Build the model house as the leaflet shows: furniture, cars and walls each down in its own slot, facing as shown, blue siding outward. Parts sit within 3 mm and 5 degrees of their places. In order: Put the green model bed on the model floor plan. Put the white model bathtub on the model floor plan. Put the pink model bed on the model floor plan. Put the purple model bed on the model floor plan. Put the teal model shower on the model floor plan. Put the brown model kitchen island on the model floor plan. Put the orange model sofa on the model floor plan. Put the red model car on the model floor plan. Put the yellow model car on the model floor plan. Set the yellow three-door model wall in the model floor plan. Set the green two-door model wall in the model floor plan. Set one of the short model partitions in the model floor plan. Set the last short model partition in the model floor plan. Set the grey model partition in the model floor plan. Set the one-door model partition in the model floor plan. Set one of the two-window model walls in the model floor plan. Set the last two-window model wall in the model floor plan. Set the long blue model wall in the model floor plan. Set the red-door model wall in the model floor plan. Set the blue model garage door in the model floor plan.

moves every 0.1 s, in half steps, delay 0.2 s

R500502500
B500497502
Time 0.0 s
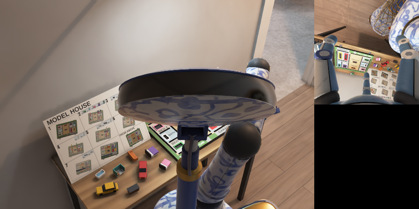C543 R578739481500600500409500459142t500418647i571541647m429541647e551674404

B501489507
B502478514
B504468521
B505460527
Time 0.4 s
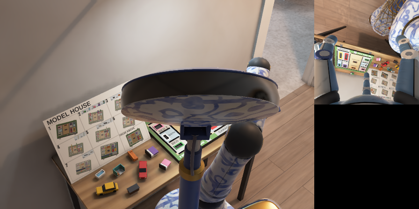C543 R579739483500600500410501457142t500418647i571541647m429541647e553674405

B505454531
B506450533
B506448534
B506449533
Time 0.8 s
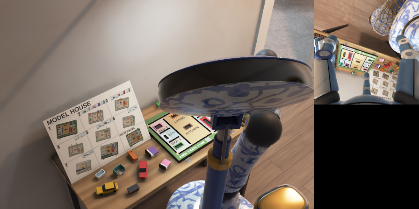C543 R588739495500600500413500450142t500418647i571541647m429541647e567674415

B506452531
B505459527
B504467522
B502477515
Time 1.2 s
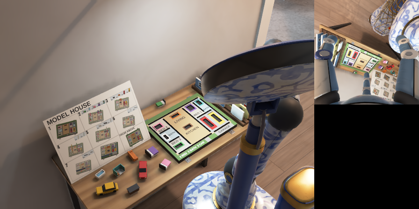C543 R597739511500600500419500442142t500418647i571541647m429541647e584674429

B501487508
hold
hold
hold
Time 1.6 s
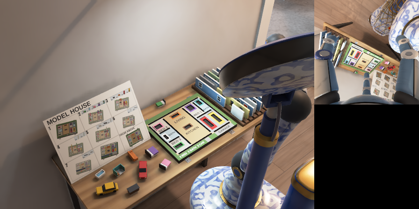C543 R601739517500600500421500439142t500418647i571541647m429541647e592674436

hold
R488508510500498500500t500503500i497499500m503498500
R471516518502494500500t500509500i493496500m507496500
R454528533503488503500t500512500i490494500m510494500
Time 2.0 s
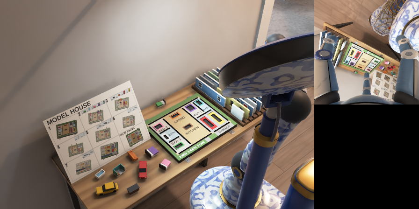C543 R600739517500600500421500439142t500418647i571541647m429541647e592674436

R441536542503486503500t500510500i491494500m509495500
R432540548503484503500t500507500i491495500m509495500
R427542549505484503500t500505500i491495500m509495500
R427542549507482504500t500505500i491495500m509495500
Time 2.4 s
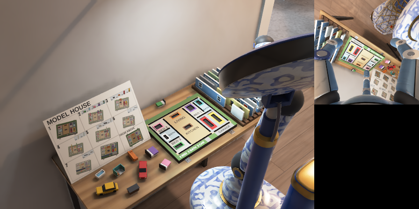C543 R590745525499600502426500432121t500432647i559534647m441534647e588673442

R427542551507482504500t500506500i491495500m509495500
R425542553505482505500t500507500i491495500m509495500
R427542551505484505500t500508500i491495500m509494500
R427542553507484504500t500508500i490494500m510494500
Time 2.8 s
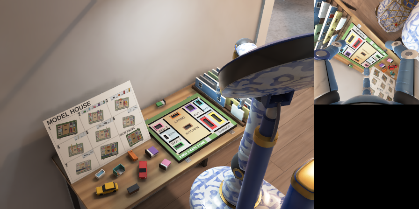C543 R574754536497600505436502423099t500439647i548528647m452528647e579672453

R427542551507482504500t500508500i490494500m510494500
R427542551507482504500t500508500i490494500m511494500
R427542553507484504500t500508500i489494500m511494500
R425544551507484504500t500511499i495497499m505497499
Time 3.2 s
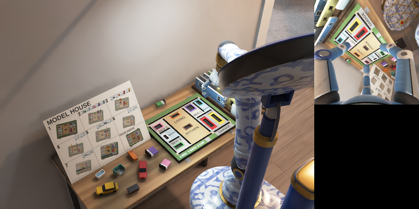C543 R559762547494600507446503416074t500449647i537521647m464521647e566674464

R425544551507482504500t500512499i495497499m505497499
R427542551508482502500t500512500i497498500
R427542551508484502500t500502500i495497499m505497499
R427542551509484504500t500509498i484491495m516491495e455536543
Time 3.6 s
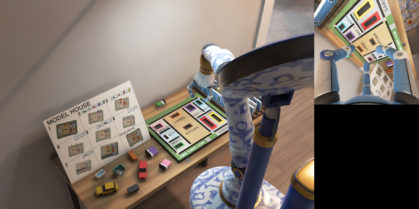C543 R543771559492599511457506410052t500463646i528516646m472516646e555679475

R429542552509482504500t500504500i499500500m500500501e456538541
R427542551508482502500t500508498i494497498m506497498
R427542551508484502500t500499501i507504502m493504502
R427542551507484504500i506503502
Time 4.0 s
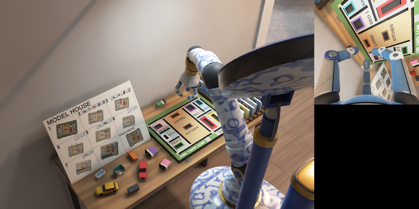C543 R528779570489598514469510406035t500470646i520512645m479512645e545687485

R427542551507482504500
R427544551508484502500
R430546548510484502500
R439550542508486502500
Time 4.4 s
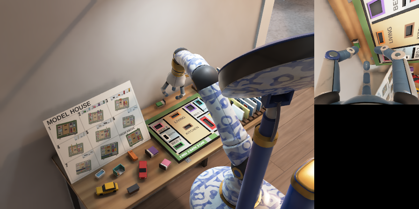C543 R513788581487598517480514403044t500470646i526515647m475515646e538697495

R455552535505490503500
R473554521505494503500e483538521
R490550508
R498534502502500500500
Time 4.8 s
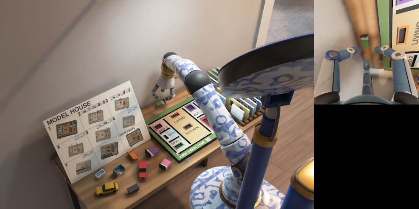C543 R501798590485597519489517402044t500469646i526515647m474515646e533710504

R500522502
R497512503
hold
hold
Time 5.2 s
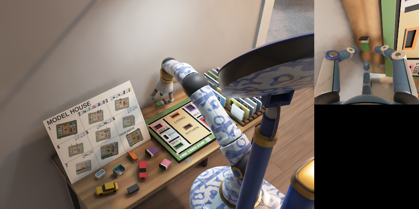C543 R500805591485597520489518402044t500469646i526515647m474515646e531714506

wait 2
R499516506503488497500t500501500i497499499m502499500e511506513
R495532513503480495500t500505499i493496498m506497499e515520524
R495544515503484497500t500501500i498499500m501499500e512528527
R493548511t500504499i495497499m505497499e509528523
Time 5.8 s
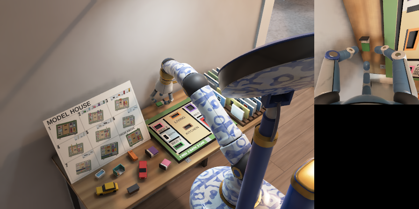C543 R500806591485597520493519402044t500470646i526515647m475515646e532715507

R494538507t500499501i503501501m498501501e506522518
R497524505e506514512
R498512502
R498506502
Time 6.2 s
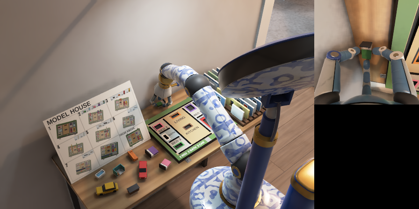C543 R499815594485597520500520402035t500473646i521512646m479512646e534721512

Rt500499500
Rt500503500i497499500m503498500
Rt500506500i492496500m505497500
Ri491495500
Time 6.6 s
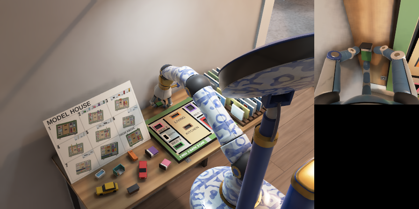C543 R499816594485597521500521402040t500472647i525514647m476514647e534721512

Rt500506500i495497500m505497500
Rt500503499i498499499m503499499
Rt500506497i494496496m507496496
Rt500504498i495496497m506497497
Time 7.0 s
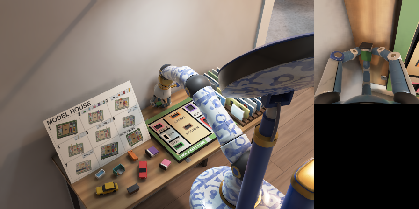C543 R498816594485597521500521402030t500477648i519512648m480511647e534721512

Rm504497498
Rm503498499
hold
hold
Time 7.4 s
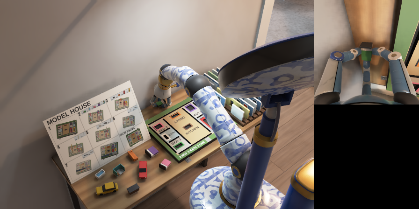C543 R498816594485597520500521402028t500478647i519511647m481511646e534722513

hold
hold
R500504500
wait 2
R503478497e513482499
R506456491500504502500e519464490
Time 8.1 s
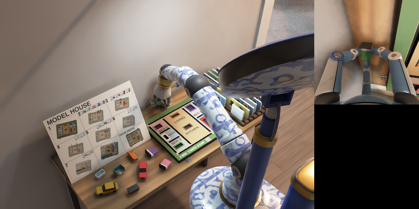C543 R498816594485597520500521402028t500478647i519511647m481511646e534722513

R512446472494528507500e512446474
R517454453489556512500
R520472439485574513500
R525488432482582515500t500505498i495495497m504498498
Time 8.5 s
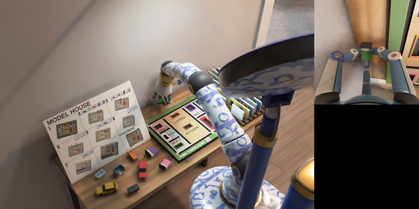C543 R500809591485597520491519402028t500478647i519511647m481511646e537715510

R525498432482582516500i494495497m505498498
R525500432482584516500
R524502431482584515500t500505498
R524502431482582515500e491468451
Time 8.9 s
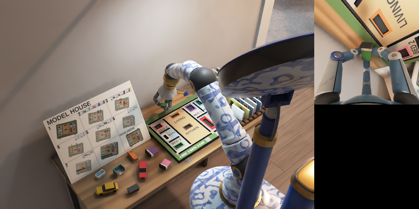C543 R504804577484597519438505422028t500478647i519511646m482511646e537702500

R525502432480584514500
R526500430480584514500
R526500430480584514500
R525502432481584512500
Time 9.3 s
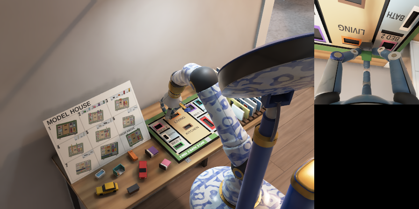C543 R509804563483597517404488473027t500478646i519511646m482511646e536694489

R525502432481584512500
R525502432481584512500e502478453
R525502432481582512500e502480455
R525502432481582512500e506480456
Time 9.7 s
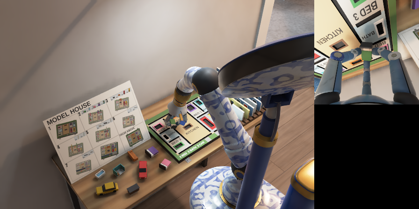C543 R514804548482597516410478536027t500478646i519511646m482511646e537688480

R525502434481582512500
R523504435481578510500
R520510447484566509500
R515516458487550505500
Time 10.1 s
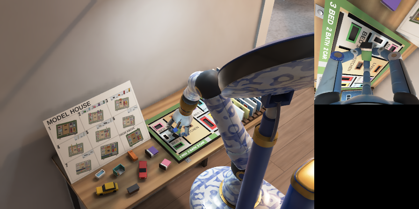C543 R520804533481597514451478584027t500478646i519511646m482511646e539683470

R509522479493528503500
R504524493i493494497m504497499
R502516500498500500500i494495497m503498499
R500506500t500504499i495496498m501499500
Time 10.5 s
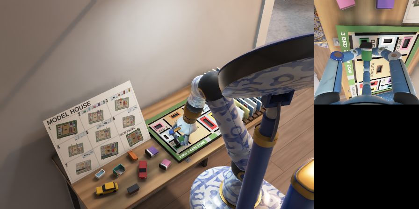C543 R523807524481597512486485598027t500478646i519511646m482511646e540682467

hold
R500502500
Rt500504498m502499499
hold
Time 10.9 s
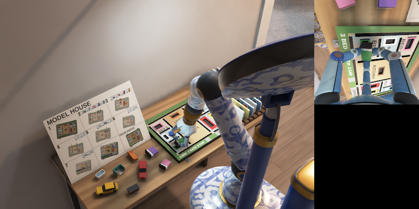C543 R523809523481598512486486598028t500478647i519511646m481511647e539683468

hold
R494506499490500490500
R492510498480500479500
R494512499485500482500
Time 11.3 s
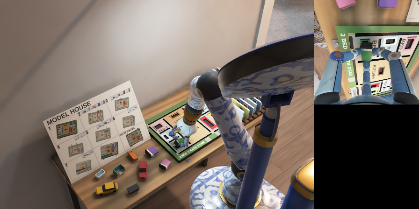C543 R523809523482598511486487598028t500478646i519511647m481511646e539683468

R500510500
R504506499
R504506499
R504504499498500498500
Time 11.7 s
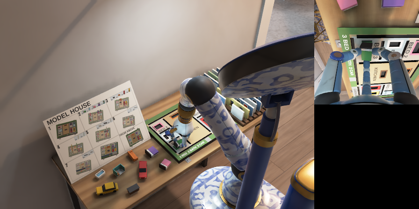C543 R522811523491600502486496599028t500478646i519511647m481511646e531687468

R504502501497500495500
R500504502492500488500
R495506503488500481500
R493508505485500476500e442546495
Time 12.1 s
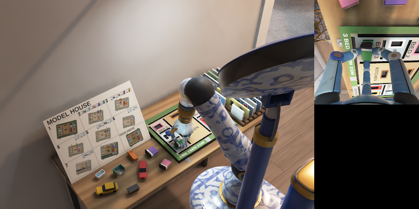C543 R523811523494600501486499599028t500478646i519511647m481511646e530688468

R493510505485500474500i493494497m503498499e441550499
R493508503492500482500t500505498i493493496
Rm504498498
R500502500t500504499i494494497m503498499
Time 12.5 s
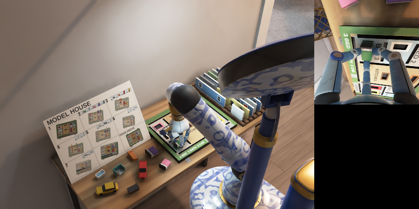C543 R522812524511599491486511598028t500478646i519511647m481511646e519696468

Rt500503499i496495498m502499500
hold
Ri495495497
Rm502499499
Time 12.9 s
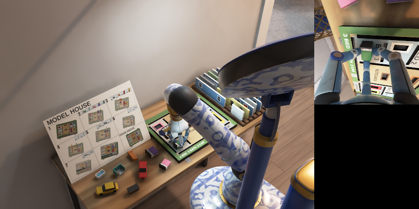C543 R522812524512599490486511598028t500478646i519511646m481511647e517698468

hold
hold
Rt500502499i498498499m501500500
Rt500501500i500500501m500500501
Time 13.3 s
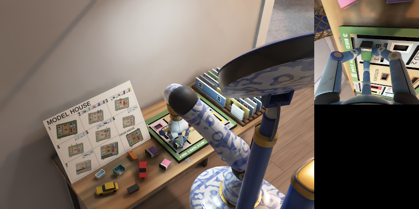C543 R522812524512599490486511598028t500478646i519511646m481511647e517698468

Rt500499500i501500500m499501500
Rt500498500i501500500m499501500
Rt500497500i502501500m498501500
Rt500497500i502501500m497502500
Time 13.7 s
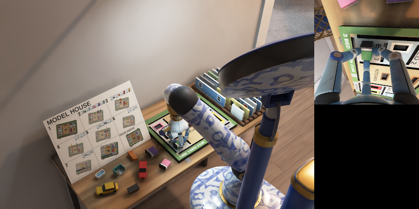C543 R522812524512599490486511598030t500477647i520512647m480511647e517698468

Rt500496500i504502500m495503500
hold
hold
Rt500499500i502501500
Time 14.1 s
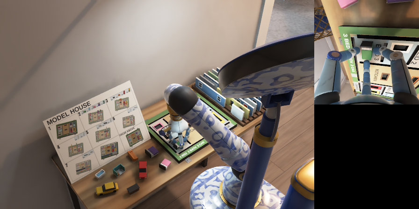C543 R522812524512599490486511598038t500472647i523513647m476514647e517698468

Ri502501500
Ri502501500
Ri502501500
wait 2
R500478500t500502500i498499500m504498499
R493456496498498500500t500506498i493496498m508495497
R460456479499484504500m508495497
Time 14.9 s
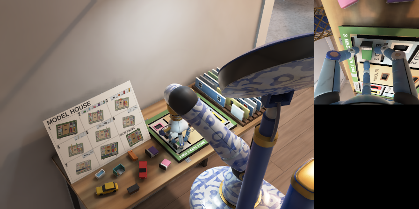C543 R522812524512599491486511598042t500471647i525515646m475515647e518698468

R420472462499468506500t500499501i501500501m498501501
R398488451499458506500e495496458
R391498447498456508500e488504462
R389502445498456508500e485508468
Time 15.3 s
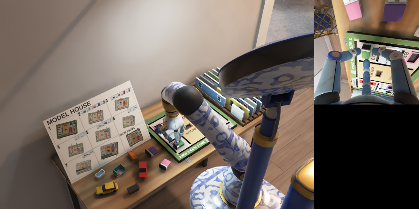C543 R513804520510599491475511596031t500476645i520512645m481511645e521693462

R389502445498454508500t500499500e484510472
R387502444500454508500e481516475
R387504446500456508500e480520479
R389504446500456508500e477522483
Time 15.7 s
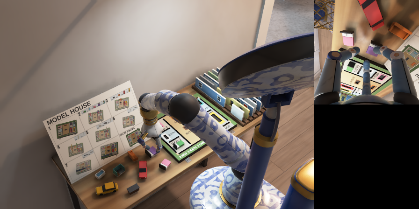C543 R489803509509599494444510582039t500473647i524513647m477513647e517695454

R391502447500454508500e473526484
R391502445500454508500e471532483
R389504446500456508500
R392504449502458509500
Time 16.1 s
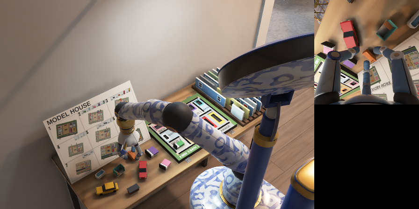C543 R465803498506600497420506559039t500472647i524513647m476514647e512700450

R398504451503458507500
R413510458503464507500
R435516469501474504500
R464522486499486504500
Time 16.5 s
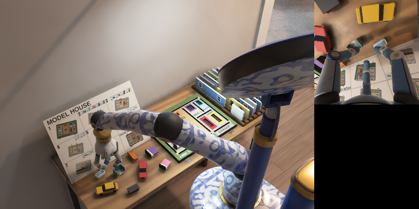C543 R442803487502600500405502530039t500472647i524513647m476514647e504710448

R488524497
R500516502
hold
hold
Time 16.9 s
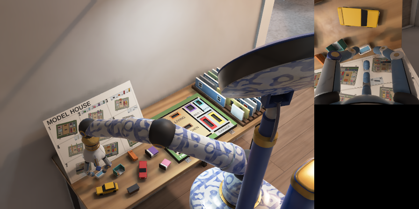C543 R432807483501600500402501518039t500472647i524513647m476514647e501716449

hold
hold
R502522500
R502538500502502500500
R500540500
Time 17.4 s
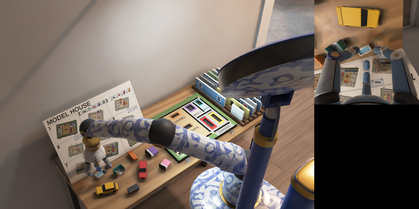C543 R433808483500600500402500518039t500472647i524513647m476514647e501716449

R500528500500502500500
R502516500
hold
hold
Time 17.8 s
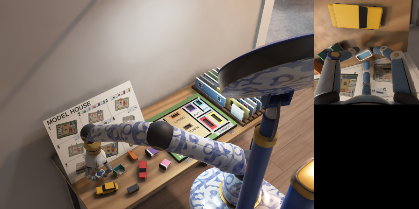C543 R433814483500600501402500520039t500472647i524513647m476514647e499719449

Rt500504500i497499500m503498500
Rt500509500i492496500m508496500
Ri494497500m506497500
Rt500505498i494496497m506496497
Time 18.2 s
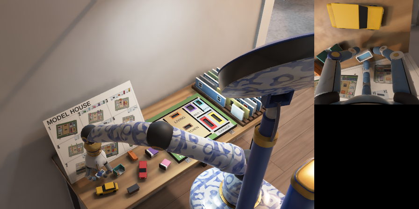C543 R433815483500600500402500520036t500474647i523513647m478513647e499719449

Rt500506497i492495496m508495496
Rt500505498i493496497m507496497
hold
hold
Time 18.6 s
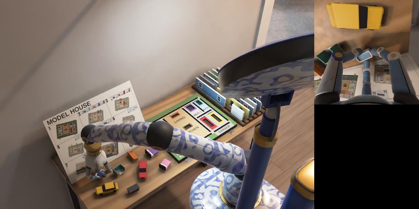C543 R433815483500600500402500520023t500480646i517510646m483510646e499719449

Rt500505498i495497498
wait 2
R500476500e504492493
R505450505500504500500
R537448529501528496500
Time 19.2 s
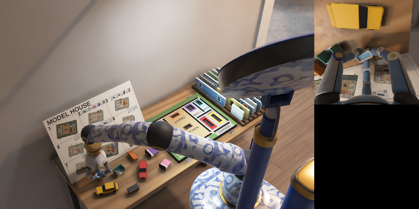C543 R433815483500600500402500520023t500480646i517510646m483510646e499719449

R573464559504552493500
R592482574504568491500i494497498m506495497
R599494578504574491500t500505498e517474506
R601500580507574489500
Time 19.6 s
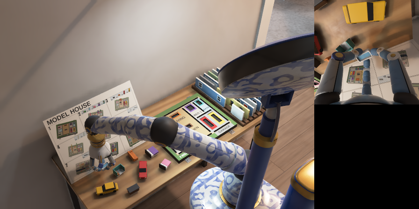C543 R441806489502600501408501538023t500480646i517510646m483510646e503712448

R602502582508574490500
R601502582510572490500
R601502580510574490500e498500516
R601502580512574490500e496506518
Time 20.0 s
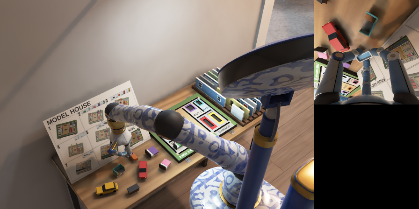C543 R462805505509600502441504581023t500480646i517510646m483510646e507707450

R601502580514572491500e495510523
R599504580514570491500e492516527
R596504577514568491500e489520530
R582508565514560493500e489522530
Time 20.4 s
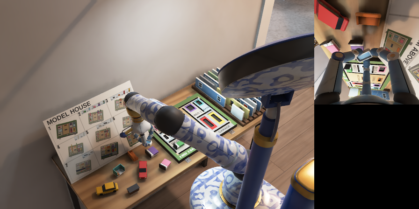C543 R485805522516599503492498600023t500480646i517510646m483510646e507707455

R562514551512546494500e490522524
R535522528507524497500
R512524509504508499500
R502516500
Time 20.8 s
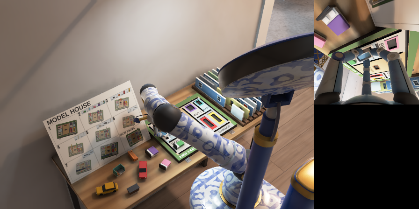C543 R503806536522597503535489593023t500480646i517510646m483510646e505712462

R500508498
hold
hold
hold
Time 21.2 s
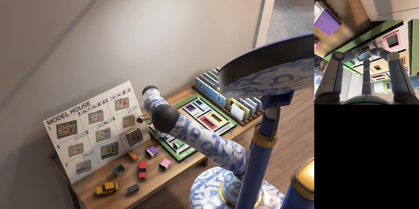C543 R504809537523597504539487591023t500480646i517510646m483510646e504713462

R496502499503500495500
R494502501505500489500
R496506499
R500510500
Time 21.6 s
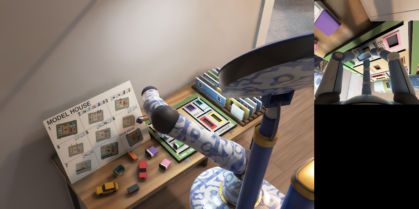C543 R504809537526597505538485591023t500480646i517510646m483510646e503714462

R500508500
hold
R496502501
R496502501499500504500
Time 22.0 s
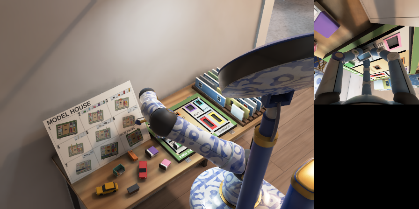C543 R503810537528596506538483591023t500480646i517510646m483510646e502716461

R500504502499500514500
R508504502496500526500
R510504502493500531500
R512504503493500531500
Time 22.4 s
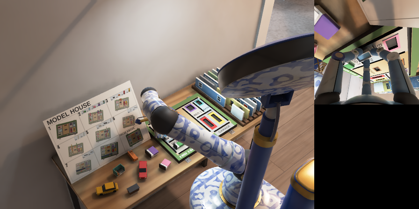C543 R503811537521598505539487591023t500481646i517509646m483510646e503715462

R508506502496500520500
R504508501
R500510500
hold
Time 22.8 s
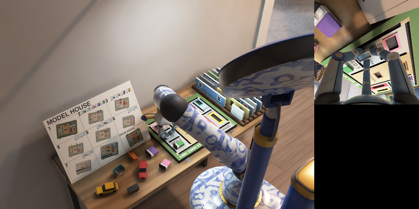C543 R504812537504600502540497592023t500480646i517509646m483510646e510706468

hold
hold
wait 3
Rt500503499i497498499m503497499
Rt500499500i499500500m501500500
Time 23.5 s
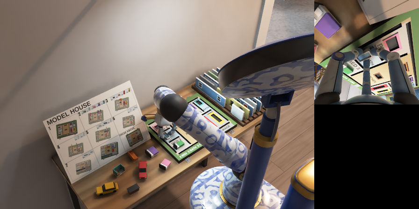C543 R504812537504600502540497592023t500481646i517509646m483510646e510706468

Ri501501500m499500500
Rt500498500i502501500m499501500
Rt500498500i502501500m498501500
Rt500497500i503501500m498501500
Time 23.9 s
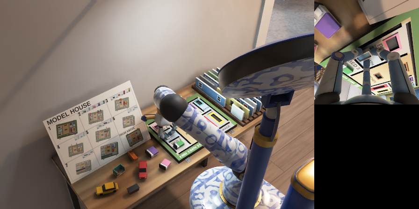C543 R504812537504600502540497592026t500479646i517510646m481511647e510706468

Rt500496500i504502500m496502500
Ri504502500
Rt500498500
Ri501501500
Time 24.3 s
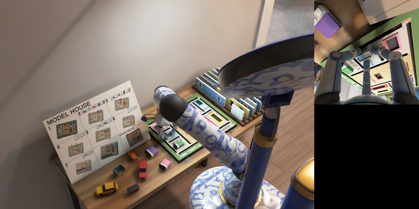C543 R504812537504600502540497592033t500475646i521512646m479512647e510706468

hold
hold
R500480500
R501460494500496500500t500497500i503502500m498501500
R503458460500474500500t500491500i507505500m493504500e523460462
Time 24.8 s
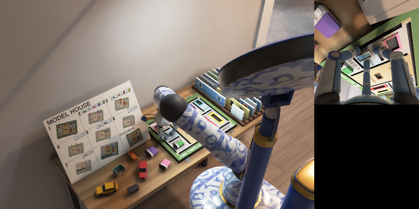C543 R504812537504600501540497592036t500474646i522513646m477513647e510706468

R503468423498452502500i507504500e535446442
R502482398498438502500
R503494388498430502500
R503500388496430501500
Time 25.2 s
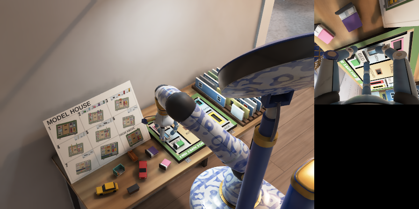C543 R504804526502600502517498598051t500466646i529517647m471517647e515698461

R504504392496432501500
R503510413498446502500
R502516435498460502500
R500522465498478500500
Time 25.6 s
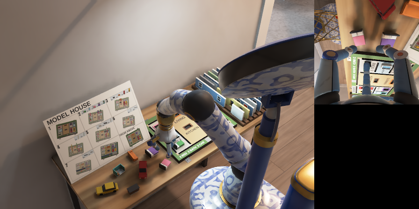C543 R505804504500600501468499595053t500465646i530517647m470517647e528686450

R500522490
R500516500
hold
hold
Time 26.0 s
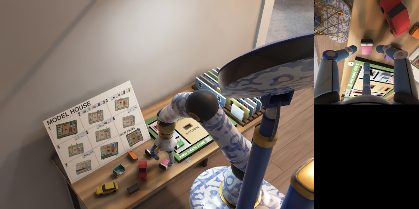C543 R505808497500600501455499589053t500465646i530517647m470517647e530685448

hold
hold
R500522500
R500542500498500500500
R500542502e466522513
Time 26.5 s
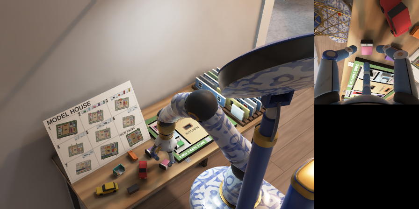C543 R505808497500600501455499590053t500465646i530517647m470517647e530685449

R500530502e476516507
R502516500e491508504
Re499502504
R500502500
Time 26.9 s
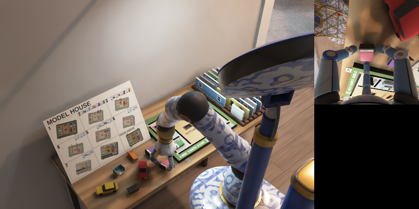C543 R504816497500600500455500590053t500465646i530517647m470517647e524689451

Rt500502500i498499500m503498500
Rt500508500i493496500m508495500
Rt500512500i490494500m510494500
Rt500501500i498499500m503499499
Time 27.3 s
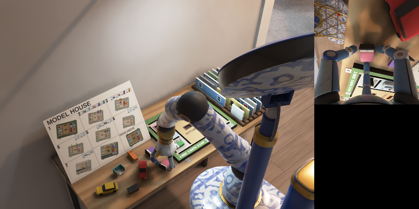C543 R504816497500600500455500590050t500466646i529517647m472516647e524689451

Rt500503499i494497498m506496498
Rt500504498i493496497m507496497
Rt500506498m507496497
hold
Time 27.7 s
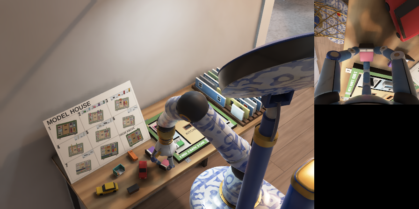C543 R504816497500600500455500590038t500472646i523513646m478513646e524689451

hold
R500476500m506497498
R498452508
R495448540496508499500
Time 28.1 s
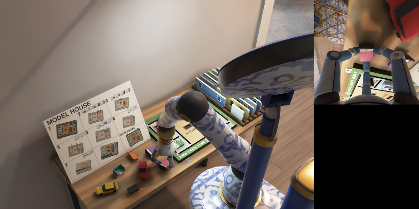C543 R505815497500600500455500590036t500473646i523513646m479512646e524689451

R488458579492514498500
R484476609490518498500
R484492619490520500500
R483500623490522500500e453560584
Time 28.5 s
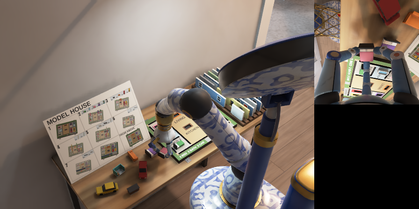C543 R503805509500600496461504592036t500473646i523513646m479512646e526687453

R483502623490522500500
R483504621490520498500
R484506617492520498500
R486512597494516501500
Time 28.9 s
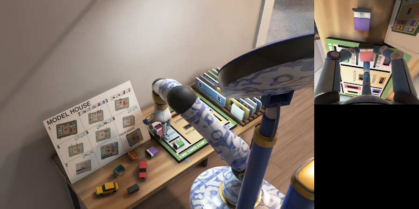C543 R500804535501599488477512597036t500473646i523513646m479512646e517700471

R490518574496512501500
R493524541498508502500
R495524513
R500516500
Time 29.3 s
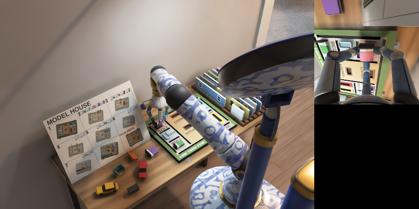C543 R498806554501598482488518598036t500473646i523513646m479512646e515714490

hold
hold
hold
hold
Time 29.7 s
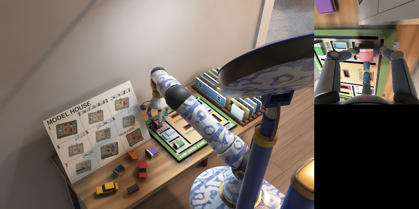C543 R498809554500598483488517598036t500473646i523513646m479512646e515717492

R500506500502500500500
R500510500
R502510502502498502500
hold
R501502504502500500500
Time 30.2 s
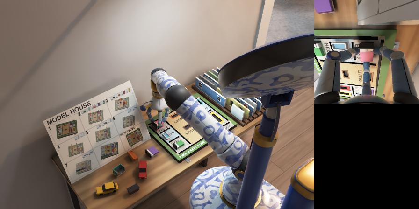C543 R497810554500599484488516598036t500473646i523513646m479512646e515716491

R499502504
R500504502510500500500
R501506496518500502500e489480465
R502506492520500502500
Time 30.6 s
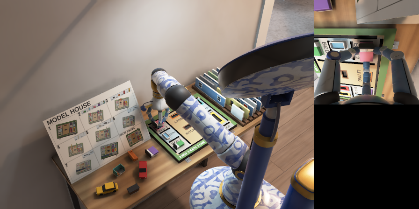C543 R498810555499599485487515598036t500473646i523513646m479512646e515717492

R502506492520500502500
R501508496514500501500
R500510498i494495498m505499499
R500510500
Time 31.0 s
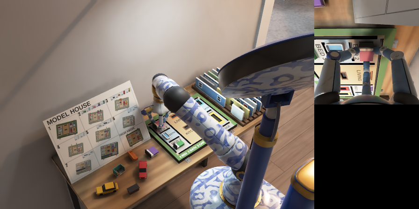C543 R498811554497600499487500599036t500473646i523513646m479511646e513712484

R500506500
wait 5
Rt500502499i497497499m502499499
Rt500501500i499500500m501500500
Rt500499500i501500500m499501500
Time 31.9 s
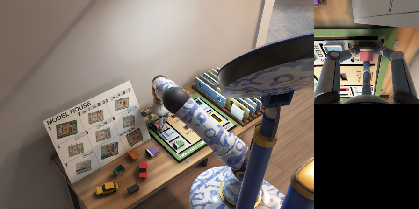C543 R498812554498600500487499599036t500473646i523513646m480512646e513712483

Rt500498500i501501500m498501500
Rt500498500i502501500m498501500
Rt500497500i503501500m498502500
Rt500496500i504502500m494503500
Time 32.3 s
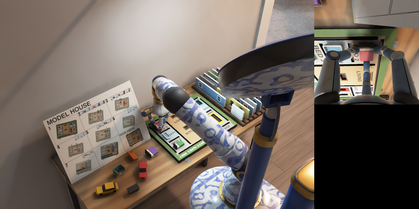C543 R498812554498600500487499599040t500471646i525514647m478513646e513712483

R500504500t500497500m494503500
hold
R500502500
hold
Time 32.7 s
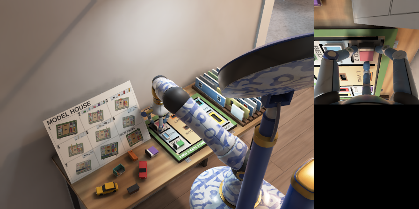C543 R498813554498600500487499599049t500467646i528516647m472516646e513712483

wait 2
R500476500
R502452492t500497500i503502500m497502500
R515452452t500494500i505503500m495503500
R524470409500498498500e515440425
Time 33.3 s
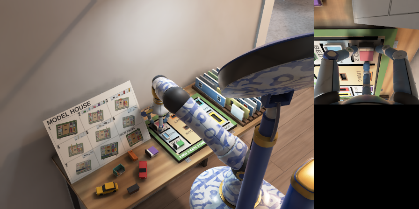C543 R498811554497600501487499599050t500467646i529516647m471516646e513711483

R516486383500496498500m497502500e514442411
R497498374499494496500
R481502375499494496500
R469502384499494496500
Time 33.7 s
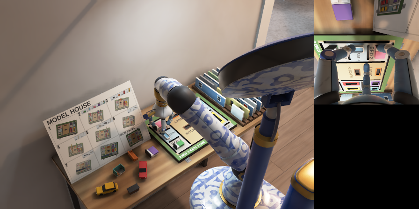C543 R501803538497600501486498599061t500461646i533519647m467519646e517699469

R454508422497494497500
R444516465497496497500
R462524494498498498500
R486526499
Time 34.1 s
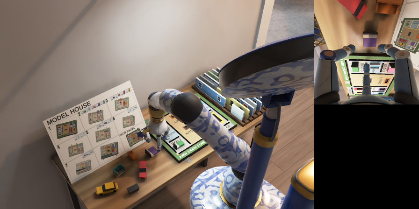C543 R494803515499600501481499598062t500461646i534519647m466520646e519693454

R500518500
R502508500
hold
hold
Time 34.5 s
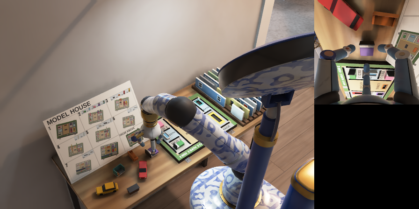C543 R489808514500600500480500598062t500461646i534519647m466520646e515697454

hold
R500522500
R500540500500502500500e482522506
R500542502e482522508
R502530500e488514508
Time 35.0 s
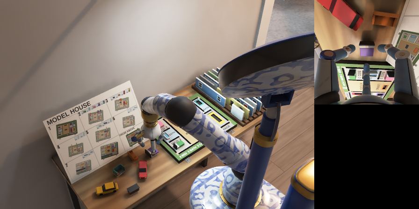C543 R489809514500600500480500598062t500461646i534519647m466520646e515697455

R502516500e495506505
Re498502502
hold
Rt500502500i497498500m502499500
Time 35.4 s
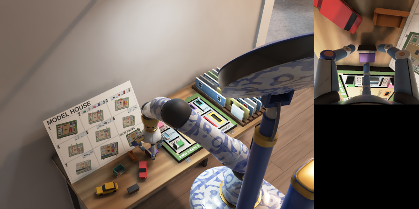C543 R489815514500600500481500598062t500461646i534519647m466520646e512701456

Rt500508500i492496500m507496500
Rt500511500i490494500m510494500
Rt500501500i498499499m502499500
Rt500503499i494496498m505497499
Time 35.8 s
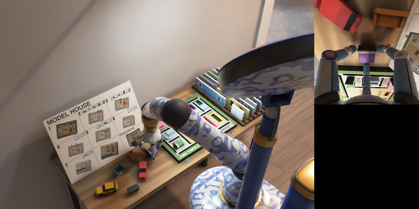C543 R489816514500600500481500598052t500466646i529517647m470517647e512701456

Rt500504498i493496497m506497498
Rt500506499i492496498m507496498
Ri493496498
hold
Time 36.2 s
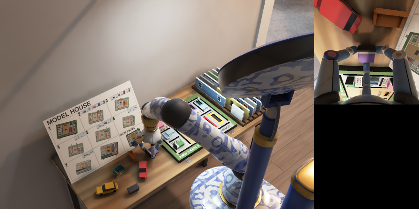C543 R489815514500600500481500598047t500468646i527515646m473516646e512701456

hold
R500476500
R503450505500504502500
R523444534500524502500
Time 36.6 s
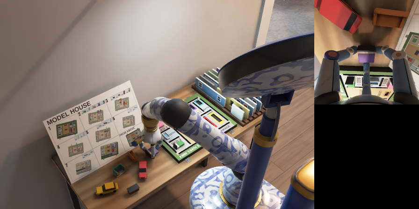C543 R489815514500600500481500598046t500468647i526516646m473515646e512701456

R547454572500544502500
R563474596499558504500e502508548
R569492606499566506500
R570502608497568505500
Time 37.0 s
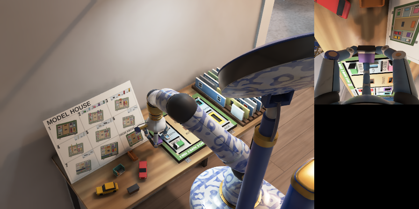C543 R496804524498600500503500600046t500468647i526516646m473515646e516697458

R572502608497568505500
R571502606497568503500
R571502606499568504500e504542581
R572502608497568505500e512546585
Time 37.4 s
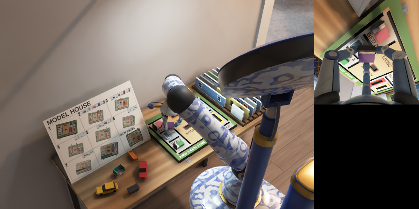C543 R511803547494600499551503586046t500468647i526516646m473515646e516702473

R571502606497566505500e522548587
R571504606497568505500e531550589
R568504601497566505500e540550587
R556508586497554505500e541546575
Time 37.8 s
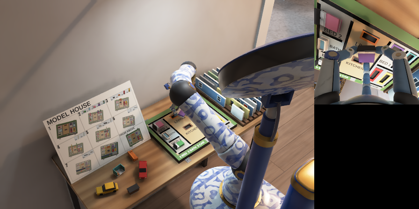C543 R526803569491600500586508550046t500468647i526516646m473515646e519711492

R542514567497542505500i494495498m506497498
R525522536499524504500
R508526512
R498516500
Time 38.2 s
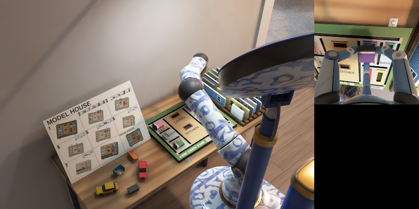C543 R538805586488599500598512515046t500468647i526515646m473515646e527722508

hold
R500502500
hold
hold
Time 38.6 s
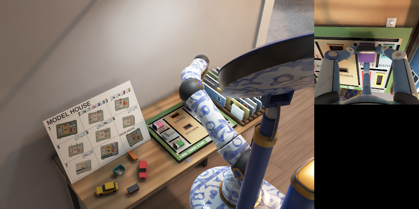C543 R538808586487599501598512514046t500468647i527515646m473515646e528724510

hold
R500506500500500502500
R500510500501502504500
R500510498501502504500
R502506498
R504504499
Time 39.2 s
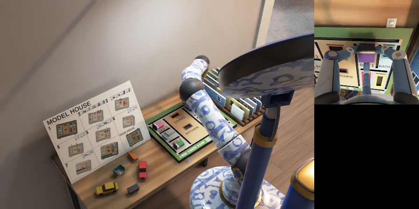C543 R538809586486599501598514513046t500468647i527515646m473515646e529724510

R506502499498500498500
R502502498500500492500
R498504502499500485500
R494508501498500481500
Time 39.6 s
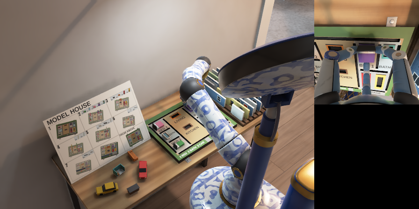C543 R539810586485599501598514513046t500468647i527515646m473515646e529724510

R494510501498500483500
R496510501500500490500
R498510500
R498508500500500498500
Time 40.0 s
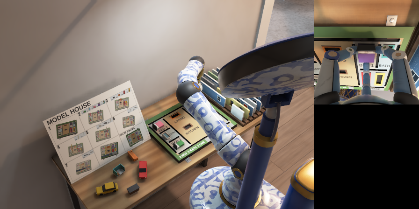C543 R538811586497600500599503513046t500468647i526515646m473515646e525727509

hold
R500504500
hold
hold
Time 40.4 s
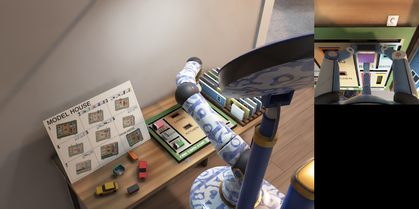C543 R538812586499600500599501513046t500468647i526515646m473515646e525728509

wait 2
Rt500503499i497498499m503499499
Rt500499500i499500500m501500500
Ri501500500m499500500
Rt500498500i501501500m498501500
Rt500498500i502501500m498501500
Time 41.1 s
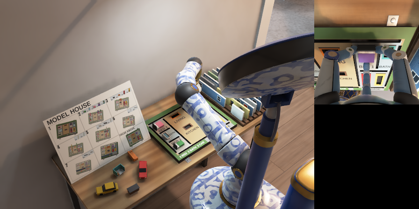C543 R538812586499600500599501513047t500467647i527516646m473515646e524728509

Rt500497500i503501500m498502500
Rt500496500i504502500m496502500
Ri504502500m497502500
Rt500499500
Rm499501500
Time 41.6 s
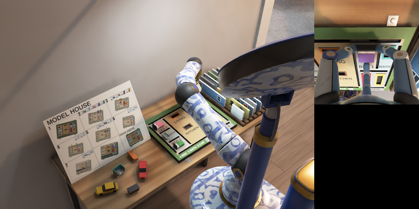C543 R538812586499600500599501513055t500463647i530517647m470517646e524728509

hold
hold
R500478500t500506500i495497500m505497500
R495454495500498500500t500512500i490494500m510495500
R471454465500484500500t500513500i489494500m510494500e480464463
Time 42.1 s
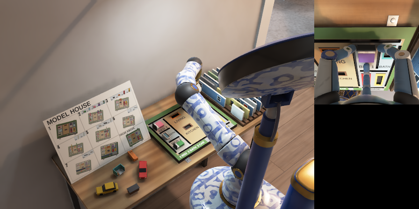C543 R538812586499600500599501513059t500462647i533519647m468519646e524728509

R443470432500470500500t500513500i489494500m510494500e459458436
R423486413500462500500t500506500i490495500m510494500e452456420
R421496406500458500500t500506500i495497500m504498500e457458417
R421500406500458498500i496498500m504498500e463464416
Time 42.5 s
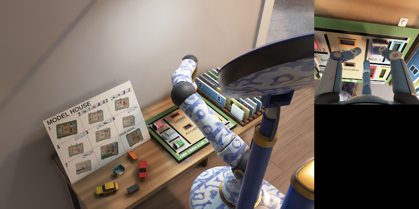C543 R529803577499600500596501527030t500478647i520512647m479512647e520721501

R421502406498458498500t500505498i495497498m504498498e469468417
R419502404498458500500t500501500i498499500m502499500e477472421
R419502404498458500500e483474420
R419502404498458500500m500500501e486478423
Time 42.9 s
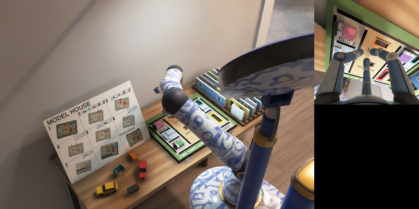C543 R512803557499600501583500556018t500484646i514508646m485509646e512713483

R419502406500458500500
R421502406500458500500
R421502406498458500500
R421502406498458498500
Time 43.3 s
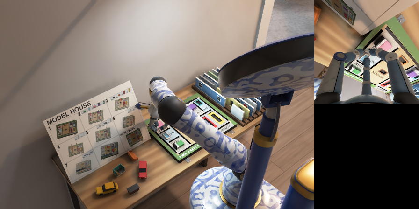C543 R494803537499600501562500578019t500483647i515509647m485509647e509707466

R421502406500460500500e495498439
R419502404500458500500e495502441
R421502406498458500500e497504450
R422502409498458500500e497506456
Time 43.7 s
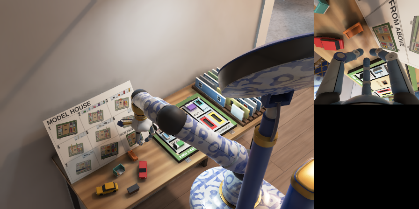C543 R477803517500600501535499594019t500483647i515509647m485509647e508705452

R427504414500462500500e496508462
R438510427500468500500e494510470
R453516444498476502500e490514479
R474522470498486502500e492512490
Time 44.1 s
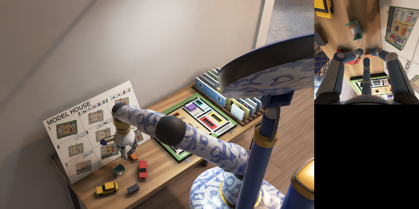C543 R460803499501600501506499600019t500483647i515509647m485509647e507706442

R492522490
R500516500
hold
hold
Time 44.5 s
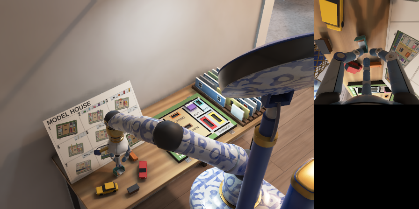C543 R455807493500600500497500600019t500483647i515509647m485509647e505709439

hold
hold
R502518502500504500500
R502534502500508500500
R500534502
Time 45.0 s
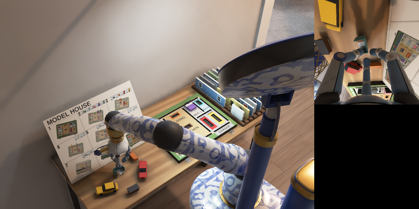C543 R455807493500600500497500600019t500483647i515509647m485509647e505709440

R500526502
R502514500
hold
hold
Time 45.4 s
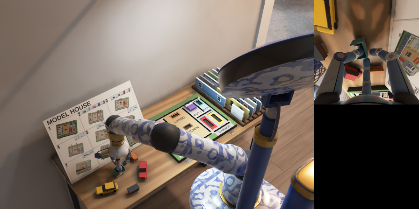C543 R455814493500600500501500600019t500483647i515509647m485509647e503712440

Rt500504500i497498500m503498500
Rt500506500i495497500m505497500
Rt500506500i495497500
Rt500506500i495497500m505497500
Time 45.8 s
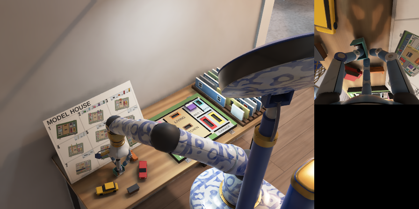C543 R455814493500600500501500600015t500485647i513508647m486508647e503712440

Rt500506500i495497500m505497500
Rt500506499i494497499m505497499
Rt500503498i496497497m503498498
Rt500506496i492495494m507495495
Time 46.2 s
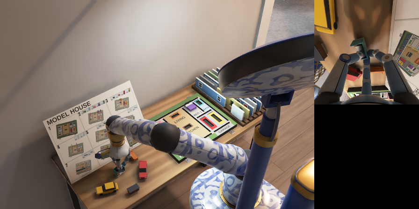C543 R455814493500600500501500600004t500491648i509505648m491505648e503712440

Rm508495494
Rm507496496
Ri493495496
hold
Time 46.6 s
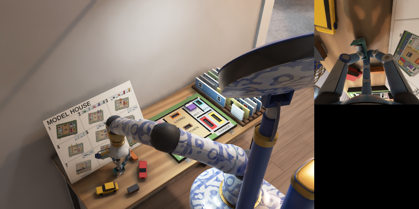C543 R455814493500600500501500600002t500491647i508505647m492505646e503712440

hold
R500476500
R503448505500502500500
R523432524500512498500
R544432549500524498500
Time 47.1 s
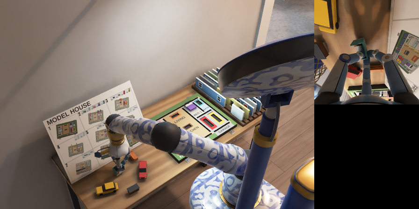C543 R455810493500600500501500600002t500492647i508505647m492505647e504711440

R568456573501534496500e516478522
R583482588501542494500e505492532
R588498593501544494500e499500541
R589502596501544494500e496504546
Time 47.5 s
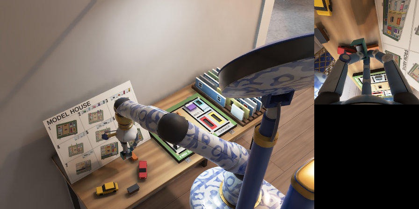C543 R467798505502600500520499598002t500492647i508505647m492505647e509704443

R589502596501544494500e495508550
R590502594503544495500e496510554
R589502596503544495500e495516558
R590502594503544495500
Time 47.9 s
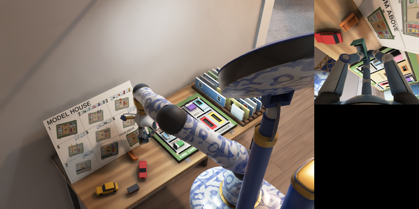C543 R486798525505600500551498586002t500492647i508505647m492505647e508704453

R588502593505544495500
R590502594505544495500
R590502594505544495500e504532575
R589504596507544495500
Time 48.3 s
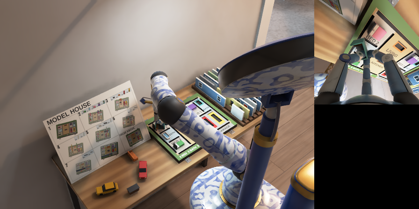C543 R506798545509600500576494565002t500492647i508505647m492505647e508708467

R587504595507544495500
R590502594507544495500
R590502594507544495500
R590502594507542495500e538544584
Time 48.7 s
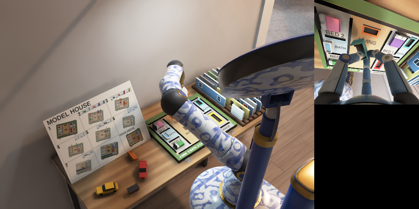C543 R525798565512599500593489536002t500492647i508505647m492505647e511715484

R588504593507542495500e546548586
R583508588509540496500e553546584
R566520570509532498500e547542564
R546534549506524499500
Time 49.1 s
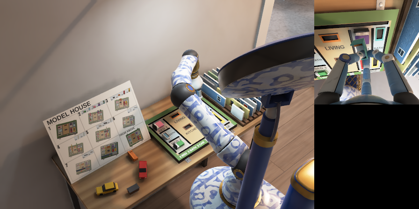C543 R545798584516599499599484505002t500492647i508505647m492505647e520724503

R523536526504512499500
R506530508
R498518500
hold
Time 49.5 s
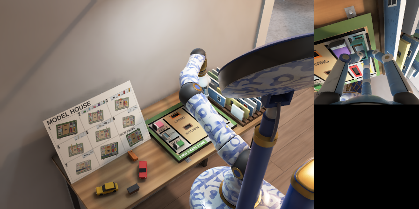C543 R554804593517599500598483490002t500492647i508505647m492505647e528732513

hold
hold
hold
R500506500502500500500
R498512498504500499500
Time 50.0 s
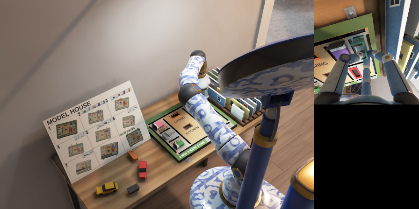C543 R554806593517599501598483490002t500492647i508505647m492505647e528733513

R498510498504500499500
R498506500
R496502501
R494504501499500504500
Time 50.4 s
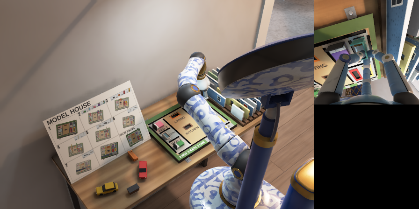C543 R553807593517598503598483489002t500492647i508505647m492505647e526733512

R500506502497500512500
R508508502498500520500
R510510502496500526500i494494496m507496496
R510510502496500526500
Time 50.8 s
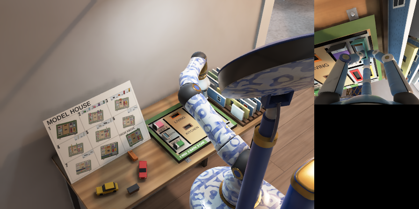C543 R553808593512599502599488489002t500492647i508505647m492505647e528732513

R508510502498500518500
R504510501
R500508498
R500506500
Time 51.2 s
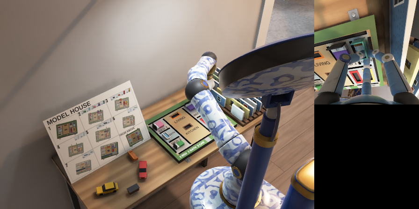C543 R554810593497600500599503490002t500492647i508505647m492505646e534730516

R500504500
hold
hold
hold
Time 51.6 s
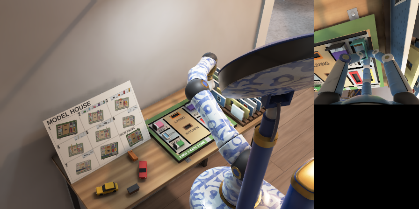C543 R554811593497600500599503489002t500492647i508505647m492505646e535730517

hold
Rt500503498i497497498m504498498
Rt500499500i499500500m501500500
Ri501500500m499500500
Rt500499500i502501500m499501500
Rt500498500m498501500
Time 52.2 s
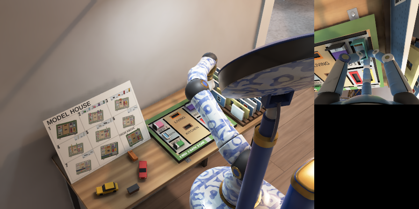C543 R554810593497600500599503489004t500491647i508505647m491506647e535730517

Rt500497500i503501500m498501500
Rt500494500i504502500m495502500
Rm497502500
Rt500497500m498501500
hold
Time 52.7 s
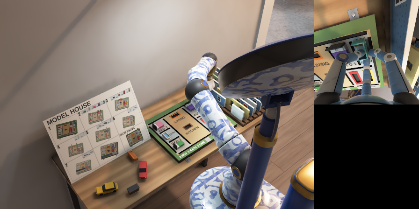C543 R554811593497600500599503489013t500486647i512507647m487507647e535730517

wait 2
R498476498
R492454488500496500500t500498500i502501500m498501500
R470462450500480498500t500492500i507504500m493504500e459458454
R444482410500464498500t500487500i511506500m489506500e433446424
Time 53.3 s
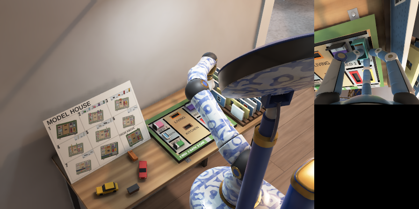C543 R554809593497600500599503489016t500484647i514508647m486508647e535729516

R430494390500458498500i510506500m490506500e431440407
R430500384500456498500e442442401
R430502384498456498500
R429502386498456498500
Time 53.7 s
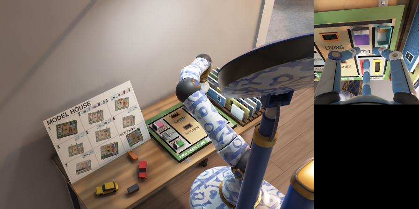C543 R544803578497600501599502511038t500472647i523513647m477513647e523718502

R429502386498456498500
R430502384498456498500e483458402
R430502384498456500500e491462404
R430502384498454500500e499464405
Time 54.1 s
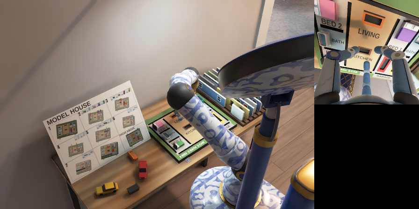C543 R529803553498600501591501542043t500470647i526515647m474515647e516706480

R431502386498456498500
R429502386498456498500
R429502386498456500500
R431502386498456500500e519482422
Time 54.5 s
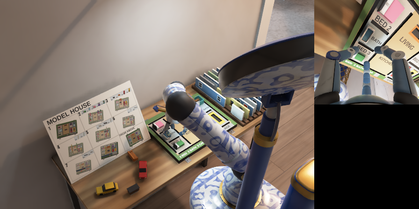C543 R513803529499600501572500569044t500470647i526515647m474515647e515698459

R431502386498456500500e517488424
R429502386498456498500
R431504388498456500500
R433504389500458500500
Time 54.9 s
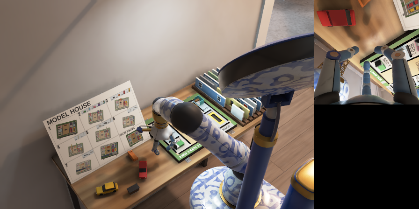C543 R498803505499600501546500589044t500470647i526515647m474515647e519693442

R433502389498458500500
R434502393498458500500e509508453
R443508407498464500500e501512459
R455514424498472500500e496514470
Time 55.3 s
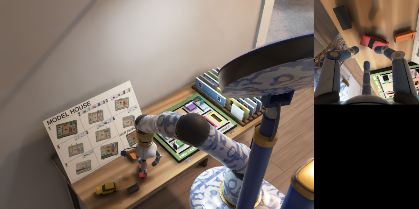C543 R482803481500600501515499599044t500470647i526515647m474515647e523692429

R474522459498484502500
R491526486
R500518500
hold
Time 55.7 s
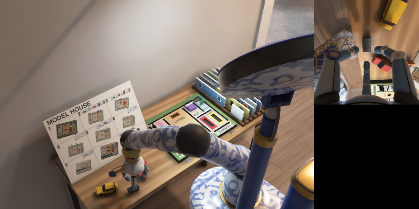C543 R472806466501600500494500600044t500470647i526515647m474515647e522695422

R502502502500500500500
hold
hold
R500502500
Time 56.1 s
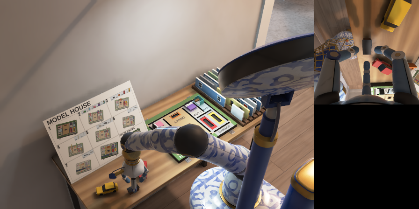C543 R472808465500600500494500600044t500470647i526515647m474515647e521696423

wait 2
R500524502
R500544502
R500544502
R502532500
R502516500
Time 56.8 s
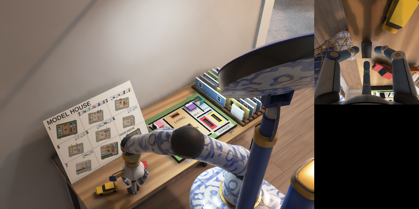C543 R472813466501600500494500600044t500470647i526515647m474515647e519698423

R500506500
hold
Rt500503500i497498500m503498500
Rt500509500i492495500m508495500
Rt500513500i489493500m511493500
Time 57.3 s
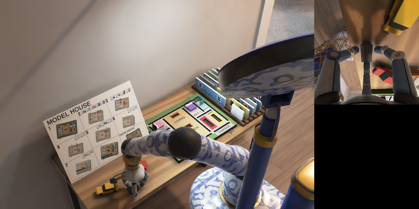C543 R472816466500600500494500600043t500471647i526515647m474515647e517700424

Rt500505499i496498499m503498499
Rt500505498i493496497m507496497
Rt500505497i492495496m507496496
hold
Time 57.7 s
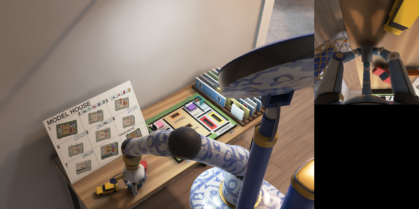C543 R472816466500600500494500600026t500480647i518511647m482510647e517700424

Rm506497498
hold
hold
R500476500
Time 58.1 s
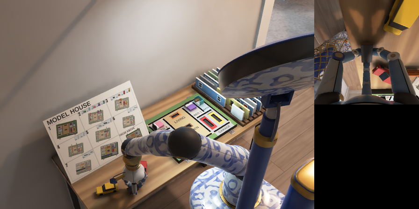C543 R472816466500600500494500600023t500481646i517510646m483509646e517700424

R503450505
R517436526
R535436553498500498500e530466523
R552458579497498495500e514476538
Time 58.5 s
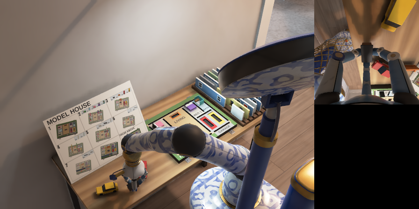C543 R473809467500600500494500600023t500481646i517510646m483509646e520697424

R564484598495498493500e498486555
R567498605495498493500e488496563
R570500608495498493500e486500564
R571502606495498493500
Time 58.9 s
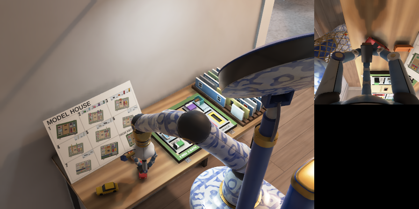C543 R485801484503600497493503600023t500481646i517510646m483509646e523691432

R569504606495498493500
R569502606497498493500
R569502604497498493500i494495497
R571502606497498493500e483524574
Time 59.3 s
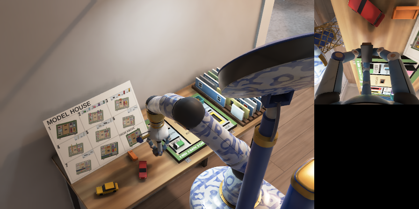C543 R500801507508599493492507599023t500481646i517510646m483509646e521692447

R569502606497496493500e485528577
R567502603497496495500e492530580
R569504606497498495500
R567506603497498495500
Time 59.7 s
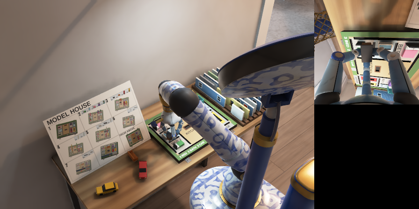C543 R516801529512599491490511599023t500481646i518510646m483509646e518696464

R565508596497498495500
R552520577499498496500
R533534553
R515536524500500498500
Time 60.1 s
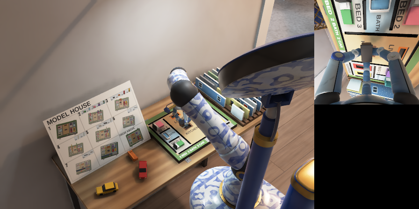C543 R530802550516598487489515598023t500481646i518510646m484509646e519704483

R506530508
R500516500
hold
hold
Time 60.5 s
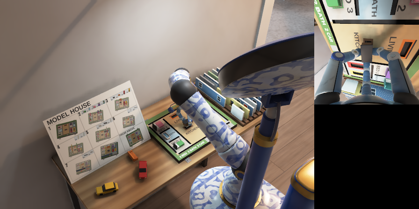C543 R534809555517598487489515598023t500481646i518510646m484509646e520710491

R500502500
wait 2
R500508500504500499500
R500512500506500499500i494495497m505496498e490506492
R500510500
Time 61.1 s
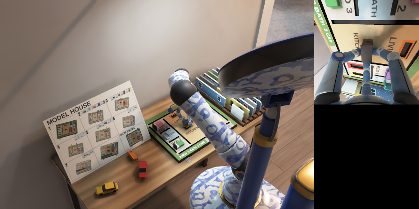C543 R534809554517598487489515598023t500481646i518510646m484509646e519710491

R498506500
R496504501
R494502501502500502500
R500504498506500512500
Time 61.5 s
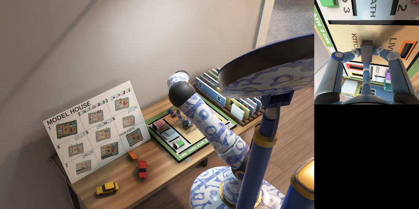C543 R533810555517598490489512599023t500480646i518509646m483509646e518711489

R505506495512500521500
R507506495515500526500
R507508495512500527500
R507510497508500518500
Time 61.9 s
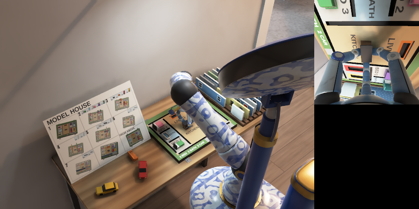C543 R533811554510599494488507599023t500480646i517509646m483509646e521707489

R504512499
R500510500
R498508500
hold
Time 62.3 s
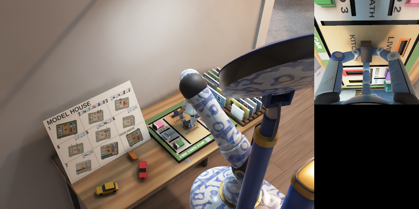C543 R534812554497600501487499599023t500481646i517509646m483509647e527701489

hold
R498506498
hold
hold
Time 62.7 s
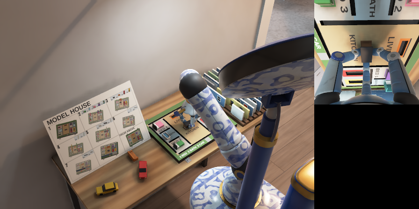C543 R534812554497600501487499599023t500481646i517510646m483509647e527701489

R496492499499500494500
R496480499499500487500
R494482501500498473500
R491490502499496461500
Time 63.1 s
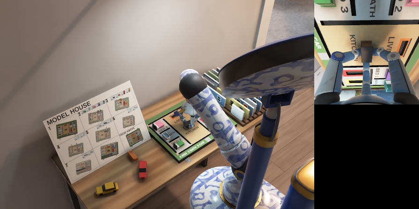C543 R534812554498600500487499599023t500480646i517510646m483509647e526701489

R489496502500498463500
R494500501501498476500i495495498
R500502500501498488500
hold
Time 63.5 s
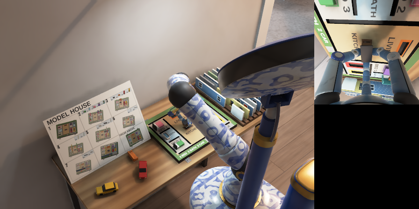C543 R533808554520598500486503599023t500480646i517509646m483509646e517707484

hold
hold
hold
R503504503495504505500
R505508505492504508500
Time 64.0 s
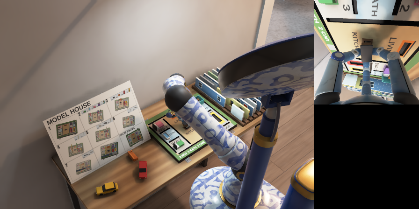C543 R533808554526597500485504599023t500480646i518509647m483509646e515709483

R503510503494502507500
R500510500
R500508500
R500506502
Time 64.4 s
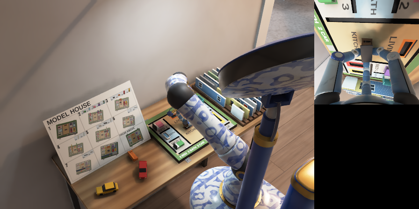C543 R534809555522598496487507599023t500480646i518509647m483509646e517709486

R496504501502500502500
R494502499503500505500
R498502498506502512500
R505504497510502521500e524468495
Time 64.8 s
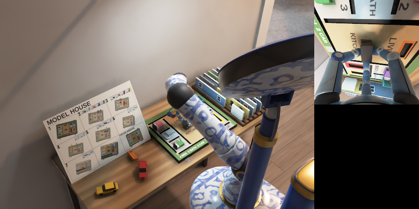C543 R533810555521598496487506599023t500480646i518509647m483509646e517709486

R509508498512500527500
R509508496513498525500
R507508497509500516500
R502508498t500504499i496496498m504499498
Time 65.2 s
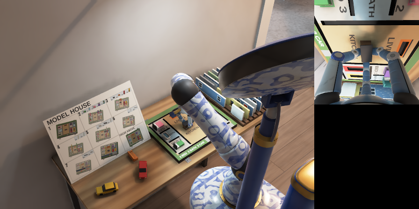C543 R534811554508600503487498599023t500480646i518509647m483508646e521703486

R500508500t500505499
Rm504498498
Rt500506498i495496497
hold
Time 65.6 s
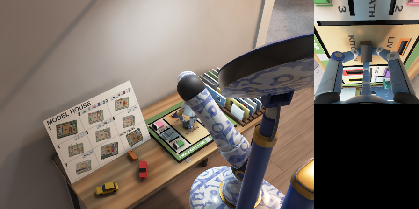C543 R534812554501600507488494599023t500479647i518509647m484508646e525700486

hold
Rt500503499i497498499m502499499
Rt500499500i500500501m501500500
Ri501500500m499500500
Rt500498500i501501500m498501500
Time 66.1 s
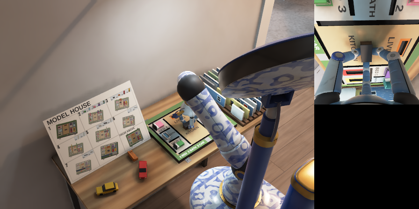C543 R534813554501600506488494599023t500480647i518509647m483508646e525700486

Rt500498500i502501500m498501500
Rt500497500i503501500m497502500
Rt500493499i507504499m493505500
Ri505504499
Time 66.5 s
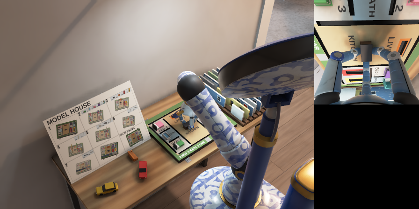C543 R534813554501600506488494599028t500477647i519510647m482509646e525700486

Rt500496500
hold
Ri501501500
hold
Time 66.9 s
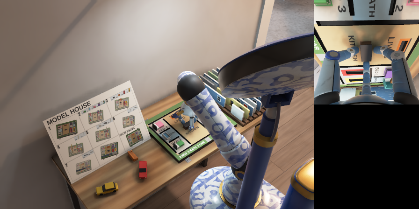C543 R534813554501600506488494599041t500470646i525514646m475514646e525700486

hold
R502478500
R495456497500494500500t500497500i502502500m497502500
R464454476500468500500
R431468452498440498500t500498500
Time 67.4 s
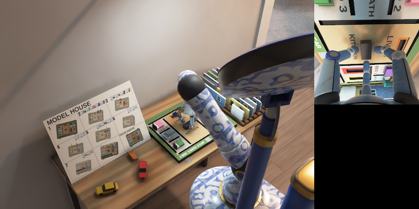C543 R534809554501600507487494599043t500470647i526514646m475514646e526700486

R410482437497424495500e493478447
R405496432497418495500i501500500
R401502429495414495500
R403502431495416495500
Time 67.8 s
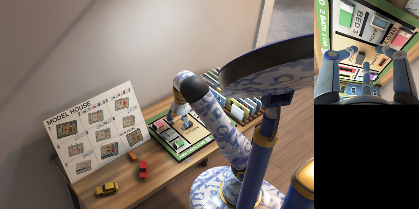C543 R519803544500600506445495583049t500467647i528516646m472516646e527693476

R403502431497416497500
R401502431496414499500
R403502431496414499500e484506478
R403502431496416499500e480510481
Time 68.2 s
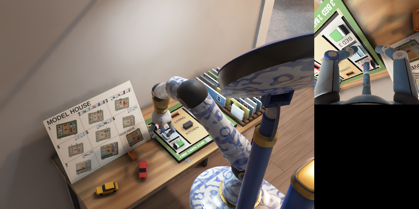C543 R498803529501600504406500535049t500467647i528516646m472516646e525692469

R405504432496418499500e481512485
R410504437496420501500e479516491
R424510446496434501500
R442516458498450502500
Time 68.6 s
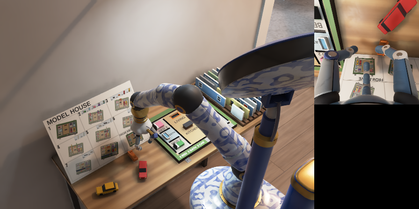C543 R476803515501600502404501473049t500467647i528516646m472516646e521694465

R468522477498472502500
R490522492
R500516500500500502500
hold
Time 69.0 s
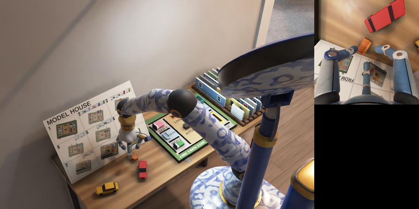C543 R466806508501600500417501444049t500467647i528516646m472516646e517698464

hold
hold
hold
R503522505500498500500
R506542508
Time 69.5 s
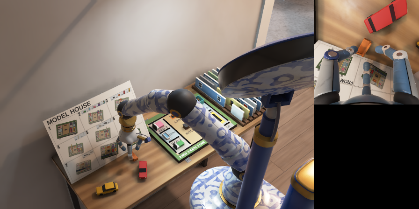C543 R466808508500600500417500444049t500467647i528516646m472516646e516698465

R505542505498498500500
R502530500
R500516500
hold
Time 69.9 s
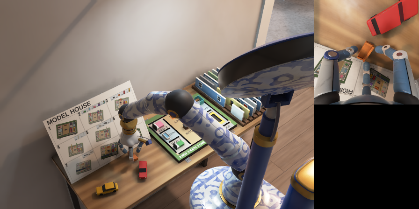C543 R467814509500600499418500443049t500467647i528516646m472516646e514701467

hold
Rt500503500i498499500m502499500
Rt500509500i493496500m507496500
Rt500512500i490494500m510495500
Rt500503500i498499500m502499500
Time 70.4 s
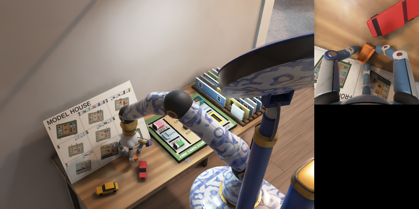C543 R467816509500600499418500443048t500468647i528516646m472516646e514702468

Rt500503498i495498498m504497498
Rt500505497i495496497m505496497
Rt500506498i493496498m506496498
Ri496496499
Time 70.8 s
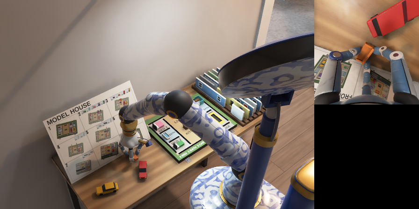C543 R467815509500600499418500443034t500475647i522513646m478513646e514702468

Rm502498499
Rt500506498
Rm502497499
R500500500i498496499
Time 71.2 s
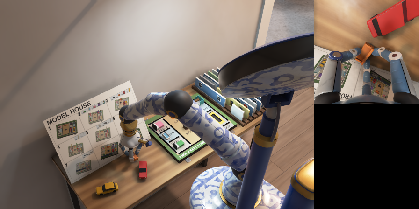C543 R467815509500600499418500443028t500476646i518512645m482511645e514702468

R500478500
R503452505500502502500i496497498m503498499
R519434525502516502500t500502500m503499500
R540434552502534502500
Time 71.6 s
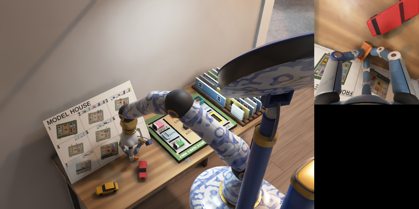C543 R467812509500600499418500443021t500482644i517508645m483509644e514701467

R557456576501550504500t500498503i502502503m498501503e530476513
R570482591501560506500t500499501i501501502m499500501e523488524
R574498599500566508500t500498501i503502502m498501501e519498535
R554502571499546506500i501500501
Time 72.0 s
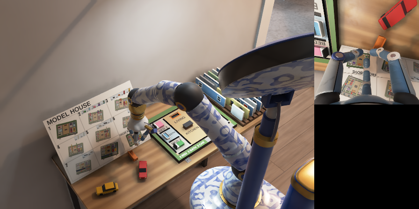C543 R476800521497600501405497469021t500481646i516509645m484509646e522694468

R524502530500518502500m499501501
hold
hold
R490494488500490500500t500494500i505503500m495503500
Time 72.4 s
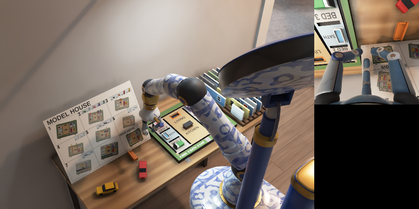C543 R486800533493600501400493495024t500480646i517510647m483510646e525694473

R476488468500480498500t500488500i510506500m490506500
R456492441501464496500t500489500i510506500m490506500
R440498421501448494500t500493500
R435506414500442492500
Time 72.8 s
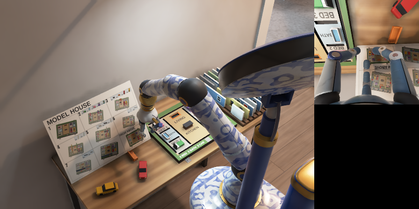C543 R482798528494600501401495485039t500472646i524513647m476514647e525693472

R439514417500446492500
R456530441499462496500
R476544468498480498500
R490542488500492500500e480518498
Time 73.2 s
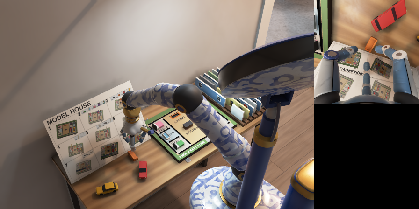C543 R469800511500600500415500448049t500467646i528516647m472516647e521694466

R498528498e486512497
R502514500
hold
hold
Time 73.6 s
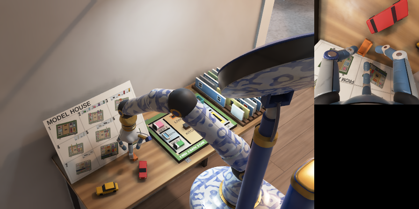C543 R467807508500600500418500443049t500467646i528516647m472516647e517698465

hold
R500502500
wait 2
R500526500498500500500
R500548502498502500500
R499548504
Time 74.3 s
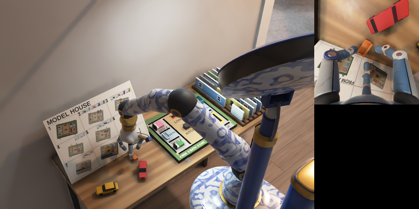C543 R467808509500600500418500443049t500467646i528516647m472516647e517698465

R500534502
R500518500
hold
hold
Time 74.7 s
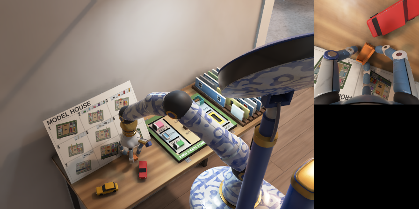C543 R467816509500600499417500444049t500467646i528516647m472516647e513702467

Rt500502500i497498500m503498500
Rt500508500i492496500m507495500
Rt500512500i489494500m511494500
Rt500501500i498499499m502499499
Rt500503498i494496497m506497497
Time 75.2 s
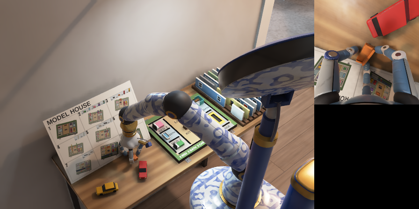C543 R467817509500600499417500444043t500470646i525514647m475515647e513702468

Rt500505498i494496497m506496497
hold
hold
Rt500505498i497496499m503497499
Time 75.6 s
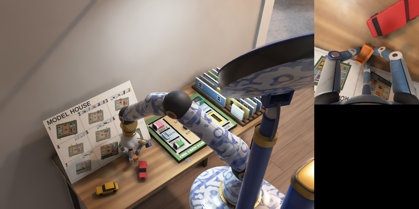C543 R467817509500600499417500444030t500475646i518511645m481512645e513702468

hold
Rm502497499
R500498500
R500476500
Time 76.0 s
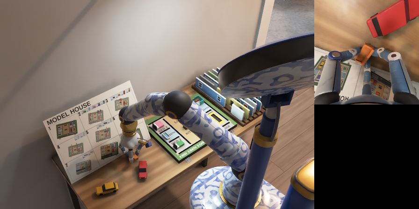C543 R467817509500600499417500444027t500475646i516511645m484511645e513702468

R503452505500504500500
R519436525502518502500
R540436552501534504500
R559458577501550506500i499497499m500496500
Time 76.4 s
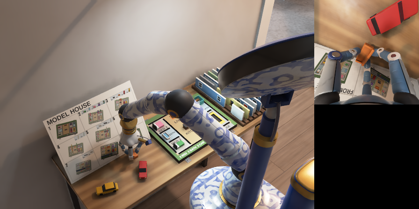C543 R467811509500600499417500445026t500475646i516511645m484511645e515700467

R571482594502562509500e525486524
R576498599502566509500t500506499i498496499m501496499e518494529
R578502599500566508500e518500537
R578502599500568510500e519504543
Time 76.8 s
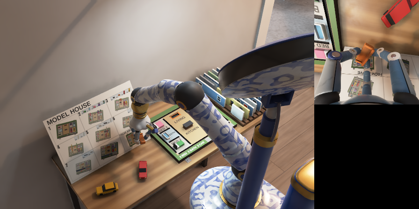C543 R478802524495600502403495477026t500475646i515510645m484510645e523694470

R578502601499568512500e518508547
R576502599497566512500
R576502599497566512500
R575504597497564514500
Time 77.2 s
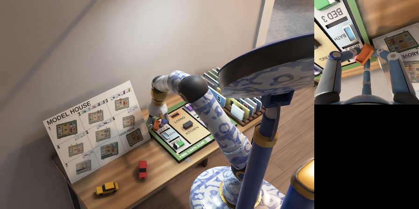C543 R495801545489599505404488526026t500475647i515510645m484510645e527695479

R572508592495562513500i500496499
R557520574495548511500
R540532552498534508500
R521534525499518504500
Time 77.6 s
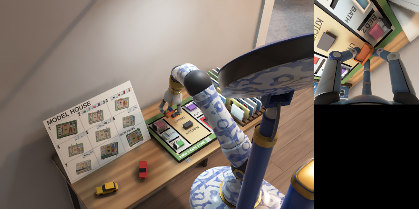C543 R511802566483598508429482568026t500475647i515511645m484510645e531699491

R506530508i497497499m503497499
R500518500502500500500
hold
hold
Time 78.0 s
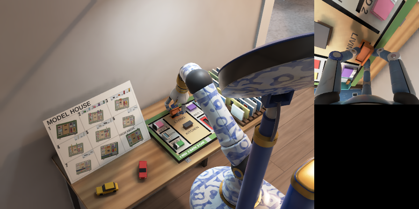C543 R517808573481598510441481579026t500475647i515511645m484511645e533704498

hold
hold
R500508500498498498500e490508500
R502514498
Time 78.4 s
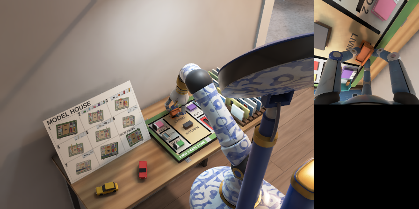C543 R517809572481598510441480578026t500475647i515511645m484511645e533704498

R502512498498498498500
hold
R504502501
R506504501499500496500
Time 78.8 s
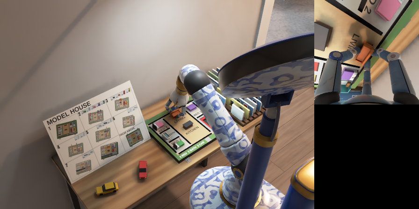C543 R517811572482598509440482578026t500475647i515511645m484511645e531705498

R502504502492500488500
R495506503488500481500
R493510505485500476500
R493512505485500476500
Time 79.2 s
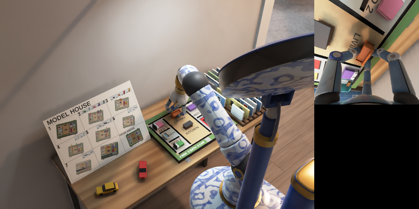C543 R518811573488599506439488578026t500475647i515511645m485511645e530707499

R496512501489500483500
R498508500
hold
hold
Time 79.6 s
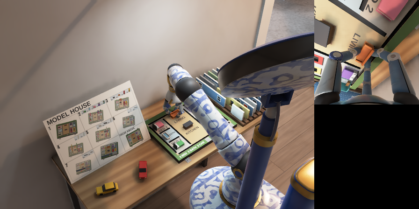C543 R517813573501600497439504579026t500475647i515512645m485511645e524716502

hold
R500502500
hold
hold
Rt500503499i499498499m501498499
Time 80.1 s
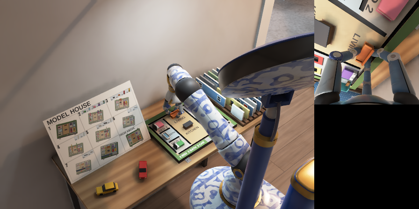C543 R517813573501600497439503579026t500475647i515512645m485511645e524716502

Rt500501500i499500500m501500500
Rt500499500i501500500m499500500
Rt500498500i502501500m498501500
Rt500498500i503501500m497501500
Rt500497500i503501500m497501500
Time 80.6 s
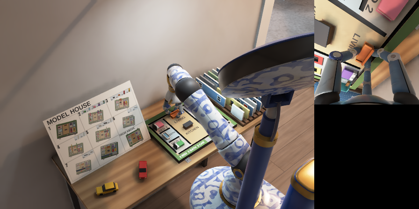C543 R517813573501600497439504579027t500474647i515512646m484512646e524716502

Rt500495499i509503500m492503500
Ri509503501m492503501
Rt500498500i507502501
Rm496501501
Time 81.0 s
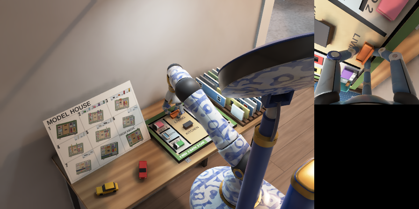C543 R517813573501600497438503579036t500470647i519514646m480514646e524716502

Ri502500500
hold
Ri501500500m498500500
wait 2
R500474500
R497450493500498500500t500498499i503501500m496501500
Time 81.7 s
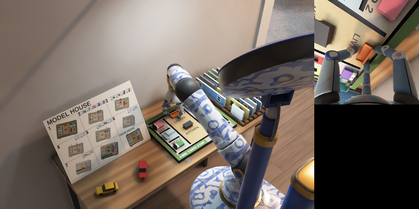C543 R517813573501600497438503579046t500468647i527516646m473516646e524716502

R480452452500486500500t500492499i507504500m493504500
R459470409500472502500i507504500e486442427
R446484383500462502500t500495500
R445496379500460500500
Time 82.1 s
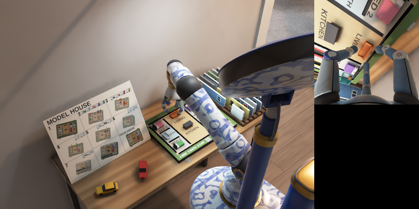C543 R515805569501600497435503576053t500465646i529517646m470517646e525710497

R447500380500460500500
R444502377500460500500
R446502375500460500500
R445502377498462500500e504470429
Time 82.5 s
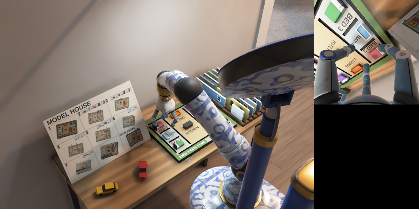C543 R503803545501600498417501555063t500461646i534520646m466519646e523698479

R447500380498462502500e503476433
R445502379500460502500e506480438
R447502381500462500500
R450504386500464500500
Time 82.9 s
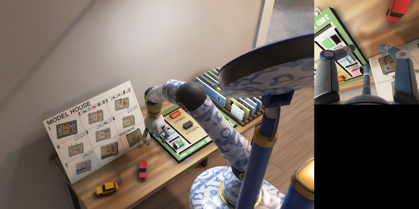C543 R491803519500600499404501529063t500461646i534520646m466519646e524691464

R455508400500468500500
R466512423500476500500
R481520455498486500500
R495526485
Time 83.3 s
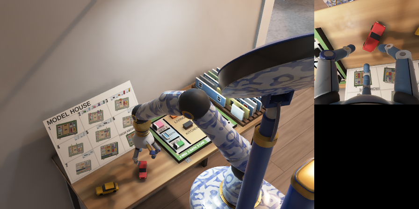C543 R480803495500600500400500503063t500461646i534520646m466519646e525688453

R500520500
R500508502500500502500
hold
hold
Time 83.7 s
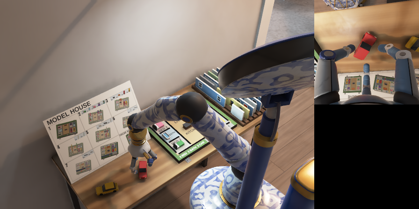C543 R477807489501600500400501496063t500461646i534520646m466519646e523690451

hold
R502522500
R502540500502500502500
R502540502
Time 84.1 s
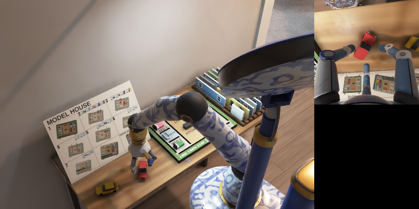C543 R477808489500600500400500496063t500461646i534520646m466519646e523690452

R502528502
R502516500
hold
hold
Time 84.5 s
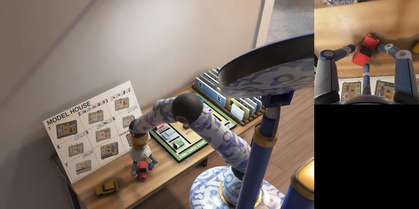C543 R478815490499600500400499496063t500461646i534520646m466519646e520693453

Rt500502500i498499500m502499500
Rt500508500i493496500m507496500
Rt500511500i490494500m510494500
Rt500502500i499499500m501500500
Rt500503499i495497499m504498499
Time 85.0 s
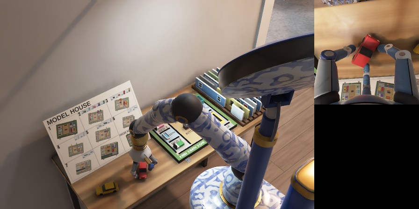C543 R478815490499600500400499496057t500464646i532518646m468518646e520693453

Rt500504498i495496498m505496498
Rt500506499i493496498m507496498
Rt500506499m506496498
hold
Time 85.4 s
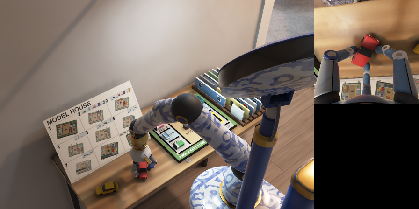C543 R478815490499600500400499496047t500467646i527516646m473516646e520693453

Ri497497499
hold
R500498500
R500476500
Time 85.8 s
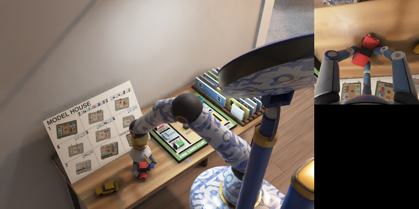C543 R478815490499600500400499496042t500468646i523515645m477515645e520693453

R503452503500504500500
R526438522498522500500e539470490
R551438546496546501500e545468500
R573460566496566501500
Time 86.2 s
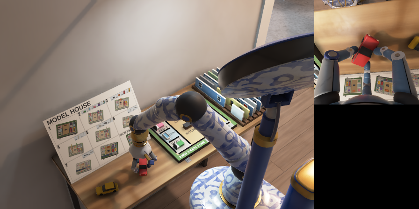C543 R478808490499600500400499499041t500468646i522515645m478515645e523690452

R587484579494578499500
R593498586492584498500
R593502586492584498500
R596502585492584498500
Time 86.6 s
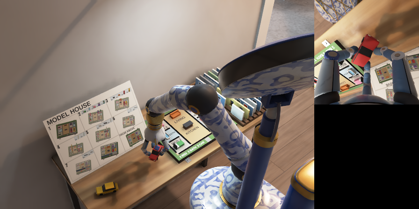C543 R495801504497600497412499547041t500468646i522515645m478515645e531685455

R594502585493584496500e493512541
R596502585493584494500e486520546
R594502585493584494500i499496499e486524554
R596502585493584494500e488530563
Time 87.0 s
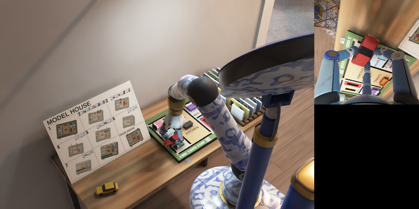C543 R516800522495600493457504590041t500468646i522515645m478515645e532686464

R595502587491584494500e490538572
R594504585491582494500e493544576
R592504582491580494500e499548580
R592504582492580492500
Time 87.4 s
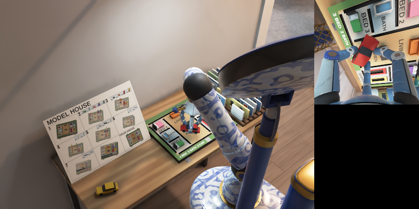C543 R536800540493599489519512597041t500468646i522515645m478515645e530692478

R589508579490578492500
R572522563492562492500
R548534541497540495500t500506498i500496499m500496500
R524536520500520498500
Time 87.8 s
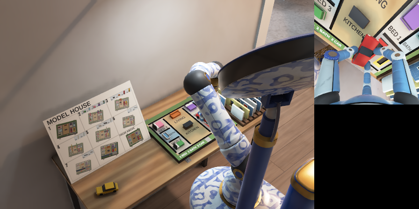C543 R556801557492599485570516570041t500468646i522515645m478515645e531703496

R507530506
R498516500500502500500
hold
R500502500
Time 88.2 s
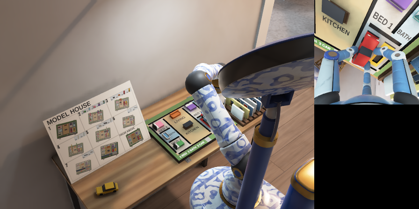C543 R560808560491599485579516560041t500468646i522515645m478515645e533710504

hold
hold
R500506500503498495500
R500510500504498493500
R498508500503498495500
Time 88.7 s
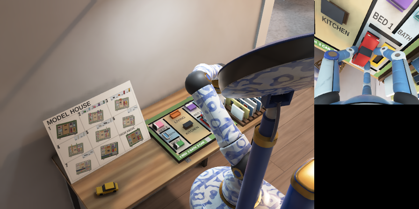C543 R560808560491599486579516559041t500468646i522515645m478515645e533710504

R500506502
R501504504
R501502506502500498500
R498502502508500494500e481500485
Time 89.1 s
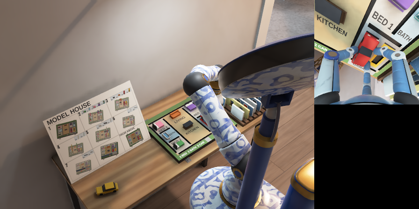C543 R560809561495599487579512560041t500468646i522515645m478515645e531711503

R495502495515500489500
R495506493520500486500i498498500m502498499
R495506493519500488500
R497508495512500492500
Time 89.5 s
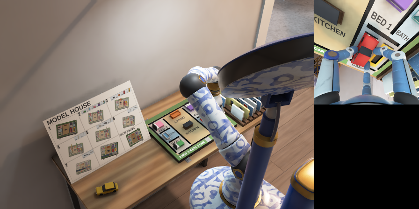C543 R560810561501600495579503561041t500468646i522514645m478514645e528710500

R498508498
R500508500500500498500
R500506500
hold
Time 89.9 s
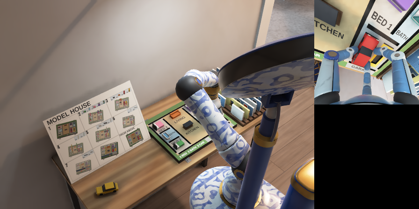C543 R560811560505600502579495561041t500468646i522515645m478515645e524709495

hold
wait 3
R500504500t500503500i499499500m501498500
Rt500501500i499500500m501500500
Rt500499500i501500500m499500500
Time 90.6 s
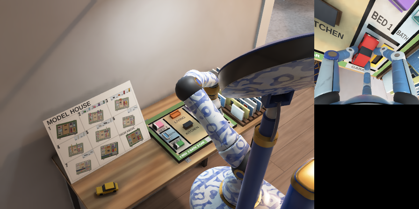C543 R560811560506600502579494561041t500468646i522515645m478515645e524709495

Rt500498500i502501500m498501500
Rt500498500i503501500m497501500
Rt500497500i504501500m497501500
Rt500495500i508503501m493503501
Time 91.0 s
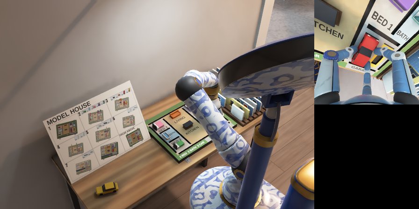C543 R560811560506600502579494561044t500466647i523516645m477516646e524709496

Rt500497500i508503501m493503501
Rm494502501
hold
Ri502500500m498500500
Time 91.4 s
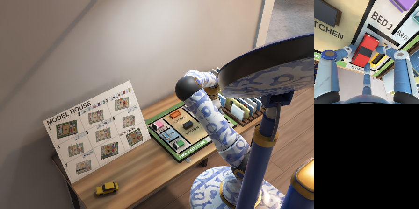C543 R560812560506600502579494561057t500462647i530519646m470519646e524709496

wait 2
R500474498
R492450492t500498500i502501500m498501500
R457458464e484470445
R421480431500498502500t500499500e467472419
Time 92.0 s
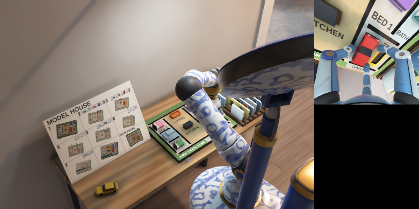C543 R560809560506600502579494561060t500462647i533519646m468519647e524708495

R402492415498496502500
R401498412498496502500
R400502414498496500500
R401504412498496500500e475492408
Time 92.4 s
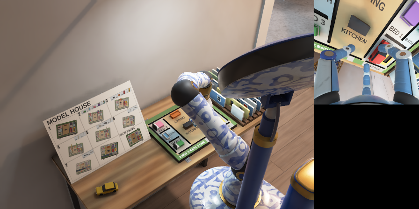C543 R545803548505600502578495562063t500460647i534520646m466520647e519702479

R400502414498496502500e481496412
R400502414e488496415
R401502412497496503500e492498416
R401502412
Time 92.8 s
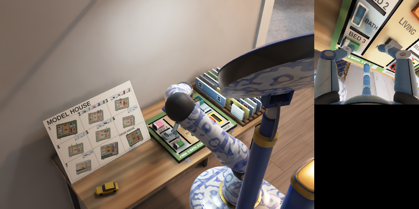C543 R524803530504600502576495564063t500460647i534520646m466520647e514699459

R401502412498496502500
R400502414500496502500
R400504414499496504500e498516436
R399504412497496503500e495520439
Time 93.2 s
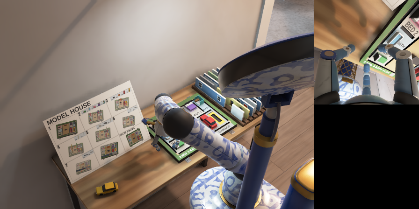C543 R502803511503600501575497566063t500461647i534520646m466520647e513699441

R401502412498496502500e496522446
R401502412498496502500e494524452
R402504415499496504500e493528457
R400504414499496504500e492530463
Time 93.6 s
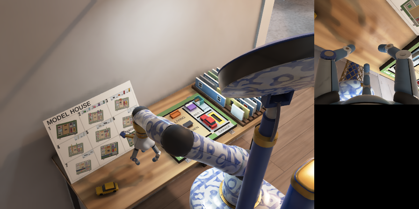C543 R480803493502600501573498568063t500461647i534520646m466520647e512704428

R402502415497496503500e488534471
R405504419498496502500
R419508431500496502500
R437514445
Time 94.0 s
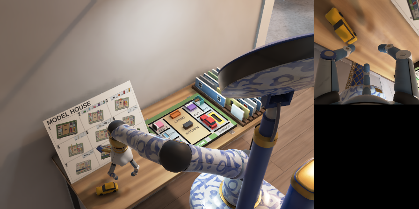C543 R458803475501600501571499570063t500461647i534520646m466520647e510711419

R464522469
R487526493
R500518502
hold
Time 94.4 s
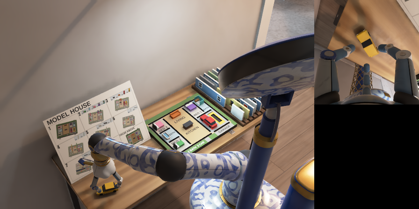C543 R444805463501600501570499572063t500461647i534520646m466520647e506717417

hold
R500502502
hold
hold
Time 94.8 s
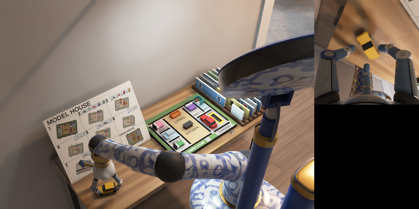C543 R444808463500600501570499572063t500461647i534520646m466520647e506718417

hold
R500522502
R500540502498500502500
R500540502
R502530500
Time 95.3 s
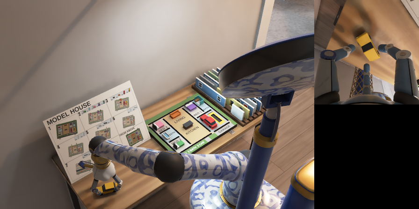C543 R444810463500600500570500571063t500461647i534520646m466520647e505719417

R500516500
hold
hold
R502502500t500503500i498499500m502499500
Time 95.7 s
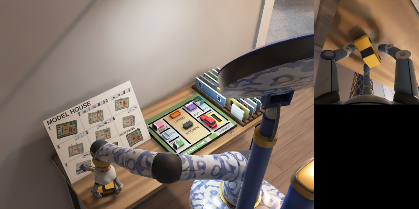C543 R444815463500600500570501572063t500461647i534520646m466520647e504721418

Rt500509500i493496500m507496500e499506494
Rt500512500i490494500m510494500
Rt500501500i496498500m504498500
Rt500503499i495497499m505497499
Rt500505498i493496498m506497498
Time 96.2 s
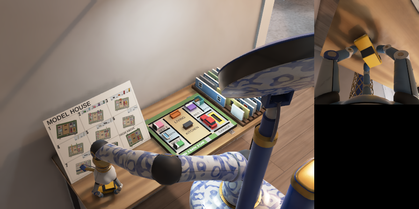C543 R444815463499600500570501571049t500469647i529517647m471517647e504722417

hold
Rt500506499i492495498m506497498
Ri491495497m506498498
Rt500504499m505499499
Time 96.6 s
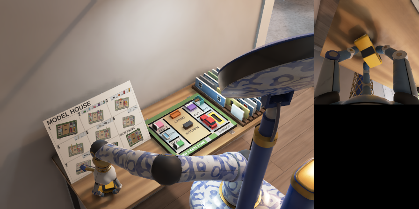C543 R444815463499600500570501572045t500471646i528516647m474514646e504722417

Ri493495498m505500499
R500498500
R500476500m505501499
R502448502
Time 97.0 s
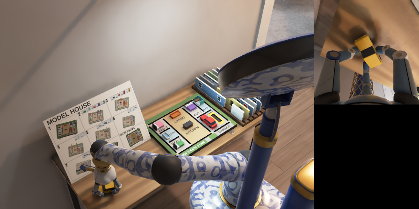C543 R444815463499600500570501572043t500472646i528517647m475513646e504722417

R517424514500504500500
R538414533500510500500
R565438558500518502500e531448509
R586472575500524502500e526458512
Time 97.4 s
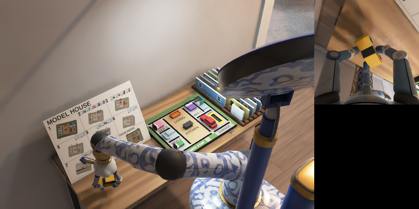C543 R446803465499600500571501570044t500472646i528517647m475514646e507716417

R596492583498528502500e520462521
R600498586498528502500e514466530
R599502588500526502500i492494497m505501499
R599502588500526502500
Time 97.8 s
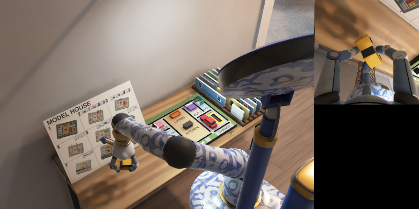C543 R465797481496600499583504556044t500472646i528517647m475514646e513706420

R600502586498526500500i492495498m504498499
R600500586498528500500e499484551
R598502585498528502500e498490557
R598502585498526502500e498492565
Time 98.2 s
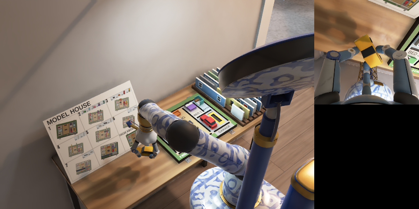C543 R486797498494600498592506539043t500472646i529517647m476513646e516699430

R598502585498526502500e498494571
R600500586498528502500e499496578
R598502585498526502500e500502582
R598502585498526502500e503506587
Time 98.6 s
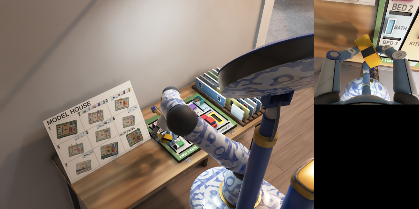C543 R507797516491600497598509520043t500472646i528517647m475513646e515696444

R598502585498526502500e506510592
R598502585498526502500e512514595
R596502583498526502500i492495497m505500499e517520598
R598502583498528502500e523524599
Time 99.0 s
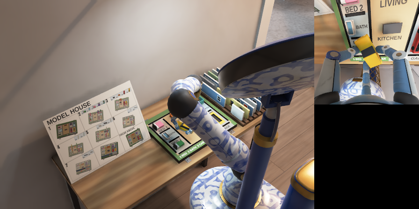C543 R528797534489599496599511500043t500472646i528517647m475513646e517698464

R598502583496526501500e531528599
R596504583496526501500e539534599
R596508583498526502500e544538596
R588516575498524502500
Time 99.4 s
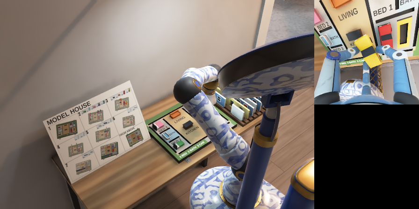C543 R550797552486599495597512480043t500472646i528517647m475513646e522703486

R564536553498518500500
R536554533500510500500
R513550513
R503534503
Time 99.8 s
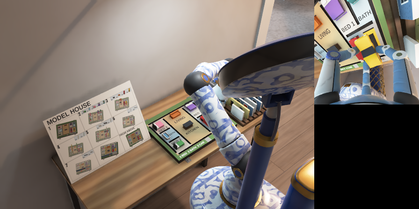C543 R566802565485599494593512465043t500472646i528517647m476513646e532711504

R498518500i493494498m505501499
R498506500
hold
Ri491496498m504498499
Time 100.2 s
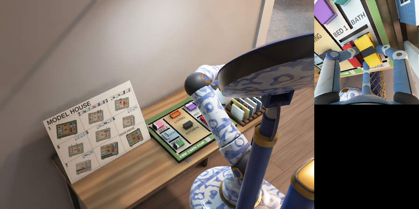C543 R567808566485599495593512465043t500472646i529516647m476513646e533715508

hold
hold
R500508498502506500500
R500512498502510502500i493494497m505500498
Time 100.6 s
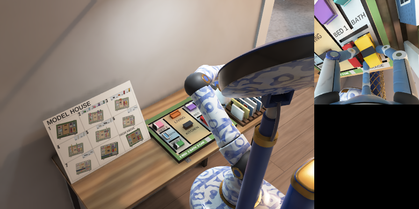C543 R567808566485599495593512465043t500472646i528517647m475512646e533715508

R500510498
R502504498500502500500
R504502499
R504502499503500497500
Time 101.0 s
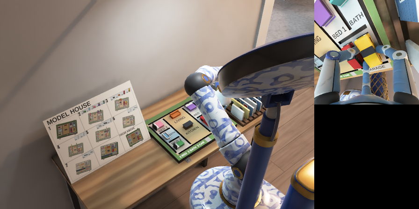C543 R567809566484599496591514461043t500472646i529516647m476512645e533715508

R502504498505500489500
R497506497506500483500
R493508496509500479500e454512469
R493510496509500479500
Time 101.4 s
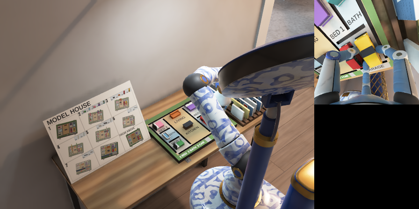C543 R568810566489599498591510461043t500472646i529516647m476512645e531715507

R494510499505500485500
R498512500
R500510500
R500508500
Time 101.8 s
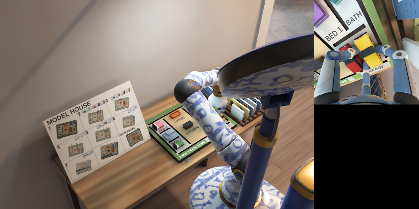C543 R567811565501600503592501461043t500472646i529516647m476512645e523718502

hold
R500502500
hold
hold
hold
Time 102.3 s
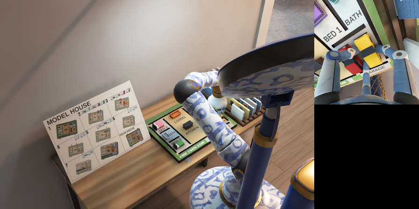C543 R567812565501600503592500461043t500472646i529516647m476512645e523718502

Rt500502500i496498499m502500500
Rt500499500i499500500m501500500
Ri501500500m499501500
Rt500498500i501501500m498501500
Rt500498500i502501500
Rt500497500i502501500m497502500
Rt500497500
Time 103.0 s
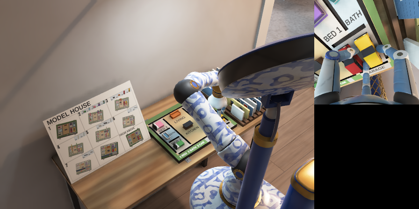C543 R567812565501600503592500461046t500470646i531517647m475513645e523718502

Ri499500500
Rm498501500
hold
Rt500501500
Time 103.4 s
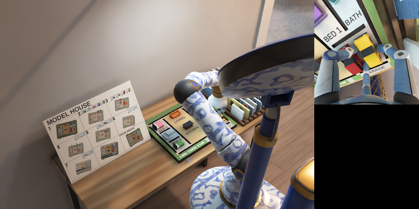C543 R567812565501600503592500461051t500467646i531518647m473515645e523718502

hold
hold
hold
R500500500t500498500i501500500m497501501
hold
Rm497501500
Rm497500500
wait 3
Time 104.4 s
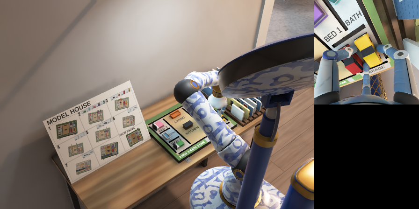C543 R567812565501600503592500461053t500466646i532517647m471516645e523718502

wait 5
Rm499499500
hold
R500498500t500501500i497499499m499501501
R500476500t500507500i492496499m505498501
R502450500500498500500t500511500i489494499m509496501
R511426513500484500500t500511500i490494500m510495500
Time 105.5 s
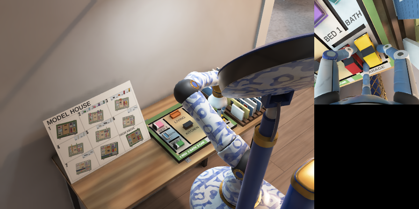C543 R567812565501600503592500461053t500466646i531517647m470516645e523718502

R528414529500464500500t500504500m507497500
R548436550498440500500t500503499i496498499m504498499e554482533
R566470564498420498500t500501500i499500500m501500500e567504556
R572494571498410498500t500499500e577516566
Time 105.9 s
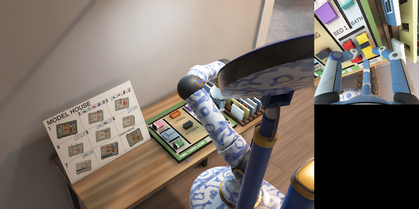C543 R569797568500600503596500474030t500477646i520511647m480512646e527711500

R572502571498410500500t500502500i496498499m504498499
R562508561498422500500t500501500i499500500m500500501
R549514548500438500500t500501500i499499500m500499500
R528522529502462500500t500503499i496497498m504497498
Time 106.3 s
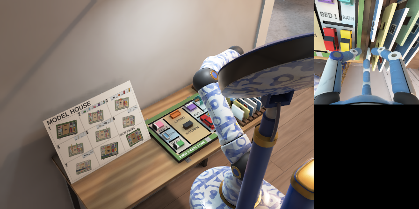C543 R584793582501600501594499535027t500478646i518511646m481511646e543713513

R512526511t500500501i501500500m499500500
R502520500t500502499i497499499m503498499
Rt500504498i495498498m505497498
Rt500499500i502501501m499501501
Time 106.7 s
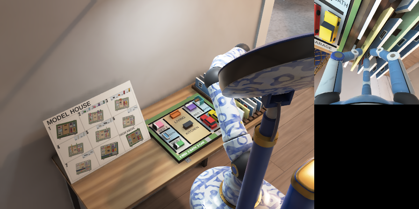C543 R591796589501600500579499561022t500480646i516509645m484509645e552718519

Rt500501500i499499500m501500500
Rt500503500i498498499m503499499
Rt500504499i496498498
Rt500497501i503502501m498501501
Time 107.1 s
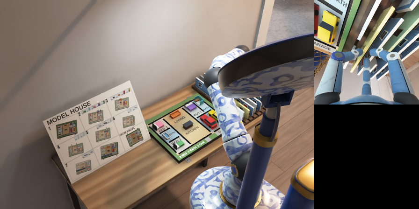C543 R591797589501600501579499561019t500482645i514508645m485509645e552718519

Rt500497502i504503503m496502503
R500504500
R500516500m498501501
R500528498
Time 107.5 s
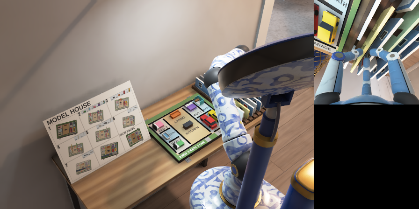C543 R591797589501600501579499561021t500481646i516509646m485509646e552718519

R500530498
R498524498
hold
R500506500
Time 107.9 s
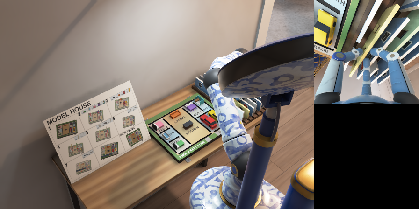C543 R591802588501600501579499561022t500481647i516510647m484510647e552719519

hold
Rt500505500i495497500m504497500
hold
Rt500506500i495497500m505497500
Rt500506500i495497500m505497500
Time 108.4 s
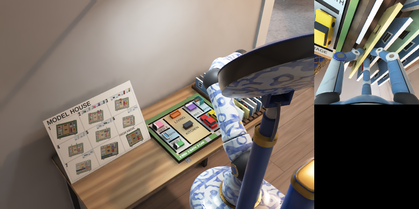C543 R591803588501600501579499561017t500484647i514509647m485508647e552720520

Rt500500499i499499499m505497499
Rm506496499
Rt500504499i498498499m502498499
Rt500508498i493495498m505496497
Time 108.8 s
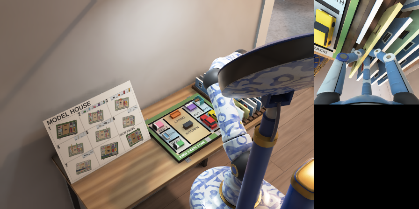C543 R591803588501600501579499561011t500485647i511507647m489507647e551720520

Rt500511496i490494495m508494494
hold
Ri495494496m506494496
Rm505494497
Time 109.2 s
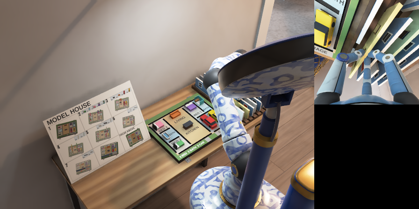C543 R591803588501600501579499561005t500487647i507506646m493506646e552720520

Ri496494497
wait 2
R500478500
R498450500i496493497m504493497
R489420493500500502500e498470483
R475406484497500503500i494494496m506495496
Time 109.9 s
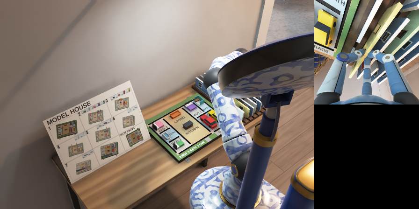C543 R591800588501600501579499561005t500487647i507506646m493506646e552719519

R444430467494500509500
R415468450491498514500
R399492440488498516500
R394498435488500518500e459472456
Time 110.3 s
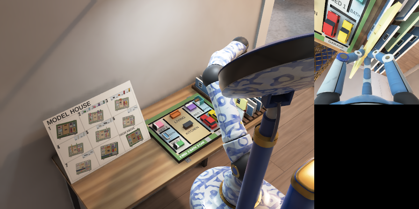C543 R583784583496600499579504561005t500487647i507506646m493506646e549711513

R394500435488500518500e461476456
R395502438488500518500e468476458
R395502438488500518500e473476457
R396502436488500518500e475476457
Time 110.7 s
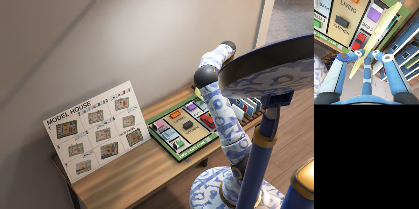C543 R560783570484598491577518561005t500487647i507506646m494506646e541704503

R394502435489498514500e474478453
R395504438492498510500m504494497e473480449
R402518441e470486450
R417536449e468496460
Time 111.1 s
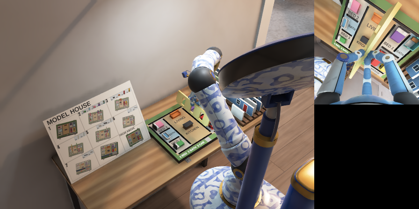C543 R537783557473595485574531559005t500487647i507506646m494506646e535698494

R450556468
R480566487
R498556500m505495496
R502534500
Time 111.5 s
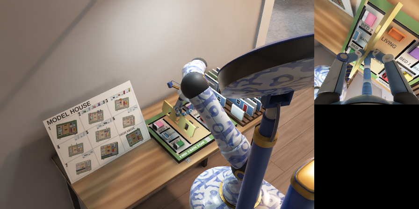C543 R522792548472595483574532559005t500487647i507506646m493506646e528698486

R502516500
hold
R500502500
hold
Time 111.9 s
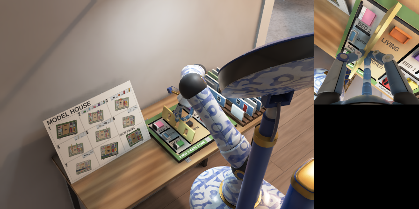C543 R522798549472594483574533559005t500487647i506506646m493506645e527701489

hold
R502504498502502502500
R502508498503502507500
R500508498
R500508500
R500508500
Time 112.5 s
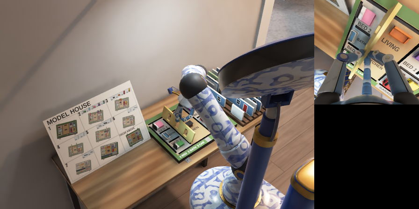C543 R522799548469594484574534559005t500487647i506506646m493506645e527700489

R502510500
R504508501
R503504503500502498500
R498500500508502492500
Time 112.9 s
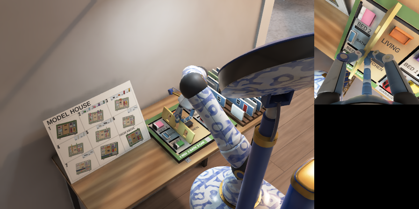C543 R522801548469594485573534559005t500487647i506506646m493506645e527701489

R490498492514500483500
R483498484520500476500e461492434
R484502482521502472500e458498429
R489502485515502479500
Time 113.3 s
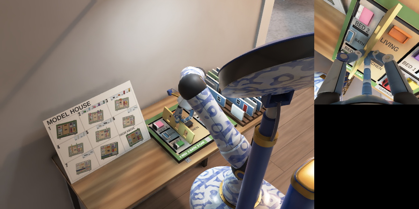C543 R522801548475596489576526560005t500487647i506506646m493506645e525700485

R496502491508500490500
R501506496501500494500
R500508498497500495500
R498510502497500495500
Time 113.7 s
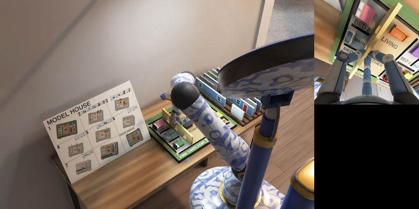C543 R520801545489599500579509561005t500487647i506506646m493506645e519699475

R497510503497500497500
R498508502
R500506502498500500500
hold
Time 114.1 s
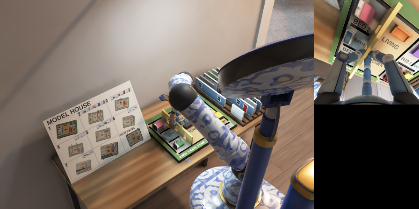C543 R519802546492600498579508561005t500487647i506506646m493506645e518701475

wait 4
Rt500505498i497497498m503497498
Rt500501500i499500500m501500500
Rt500499500i501500500m499500500
Rt500498500i502501500m498501500
Ri502501500m498501500
Rt500498500i503501500m497501500
Rt500494499i508503500m493503500
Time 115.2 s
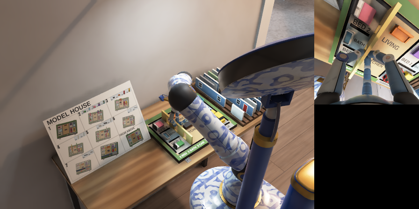C543 R519803546492600497579508561009t500484648i508507646m492508646e517702476

Rt500496499m493502501
Ri506502501m494502501
hold
hold
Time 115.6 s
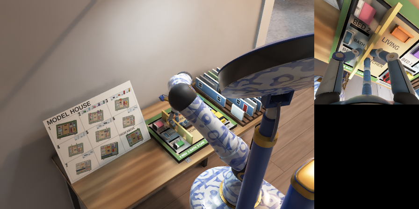C543 R519803546492600497579508561021t500480647i515510646m486510646e517702476

Ri501500500m499500500
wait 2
R500478500
R500454500
R500452500
R500466500
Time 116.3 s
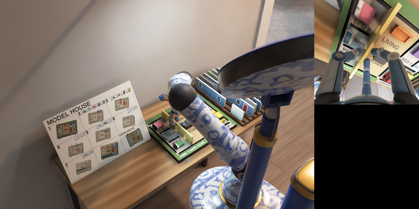C543 R519801546492600497579508561024t500480647i517510647m483510646e518701475

R500482502
R500496500
hold
hold
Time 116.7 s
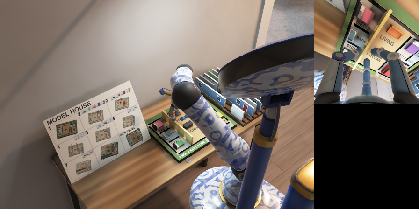C543 R519793546492600498579508561024t500480647i517510647m483510646e520697473

hold
B500499500
B501493500
B503483500
B506470500
B508459500
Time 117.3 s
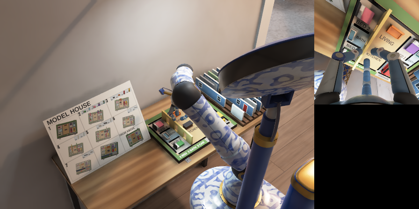C543 R520793546492600498579508561024t500480647i517510647m483510646e521698474

B509450500
B510443499
B511439499
B512436500
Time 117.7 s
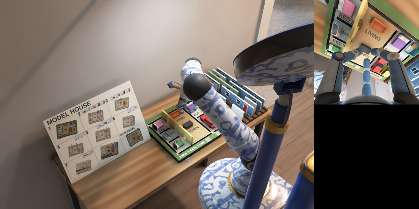C543 R531793559492600498579508561024t500480647i517510647m483510646e532698487

B511437500
B510442499
B509449499
B508458500
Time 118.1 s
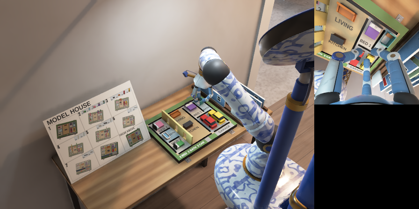C543 R550793580492600497579508561024t500480647i517510647m483510646e550698507

B506468500
B503481500
hold
hold
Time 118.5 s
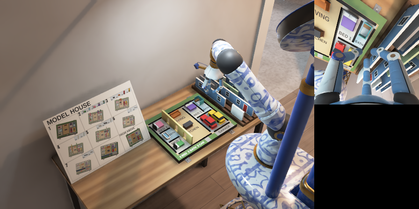C543 R562793594492600497579508561024t500480647i517510647m483510646e563698521

hold
hold
hold
hold
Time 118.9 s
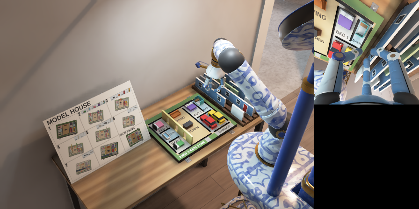C543 R563793595492600497579508561024t500480647i517510647m483510646e564698522

R506492510500490500500t500501500i500499500m500499500
R514482521502478498500
R527486543505454497500
R540496560507434497500
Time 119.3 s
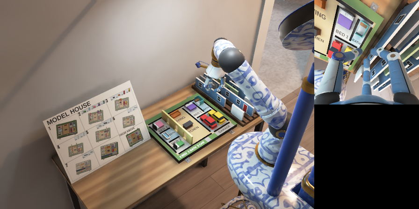C543 R564792595492600497578508563024t500480647i517510647m483510646e565697523

R548500572507424495500
R550502572507420495500
R546506570505422495500e524520559
R543510567505428495500e521524554
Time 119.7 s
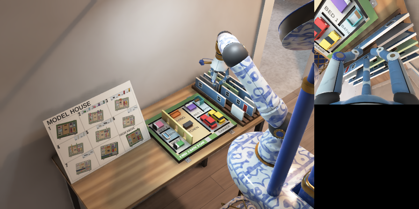C543 R572790607496600499544503590023t500481647i517509647m483509646e570698532

R532522550503446497500e515524544
R522532531502466498500
R511534515502484498500
R503526505
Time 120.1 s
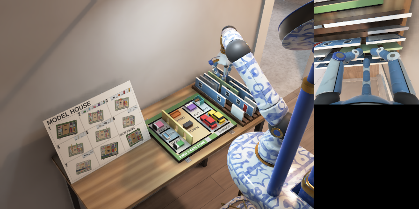C543 R581792620500600500494500600023t500481647i517509647m483509646e574703544

R500516500
hold
hold
hold
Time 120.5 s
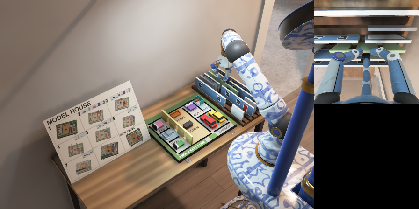C543 R582797622501600500487500599023t500481647i517509647m483509646e575705547

hold
R497516497500498500500
R495530497
R497532497
R500524500
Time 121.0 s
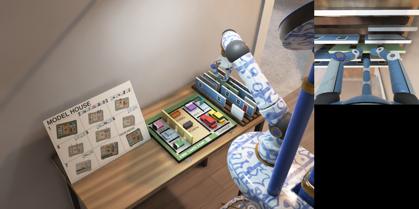C543 R582798622500600501487499599023t500481647i517509647m483509646e574706547

R500514500
hold
hold
Rt500504500i498499500m502499500
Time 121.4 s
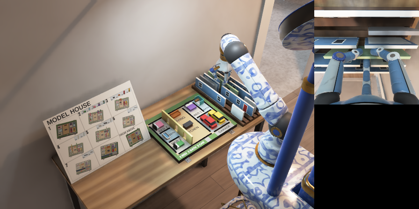C543 R581803622501600500486500599023t500481647i517509647m483509646e574707548

Rt500506500i496498500m504498500
Rt500506500i496498500m504498500
Rt500506500i496498500m504498500
Rt500506500i496498500m504498500
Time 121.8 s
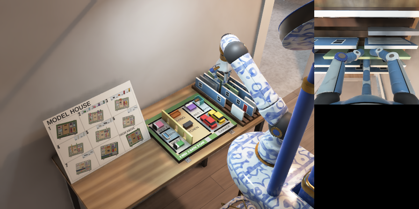C543 R581803622501600501486500599016t500485647i515508647m485508646e574707548

Rt500506499i496498500m500500499
Rt500507499i495497500m500500499
Ri495497500
Ri495497500
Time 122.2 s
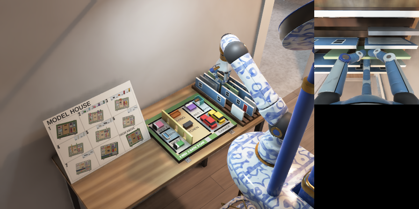C543 R581803622500600501486500599009t500491647i510506647m486508647e574707548

Ri498499499
Rt500506497i494497496m507496497
Rt500508495i491495494m510494495
hold
Rt500508496
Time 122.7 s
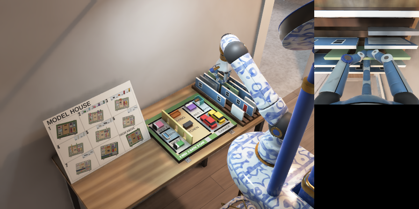C543 R581803622500600501486500599005t500494647i507504647m485509647e574707548

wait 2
R500474500
R498442498
R494412489502500498500
R483402476503500497500
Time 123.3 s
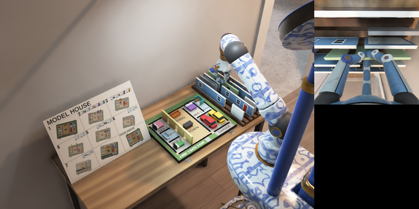C543 R581801622500600501486499599004t500494647i506504646m486509647e574707547

R460434440506500489500e479458420
R437478406508500481500e458466394
R424498389511500480500e454474381
R425502387511500480500
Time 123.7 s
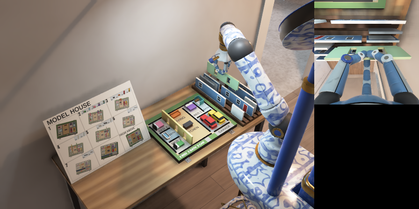C543 R577784616504600504486497599004t500494647i506504646m486509647e574697536

R425502385511500478500
R423502385511500478500
R425504385510500482500e472510394
R427506388507500485500e476516403
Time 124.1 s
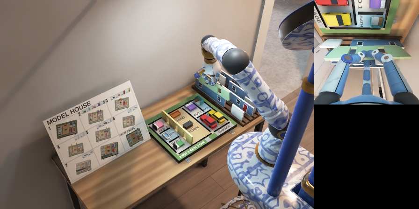C543 R561783593518598512485491598004t500494647i506504646m486509647e565693511

R430514390504500491500e483518418
R436528402
R459554436
R481572473
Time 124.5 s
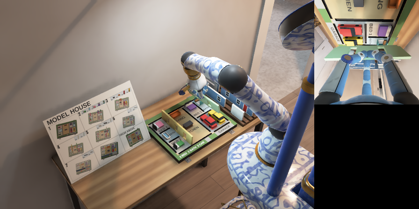C543 R545784570528594518484486598004t500494647i506504646m486509647e561695490

R497562495
R502538500
R502518500
R500508500500500500500
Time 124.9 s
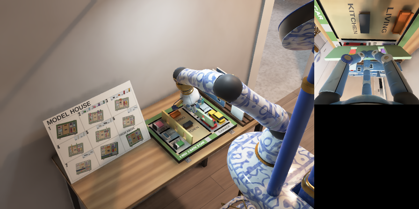C543 R540796561529594518484486598004t500494647i506504646m486509647e556700486

hold
hold
hold
R496506499498502502500
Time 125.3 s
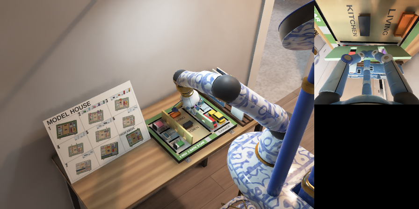C543 R540799561529594518484486598004t500494647i506504646m486509647e555701487

R492510498497504503500
R492510498497504503500
R498508500
R500508500
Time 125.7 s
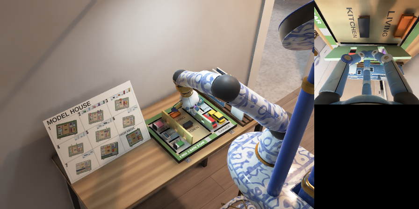C543 R539799561528595516485487598004t500494647i506504646m486509647e555701487

R500508500
R498506498
R498504498500500502500
R502502502494500509500
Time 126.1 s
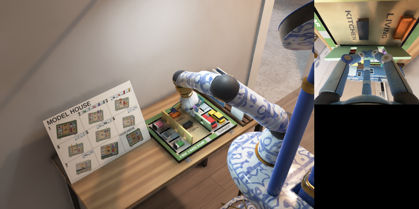C543 R538801561527595515486488598004t500494647i506504646m486509647e555702488

R510498508485502519500
R517498514480502524500
R519498516478502526500
R511500515485500519500
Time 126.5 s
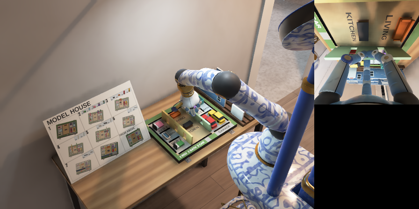C543 R539801561521597511488492599004t500494647i506504646m486509647e557699492

R503502513493500513500
R499504504e501500506
R500506500501500504500
R503508497503500503500
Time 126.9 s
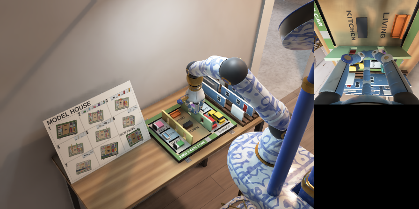C543 R541801564506600500489500599004t500494647i506504646m486509647e563693501

R505510497503500503500
R503508497503500503500
R500506498
hold
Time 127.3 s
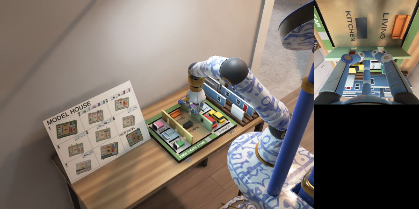C543 R541802563504600502489499599004t500494647i506504646m486509647e563693500

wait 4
Rt500504498i496497498m505497498
Rt500501500i499500500m501500500
Rt500499500i501501500m499500500
Rt500498500i501501500m499501500
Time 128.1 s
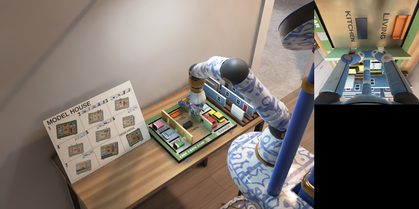C543 R541803563503600503489498599005t500494647i507504647m486509647e563693500

Rt500498499i502501499m498501499
Rt500497500i502501500
Rt500488500i508504500m493504500
Ri508504500
Rm496502500
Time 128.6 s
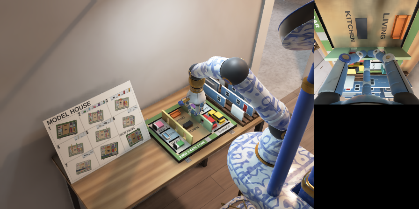C543 R541803563503600503489498599012t500490647i509506647m483511646e563693500

Rm500499500
Ri502501500m503498500
Rm504498500
Rm504498500
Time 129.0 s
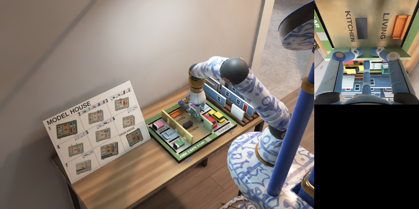C543 R541803563503600503489498599027t500480647i516510646m478513647e563693500

Rm503498500
hold
R500490500t500501500i499499500
R500468500m501499500
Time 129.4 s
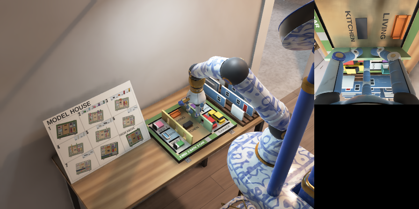C543 R541803563503600503489498599024t500480647i517510646m482510647e563693500

R522454503500512500500
R561456509500534500500
R593470516500550502500
R611486518502560502500e534476501
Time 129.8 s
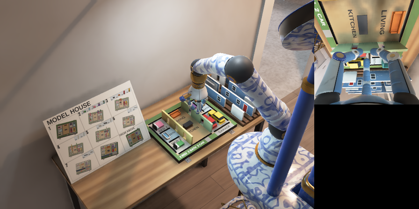C543 R545796564503600503495497600022t500481647i516509646m483510647e567690499

R617498520502564502500e525484506
R617502520500564502500
R617502520500564502500
R615502519500562500500
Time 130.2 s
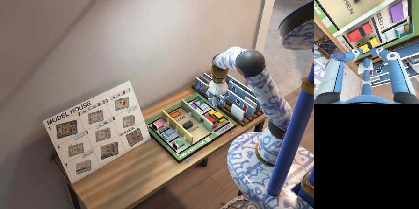C543 R568793567501600502538498592022t500481647i516509646m484509647e575684499

R599506516500554500500
R577514513500542500500
R551520509500528498500
R523524505500514498500
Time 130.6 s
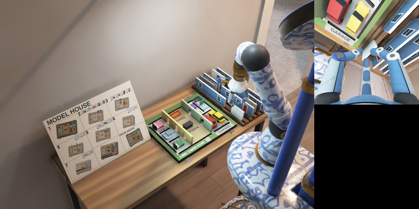C543 R590793570499600501573500568022t500481647i516509646m484509647e580682504

R506520501
hold
R500504500
hold
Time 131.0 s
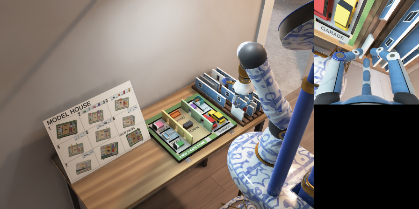C543 R595797571500600501579499561022t500481647i516509646m484509647e579683509

hold
hold
R498518502
R496534501
R498534502
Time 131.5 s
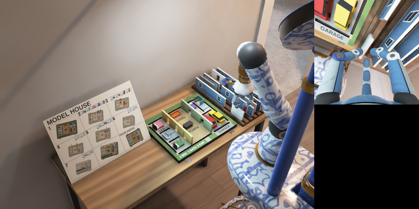C543 R595797571500600501579499561022t500481647i516509646m484509647e578683509

R500524500500498500500
R502514500
R500506500500500500500
R500502500
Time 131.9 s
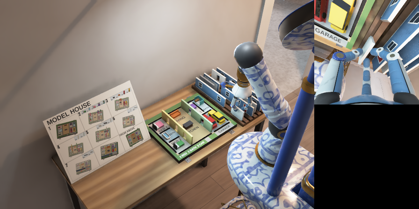C543 R594803571500600501579499562022t500481647i516509646m484509647e576686513

Rt500504500i498499500m503499500
Rt500506500i496498500m505497500
Rt500506500i496498500
Rt500506500i496498500m505497500
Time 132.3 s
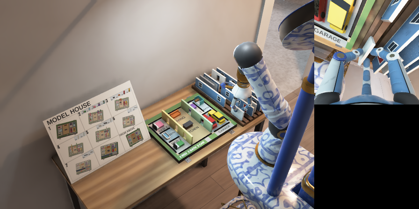C543 R594804571500600501579499562019t500483647i516509646m485509647e576686514

Rt500501499i496497500m500500499
Ri495497500
Ri495496499
Rt500504498i498498498m502498499
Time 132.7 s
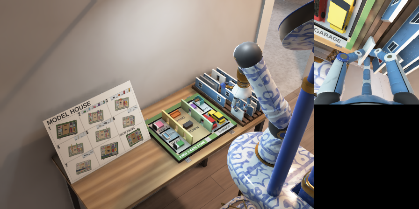C543 R594803571500600501579499562012t500486647i512508647m488508647e576686514

Rt500508497i495496496m507495497
Rt500510496i494495495m509494496
Ri494494496m507495497
Rt500507497m504495498
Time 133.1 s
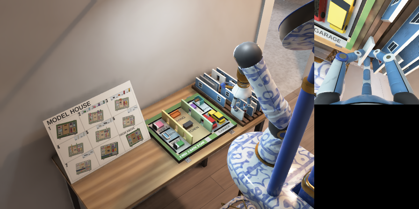C543 R594804571500600501579499562008t500487647i509507646m490507645e576686514

Ri496493497m502495498
Ri497493497
hold
R500498500
R500476500e502494480
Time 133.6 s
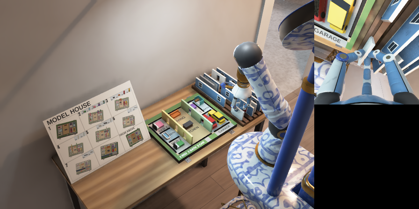C543 R594804571500600501579499562006t500487647i507506645m492507645e576686514

R498448500t500508496i498493498m501494498e513486460
R489416495498494500500i495495496m504496497e526476440
R474398490497486497500e528476428
R440420474493468492500e511488433
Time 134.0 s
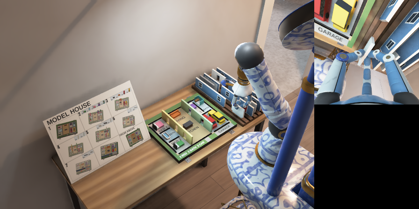C543 R594798571500600501579499562006t500487647i508506645m492506645e577684509

R405454458490452490500e494502445
R386480450486442489500e483510464
R383496447484438490500e476514480
R381502447481436494500e467518491
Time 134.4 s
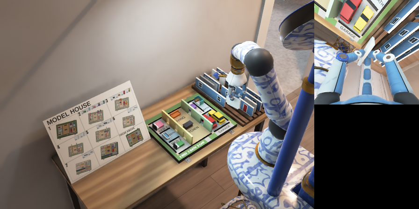C543 R582781566505600498564499577005t500487647i507506645m493507644e580681495

R379504447479438495500
R381504447479438495500
R381504447478438497500
R379504447476438499500i497495498m503495498e447538509
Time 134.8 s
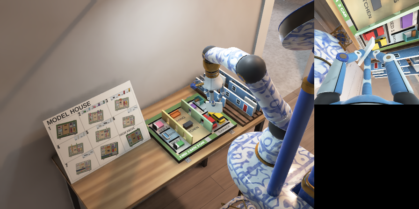C543 R557780556514598490523507597005t500487647i507506645m493507644e574685492

R381506447473440500500e444546512
R381506447473440502500e445550519
R385510448473444502500e443556524
R405532457477454503500e445558525
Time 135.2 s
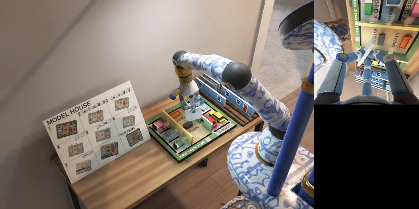C543 R532780545523596483479522595006t500487647i507506645m493507645e563693494

R431558468481466504500e453558520
R463574484489482504500
R487580495495494503500
R500562498
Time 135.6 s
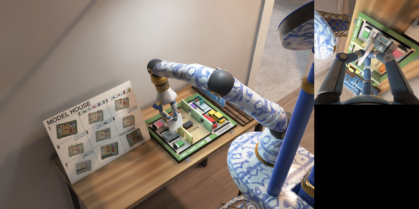C543 R512786536530593477448536578006t500487647i507506645m493507645e551706498

R502540500
R500520500
R500508500
hold
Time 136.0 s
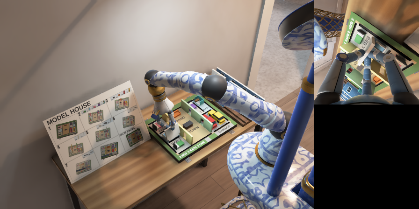C543 R510798535530592476446537576006t500487647i507506645m493507645e547711499

hold
hold
R502506502498500498500
R503510505497500493500
R501510504
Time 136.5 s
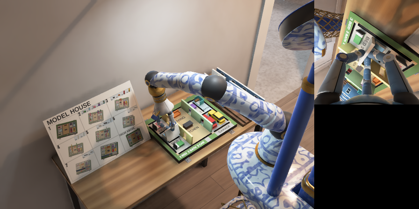C543 R510799535529592476446537576006t500487647i507506645m493507645e547711499

R500506502i497494498m503494498
R500506500
R500508502
R499506504
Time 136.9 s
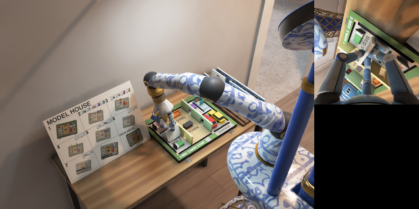C543 R510800536532591475447540575006t500487647i507506645m493506645e546714501

R497502505
R500502500505500505500
R506502493514498511500
R511498486523498517500
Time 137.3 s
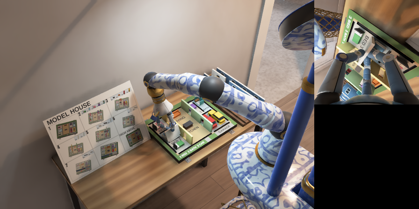C543 R510801537532591475447539575005t500487647i507506645m493506645e546714501

R513496480526496520500
R513498478526496520500
R511500480523498517500e538464441
R506502489511500515500
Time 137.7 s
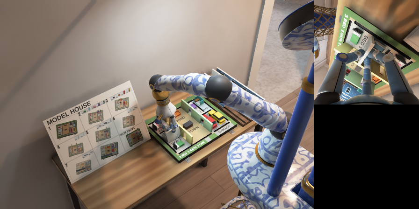C543 R511801535522597488442523579005t500487647i507506645m493506645e551706492

R504504499500500510500i495495496m504496497
R507508506494500509500
R509510506494500509500
R505508503
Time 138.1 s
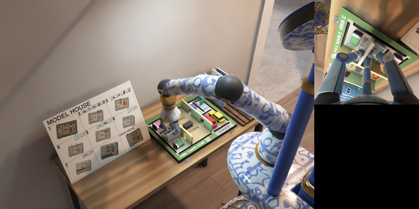C543 R513801532511599497440509580005t500486647i507506645m493506645e557700485

R503506503498500502500
hold
hold
hold
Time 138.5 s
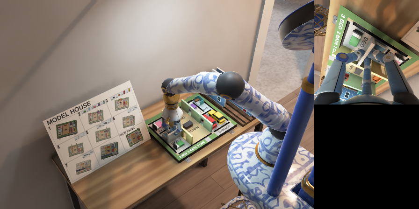C543 R514803533507600494440509579005t500487647i507506645m493506645e558698487

Ri496495497
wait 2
Rt500504498i498498499m502498499
Rt500499500i499500500m500499500
Ri501500500m499500500
Rt500499500i502501500m498501500
Rt500499500i502501500m498501500
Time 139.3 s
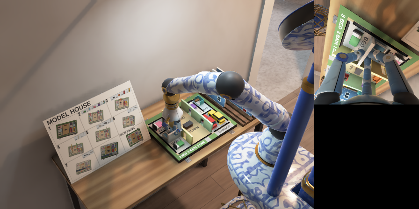C543 R514803533507600494440509579007t500486647i507507645m493507645e558698487

Rt500498500i503501500m497501500
Rt500495499i507503500m494503500
Rt500496499i507502501m494502501
Ri506502501m494502501
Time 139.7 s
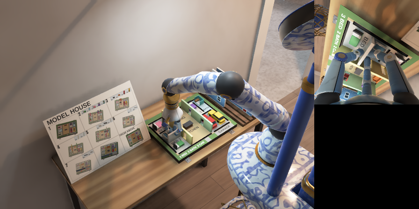C543 R514803533507600494440509579012t500483647i510508645m490508645e558698487

Rm496501501
hold
hold
R500478500t500502500i499499500m501499500
R505454503500502500500t500502499i498498499m502498499
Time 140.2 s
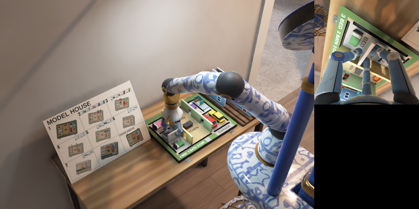C543 R514803533507600494440509579023t500480646i516510646m483510646e558698487

R540452521502518500500t500505498i494496497m506496497
R578466544504536499500t500499500i501500500m499500500
R599482555504544499500t500502500i498499500m502499500e541466507
R606494558504548499500t500504498i496497498m504498498e535474510
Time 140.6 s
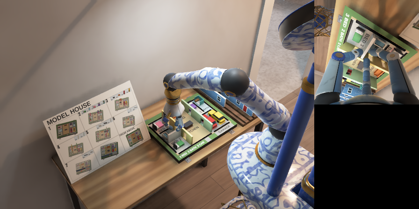C543 R517795535506600494444508582018t500482645i514508645m486508645e563693488

R608500559504550499500t500505498e530478515
R611502561505552497500t500497501i502501501m497502501
R611502561505550497500t500499501i500501501m499500501
R609502561507550497500t500502499i497499499m503498499
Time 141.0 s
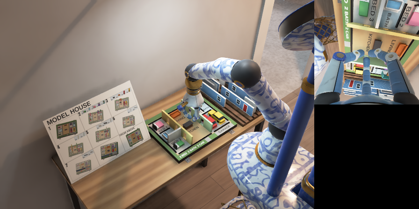C543 R539793547504600495475506597010t500486644i510506643m489506643e572687490

R609502561506550499500t500504499e511492525
R611502561504552499500t500497502i503501502m497502502
R609502561504550499500t500499501i500500501m499501501
R609502561504550499500t500497502i506503503m495503503
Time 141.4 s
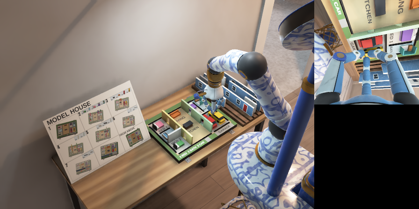C543 R563793559502600497512503599007t500487644i509505643m490505643e576683496

R611502561504550499500
R609502561504550499500e493512560
R607502561504550499500e492518566
R602504557504548501500e499520571
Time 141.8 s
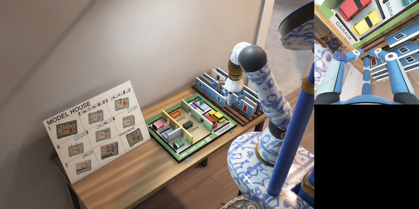C543 R587793571501600498548501588016t500483646i513508646m486508646e578683506

R588510548502540500500
R566516535502530498500
R535522518502516498500
R513524507
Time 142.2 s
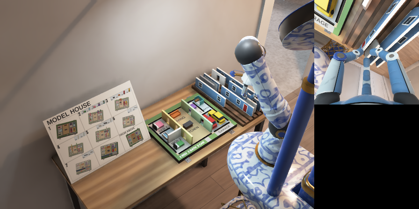C543 R608793583500600500574501567018t500483647i515509646m485509646e578687521

R502516500
hold
hold
hold
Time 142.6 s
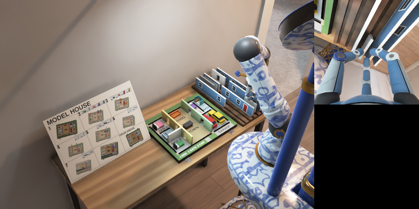C543 R613797585500600500579500561018t500483647i515509646m485509646e578689527

hold
R500514500
R500526500
R500526500
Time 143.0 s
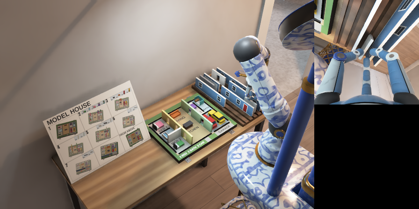C543 R613797585500600501579499562018t500483647i515509646m485509646e578689526

R500518500
R500514500
R500512500
hold
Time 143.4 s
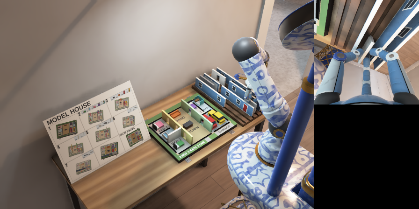C543 R612802585500600501579499562018t500483647i515509646m485509646e577691529

hold
Rt500503500i498499500m502499500
Rt500505500i496498500m504498500
Rt500505500i496498500
Rt500501500i496497500m504497500
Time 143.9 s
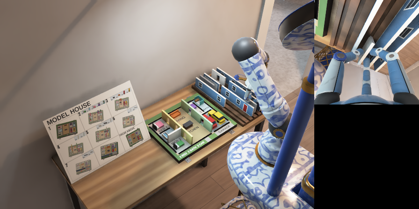C543 R612803585500600501579499562018t500484647i515508647m485508646e577691530

Ri495497500m500499500
Rt500500499i495496499
Ri494496499
Rt500502499i498498499m501499499
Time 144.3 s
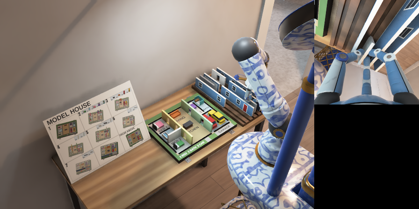C543 R612803585500600501579499562011t500485647i511507647m489507647e577691530

Rt500506498i496497497m505497497
Rt500509496i493494494m509495495
Ri493494495m508495496
Rm504496498
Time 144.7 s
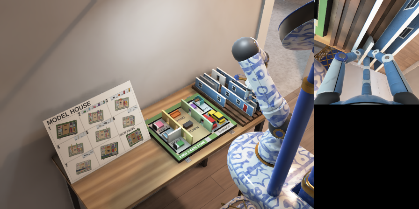C543 R612803585500600501579499562009t500485647i508506647m489507646e577691530

Ri495494497
Ri496493497m503495498
hold
R500498500
R500476500
R498448500
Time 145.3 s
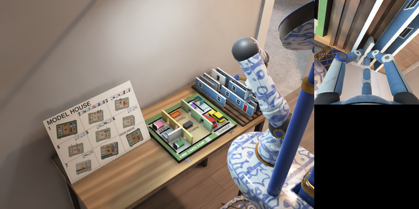C543 R612803585500600501579499562005t500486647i506505646m492506645e577691530

R491418496500496500500e506474446
R473402492498490498500m502495498
R437420480495476495500
R401452468492462492500i497492497
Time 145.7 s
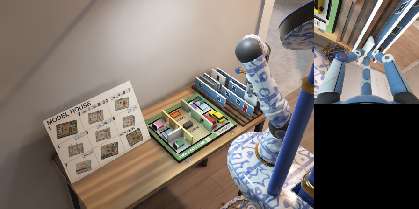C543 R611789585500600501578499563005t500486647i506505646m492505645e578687523

R381482462488454491500
R378496461488452491500e469512456
R376502460487452493500i493495496m505496497e467516464
R374504458487452495500e469518473
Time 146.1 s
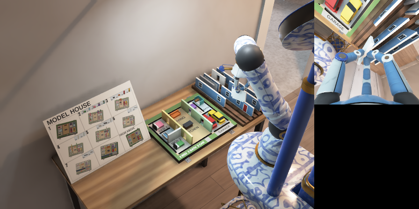C543 R591780578507600496557499582005t500485647i506505646m492505645e576684508

R376504458484452497500e469520483
R376504458484452497500
R374504458484452499500
R376504458482452498500
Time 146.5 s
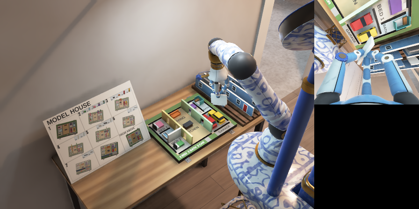C543 R564780570514599490526506597005t500486647i505505646m492505645e569688501

R378504461482452498500e457538509
R376506460482452500500e452546512
R376506458479454502500e453550520
R376506458479454502500i495494496e453556528
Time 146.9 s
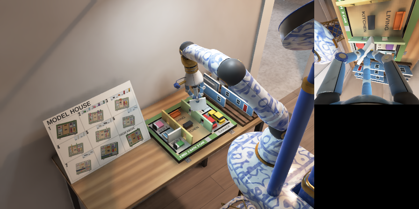C543 R538779562521597485491517598005t500486647i505505646m492505645e561695501

R378506461479454502500e453566537
R380510461477456503500e453578547
R401534466479464504500
R429560476485474503500
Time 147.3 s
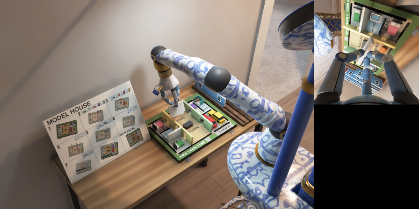C543 R512780554527594480460530586005t500485647i506505646m492505645e551707506

R464576488491486504500
R487578495
R498562498
R500540500
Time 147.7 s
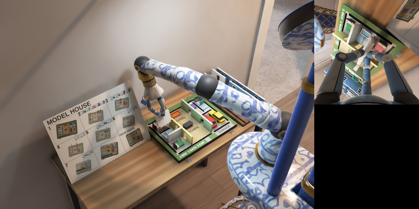C543 R499792550530592476446537576005t500485647i506505646m492505645e543722514

R500520500
hold
R500502500
Ri496493496
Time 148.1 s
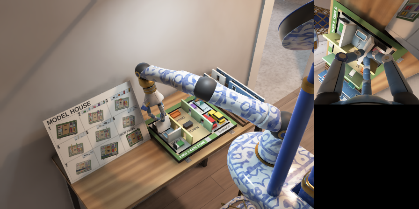C543 R499799549529592476446537575005t500485647i506505646m492505645e542725514

hold
hold
R501504504502498498500i494495496
R503508507504496499500
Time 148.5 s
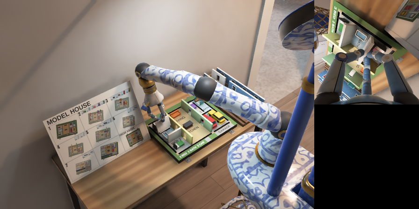C543 R499799550529593476446537575005t500485647i506505646m493505645e542725514

R503508505
R502506500
R500506500
R500508502
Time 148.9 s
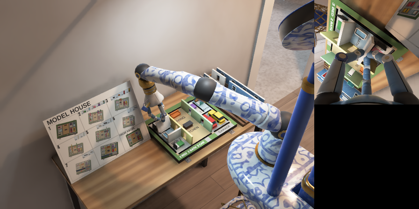C543 R499800550530593478445536575005t500486647i506505646m493505645e542726513

R497506503
R497504503
R500502500507500506500
R504500493514498511500
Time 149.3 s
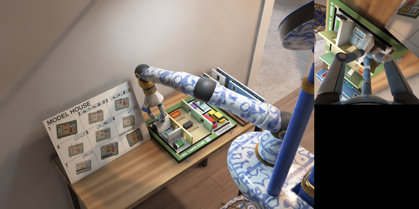C543 R499801551530593478445536575005t500486647i506505646m493505645e542726514

R509498486521498517500
R513498480526498520500e523436413
R513496478528496521500
R511498480525496518500
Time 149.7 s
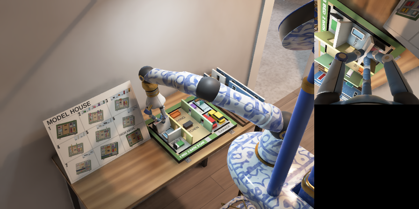C543 R500801549521597489441522578005t500486647i506505646m493505645e544719506

R508502490512498513500
R507504497500500510500
R507506506494500509500
R509510506494500509500
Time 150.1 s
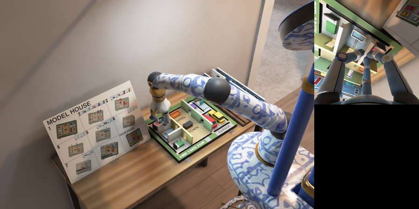C543 R502801546510600502438505578005t500486647i506505646m493505645e549709492

hold
R502506502498500502500
hold
hold
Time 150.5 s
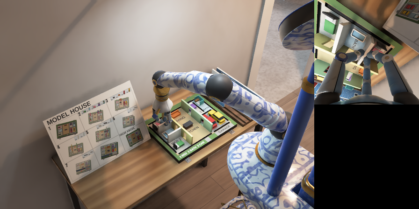C543 R503802547505600498438504578005t500486647i506505646m493505645e551706494

R502502500
hold
hold
hold
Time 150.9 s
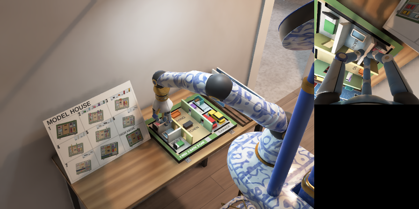C543 R503802547505600498438505578005t500486647i506505646m493505645e551706495

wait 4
Rt500504498i497497498m502498498
Rt500499500i499500500m501500500
Ri501500500m499500500
Rt500499500i502501500m498501500
Rt500498500i502501500m498501500
Rt500498500i503501500m497501500
Rt500495500i509504501m494503501
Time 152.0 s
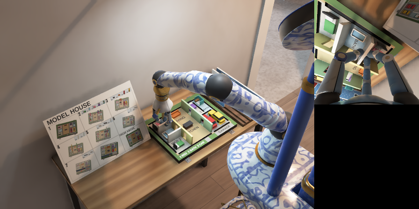C543 R503802547505600498438505578009t500483647i507506646m491506645e551706495

Rt500497499m494503501
Rt500499499m495502501
Rt500501500i503501500m497501501
Ri502500500
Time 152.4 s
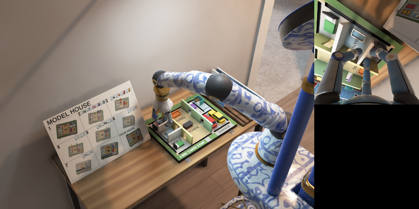C543 R503802547505600498438505578021t500479647i515510647m485509646e551706495

hold
hold
R502478500t500502499i498498499m502499499
R505456507500502500500t500505498i493496497m506496497
R527456537500508502500t500501499i499499499m501499499
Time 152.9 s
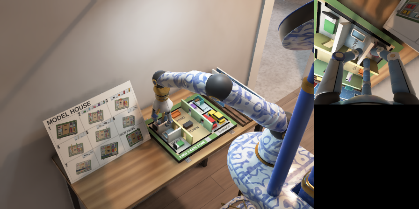C543 R503802547505600498438505578023t500480647i517510647m484510647e551706495

R550470570502514502500t500503499i496498499m504498499
R566484592502518500500t500505499i495497498m505497498e512488538
R569494597502518500500e505498542
R571500598502518500500t500497502i504502502m496502502
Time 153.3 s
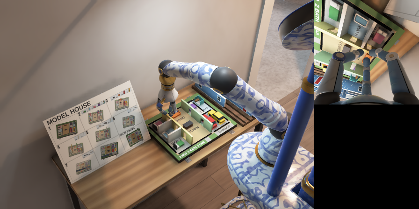C543 R510793557503600498444504583014t500484645i513507645m488507645e555701498

R573502598502518500500
R572502600502520500500
R569502597502520500500
R571502598504520501500e505514561
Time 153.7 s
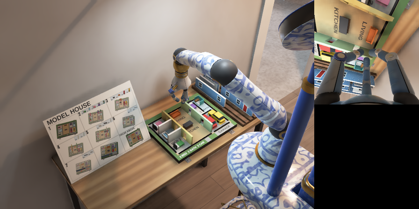C543 R526793578503600498456503590016t500483647i514508646m486508646e556701509

R571502598504518501500e507520561
R572502600502520502500e512522568
R570504599502520502500
R569504597504518501500
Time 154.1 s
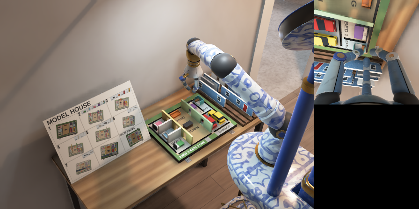C543 R541793599502600499469501595019t500482647i515508646m485508646e558704522

R566504590504518501500
R555510574502516502500
R543516557502510502500
R522522531502506500500
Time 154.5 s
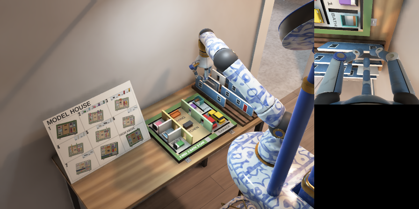C543 R556793619501600500483500599019t500482647i515508646m485508646e563710538

R506522510
R500516500
hold
hold
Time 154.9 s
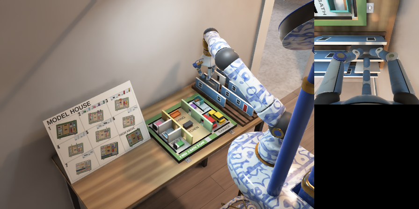C543 R560797624501600500487500599019t500482647i515508646m485508646e565714546

hold
hold
R502512500
R504524501
R504524501e492512500
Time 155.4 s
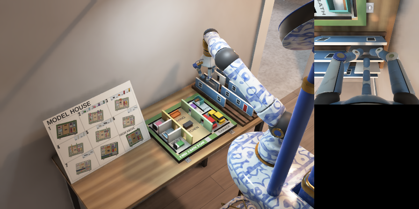C543 R560797624501600501487499599019t500482647i515508646m485508646e565714545

R502518500
R500514500
R500512500
R500508500
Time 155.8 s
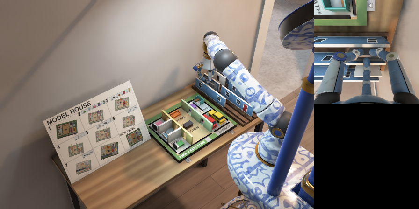C543 R561802624501600501487500599019t500482647i515508646m485508646e564716546

hold
hold
Rt500506499i496498500m504498500
hold
Rt500505500i496498500m504498500
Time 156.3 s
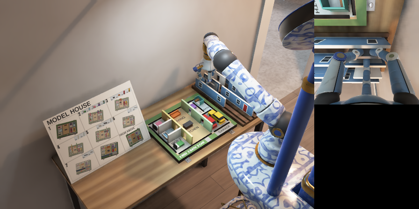C543 R561803624501600501487500599019t500482647i515508646m485508646e564716546

Rt500499500i496498500m499500500
Ri495498500
Ri495497500
Ri495497499m501500499
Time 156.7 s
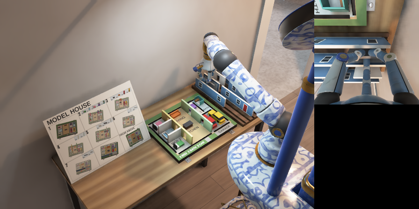C543 R561803624501600501487499599012t500487647i512506647m487508647e564716546

Ri494497499
Rt500503499i495498497m505497498
Rt500506497i492496494m510495495
Rt500506497m510495495
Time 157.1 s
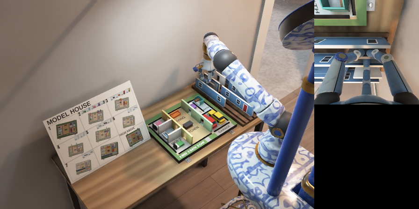C543 R561803624501600501486499599010t500486646i507503647m485508647e564716546

hold
Rt500503499
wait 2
R500478500
R500450500
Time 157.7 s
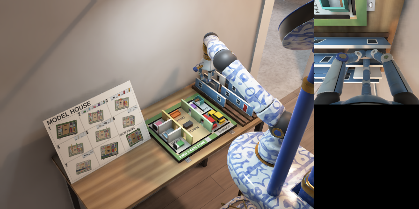C543 R561803624501600501487500599006t500489645i506501645m487507646e564716546

R499418496500498500500
R498404489498488500500
R496430462494462499500
R492468435488432497500e505462460
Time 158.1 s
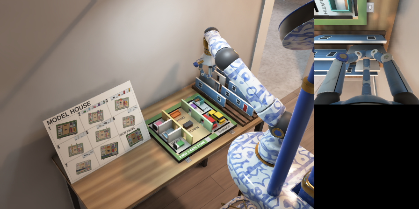C543 R561792624500600501486499599006t500489645i506501645m487507646e566712544

R488492417484418497500
R488500415484416499500
R489502418483416502500
R490502416481414504500
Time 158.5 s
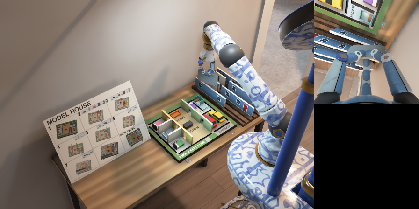C543 R559783612503600495447506584005t500489645i506501645m487507646e568703537

R488504415481414504500e513472470
R488510417480416506500e510476472
R489522420480420508500e511482480
R492536426479426510500e509488488
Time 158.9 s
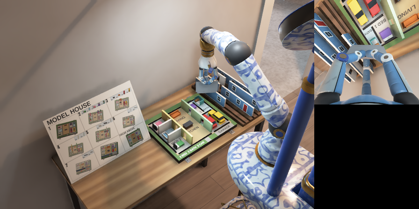C543 R557783594506599486408511536005t500489645i506501645m487507646e571695529

R494554452486454507500
R496564481493482503500
R499554496
R500534500
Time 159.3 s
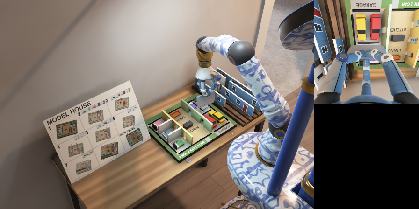C543 R555790580510597478401507487005t500489645i506501645m487507646e573692526

R502516500
hold
hold
R500502498
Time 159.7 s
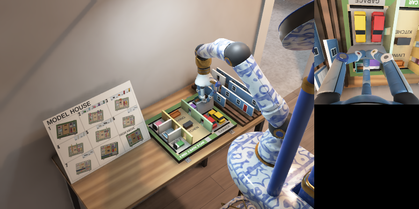C543 R554798579510597476401507485005t500489645i506501645m487507646e570695528

hold
R500502500
hold
hold
R493506496500502498500
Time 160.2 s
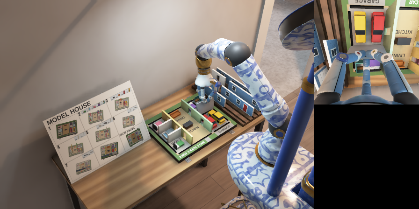C543 R555798579510597477401507485005t500489645i506501645m487507646e570695528

R487510493503502497500
R489510494
R497506497
R500506500
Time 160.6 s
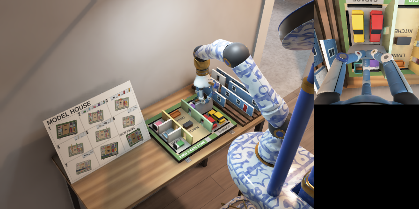C543 R553799578511597478401508486005t500489645i506501645m487507646e569696528

R500508500
R497506503
R497502505
R500502500505500505500
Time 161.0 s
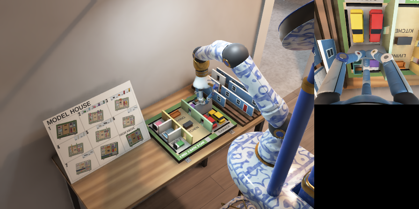C543 R553800578511597478401508486005t500489645i506501645m487507646e569696528

R506502493514502511500
R513500487521502517500
R516500483526502522500
R518502482528502521500
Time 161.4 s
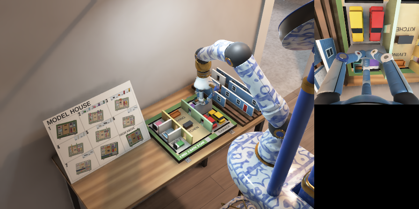C543 R553800578506599484401504487005t500489645i506501645m487507646e571694526

R518502483523502517500
R510504490515502507500
R501506496511500498500
R495510495508500493500e482506482
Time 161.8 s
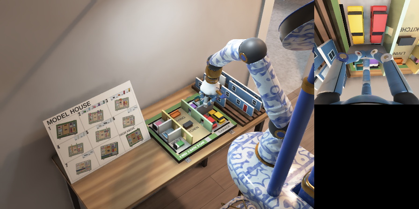C543 R556800575492600501401492488005t500489645i506501645m487507646e581684518

R493510494506500493500e477508485
R495508497503500495500
R498506498
hold
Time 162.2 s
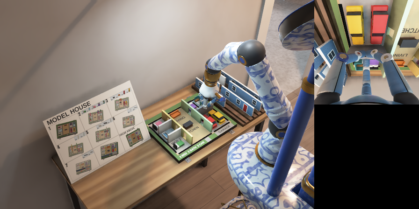C543 R555802574496600506401497488005t500489645i506501645m487507646e579684515

R500502500
hold
hold
hold
R500502500t500501499i496499498m504498498
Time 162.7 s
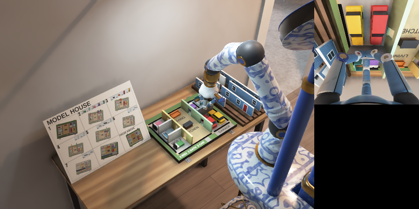C543 R555802574497600507401498488005t500489645i506501645m487507646e578685514

Rt500500501i499500500m501500500
Rt500499500i501501500m499500500
Rt500498500i502501500m499501500
Rt500497499m498501499
Rt500497500i502502500
Rt500495501i508506501m496502500
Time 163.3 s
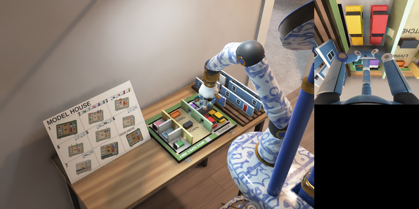C543 R555802574497600507401498488009t500487645i508502645m485508646e578685514

Rt500495501i508507501m497502501
Rt500496501m499501501
hold
Ri502502501m501500500
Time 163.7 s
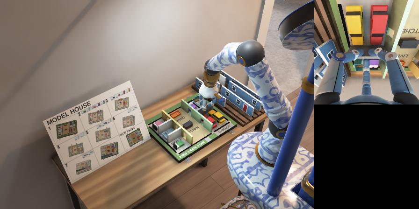C543 R555802574497600507401498488021t500482646i515507646m482510646e578685514

hold
hold
R500478500i499500500m501499500
R503456507500502500500i499500500
R515456542498510500500
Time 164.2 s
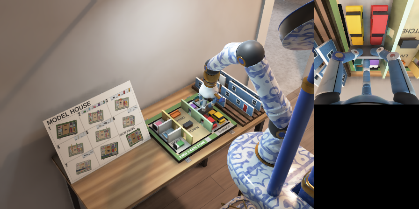C543 R555802574497600507401498488024t500481646i517510647m482510647e578685514

R529468582496518499500
R536484608496522499500
R540496615496524499500
R542502616496526499500e475548576
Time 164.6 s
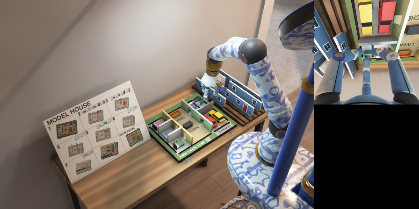C543 R559793586497600505400498497022t500481646i516510647m483509647e581684516

R542504616498526500500e482552580
R540504615500526500500e492556582
R542504616498526502500e501562586
R541504611498524500500
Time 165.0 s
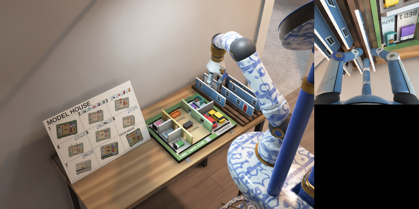C543 R568793610499600503401499516022t500481646i516510647m483509647e576694533

R537506609500522500500
R531510591500520500500
R524516567500516500500
R512522538
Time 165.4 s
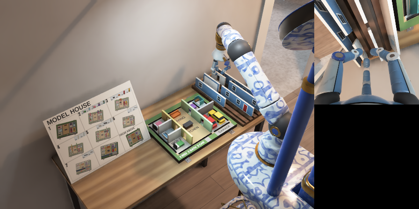C543 R577793633500600500406500533022t500481646i516510647m483509647e578708552

R503524513
R502516500
hold
hold
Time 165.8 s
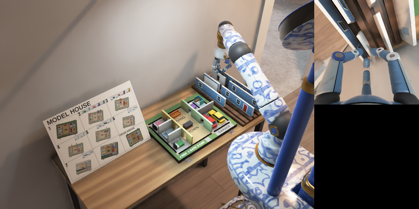C543 R580797640500600500407500538022t500481646i516510647m483509647e581717561

R498502500
hold
hold
hold
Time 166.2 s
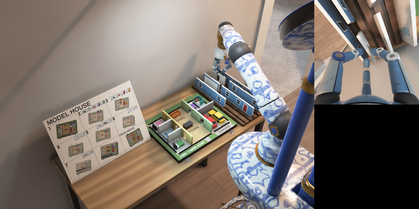C543 R580797640500600500407500538022t500481646i516510647m483509647e581717560

R502516500500502500500
R504530501
R502532500
R500524500
hold
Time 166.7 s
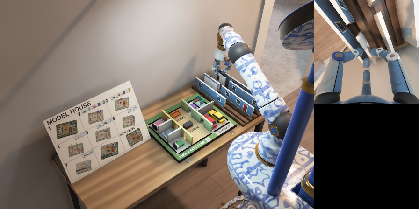C543 R580800640500600500408500538022t500481646i516510647m483509647e581718561

hold
hold
Rt500504500i495497500m505498500
hold
Rt500504500i495497500m505497500
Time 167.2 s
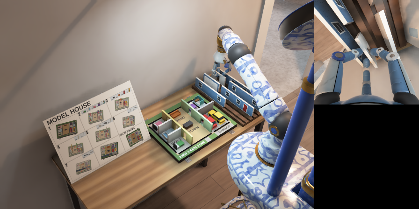C543 R580803640500600500408500538022t500481646i516510647m483509647e581719561

Rt500504501i495497500m505497500
Rt500504500i499499499m501500499
Rt500506500m500501499
Rt500507499
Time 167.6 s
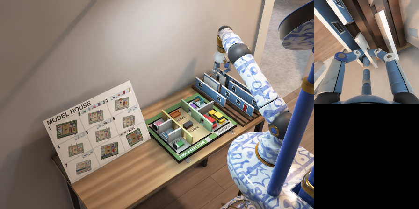C543 R580803640500600500408500538013t500485647i512507648m488506647e581719561

Rt500502499i495496498m504498499
Rt500503497i489493495m508496497
Rt500504497i487492494m509495496
Rt500506497i488494494
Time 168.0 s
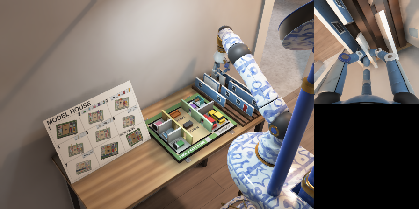C543 R580803640500600500408500538010t500490647i513508647m488507646e581719561

Ri490494495m506500497
Rm505501498
Rm505502498
hold
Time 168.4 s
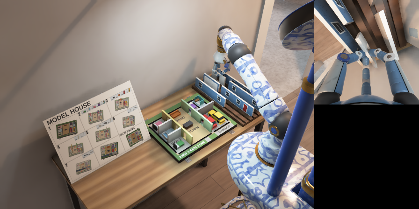C543 R580803640500600500408500538006t500490646i512507647m492503645e581719561

R500488500
R500460500
R494432490i490492494m506502498e496472479
R480410471503500497500
R462420442504500493500
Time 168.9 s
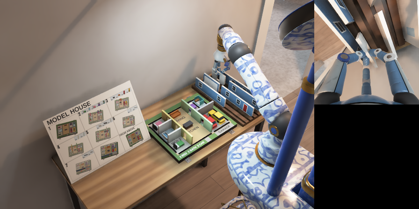C543 R580799640500600500408500538006t500490646i512508647m492503645e581717561

R442452411503500486500
R429484394503498484500t501504498i490491494m505503499
R421496386503498484500e446460394
R423500385506500483500
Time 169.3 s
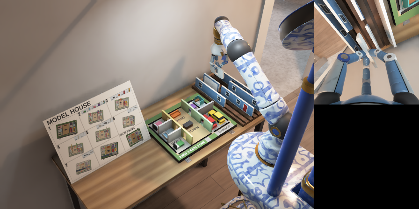C543 R573784629505600503408503538006t500490646i512508647m492503645e575705547

R425504387506500483500
R425510387503500484500
R428520392503500484500e463502416
R443540414503500486500e463516436
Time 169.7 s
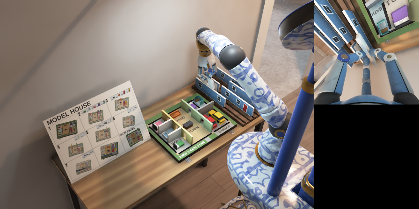C543 R556783605516598508408512538006t500490646i512507648m492504645e565698525

R468564450e466526470
R489568483i489494494m505498497
R497552495
R498530498500500500500
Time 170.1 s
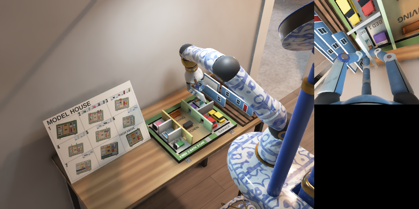C543 R544791588524596510409519538006t500490646i512507648m492504645e558700512

hold
R500504500
hold
Ri490492494m506501498
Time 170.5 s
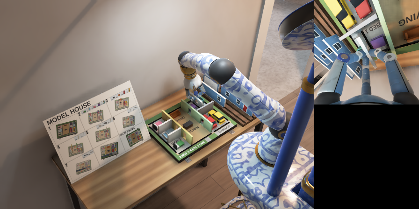C543 R544798588525596510410519538006t500490646i512508647m492502644e555703513

hold
hold
R503504497498496500500
R503504495496494501500
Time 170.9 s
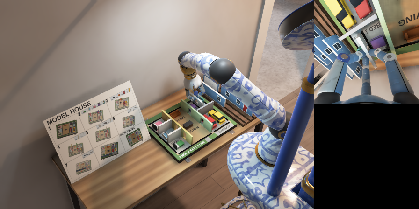C543 R544798588524596510410519538006t500490646i512507647m492503645e556703513

R504506493494492501500
R502506492494492501500
R501506496
R502506498
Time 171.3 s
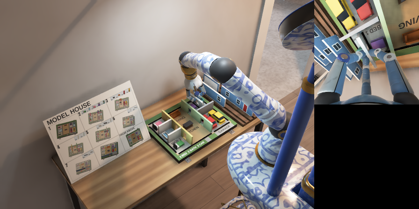C543 R544799586524597509408520534006t500490646i512507647m492503645e556702513

R502506500
R500506500
R497506497
R495504497
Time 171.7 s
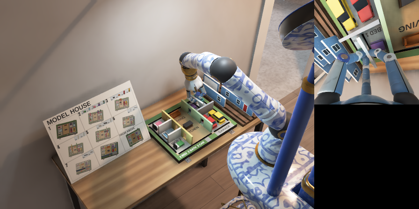C543 R544800586523597508407520532006t500490646i512507647m492503645e557702514

R500502500495500505500t500505497i491492494m506502498
R507502506489500514500
R514502511483502523500
R517502516478504526500
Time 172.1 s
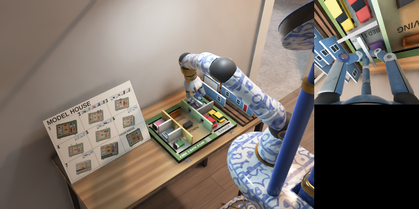C543 R544800586522597506407519532005t500490646i512507647m492503645e557702515

R517502518478502526500
R515502518482502525500
R510504510492502519500
R508506500502500511500
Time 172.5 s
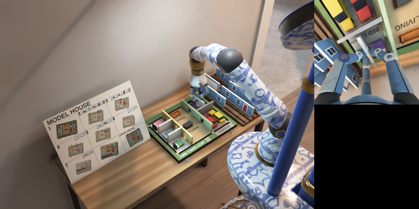C543 R546801588505600492405507532005t500491645i513507647m492503644e564699525

R506508493509500506500
R506510493509500506500t500503498i490491494m506503498
R505508495
R502506498
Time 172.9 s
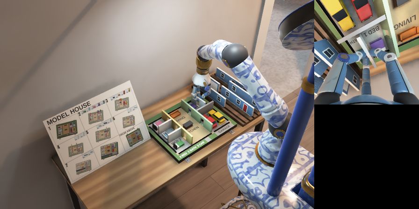C543 R548802589496600492405498532005t500491645i513507647m492503644e569696527

R500504498
hold
hold
hold
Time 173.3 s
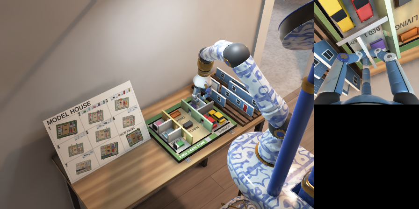C543 R548803588494600494405496532005t500491645i513507647m492503644e569695527

hold
Rt500502499i495496497m503502499
Rt500500501i499500500m501500500
Rt500499500i501500500m499501500
Rt500498500i501500500m498501500
Rt500497499i502500499m498502500
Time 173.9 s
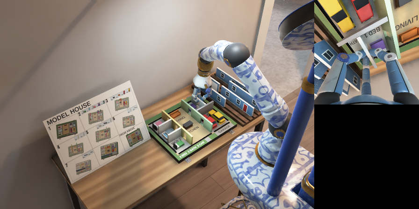C543 R548803588494600494405496532007t500490646i514508648m492503645e569695527

Rt500497500i502501499m497502500
Rt500494501i504502499m494504501
Rt500494501i502502499m494505501
Rt500495501i501501500m495504502
Rm497503501
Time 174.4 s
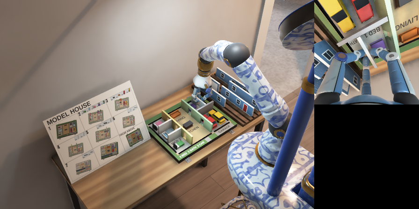C543 R549803588494600494405496532014t500486645i516509647m488505645e569695527

Rm498502501
hold
Rt500499501
Rt500499500
hold
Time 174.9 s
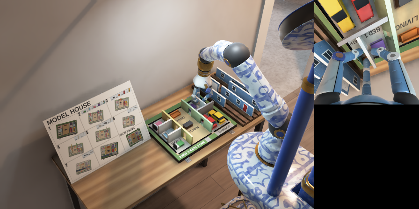C543 R549803588494600494405496532024t500480647i518510647m483510646e569695527

R500490500t500501500i499499500m501500500
R500470500e505490487
R508458512502484500500
R522458531506458499500
R534472549508436500500
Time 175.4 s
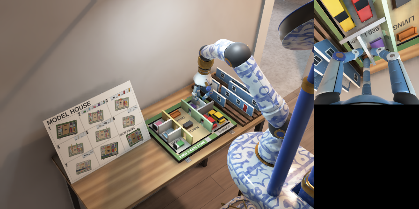C543 R549798588494600494405496531022t500481647i517509647m484510646e570694525

R539488556508426500500
R540498558507422497500
R539502556507422495500e513512536
R534508549507432497500
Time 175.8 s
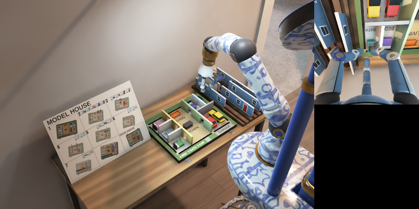C543 R556793598497600497401496483022t500481647i517509647m484510646e575692530

R526514539507446497500
R517520524504466499500
R508522510
R502518502
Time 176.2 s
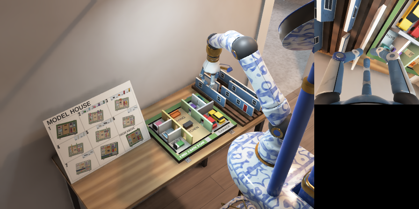C543 R563794608500600500419500441022t500481647i517509647m484510646e578695537

R500510498
R500504498
hold
hold
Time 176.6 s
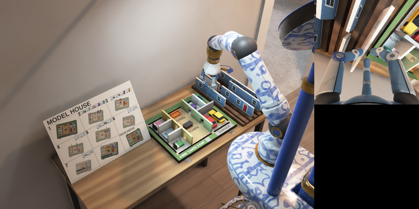C543 R564797608500600500421500439022t500481647i517509647m484510646e579696539

hold
R502518502
R503532505
R503532503
R502522500
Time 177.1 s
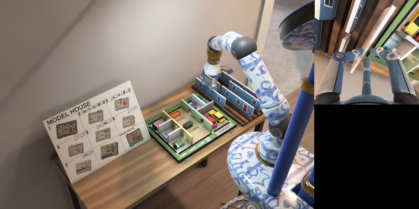C543 R564799609500600500421500439022t500481647i517509647m484510646e578696539

R500512500
hold
hold
Rt500505500i495498500m504497500
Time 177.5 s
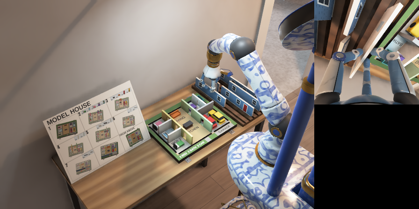C543 R564803609500600500421500439022t500481647i517509647m484510646e578698541

hold
Rt500505500i495497500
Rt500505500i495497500m504497500
Rt500500499i499499499m504497500
Rt500500499m505497500
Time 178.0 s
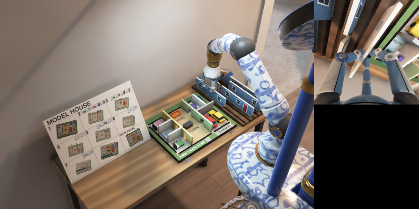C543 R564803609500600501421500439014t500485647i513508647m487508647e578698541

Rm505496499
Rm506496499
Rm506496499
Rt500503499i498499499m503497498
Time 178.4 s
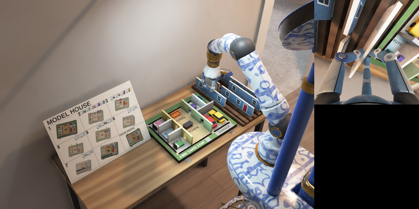C543 R564803609500600501421500439011t500485647i511507646m491506647e578698541

Rt500507497i494496497m506495495
Rt500508496i492495496m507494494
Ri494496497
Rt500508497m506494496
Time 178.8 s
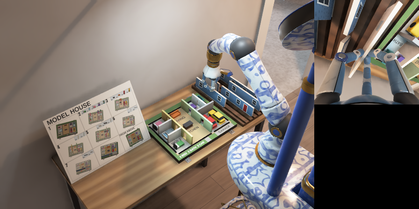C543 R564803609500600501421500439007t500485647i510506645m494505647e578698541

hold
hold
R500476500
R498446498500498498500
R493414492e510470465
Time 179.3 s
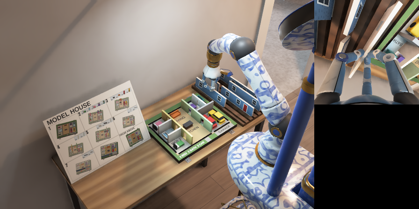C543 R564803609500600500421500439005t500486647i508506645m495505646e578698541

R484398480500500498500
R460418448503500495500
R438448419508500492500
R423478401508500490500
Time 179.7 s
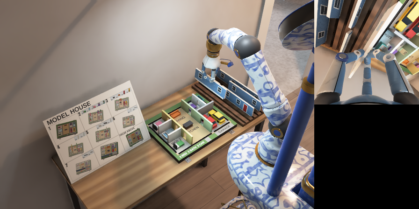C543 R561784606501600502421502439005t500486647i508506645m495505646e580692534

R420494396508502490500e480484426
R420502396508502490500e477492429
R420502396508500490500e477498436
R420502396508500490500
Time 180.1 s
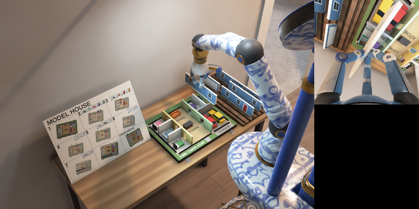C543 R545779586508599509421512440005t500486647i508506645m495505646e578686518

R422502399508500490500
R420504398508500490500
R420504398508500490500
R420504396510500492500e459526444
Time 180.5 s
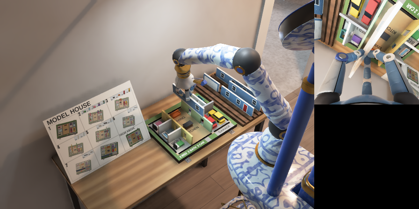C543 R528779564516598516422522441005t500486647i508506645m495505646e573686505

R420502396508500492500e457534443
R420502396506500493500
R423508403503500497500
R435532416502500498500
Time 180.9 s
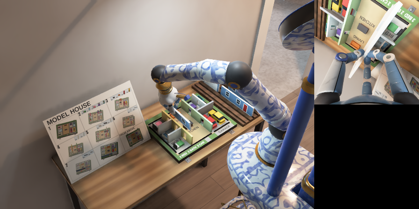C543 R511779543522595522424531443005t500486647i508506645m495505646e565692493

R450556432
R470574461
R490578488
R502560502
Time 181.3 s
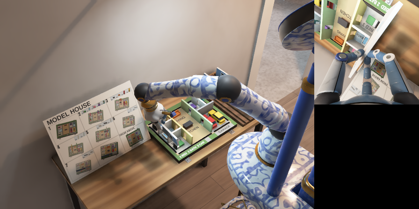C543 R497787526524594524424534444005t500486647i508506645m495505646e556701486

R502538502
R500518500
hold
hold
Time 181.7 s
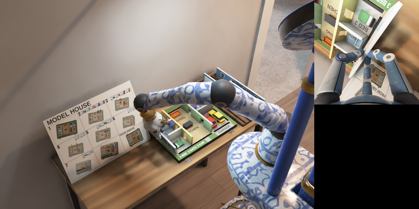C543 R497798526524594524424533444005t500486647i508506645m495505646e552706486

R502500500
hold
hold
R500504510500500498500e495508497
R499506522
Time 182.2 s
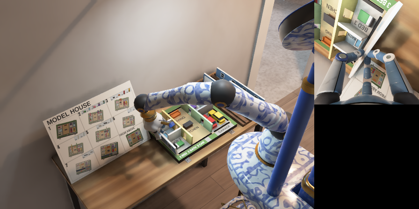C543 R497798526523594523424533444005t500486647i508506645m495505646e552706486

R499506522502500498500
R499502514502500498500
R501504506
R500506502
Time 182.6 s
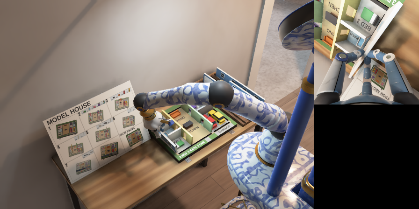C543 R497799529525594524425534444005t500486647i508506645m495505646e550708486

R500508500
R500510500
R498508500
R498504498500500502500
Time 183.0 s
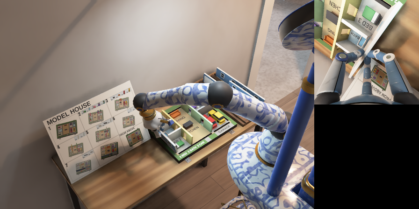C543 R497800530525594525425535444005t500486647i508506645m495505646e550708487

R504500501494500509500
R511498506486498517500
R517496514480498524500
R519498515478498526500
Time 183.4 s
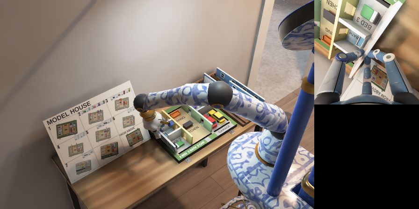C543 R497801530523595523424532443005t500486647i508506645m495505646e551707487

R517500508485500519500
R512502501492500510500
R505504497495500503500
R502506502494500499500
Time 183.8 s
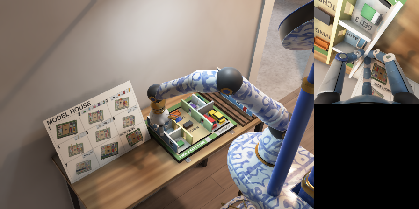C543 R500800532506599511421511440005t500486647i508506645m495505646e558697493

R499508504495500497500
R497510503495500497500
R497508503
hold
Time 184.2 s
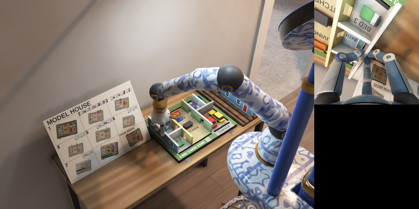C543 R500801532506600507421509439005t500486647i508506645m495505646e559697495

hold
R500502500
hold
hold
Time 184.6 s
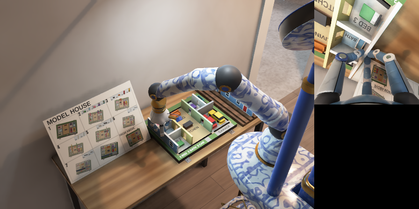C543 R500802532507600506421509439005t500486647i508506645m495505646e558698496

hold
Rt500506497i496497498m505495497
Rt500502498i501500500m498499499
Rt500496499i507503501m490503500
Rt500495500i509504502m488504501
Rt500495500i509504502m488505501
Rt500498500i504502501m494503501
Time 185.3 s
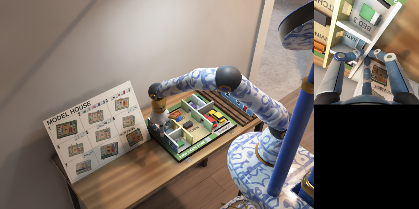C543 R500802532506600506421509439012t500483646i511507645m490507646e557698496

Rm498501500
hold
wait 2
R500476500t500501500i498499499m501499500
R507454506t500504498i494496497m506497497
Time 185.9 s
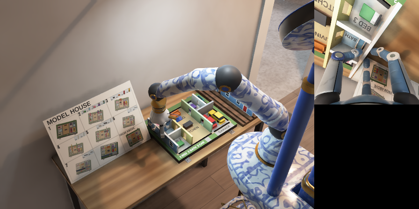C543 R500802532506600506421509439024t500480646i517510647m482510647e558698496

R541454527t500502500i498499500m502499500
R576470554t500501500i499499500m502499500e548458515
R596484568498500502500t500503499i496498498m504497498e553458522
R601494571t500500501i499500500m501500500
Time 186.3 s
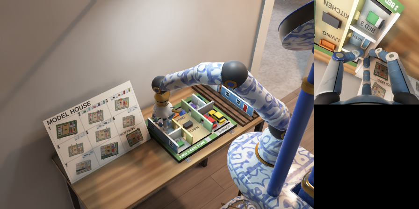C543 R506794536506600506421508439018t500483646i514508646m485509646e562694497

R602500574t500503499i496498498m503498498
R604502574500500500500t500499500i501501501m499501501
R603502572t500499501i503502502m498501502
R602502574498500502500i504502502
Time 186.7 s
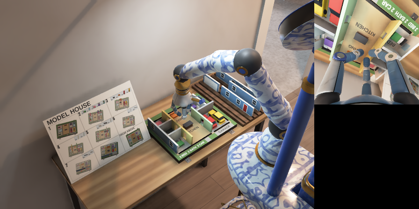C543 R528793551505600504421506439013t500484646i511507645m488507645e574685503

R602502574m498501501e534488530
R602502574e529492527
R601502571500500500500e528494531
R602502574500500502500e527496537
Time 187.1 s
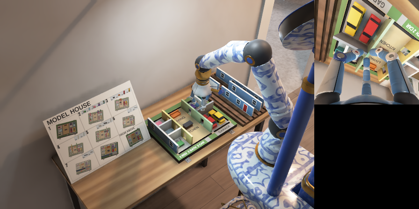C543 R550793566503600503421504439018t500483647i515509647m485508647e583681510

R602502574e522500538
R603502572498500500500e520504541
R603502572e517508545
R602502574500500502500e518512549
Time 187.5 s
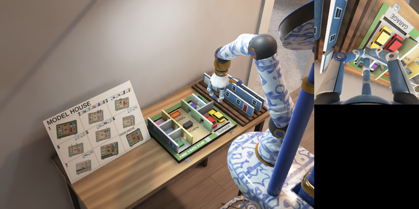C543 R572793582502600502421503439019t500483647i515509647m485509647e589680518

R599502571
R597504569500500500500
R581508559500502500500
R562514544
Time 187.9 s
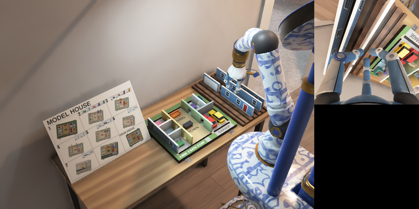C543 R594793596501600501421501439019t500483647i515509647m485509647e593683528

R534522524500500500500
R513524507
R502516500
hold
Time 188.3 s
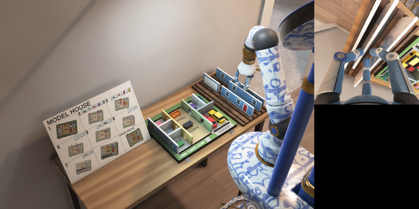C543 R606796604500600499421500439019t500483647i515509647m485509647e596687538

hold
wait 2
R498514500502500500500
R496526499
R498526500
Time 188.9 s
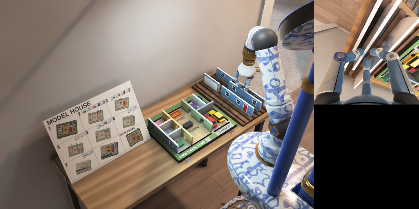C543 R606797604500600500421500439019t500483647i515509647m485509647e596687539

R500518500
R500514500
R500512500
hold
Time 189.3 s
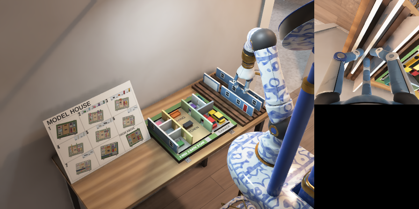C543 R605801604500600501421501439019t500483647i515509647m485509647e596689540

hold
Rt500504500i498499500m503499500
Rt500506500i496497500m504498500
Rt500506500i496497500m505497500
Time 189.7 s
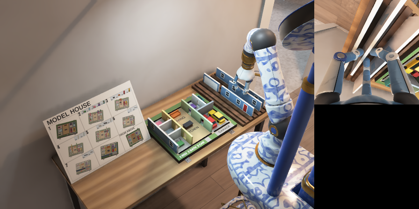C543 R605803604500600501421501439019t500483647i515509647m485509647e595689541

Rt500501500i499500500m505497500
Rt500500499m505496499
Rm506496499
Rm506496499
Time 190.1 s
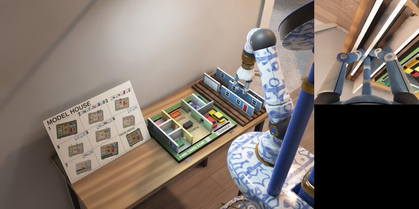C543 R605803604500600501421501439012t500486648i513508647m489507648e595689541

Rm506496499
Rt500505498i496497498m504496497
Rt500508497i492495496m506494495
Rt500509496i492495496m507494494
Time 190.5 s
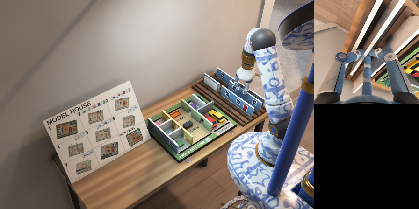C543 R605803604500600501421501439010t500485647i512508647m494506648e595689541

hold
Ri496496497
Ri496496498m505493496
hold
R500498500
R500476500e497492487
R498448500500502500500
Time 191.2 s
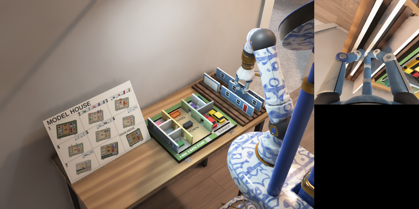C543 R605803604500600501421501439005t500486647i508506645m495506646e595689541

R495418497500514502500
R491404494497530503500
R484424488495554505500
R475456484493576505500m504493496
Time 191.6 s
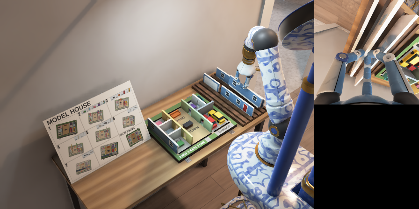C543 R605792604500600501418500442005t500486647i508506645m495506646e596685536

R471478483490588506500e483498484
R471486481490592508500e480500487
R473492482489592506500i495496497m506494496
R473494482487590505500
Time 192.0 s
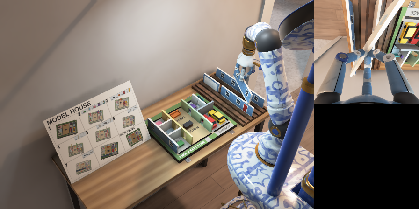C543 R600780601495600498401495489005t500486647i508506645m495505646e596682529

R471498481485590505500
R471500481485590505500
R473502482483588502500e479506491
R473502482481588502500e475508492
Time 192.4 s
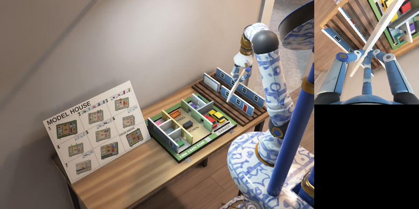C543 R594778597489599495416493554005t500486647i508506645m495506646e593682526

R471502481481588502500e477506493
R473504482479588502500e479506493
R474506480477586501500e477508495
R473508482475588501500e477510495
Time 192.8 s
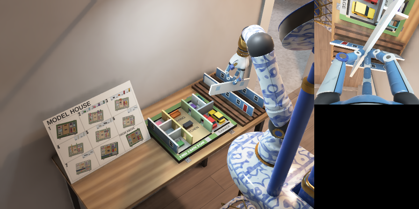C543 R587778593482598492468502595005t500486647i508506645m495506646e588683524

R473510482475588501500e474510496
R473516482474586498500
R473526482472584498500
R475542482474578498500
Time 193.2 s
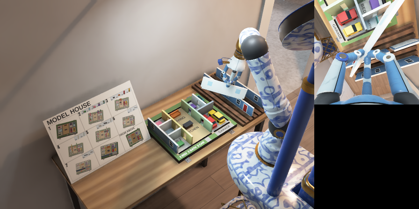C543 R581780589475596489531519593005t500486647i508506645m495506646e582685523

R486560489484550499500
R495572497494520501500e471532528
R500560500
R502540500500500500500
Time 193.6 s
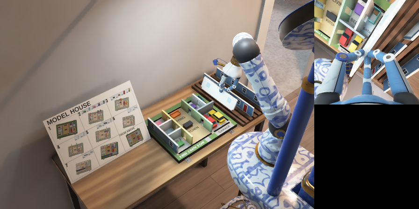C543 R576788585470595487573531561005t500486647i508506645m495506646e576689525

R500518498
hold
hold
hold
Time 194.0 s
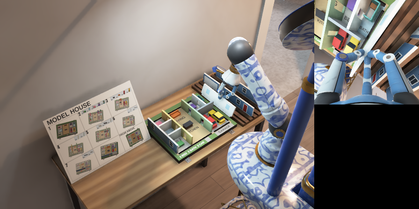C543 R576797585470594486574532559005t500486647i508506645m495506646e573694529

hold
R490510492502500500500
R479518483503498503500
R483516484
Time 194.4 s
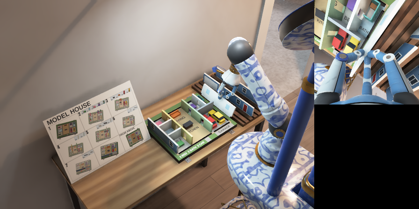C543 R576797585470594487574532559005t500486647i508506645m495506646e573694529

R495510495
R500508500
R500508500
R502506502
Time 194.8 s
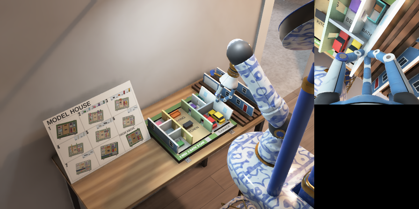C543 R573800583469594488573532560005t500486647i508506645m495506646e572693528

R503504503502500498500
R498502498508502492500
R490500490514502483500
R483498484520502474500
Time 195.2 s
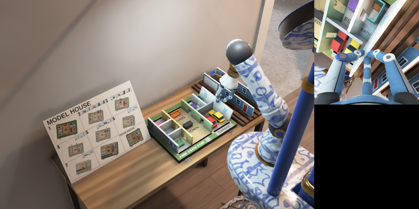C543 R573801583470595489574531560005t500486647i508506645m495506646e572694528

R483500484521500472500e466500421
R489502485515500481500
R496502489508500490500
R501504496501500494500
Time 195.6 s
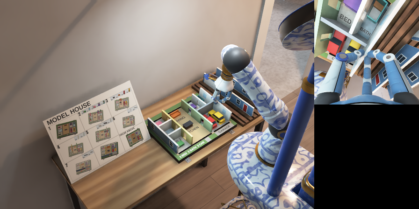C543 R570801581487599502578510562005t500486647i508506645m495506646e567692515

R500506500497500495500
R497510503
R497510503497500497500
R498508502
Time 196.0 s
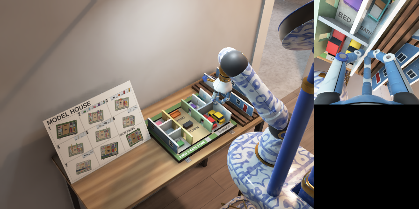C543 R570801580491600502578506562005t500486647i508506645m495506646e565694512

R498506502
hold
hold
hold
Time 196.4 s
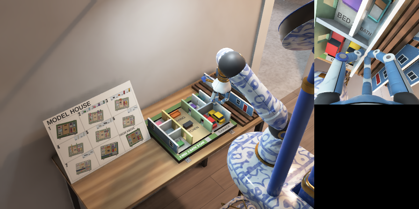C543 R570802581492600501578506562005t500486647i508506645m495505646e563695513

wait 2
Rt500504498i498498498m503497498
Rt500499500i499500500m501500500
Ri501500500m499500500
Rt500499500i502501500m498501500
Rt500498500i502501500m498501500
Rt500497500i503501500m497501500
Rt500494499i506503500m490504500
Rt500497499i506502501
Ri505502501
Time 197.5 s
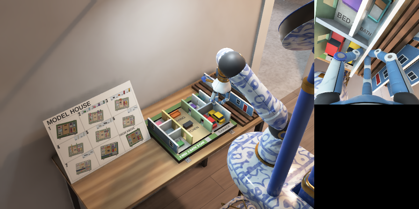C543 R570803581492600501578506562012t500482647i511508645m492507646e563695513

Rt500501500m496501501
hold
hold
R500478500t500502499i498499499m502498499
R503454505500494500500t500505498i494496498m507495497
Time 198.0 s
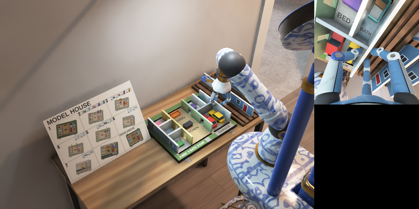C543 R570802581492600501578506562024t500480646i517510646m483510647e563695513

R520456523502466498500t500501500i499499500m502498499
R538470543505436497500t500499501i502501501m498501501
R547484555505420495500e530492552
R549494558505414495500e524500557
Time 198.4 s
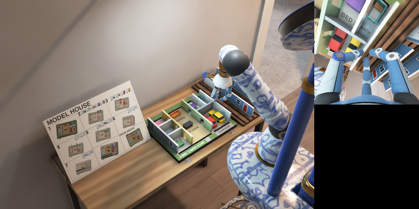C543 R571795582492600501571505570016t500483645i513508645m487507645e567692512

R549500558505412495500e528502559
R551502558505414497500e532502558
R551502556505414497500e533506556
R549502556503414497500
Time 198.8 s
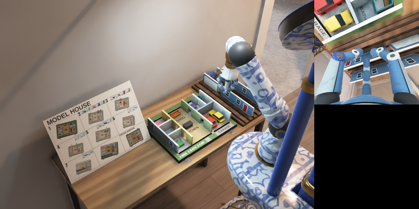C543 R582793594495600501517500598022t500481646i516509646m484509647e573691524

R547502557503414497500
R549502558503414497500
R547504555503416497500
R546504553503418497500e531516546
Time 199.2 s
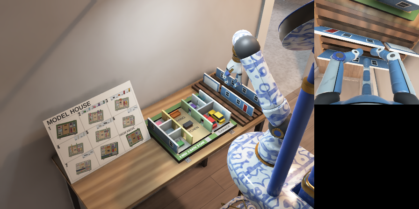C543 R593793607497600500455499589022t500481646i516510646m484509647e581693536

R539508546502430498500e524516538
R530514533502448498500
R517522518502472498500
R505524507
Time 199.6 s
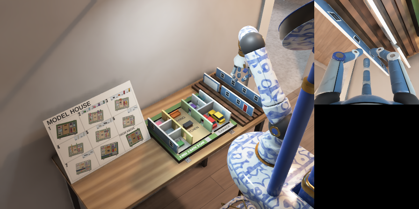C543 R603793618500600500413500549022t500481646i516510646m484509647e588696546

R500516500
R500506498500500500500
hold
hold
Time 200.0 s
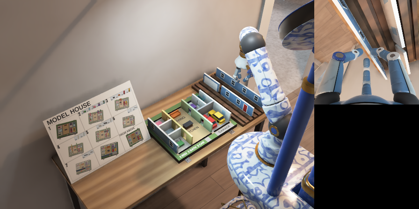C543 R605797620501600500407500538022t500481646i516510646m484509647e589698549

hold
R500516500
R502530498
R502530498
R500522498
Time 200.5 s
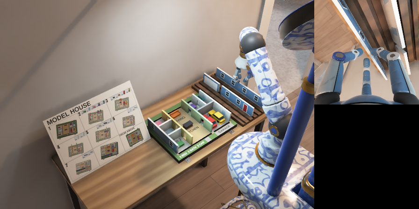C543 R605798620501600500407500538022t500481646i516510646m484509647e589698549

R498514500
R500506500
hold
Rt500502500i498499500m503499500
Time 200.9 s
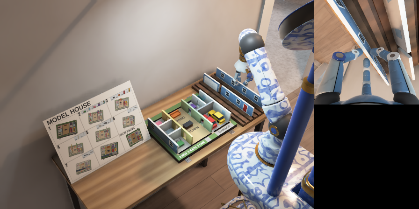C543 R605803620501600500407500538022t500481646i516510646m484509647e589700551

Rt500505500i496498500m504498500
Rm505497500
Rt500505500i496498500m505497500
Rt500505500i496498500m505497500
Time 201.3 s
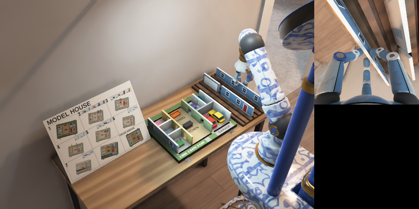C543 R605803620501600500407500538018t500483646i515509646m486509647e589700551

Rt500501500i501500500m505497500
Rt500499500m506497500
Ri500500499m506497499
Rt500504499i494497498m504498497
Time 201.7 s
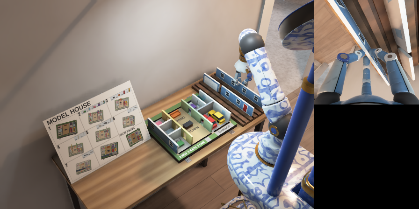C543 R605803620501600500407500538010t500488647i513508647m490505648e589700551

Rt500508497i490494496m507497495
Ri489494495m508497494
Ri490494495
hold
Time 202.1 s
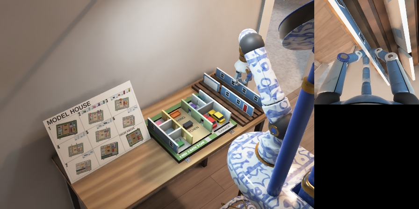C543 R605803620501600500407500538006t500490646i513508647m493502646e589700551

Rm507498496
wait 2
R500476500
R498448500500502500500
R487422495500510500500
R470410489498520500500e489472459
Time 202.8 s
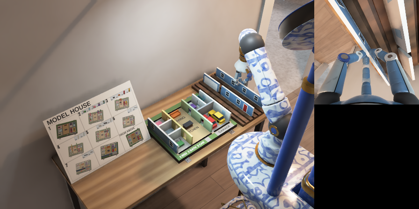C543 R605801620501600500407500538005t500490646i513508647m494502645e589699550

R439428478497540497500
R413462466495558493500
R401486464496568491500
R401498464495568493500
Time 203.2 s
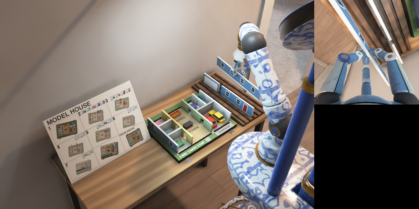C543 R598784617501600500415501552005t500490646i513508647m494502645e586694542

R402502462497568493500e439522468
R400504462498568491500
R400502462498568489500
R404502462500568490500
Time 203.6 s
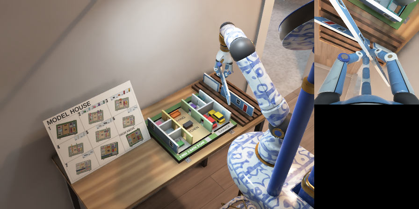C543 R577782610506600496451507587005t500490646i513508647m494502645e574696534

R404502462500568490500
R402502462500566490500e449540479
R396504463502560490500e451544479
R390504459502552492500e457544482
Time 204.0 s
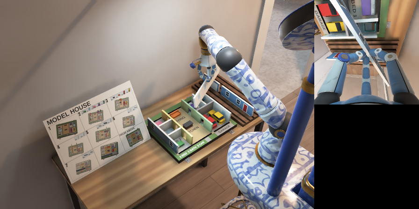C543 R556782602511599492500508600005t500490646i513508647m494502645e562703528

R387502455501536494500
R387504457500518498500
R395518458
R407536465
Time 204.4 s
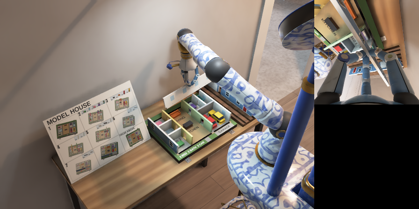C543 R533782593514598489536506593005t500490646i513508647m494502645e553712524

R443556479
R479566493
R498554500
R500536500e491516496
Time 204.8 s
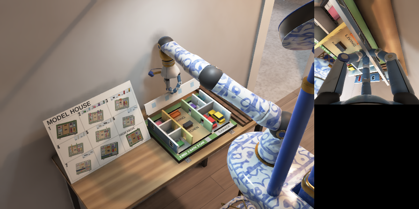C543 R514789586514598489539505592005t500490646i513508647m494502645e548721524

R500518500
hold
hold
hold
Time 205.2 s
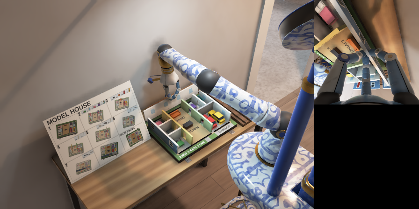C543 R513798586513598488539506592005t500490646i513508647m494502645e546724524

hold
R508502492
R512504482498498498500
R510504484
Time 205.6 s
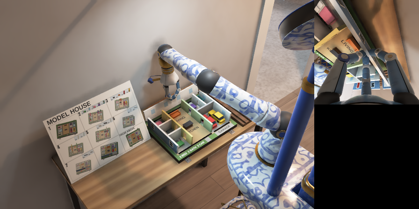C543 R513798586513598488538506592005t500490646i513508647m494502645e546724524

R504504491
R503502495498500500500
R503502497
R502504498
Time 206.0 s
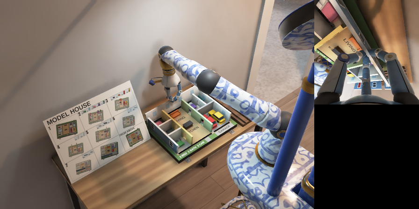C543 R515798583514598488538506592005t500490646i513508647m494502645e546722521

R500506498
R500508498
R500508500
R497506503
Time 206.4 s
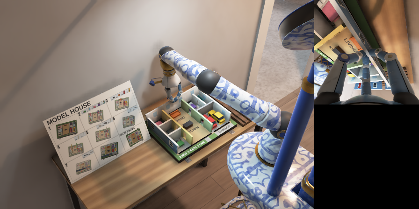C543 R515799583514598487538507592005t500490646i513508647m494502645e546722521

R497504503502498500500
R502502498509498506500
R508500490515500514500
R512502482523500517500
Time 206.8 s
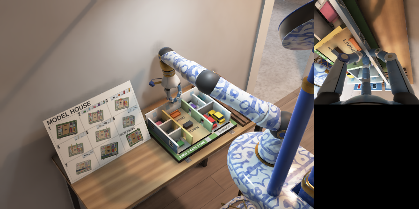C543 R515800583514598488537506593005t500490646i513508647m494502645e545723521

R512502482525500518500
R508502483517500514500
R503502488508500508500
R499506496
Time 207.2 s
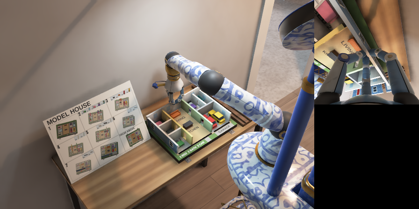C543 R516800581503600502537497593005t500490646i513508647m494502645e547713509

R498508500500500502500
R502508502
R503508503497500503500
R504508501
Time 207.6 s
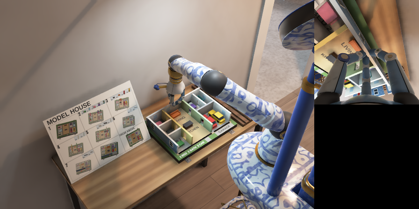C543 R516801579499600505537495593005t500490646i513508647m494502645e548711506

R504506501
hold
hold
hold
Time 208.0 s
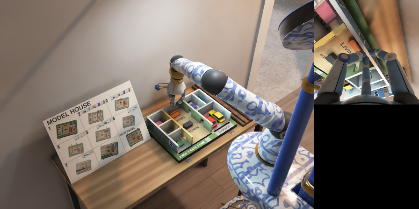C543 R517802580497600504537497593005t500490646i513507647m494502645e548711507

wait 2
Rt500503499i495497498m504499498
Rt500501500i499500500m500500501
Rt500499500i501500500m499501500
R500504502t500498500i501501500m499501500
Rt500497499i502501499m498501499
Rt500497500m497502500
Rt500493500i505503499m491506500
Rt500493501i504502500m492506501
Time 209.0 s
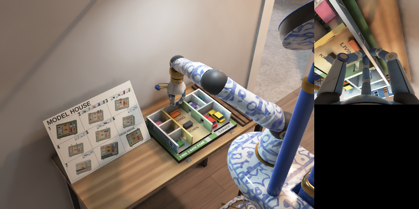C543 R517803580497600504537497593009t500488646i515509647m492502646e548711507

Ri501501500m494505501
Rm497503501
hold
hold
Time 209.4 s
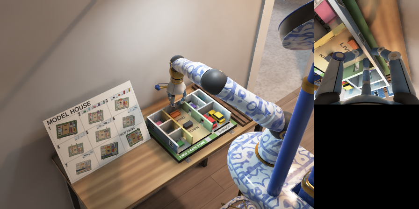C543 R517803580497600504537497593023t500481647i519511646m484508646e548711507

R500476500
R500452500e510484490
R500452498
R500468500
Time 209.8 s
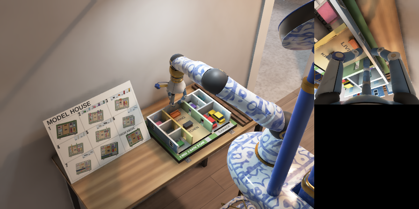C543 R517799580497600504537497593024t500480647i518510646m483509646e549710507

R500482500
hold
R500502500
hold
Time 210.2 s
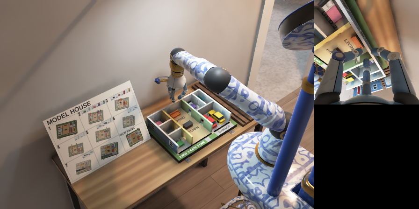C543 R517792580497600504537497593024t500480647i518510646m483509646e551707506

B500499500
B497493500
B492482500
B488472500
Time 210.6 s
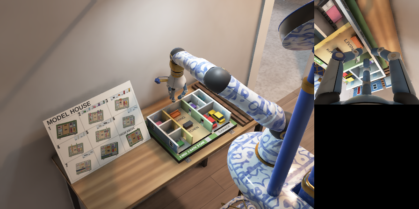C543 R517793580497600504537497593024t500480647i518510646m483509646e551707506

B484464500
B483461500
B483463500
B485467500
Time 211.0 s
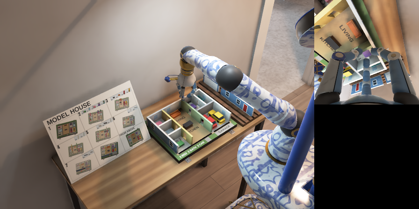C543 R531793583497600504537497593024t500480647i518510646m483509646e562707509

B490477500
B496489500
hold
hold
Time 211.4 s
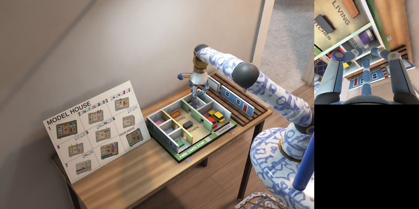C543 R544792586497600504537497593024t500480647i518510646m483509646e577707512

hold
hold
hold
R518492502500494500500t500501500i499499500m501500500
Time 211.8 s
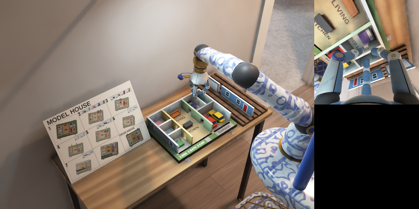C543 R544793587497600504537497593024t500480647i518510646m483509646e577707512

R544482506500488498500
R582484510498478498500
R612494512498470498500
R628498514498464498500e548452513
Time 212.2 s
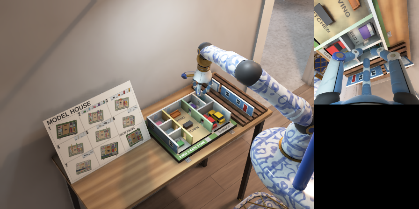C543 R550790587497600504531497595023t500481647i517510646m484510646e579704512

R630500514497462495500
R628502516497464493500
R624506515499466496500
R598520511499474496500
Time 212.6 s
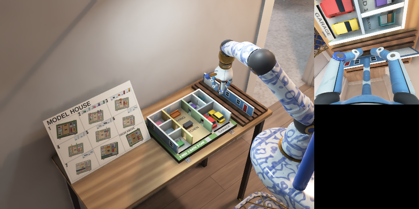C543 R577790589498600502505498600022t500481647i517510646m484509646e590694515

R570534507499480496500
R536536506
R514530501
R502520498
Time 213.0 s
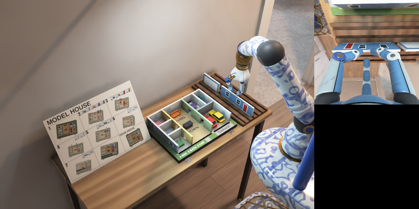C543 R596794591500600501487499599022t500481647i517509646m484509646e598689521

R500508500500500500500
hold
hold
hold
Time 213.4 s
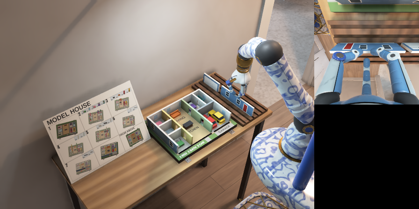C543 R596797591500600501486499599022t500481647i517509646m484509646e597690523

R496516501
R494530501
R496532501
R500524500
R500514500e491508502
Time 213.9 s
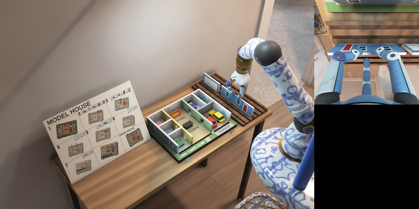C543 R596800591500600501487499599022t500481647i517509646m484509646e596691524

hold
hold
Rt500503500i498499500m502499500
Rt500505500i496498500m504498500
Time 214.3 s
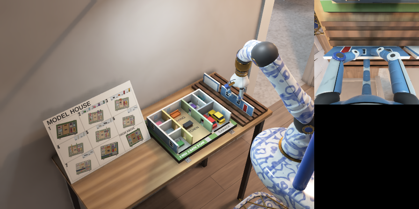C543 R595803591500600501487499599022t500481647i517509646m484509646e594693525

Rt500505500m504498500
Rt500505500i496498500m504497500
Rt500505500i496498500m504497500
Rt500500499i496498500m500500499
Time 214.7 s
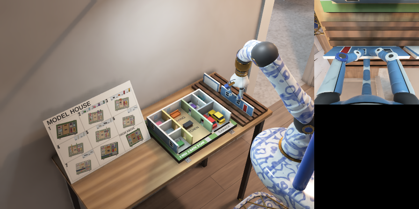C543 R595803591500600501487499599014t500486647i514508646m487508647e594693525

Rt500499499i496498500m500500499
Ri495497500
Ri495497500
Ri494497499
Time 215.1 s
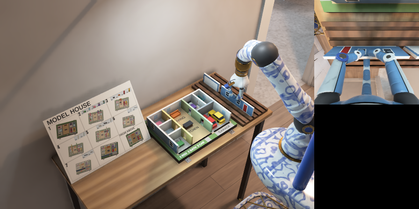C543 R595803592500600501487499599011t500487646i510506647m486508647e594693525

Rt500501500i497499498m503498499
Rt500505498i493497495m507496496
Rt500506497i491496494m510495495
hold
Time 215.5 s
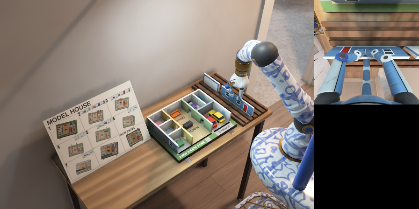C543 R595803592500600501487499599009t500487646i507503647m486508647e594693525

Rt500504498m509495496
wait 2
R500478500
R500448498500498500500
R497416493500494500500
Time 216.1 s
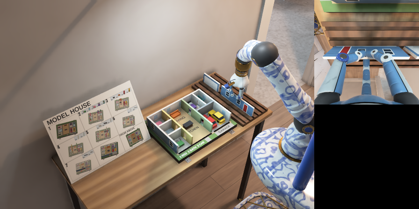C543 R595803591500600501487499599005t500490645i506501645m487507646e594693525

R489400483502488500500e544458450
R468418452505464503500e561450436
R448448421511440506500e583448430
R437474404513426507500
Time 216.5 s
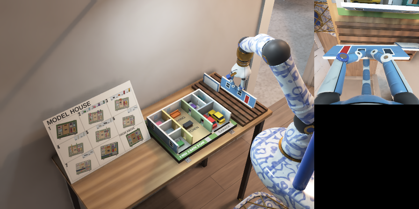C543 R594784589499600503479497598005t500490645i506501645m487507647e602686517

R433492397515422505500
R433500397518422504500
R433502397520420504500
R433502397520422502500
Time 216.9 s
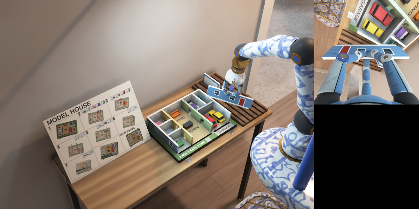C543 R579780569491599511432486572005t500490645i506501645m487507647e621676505

R433502397523424499500
R431502397523426497500
R433502395521432496500
R433502397517450498500
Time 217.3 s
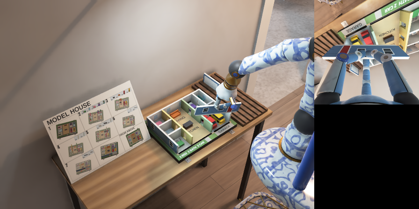C543 R564780547482596520404478520005t500490645i506501645m487507647e634673504

R434508399510470500500e461510444
R443534416504486501500
R457560435
R476576468
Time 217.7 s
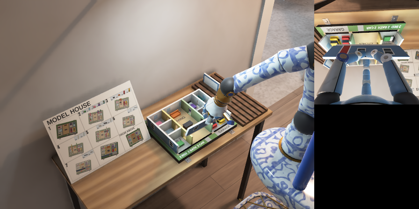C543 R549781526477594525403480486005t500490645i506501645m487507647e629674497

R493574492
R502556502
R503536505
R503518505500500500500
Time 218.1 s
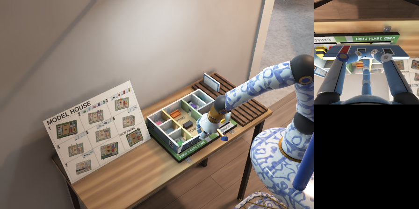C543 R544795520477594525403480485005t500490645i506501645m487507647e615680485

R502506502
hold
hold
hold
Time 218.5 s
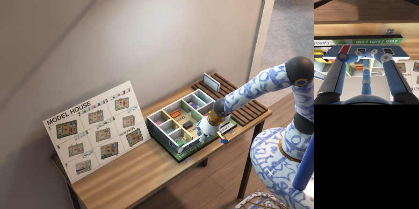C543 R545799520477594525403480485005t500490645i506501645m487507647e612681485

R489506506502500502500
R481510510503500505500
R486510509
R497508503
R500508500
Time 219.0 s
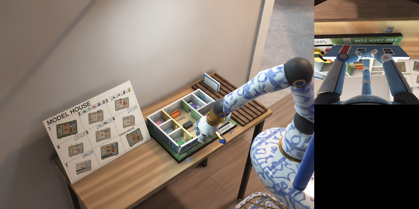C543 R542799521475593526404479485005t500490645i506501645m487507647e610682484

R500508500
R502506498
hold
R499502504492498492500
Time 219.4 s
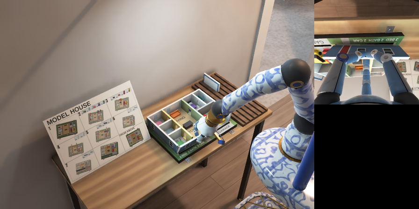C543 R542801521475593526404478485005t500490645i506501645m487507647e609683484

R492500510481498484500
R486500517474500480500
R485500519474498480500
R493500515479498485500
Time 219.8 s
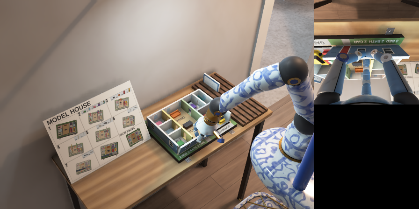C543 R542801522480596520403483485005t500490645i506501645m487507647e607683489

R500502510488500491500
R501504504497500495500
R500506502
R498508500503500497500
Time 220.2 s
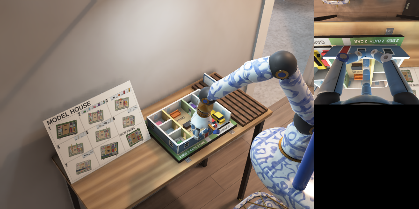C543 R540801525491599506401492487005t500490645i506501645m487507647e602684498

R497510497503500495500
R497508497
R498506498
hold
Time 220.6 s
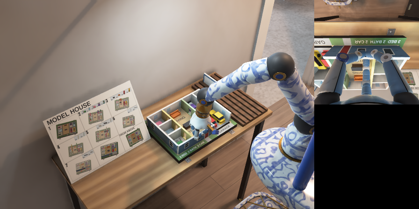C543 R540802525494600507401495486005t500490645i506501645m487507647e599686497

hold
hold
hold
hold
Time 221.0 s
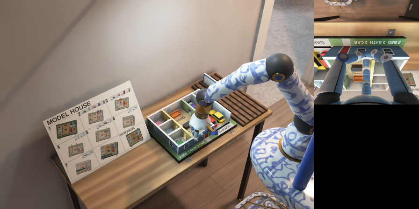C543 R540803525494600507401495486005t500490645i506501645m487507647e599686496

Rt500502499i494499497m508497496
Rt500498500i501503499m503499498
Rt500492501i508507501m498502500
Rt500491501i511509501m496503500
Rt500493501i510509502m496503500
Ri506504501
Ri502501500m499501500
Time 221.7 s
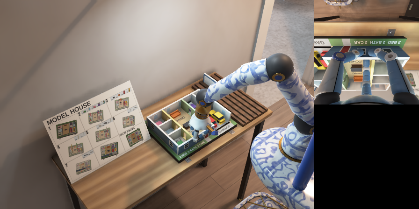C543 R540803525494600507401495486019t500482646i514508646m484509646e599686496

hold
hold
R500478500t500501500i499499500m502499500
R501456506t500504499i494497498m506497498
R511452541500506500500t500501500i499500500m501499500
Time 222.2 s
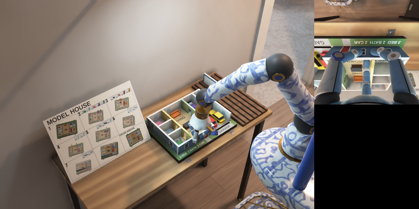C543 R540803525494600507401495486025t500480646i517510646m482510646e599686496

R521464582498512500500t500504499i496497498m504498498e515490526
R525480608496516499500t500499501i502501501m498501501
R528494617496516499500
R529500619498516498500
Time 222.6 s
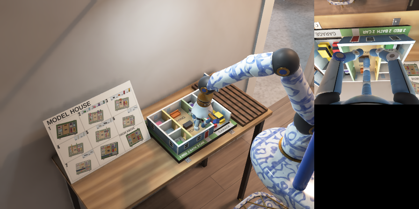C543 R543793536494600507400495492017t500483646i514508645m486508645e604683499

R531502619498516498500
R529502617498518500500
R529504617498518500500
R531502618498516500500
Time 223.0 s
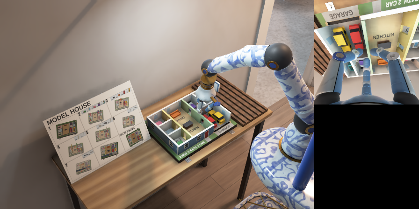C543 R550793561496600505400496504021t500481647i516509646m484509646e601685510

R531502619498516500500e477530558
R529502617498518500500
R529504617498518498500
R531502619500516498500
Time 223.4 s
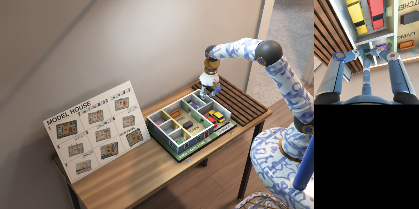C543 R557793587497600503401497517021t500481647i516509646m484509646e597690523

R529502617500516500500
R528504613498516500500
R529506611498516500500
R523510591500514500500
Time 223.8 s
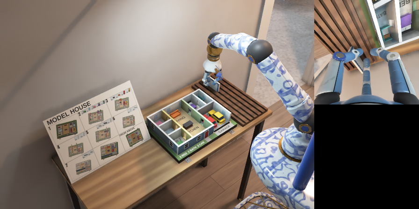C543 R564792612499600501404499529021t500481647i516509646m484509646e594700539

R518516567502510500500
R508522537
R503524513502502500500
R500516500
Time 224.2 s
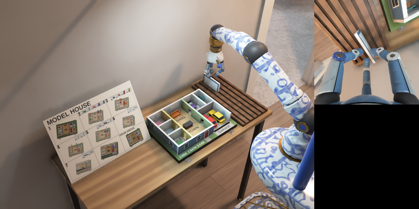C543 R569795629500600500407500537021t500481647i516509646m484509646e595712554

hold
hold
hold
hold
R502516500
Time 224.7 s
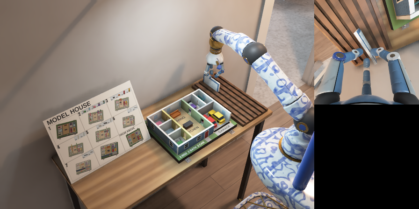C543 R569797630500600501407500538021t500481647i516509646m484509646e595714555

R503530503
R502530502
R502524500e492512500
hold
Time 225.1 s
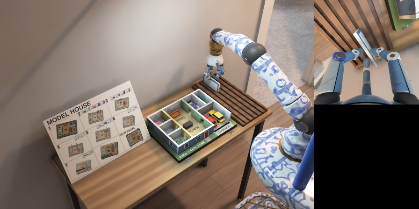C543 R569801630500600501407500538021t500481647i516509646m484509646e595715556

hold
R500502500
Rt500505500i497498500m504498500
hold
Rt500506500i496498500m504498500
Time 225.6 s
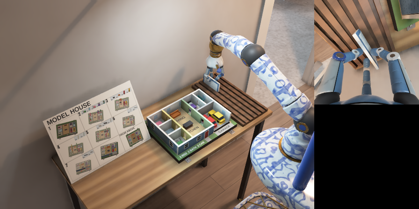C543 R569803630500600501407500538021t500481647i516509646m484509646e594716556

Rt500505500i496498500m504498500
Rt500506500i500500501m504498500
Rt500500499i501500500m504497500
Rm505497500
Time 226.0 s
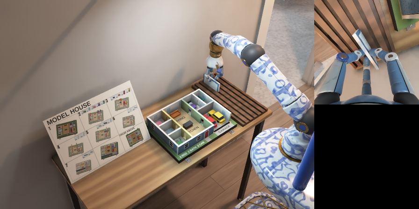C543 R569803630500600501407500538012t500487647i513508647m488507647e594716556

Rm505497500
Rt500499500m506497499
Rt500503499i495497497m504498497
Rt500506497i490495495m507497494
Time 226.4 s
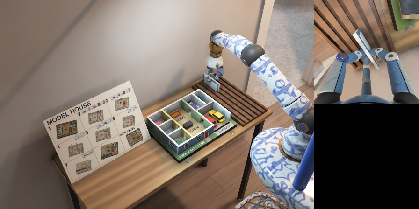C543 R569803630500600501407500538010t500488646i515508647m492504647e594716556

Rt500506497i489495495m507497494
Rm507497496
hold
Ri491496496
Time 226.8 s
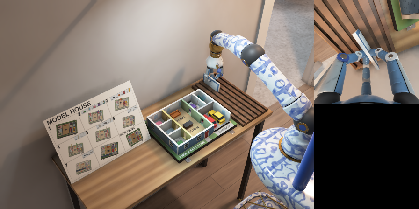C543 R569803630500600501407500538005t500490645i514507646m494502645e594716556

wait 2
R500474500
R500442498
R501410488500494500500
R503396470502484500500
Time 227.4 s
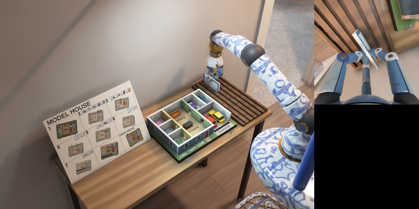C543 R569801630500600501407500538005t500490645i513507646m494502646e594715556

R509416432506462501500
R515454393510442502500
R516480370512428501500e547398388
R518494365513424499500
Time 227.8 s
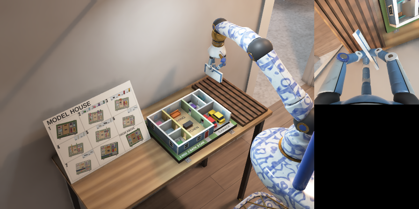C543 R570782623499600503403498525005t500490645i513507646m494502646e598702547

R518500365511426496500
R518502365511426494500
R518502365514426493500i492495496m508498496
R518502365516426491500
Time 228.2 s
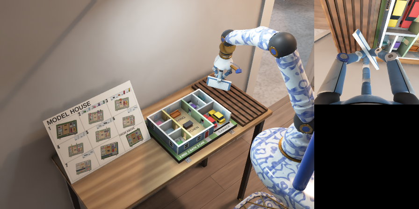C543 R573779595495599512404498472005t500490645i513507646m494502646e611682524

R518502365517426489500
R516506370515428489500i491496496m507498496
R514528388512440490500
R510552416510456492500
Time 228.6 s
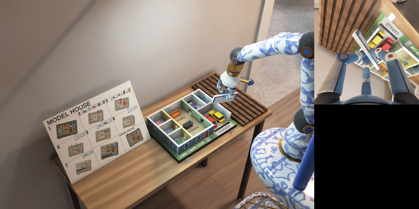C543 R576779567492598520432509427005t500490645i514507646m494502645e632674510

R506572452505474495500
R504578482
R502564498
R500542500498500500500
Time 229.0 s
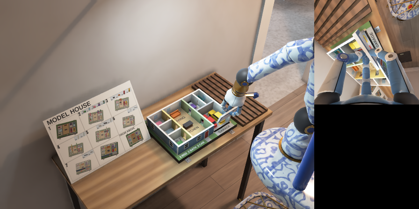C543 R577789549489596525461519410005t500490645i514507646m494502645e636673507

R500518500
R500506500
hold
hold
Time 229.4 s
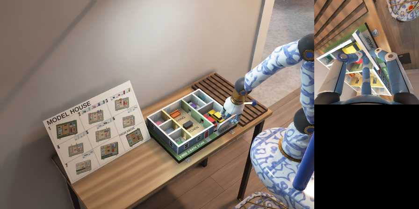C543 R578798549490596524462519409005t500490645i514507646m494502645e627674508

hold
R487508501
R475514501502500502500
R480514500
R494508499
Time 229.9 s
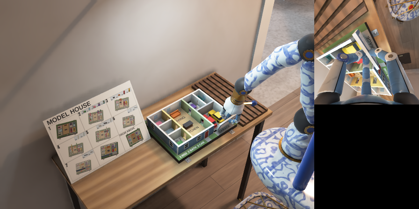C543 R577798549489596524462518409005t500490645i514507646m494502645e626675508

R500506500
R500508500
R503506497
R505502495498500500500
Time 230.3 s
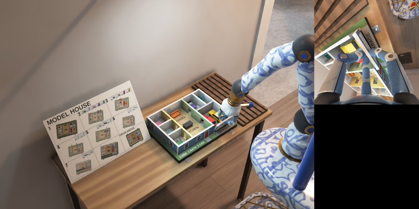C543 R574800549489596525461519410005t500490645i513507646m494502645e623675508

R500502500493500494500
R494504507488500489500
R489504514479502483500
R484502517474502480500
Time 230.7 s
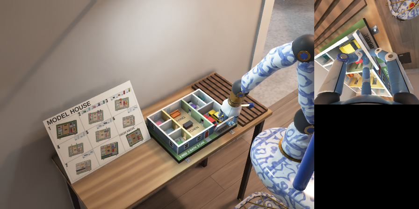C543 R575801549490597523462517409005t500490645i514507646m494502645e622676509

R480502516472502479500
R483504513475502482500
R490506508483500492500e471514520
R497508505491500502500
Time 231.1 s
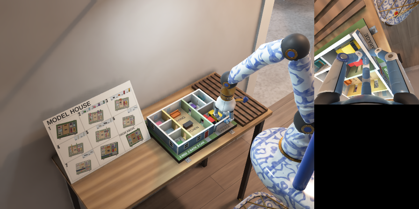C543 R572801551504600506462507408005t500490645i514507646m494502645e615679516

R503510505494500507500
R505512505496500507500
R503510503497500505500
R504506501
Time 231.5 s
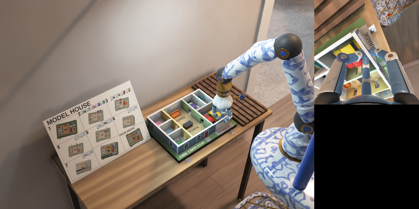C543 R571802553505600497462499407005t500490645i514506646m494501645e611681520

R502504500
hold
hold
hold
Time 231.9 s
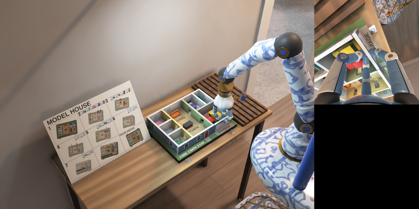C543 R572803553503600496462497407005t500490645i514507646m494501645e612681521

hold
Rt500503499i492497496m505499497
Rt500497500i496499498m498503499
Rt500492501i502502500m491507501
Rt500490502i503503501m489508502
Rt500491502i504503501m490508502
Rt500496501m495504501
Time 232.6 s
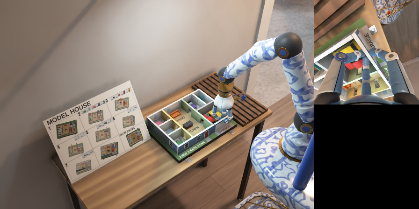C543 R572803553503600496462497407013t500485646i515508646m489505645e612681521

Rt500499500i501501500
hold
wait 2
R500478500t500495500i505503500m495502500
R502452502t500489500i510506500m491505500
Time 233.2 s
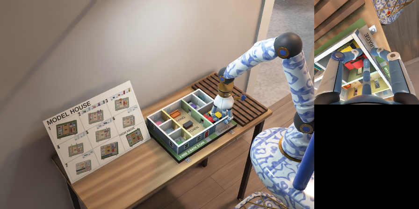C543 R572803553503600496462497407025t500480647i517510647m482510647e612681521

R512428511502500500500t500485500i514508500m487508500
R523416524502500500500t500488500i511507500m489507500
R538418539503500503500t500493500i507504500m493504500
R550426550503500503500
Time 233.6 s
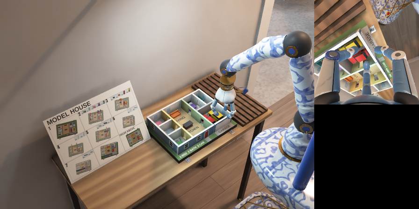C543 R573792555503600497462498407049t500467647i528516647m472516647e618678518

R549440548503500503500
R540450540
R528466529502500500500
R517482518
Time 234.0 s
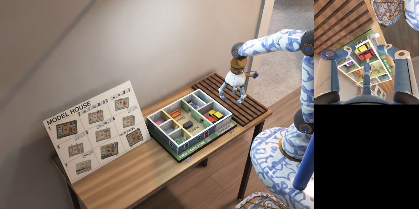C543 R583776564500600499462499407059t500462647i533519647m468519647e631674514

R507494508
R502500502
hold
hold
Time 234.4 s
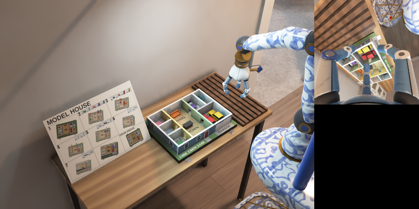C543 R587772567499600500462500407060t500462647i533519647m467519647e634673513

R500502500
hold
hold
hold
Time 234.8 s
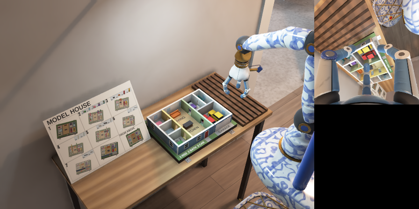C543 R587772567500600500462500407060t500462647i533519647m467519647e634673513

hold
hold
hold
hold
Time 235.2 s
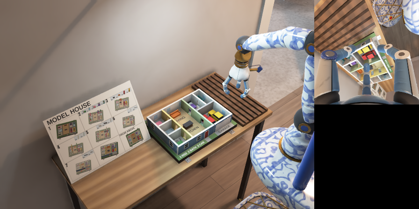C543 R587772567500600500462500407060t500462647i533519647m467519647e634673513

done
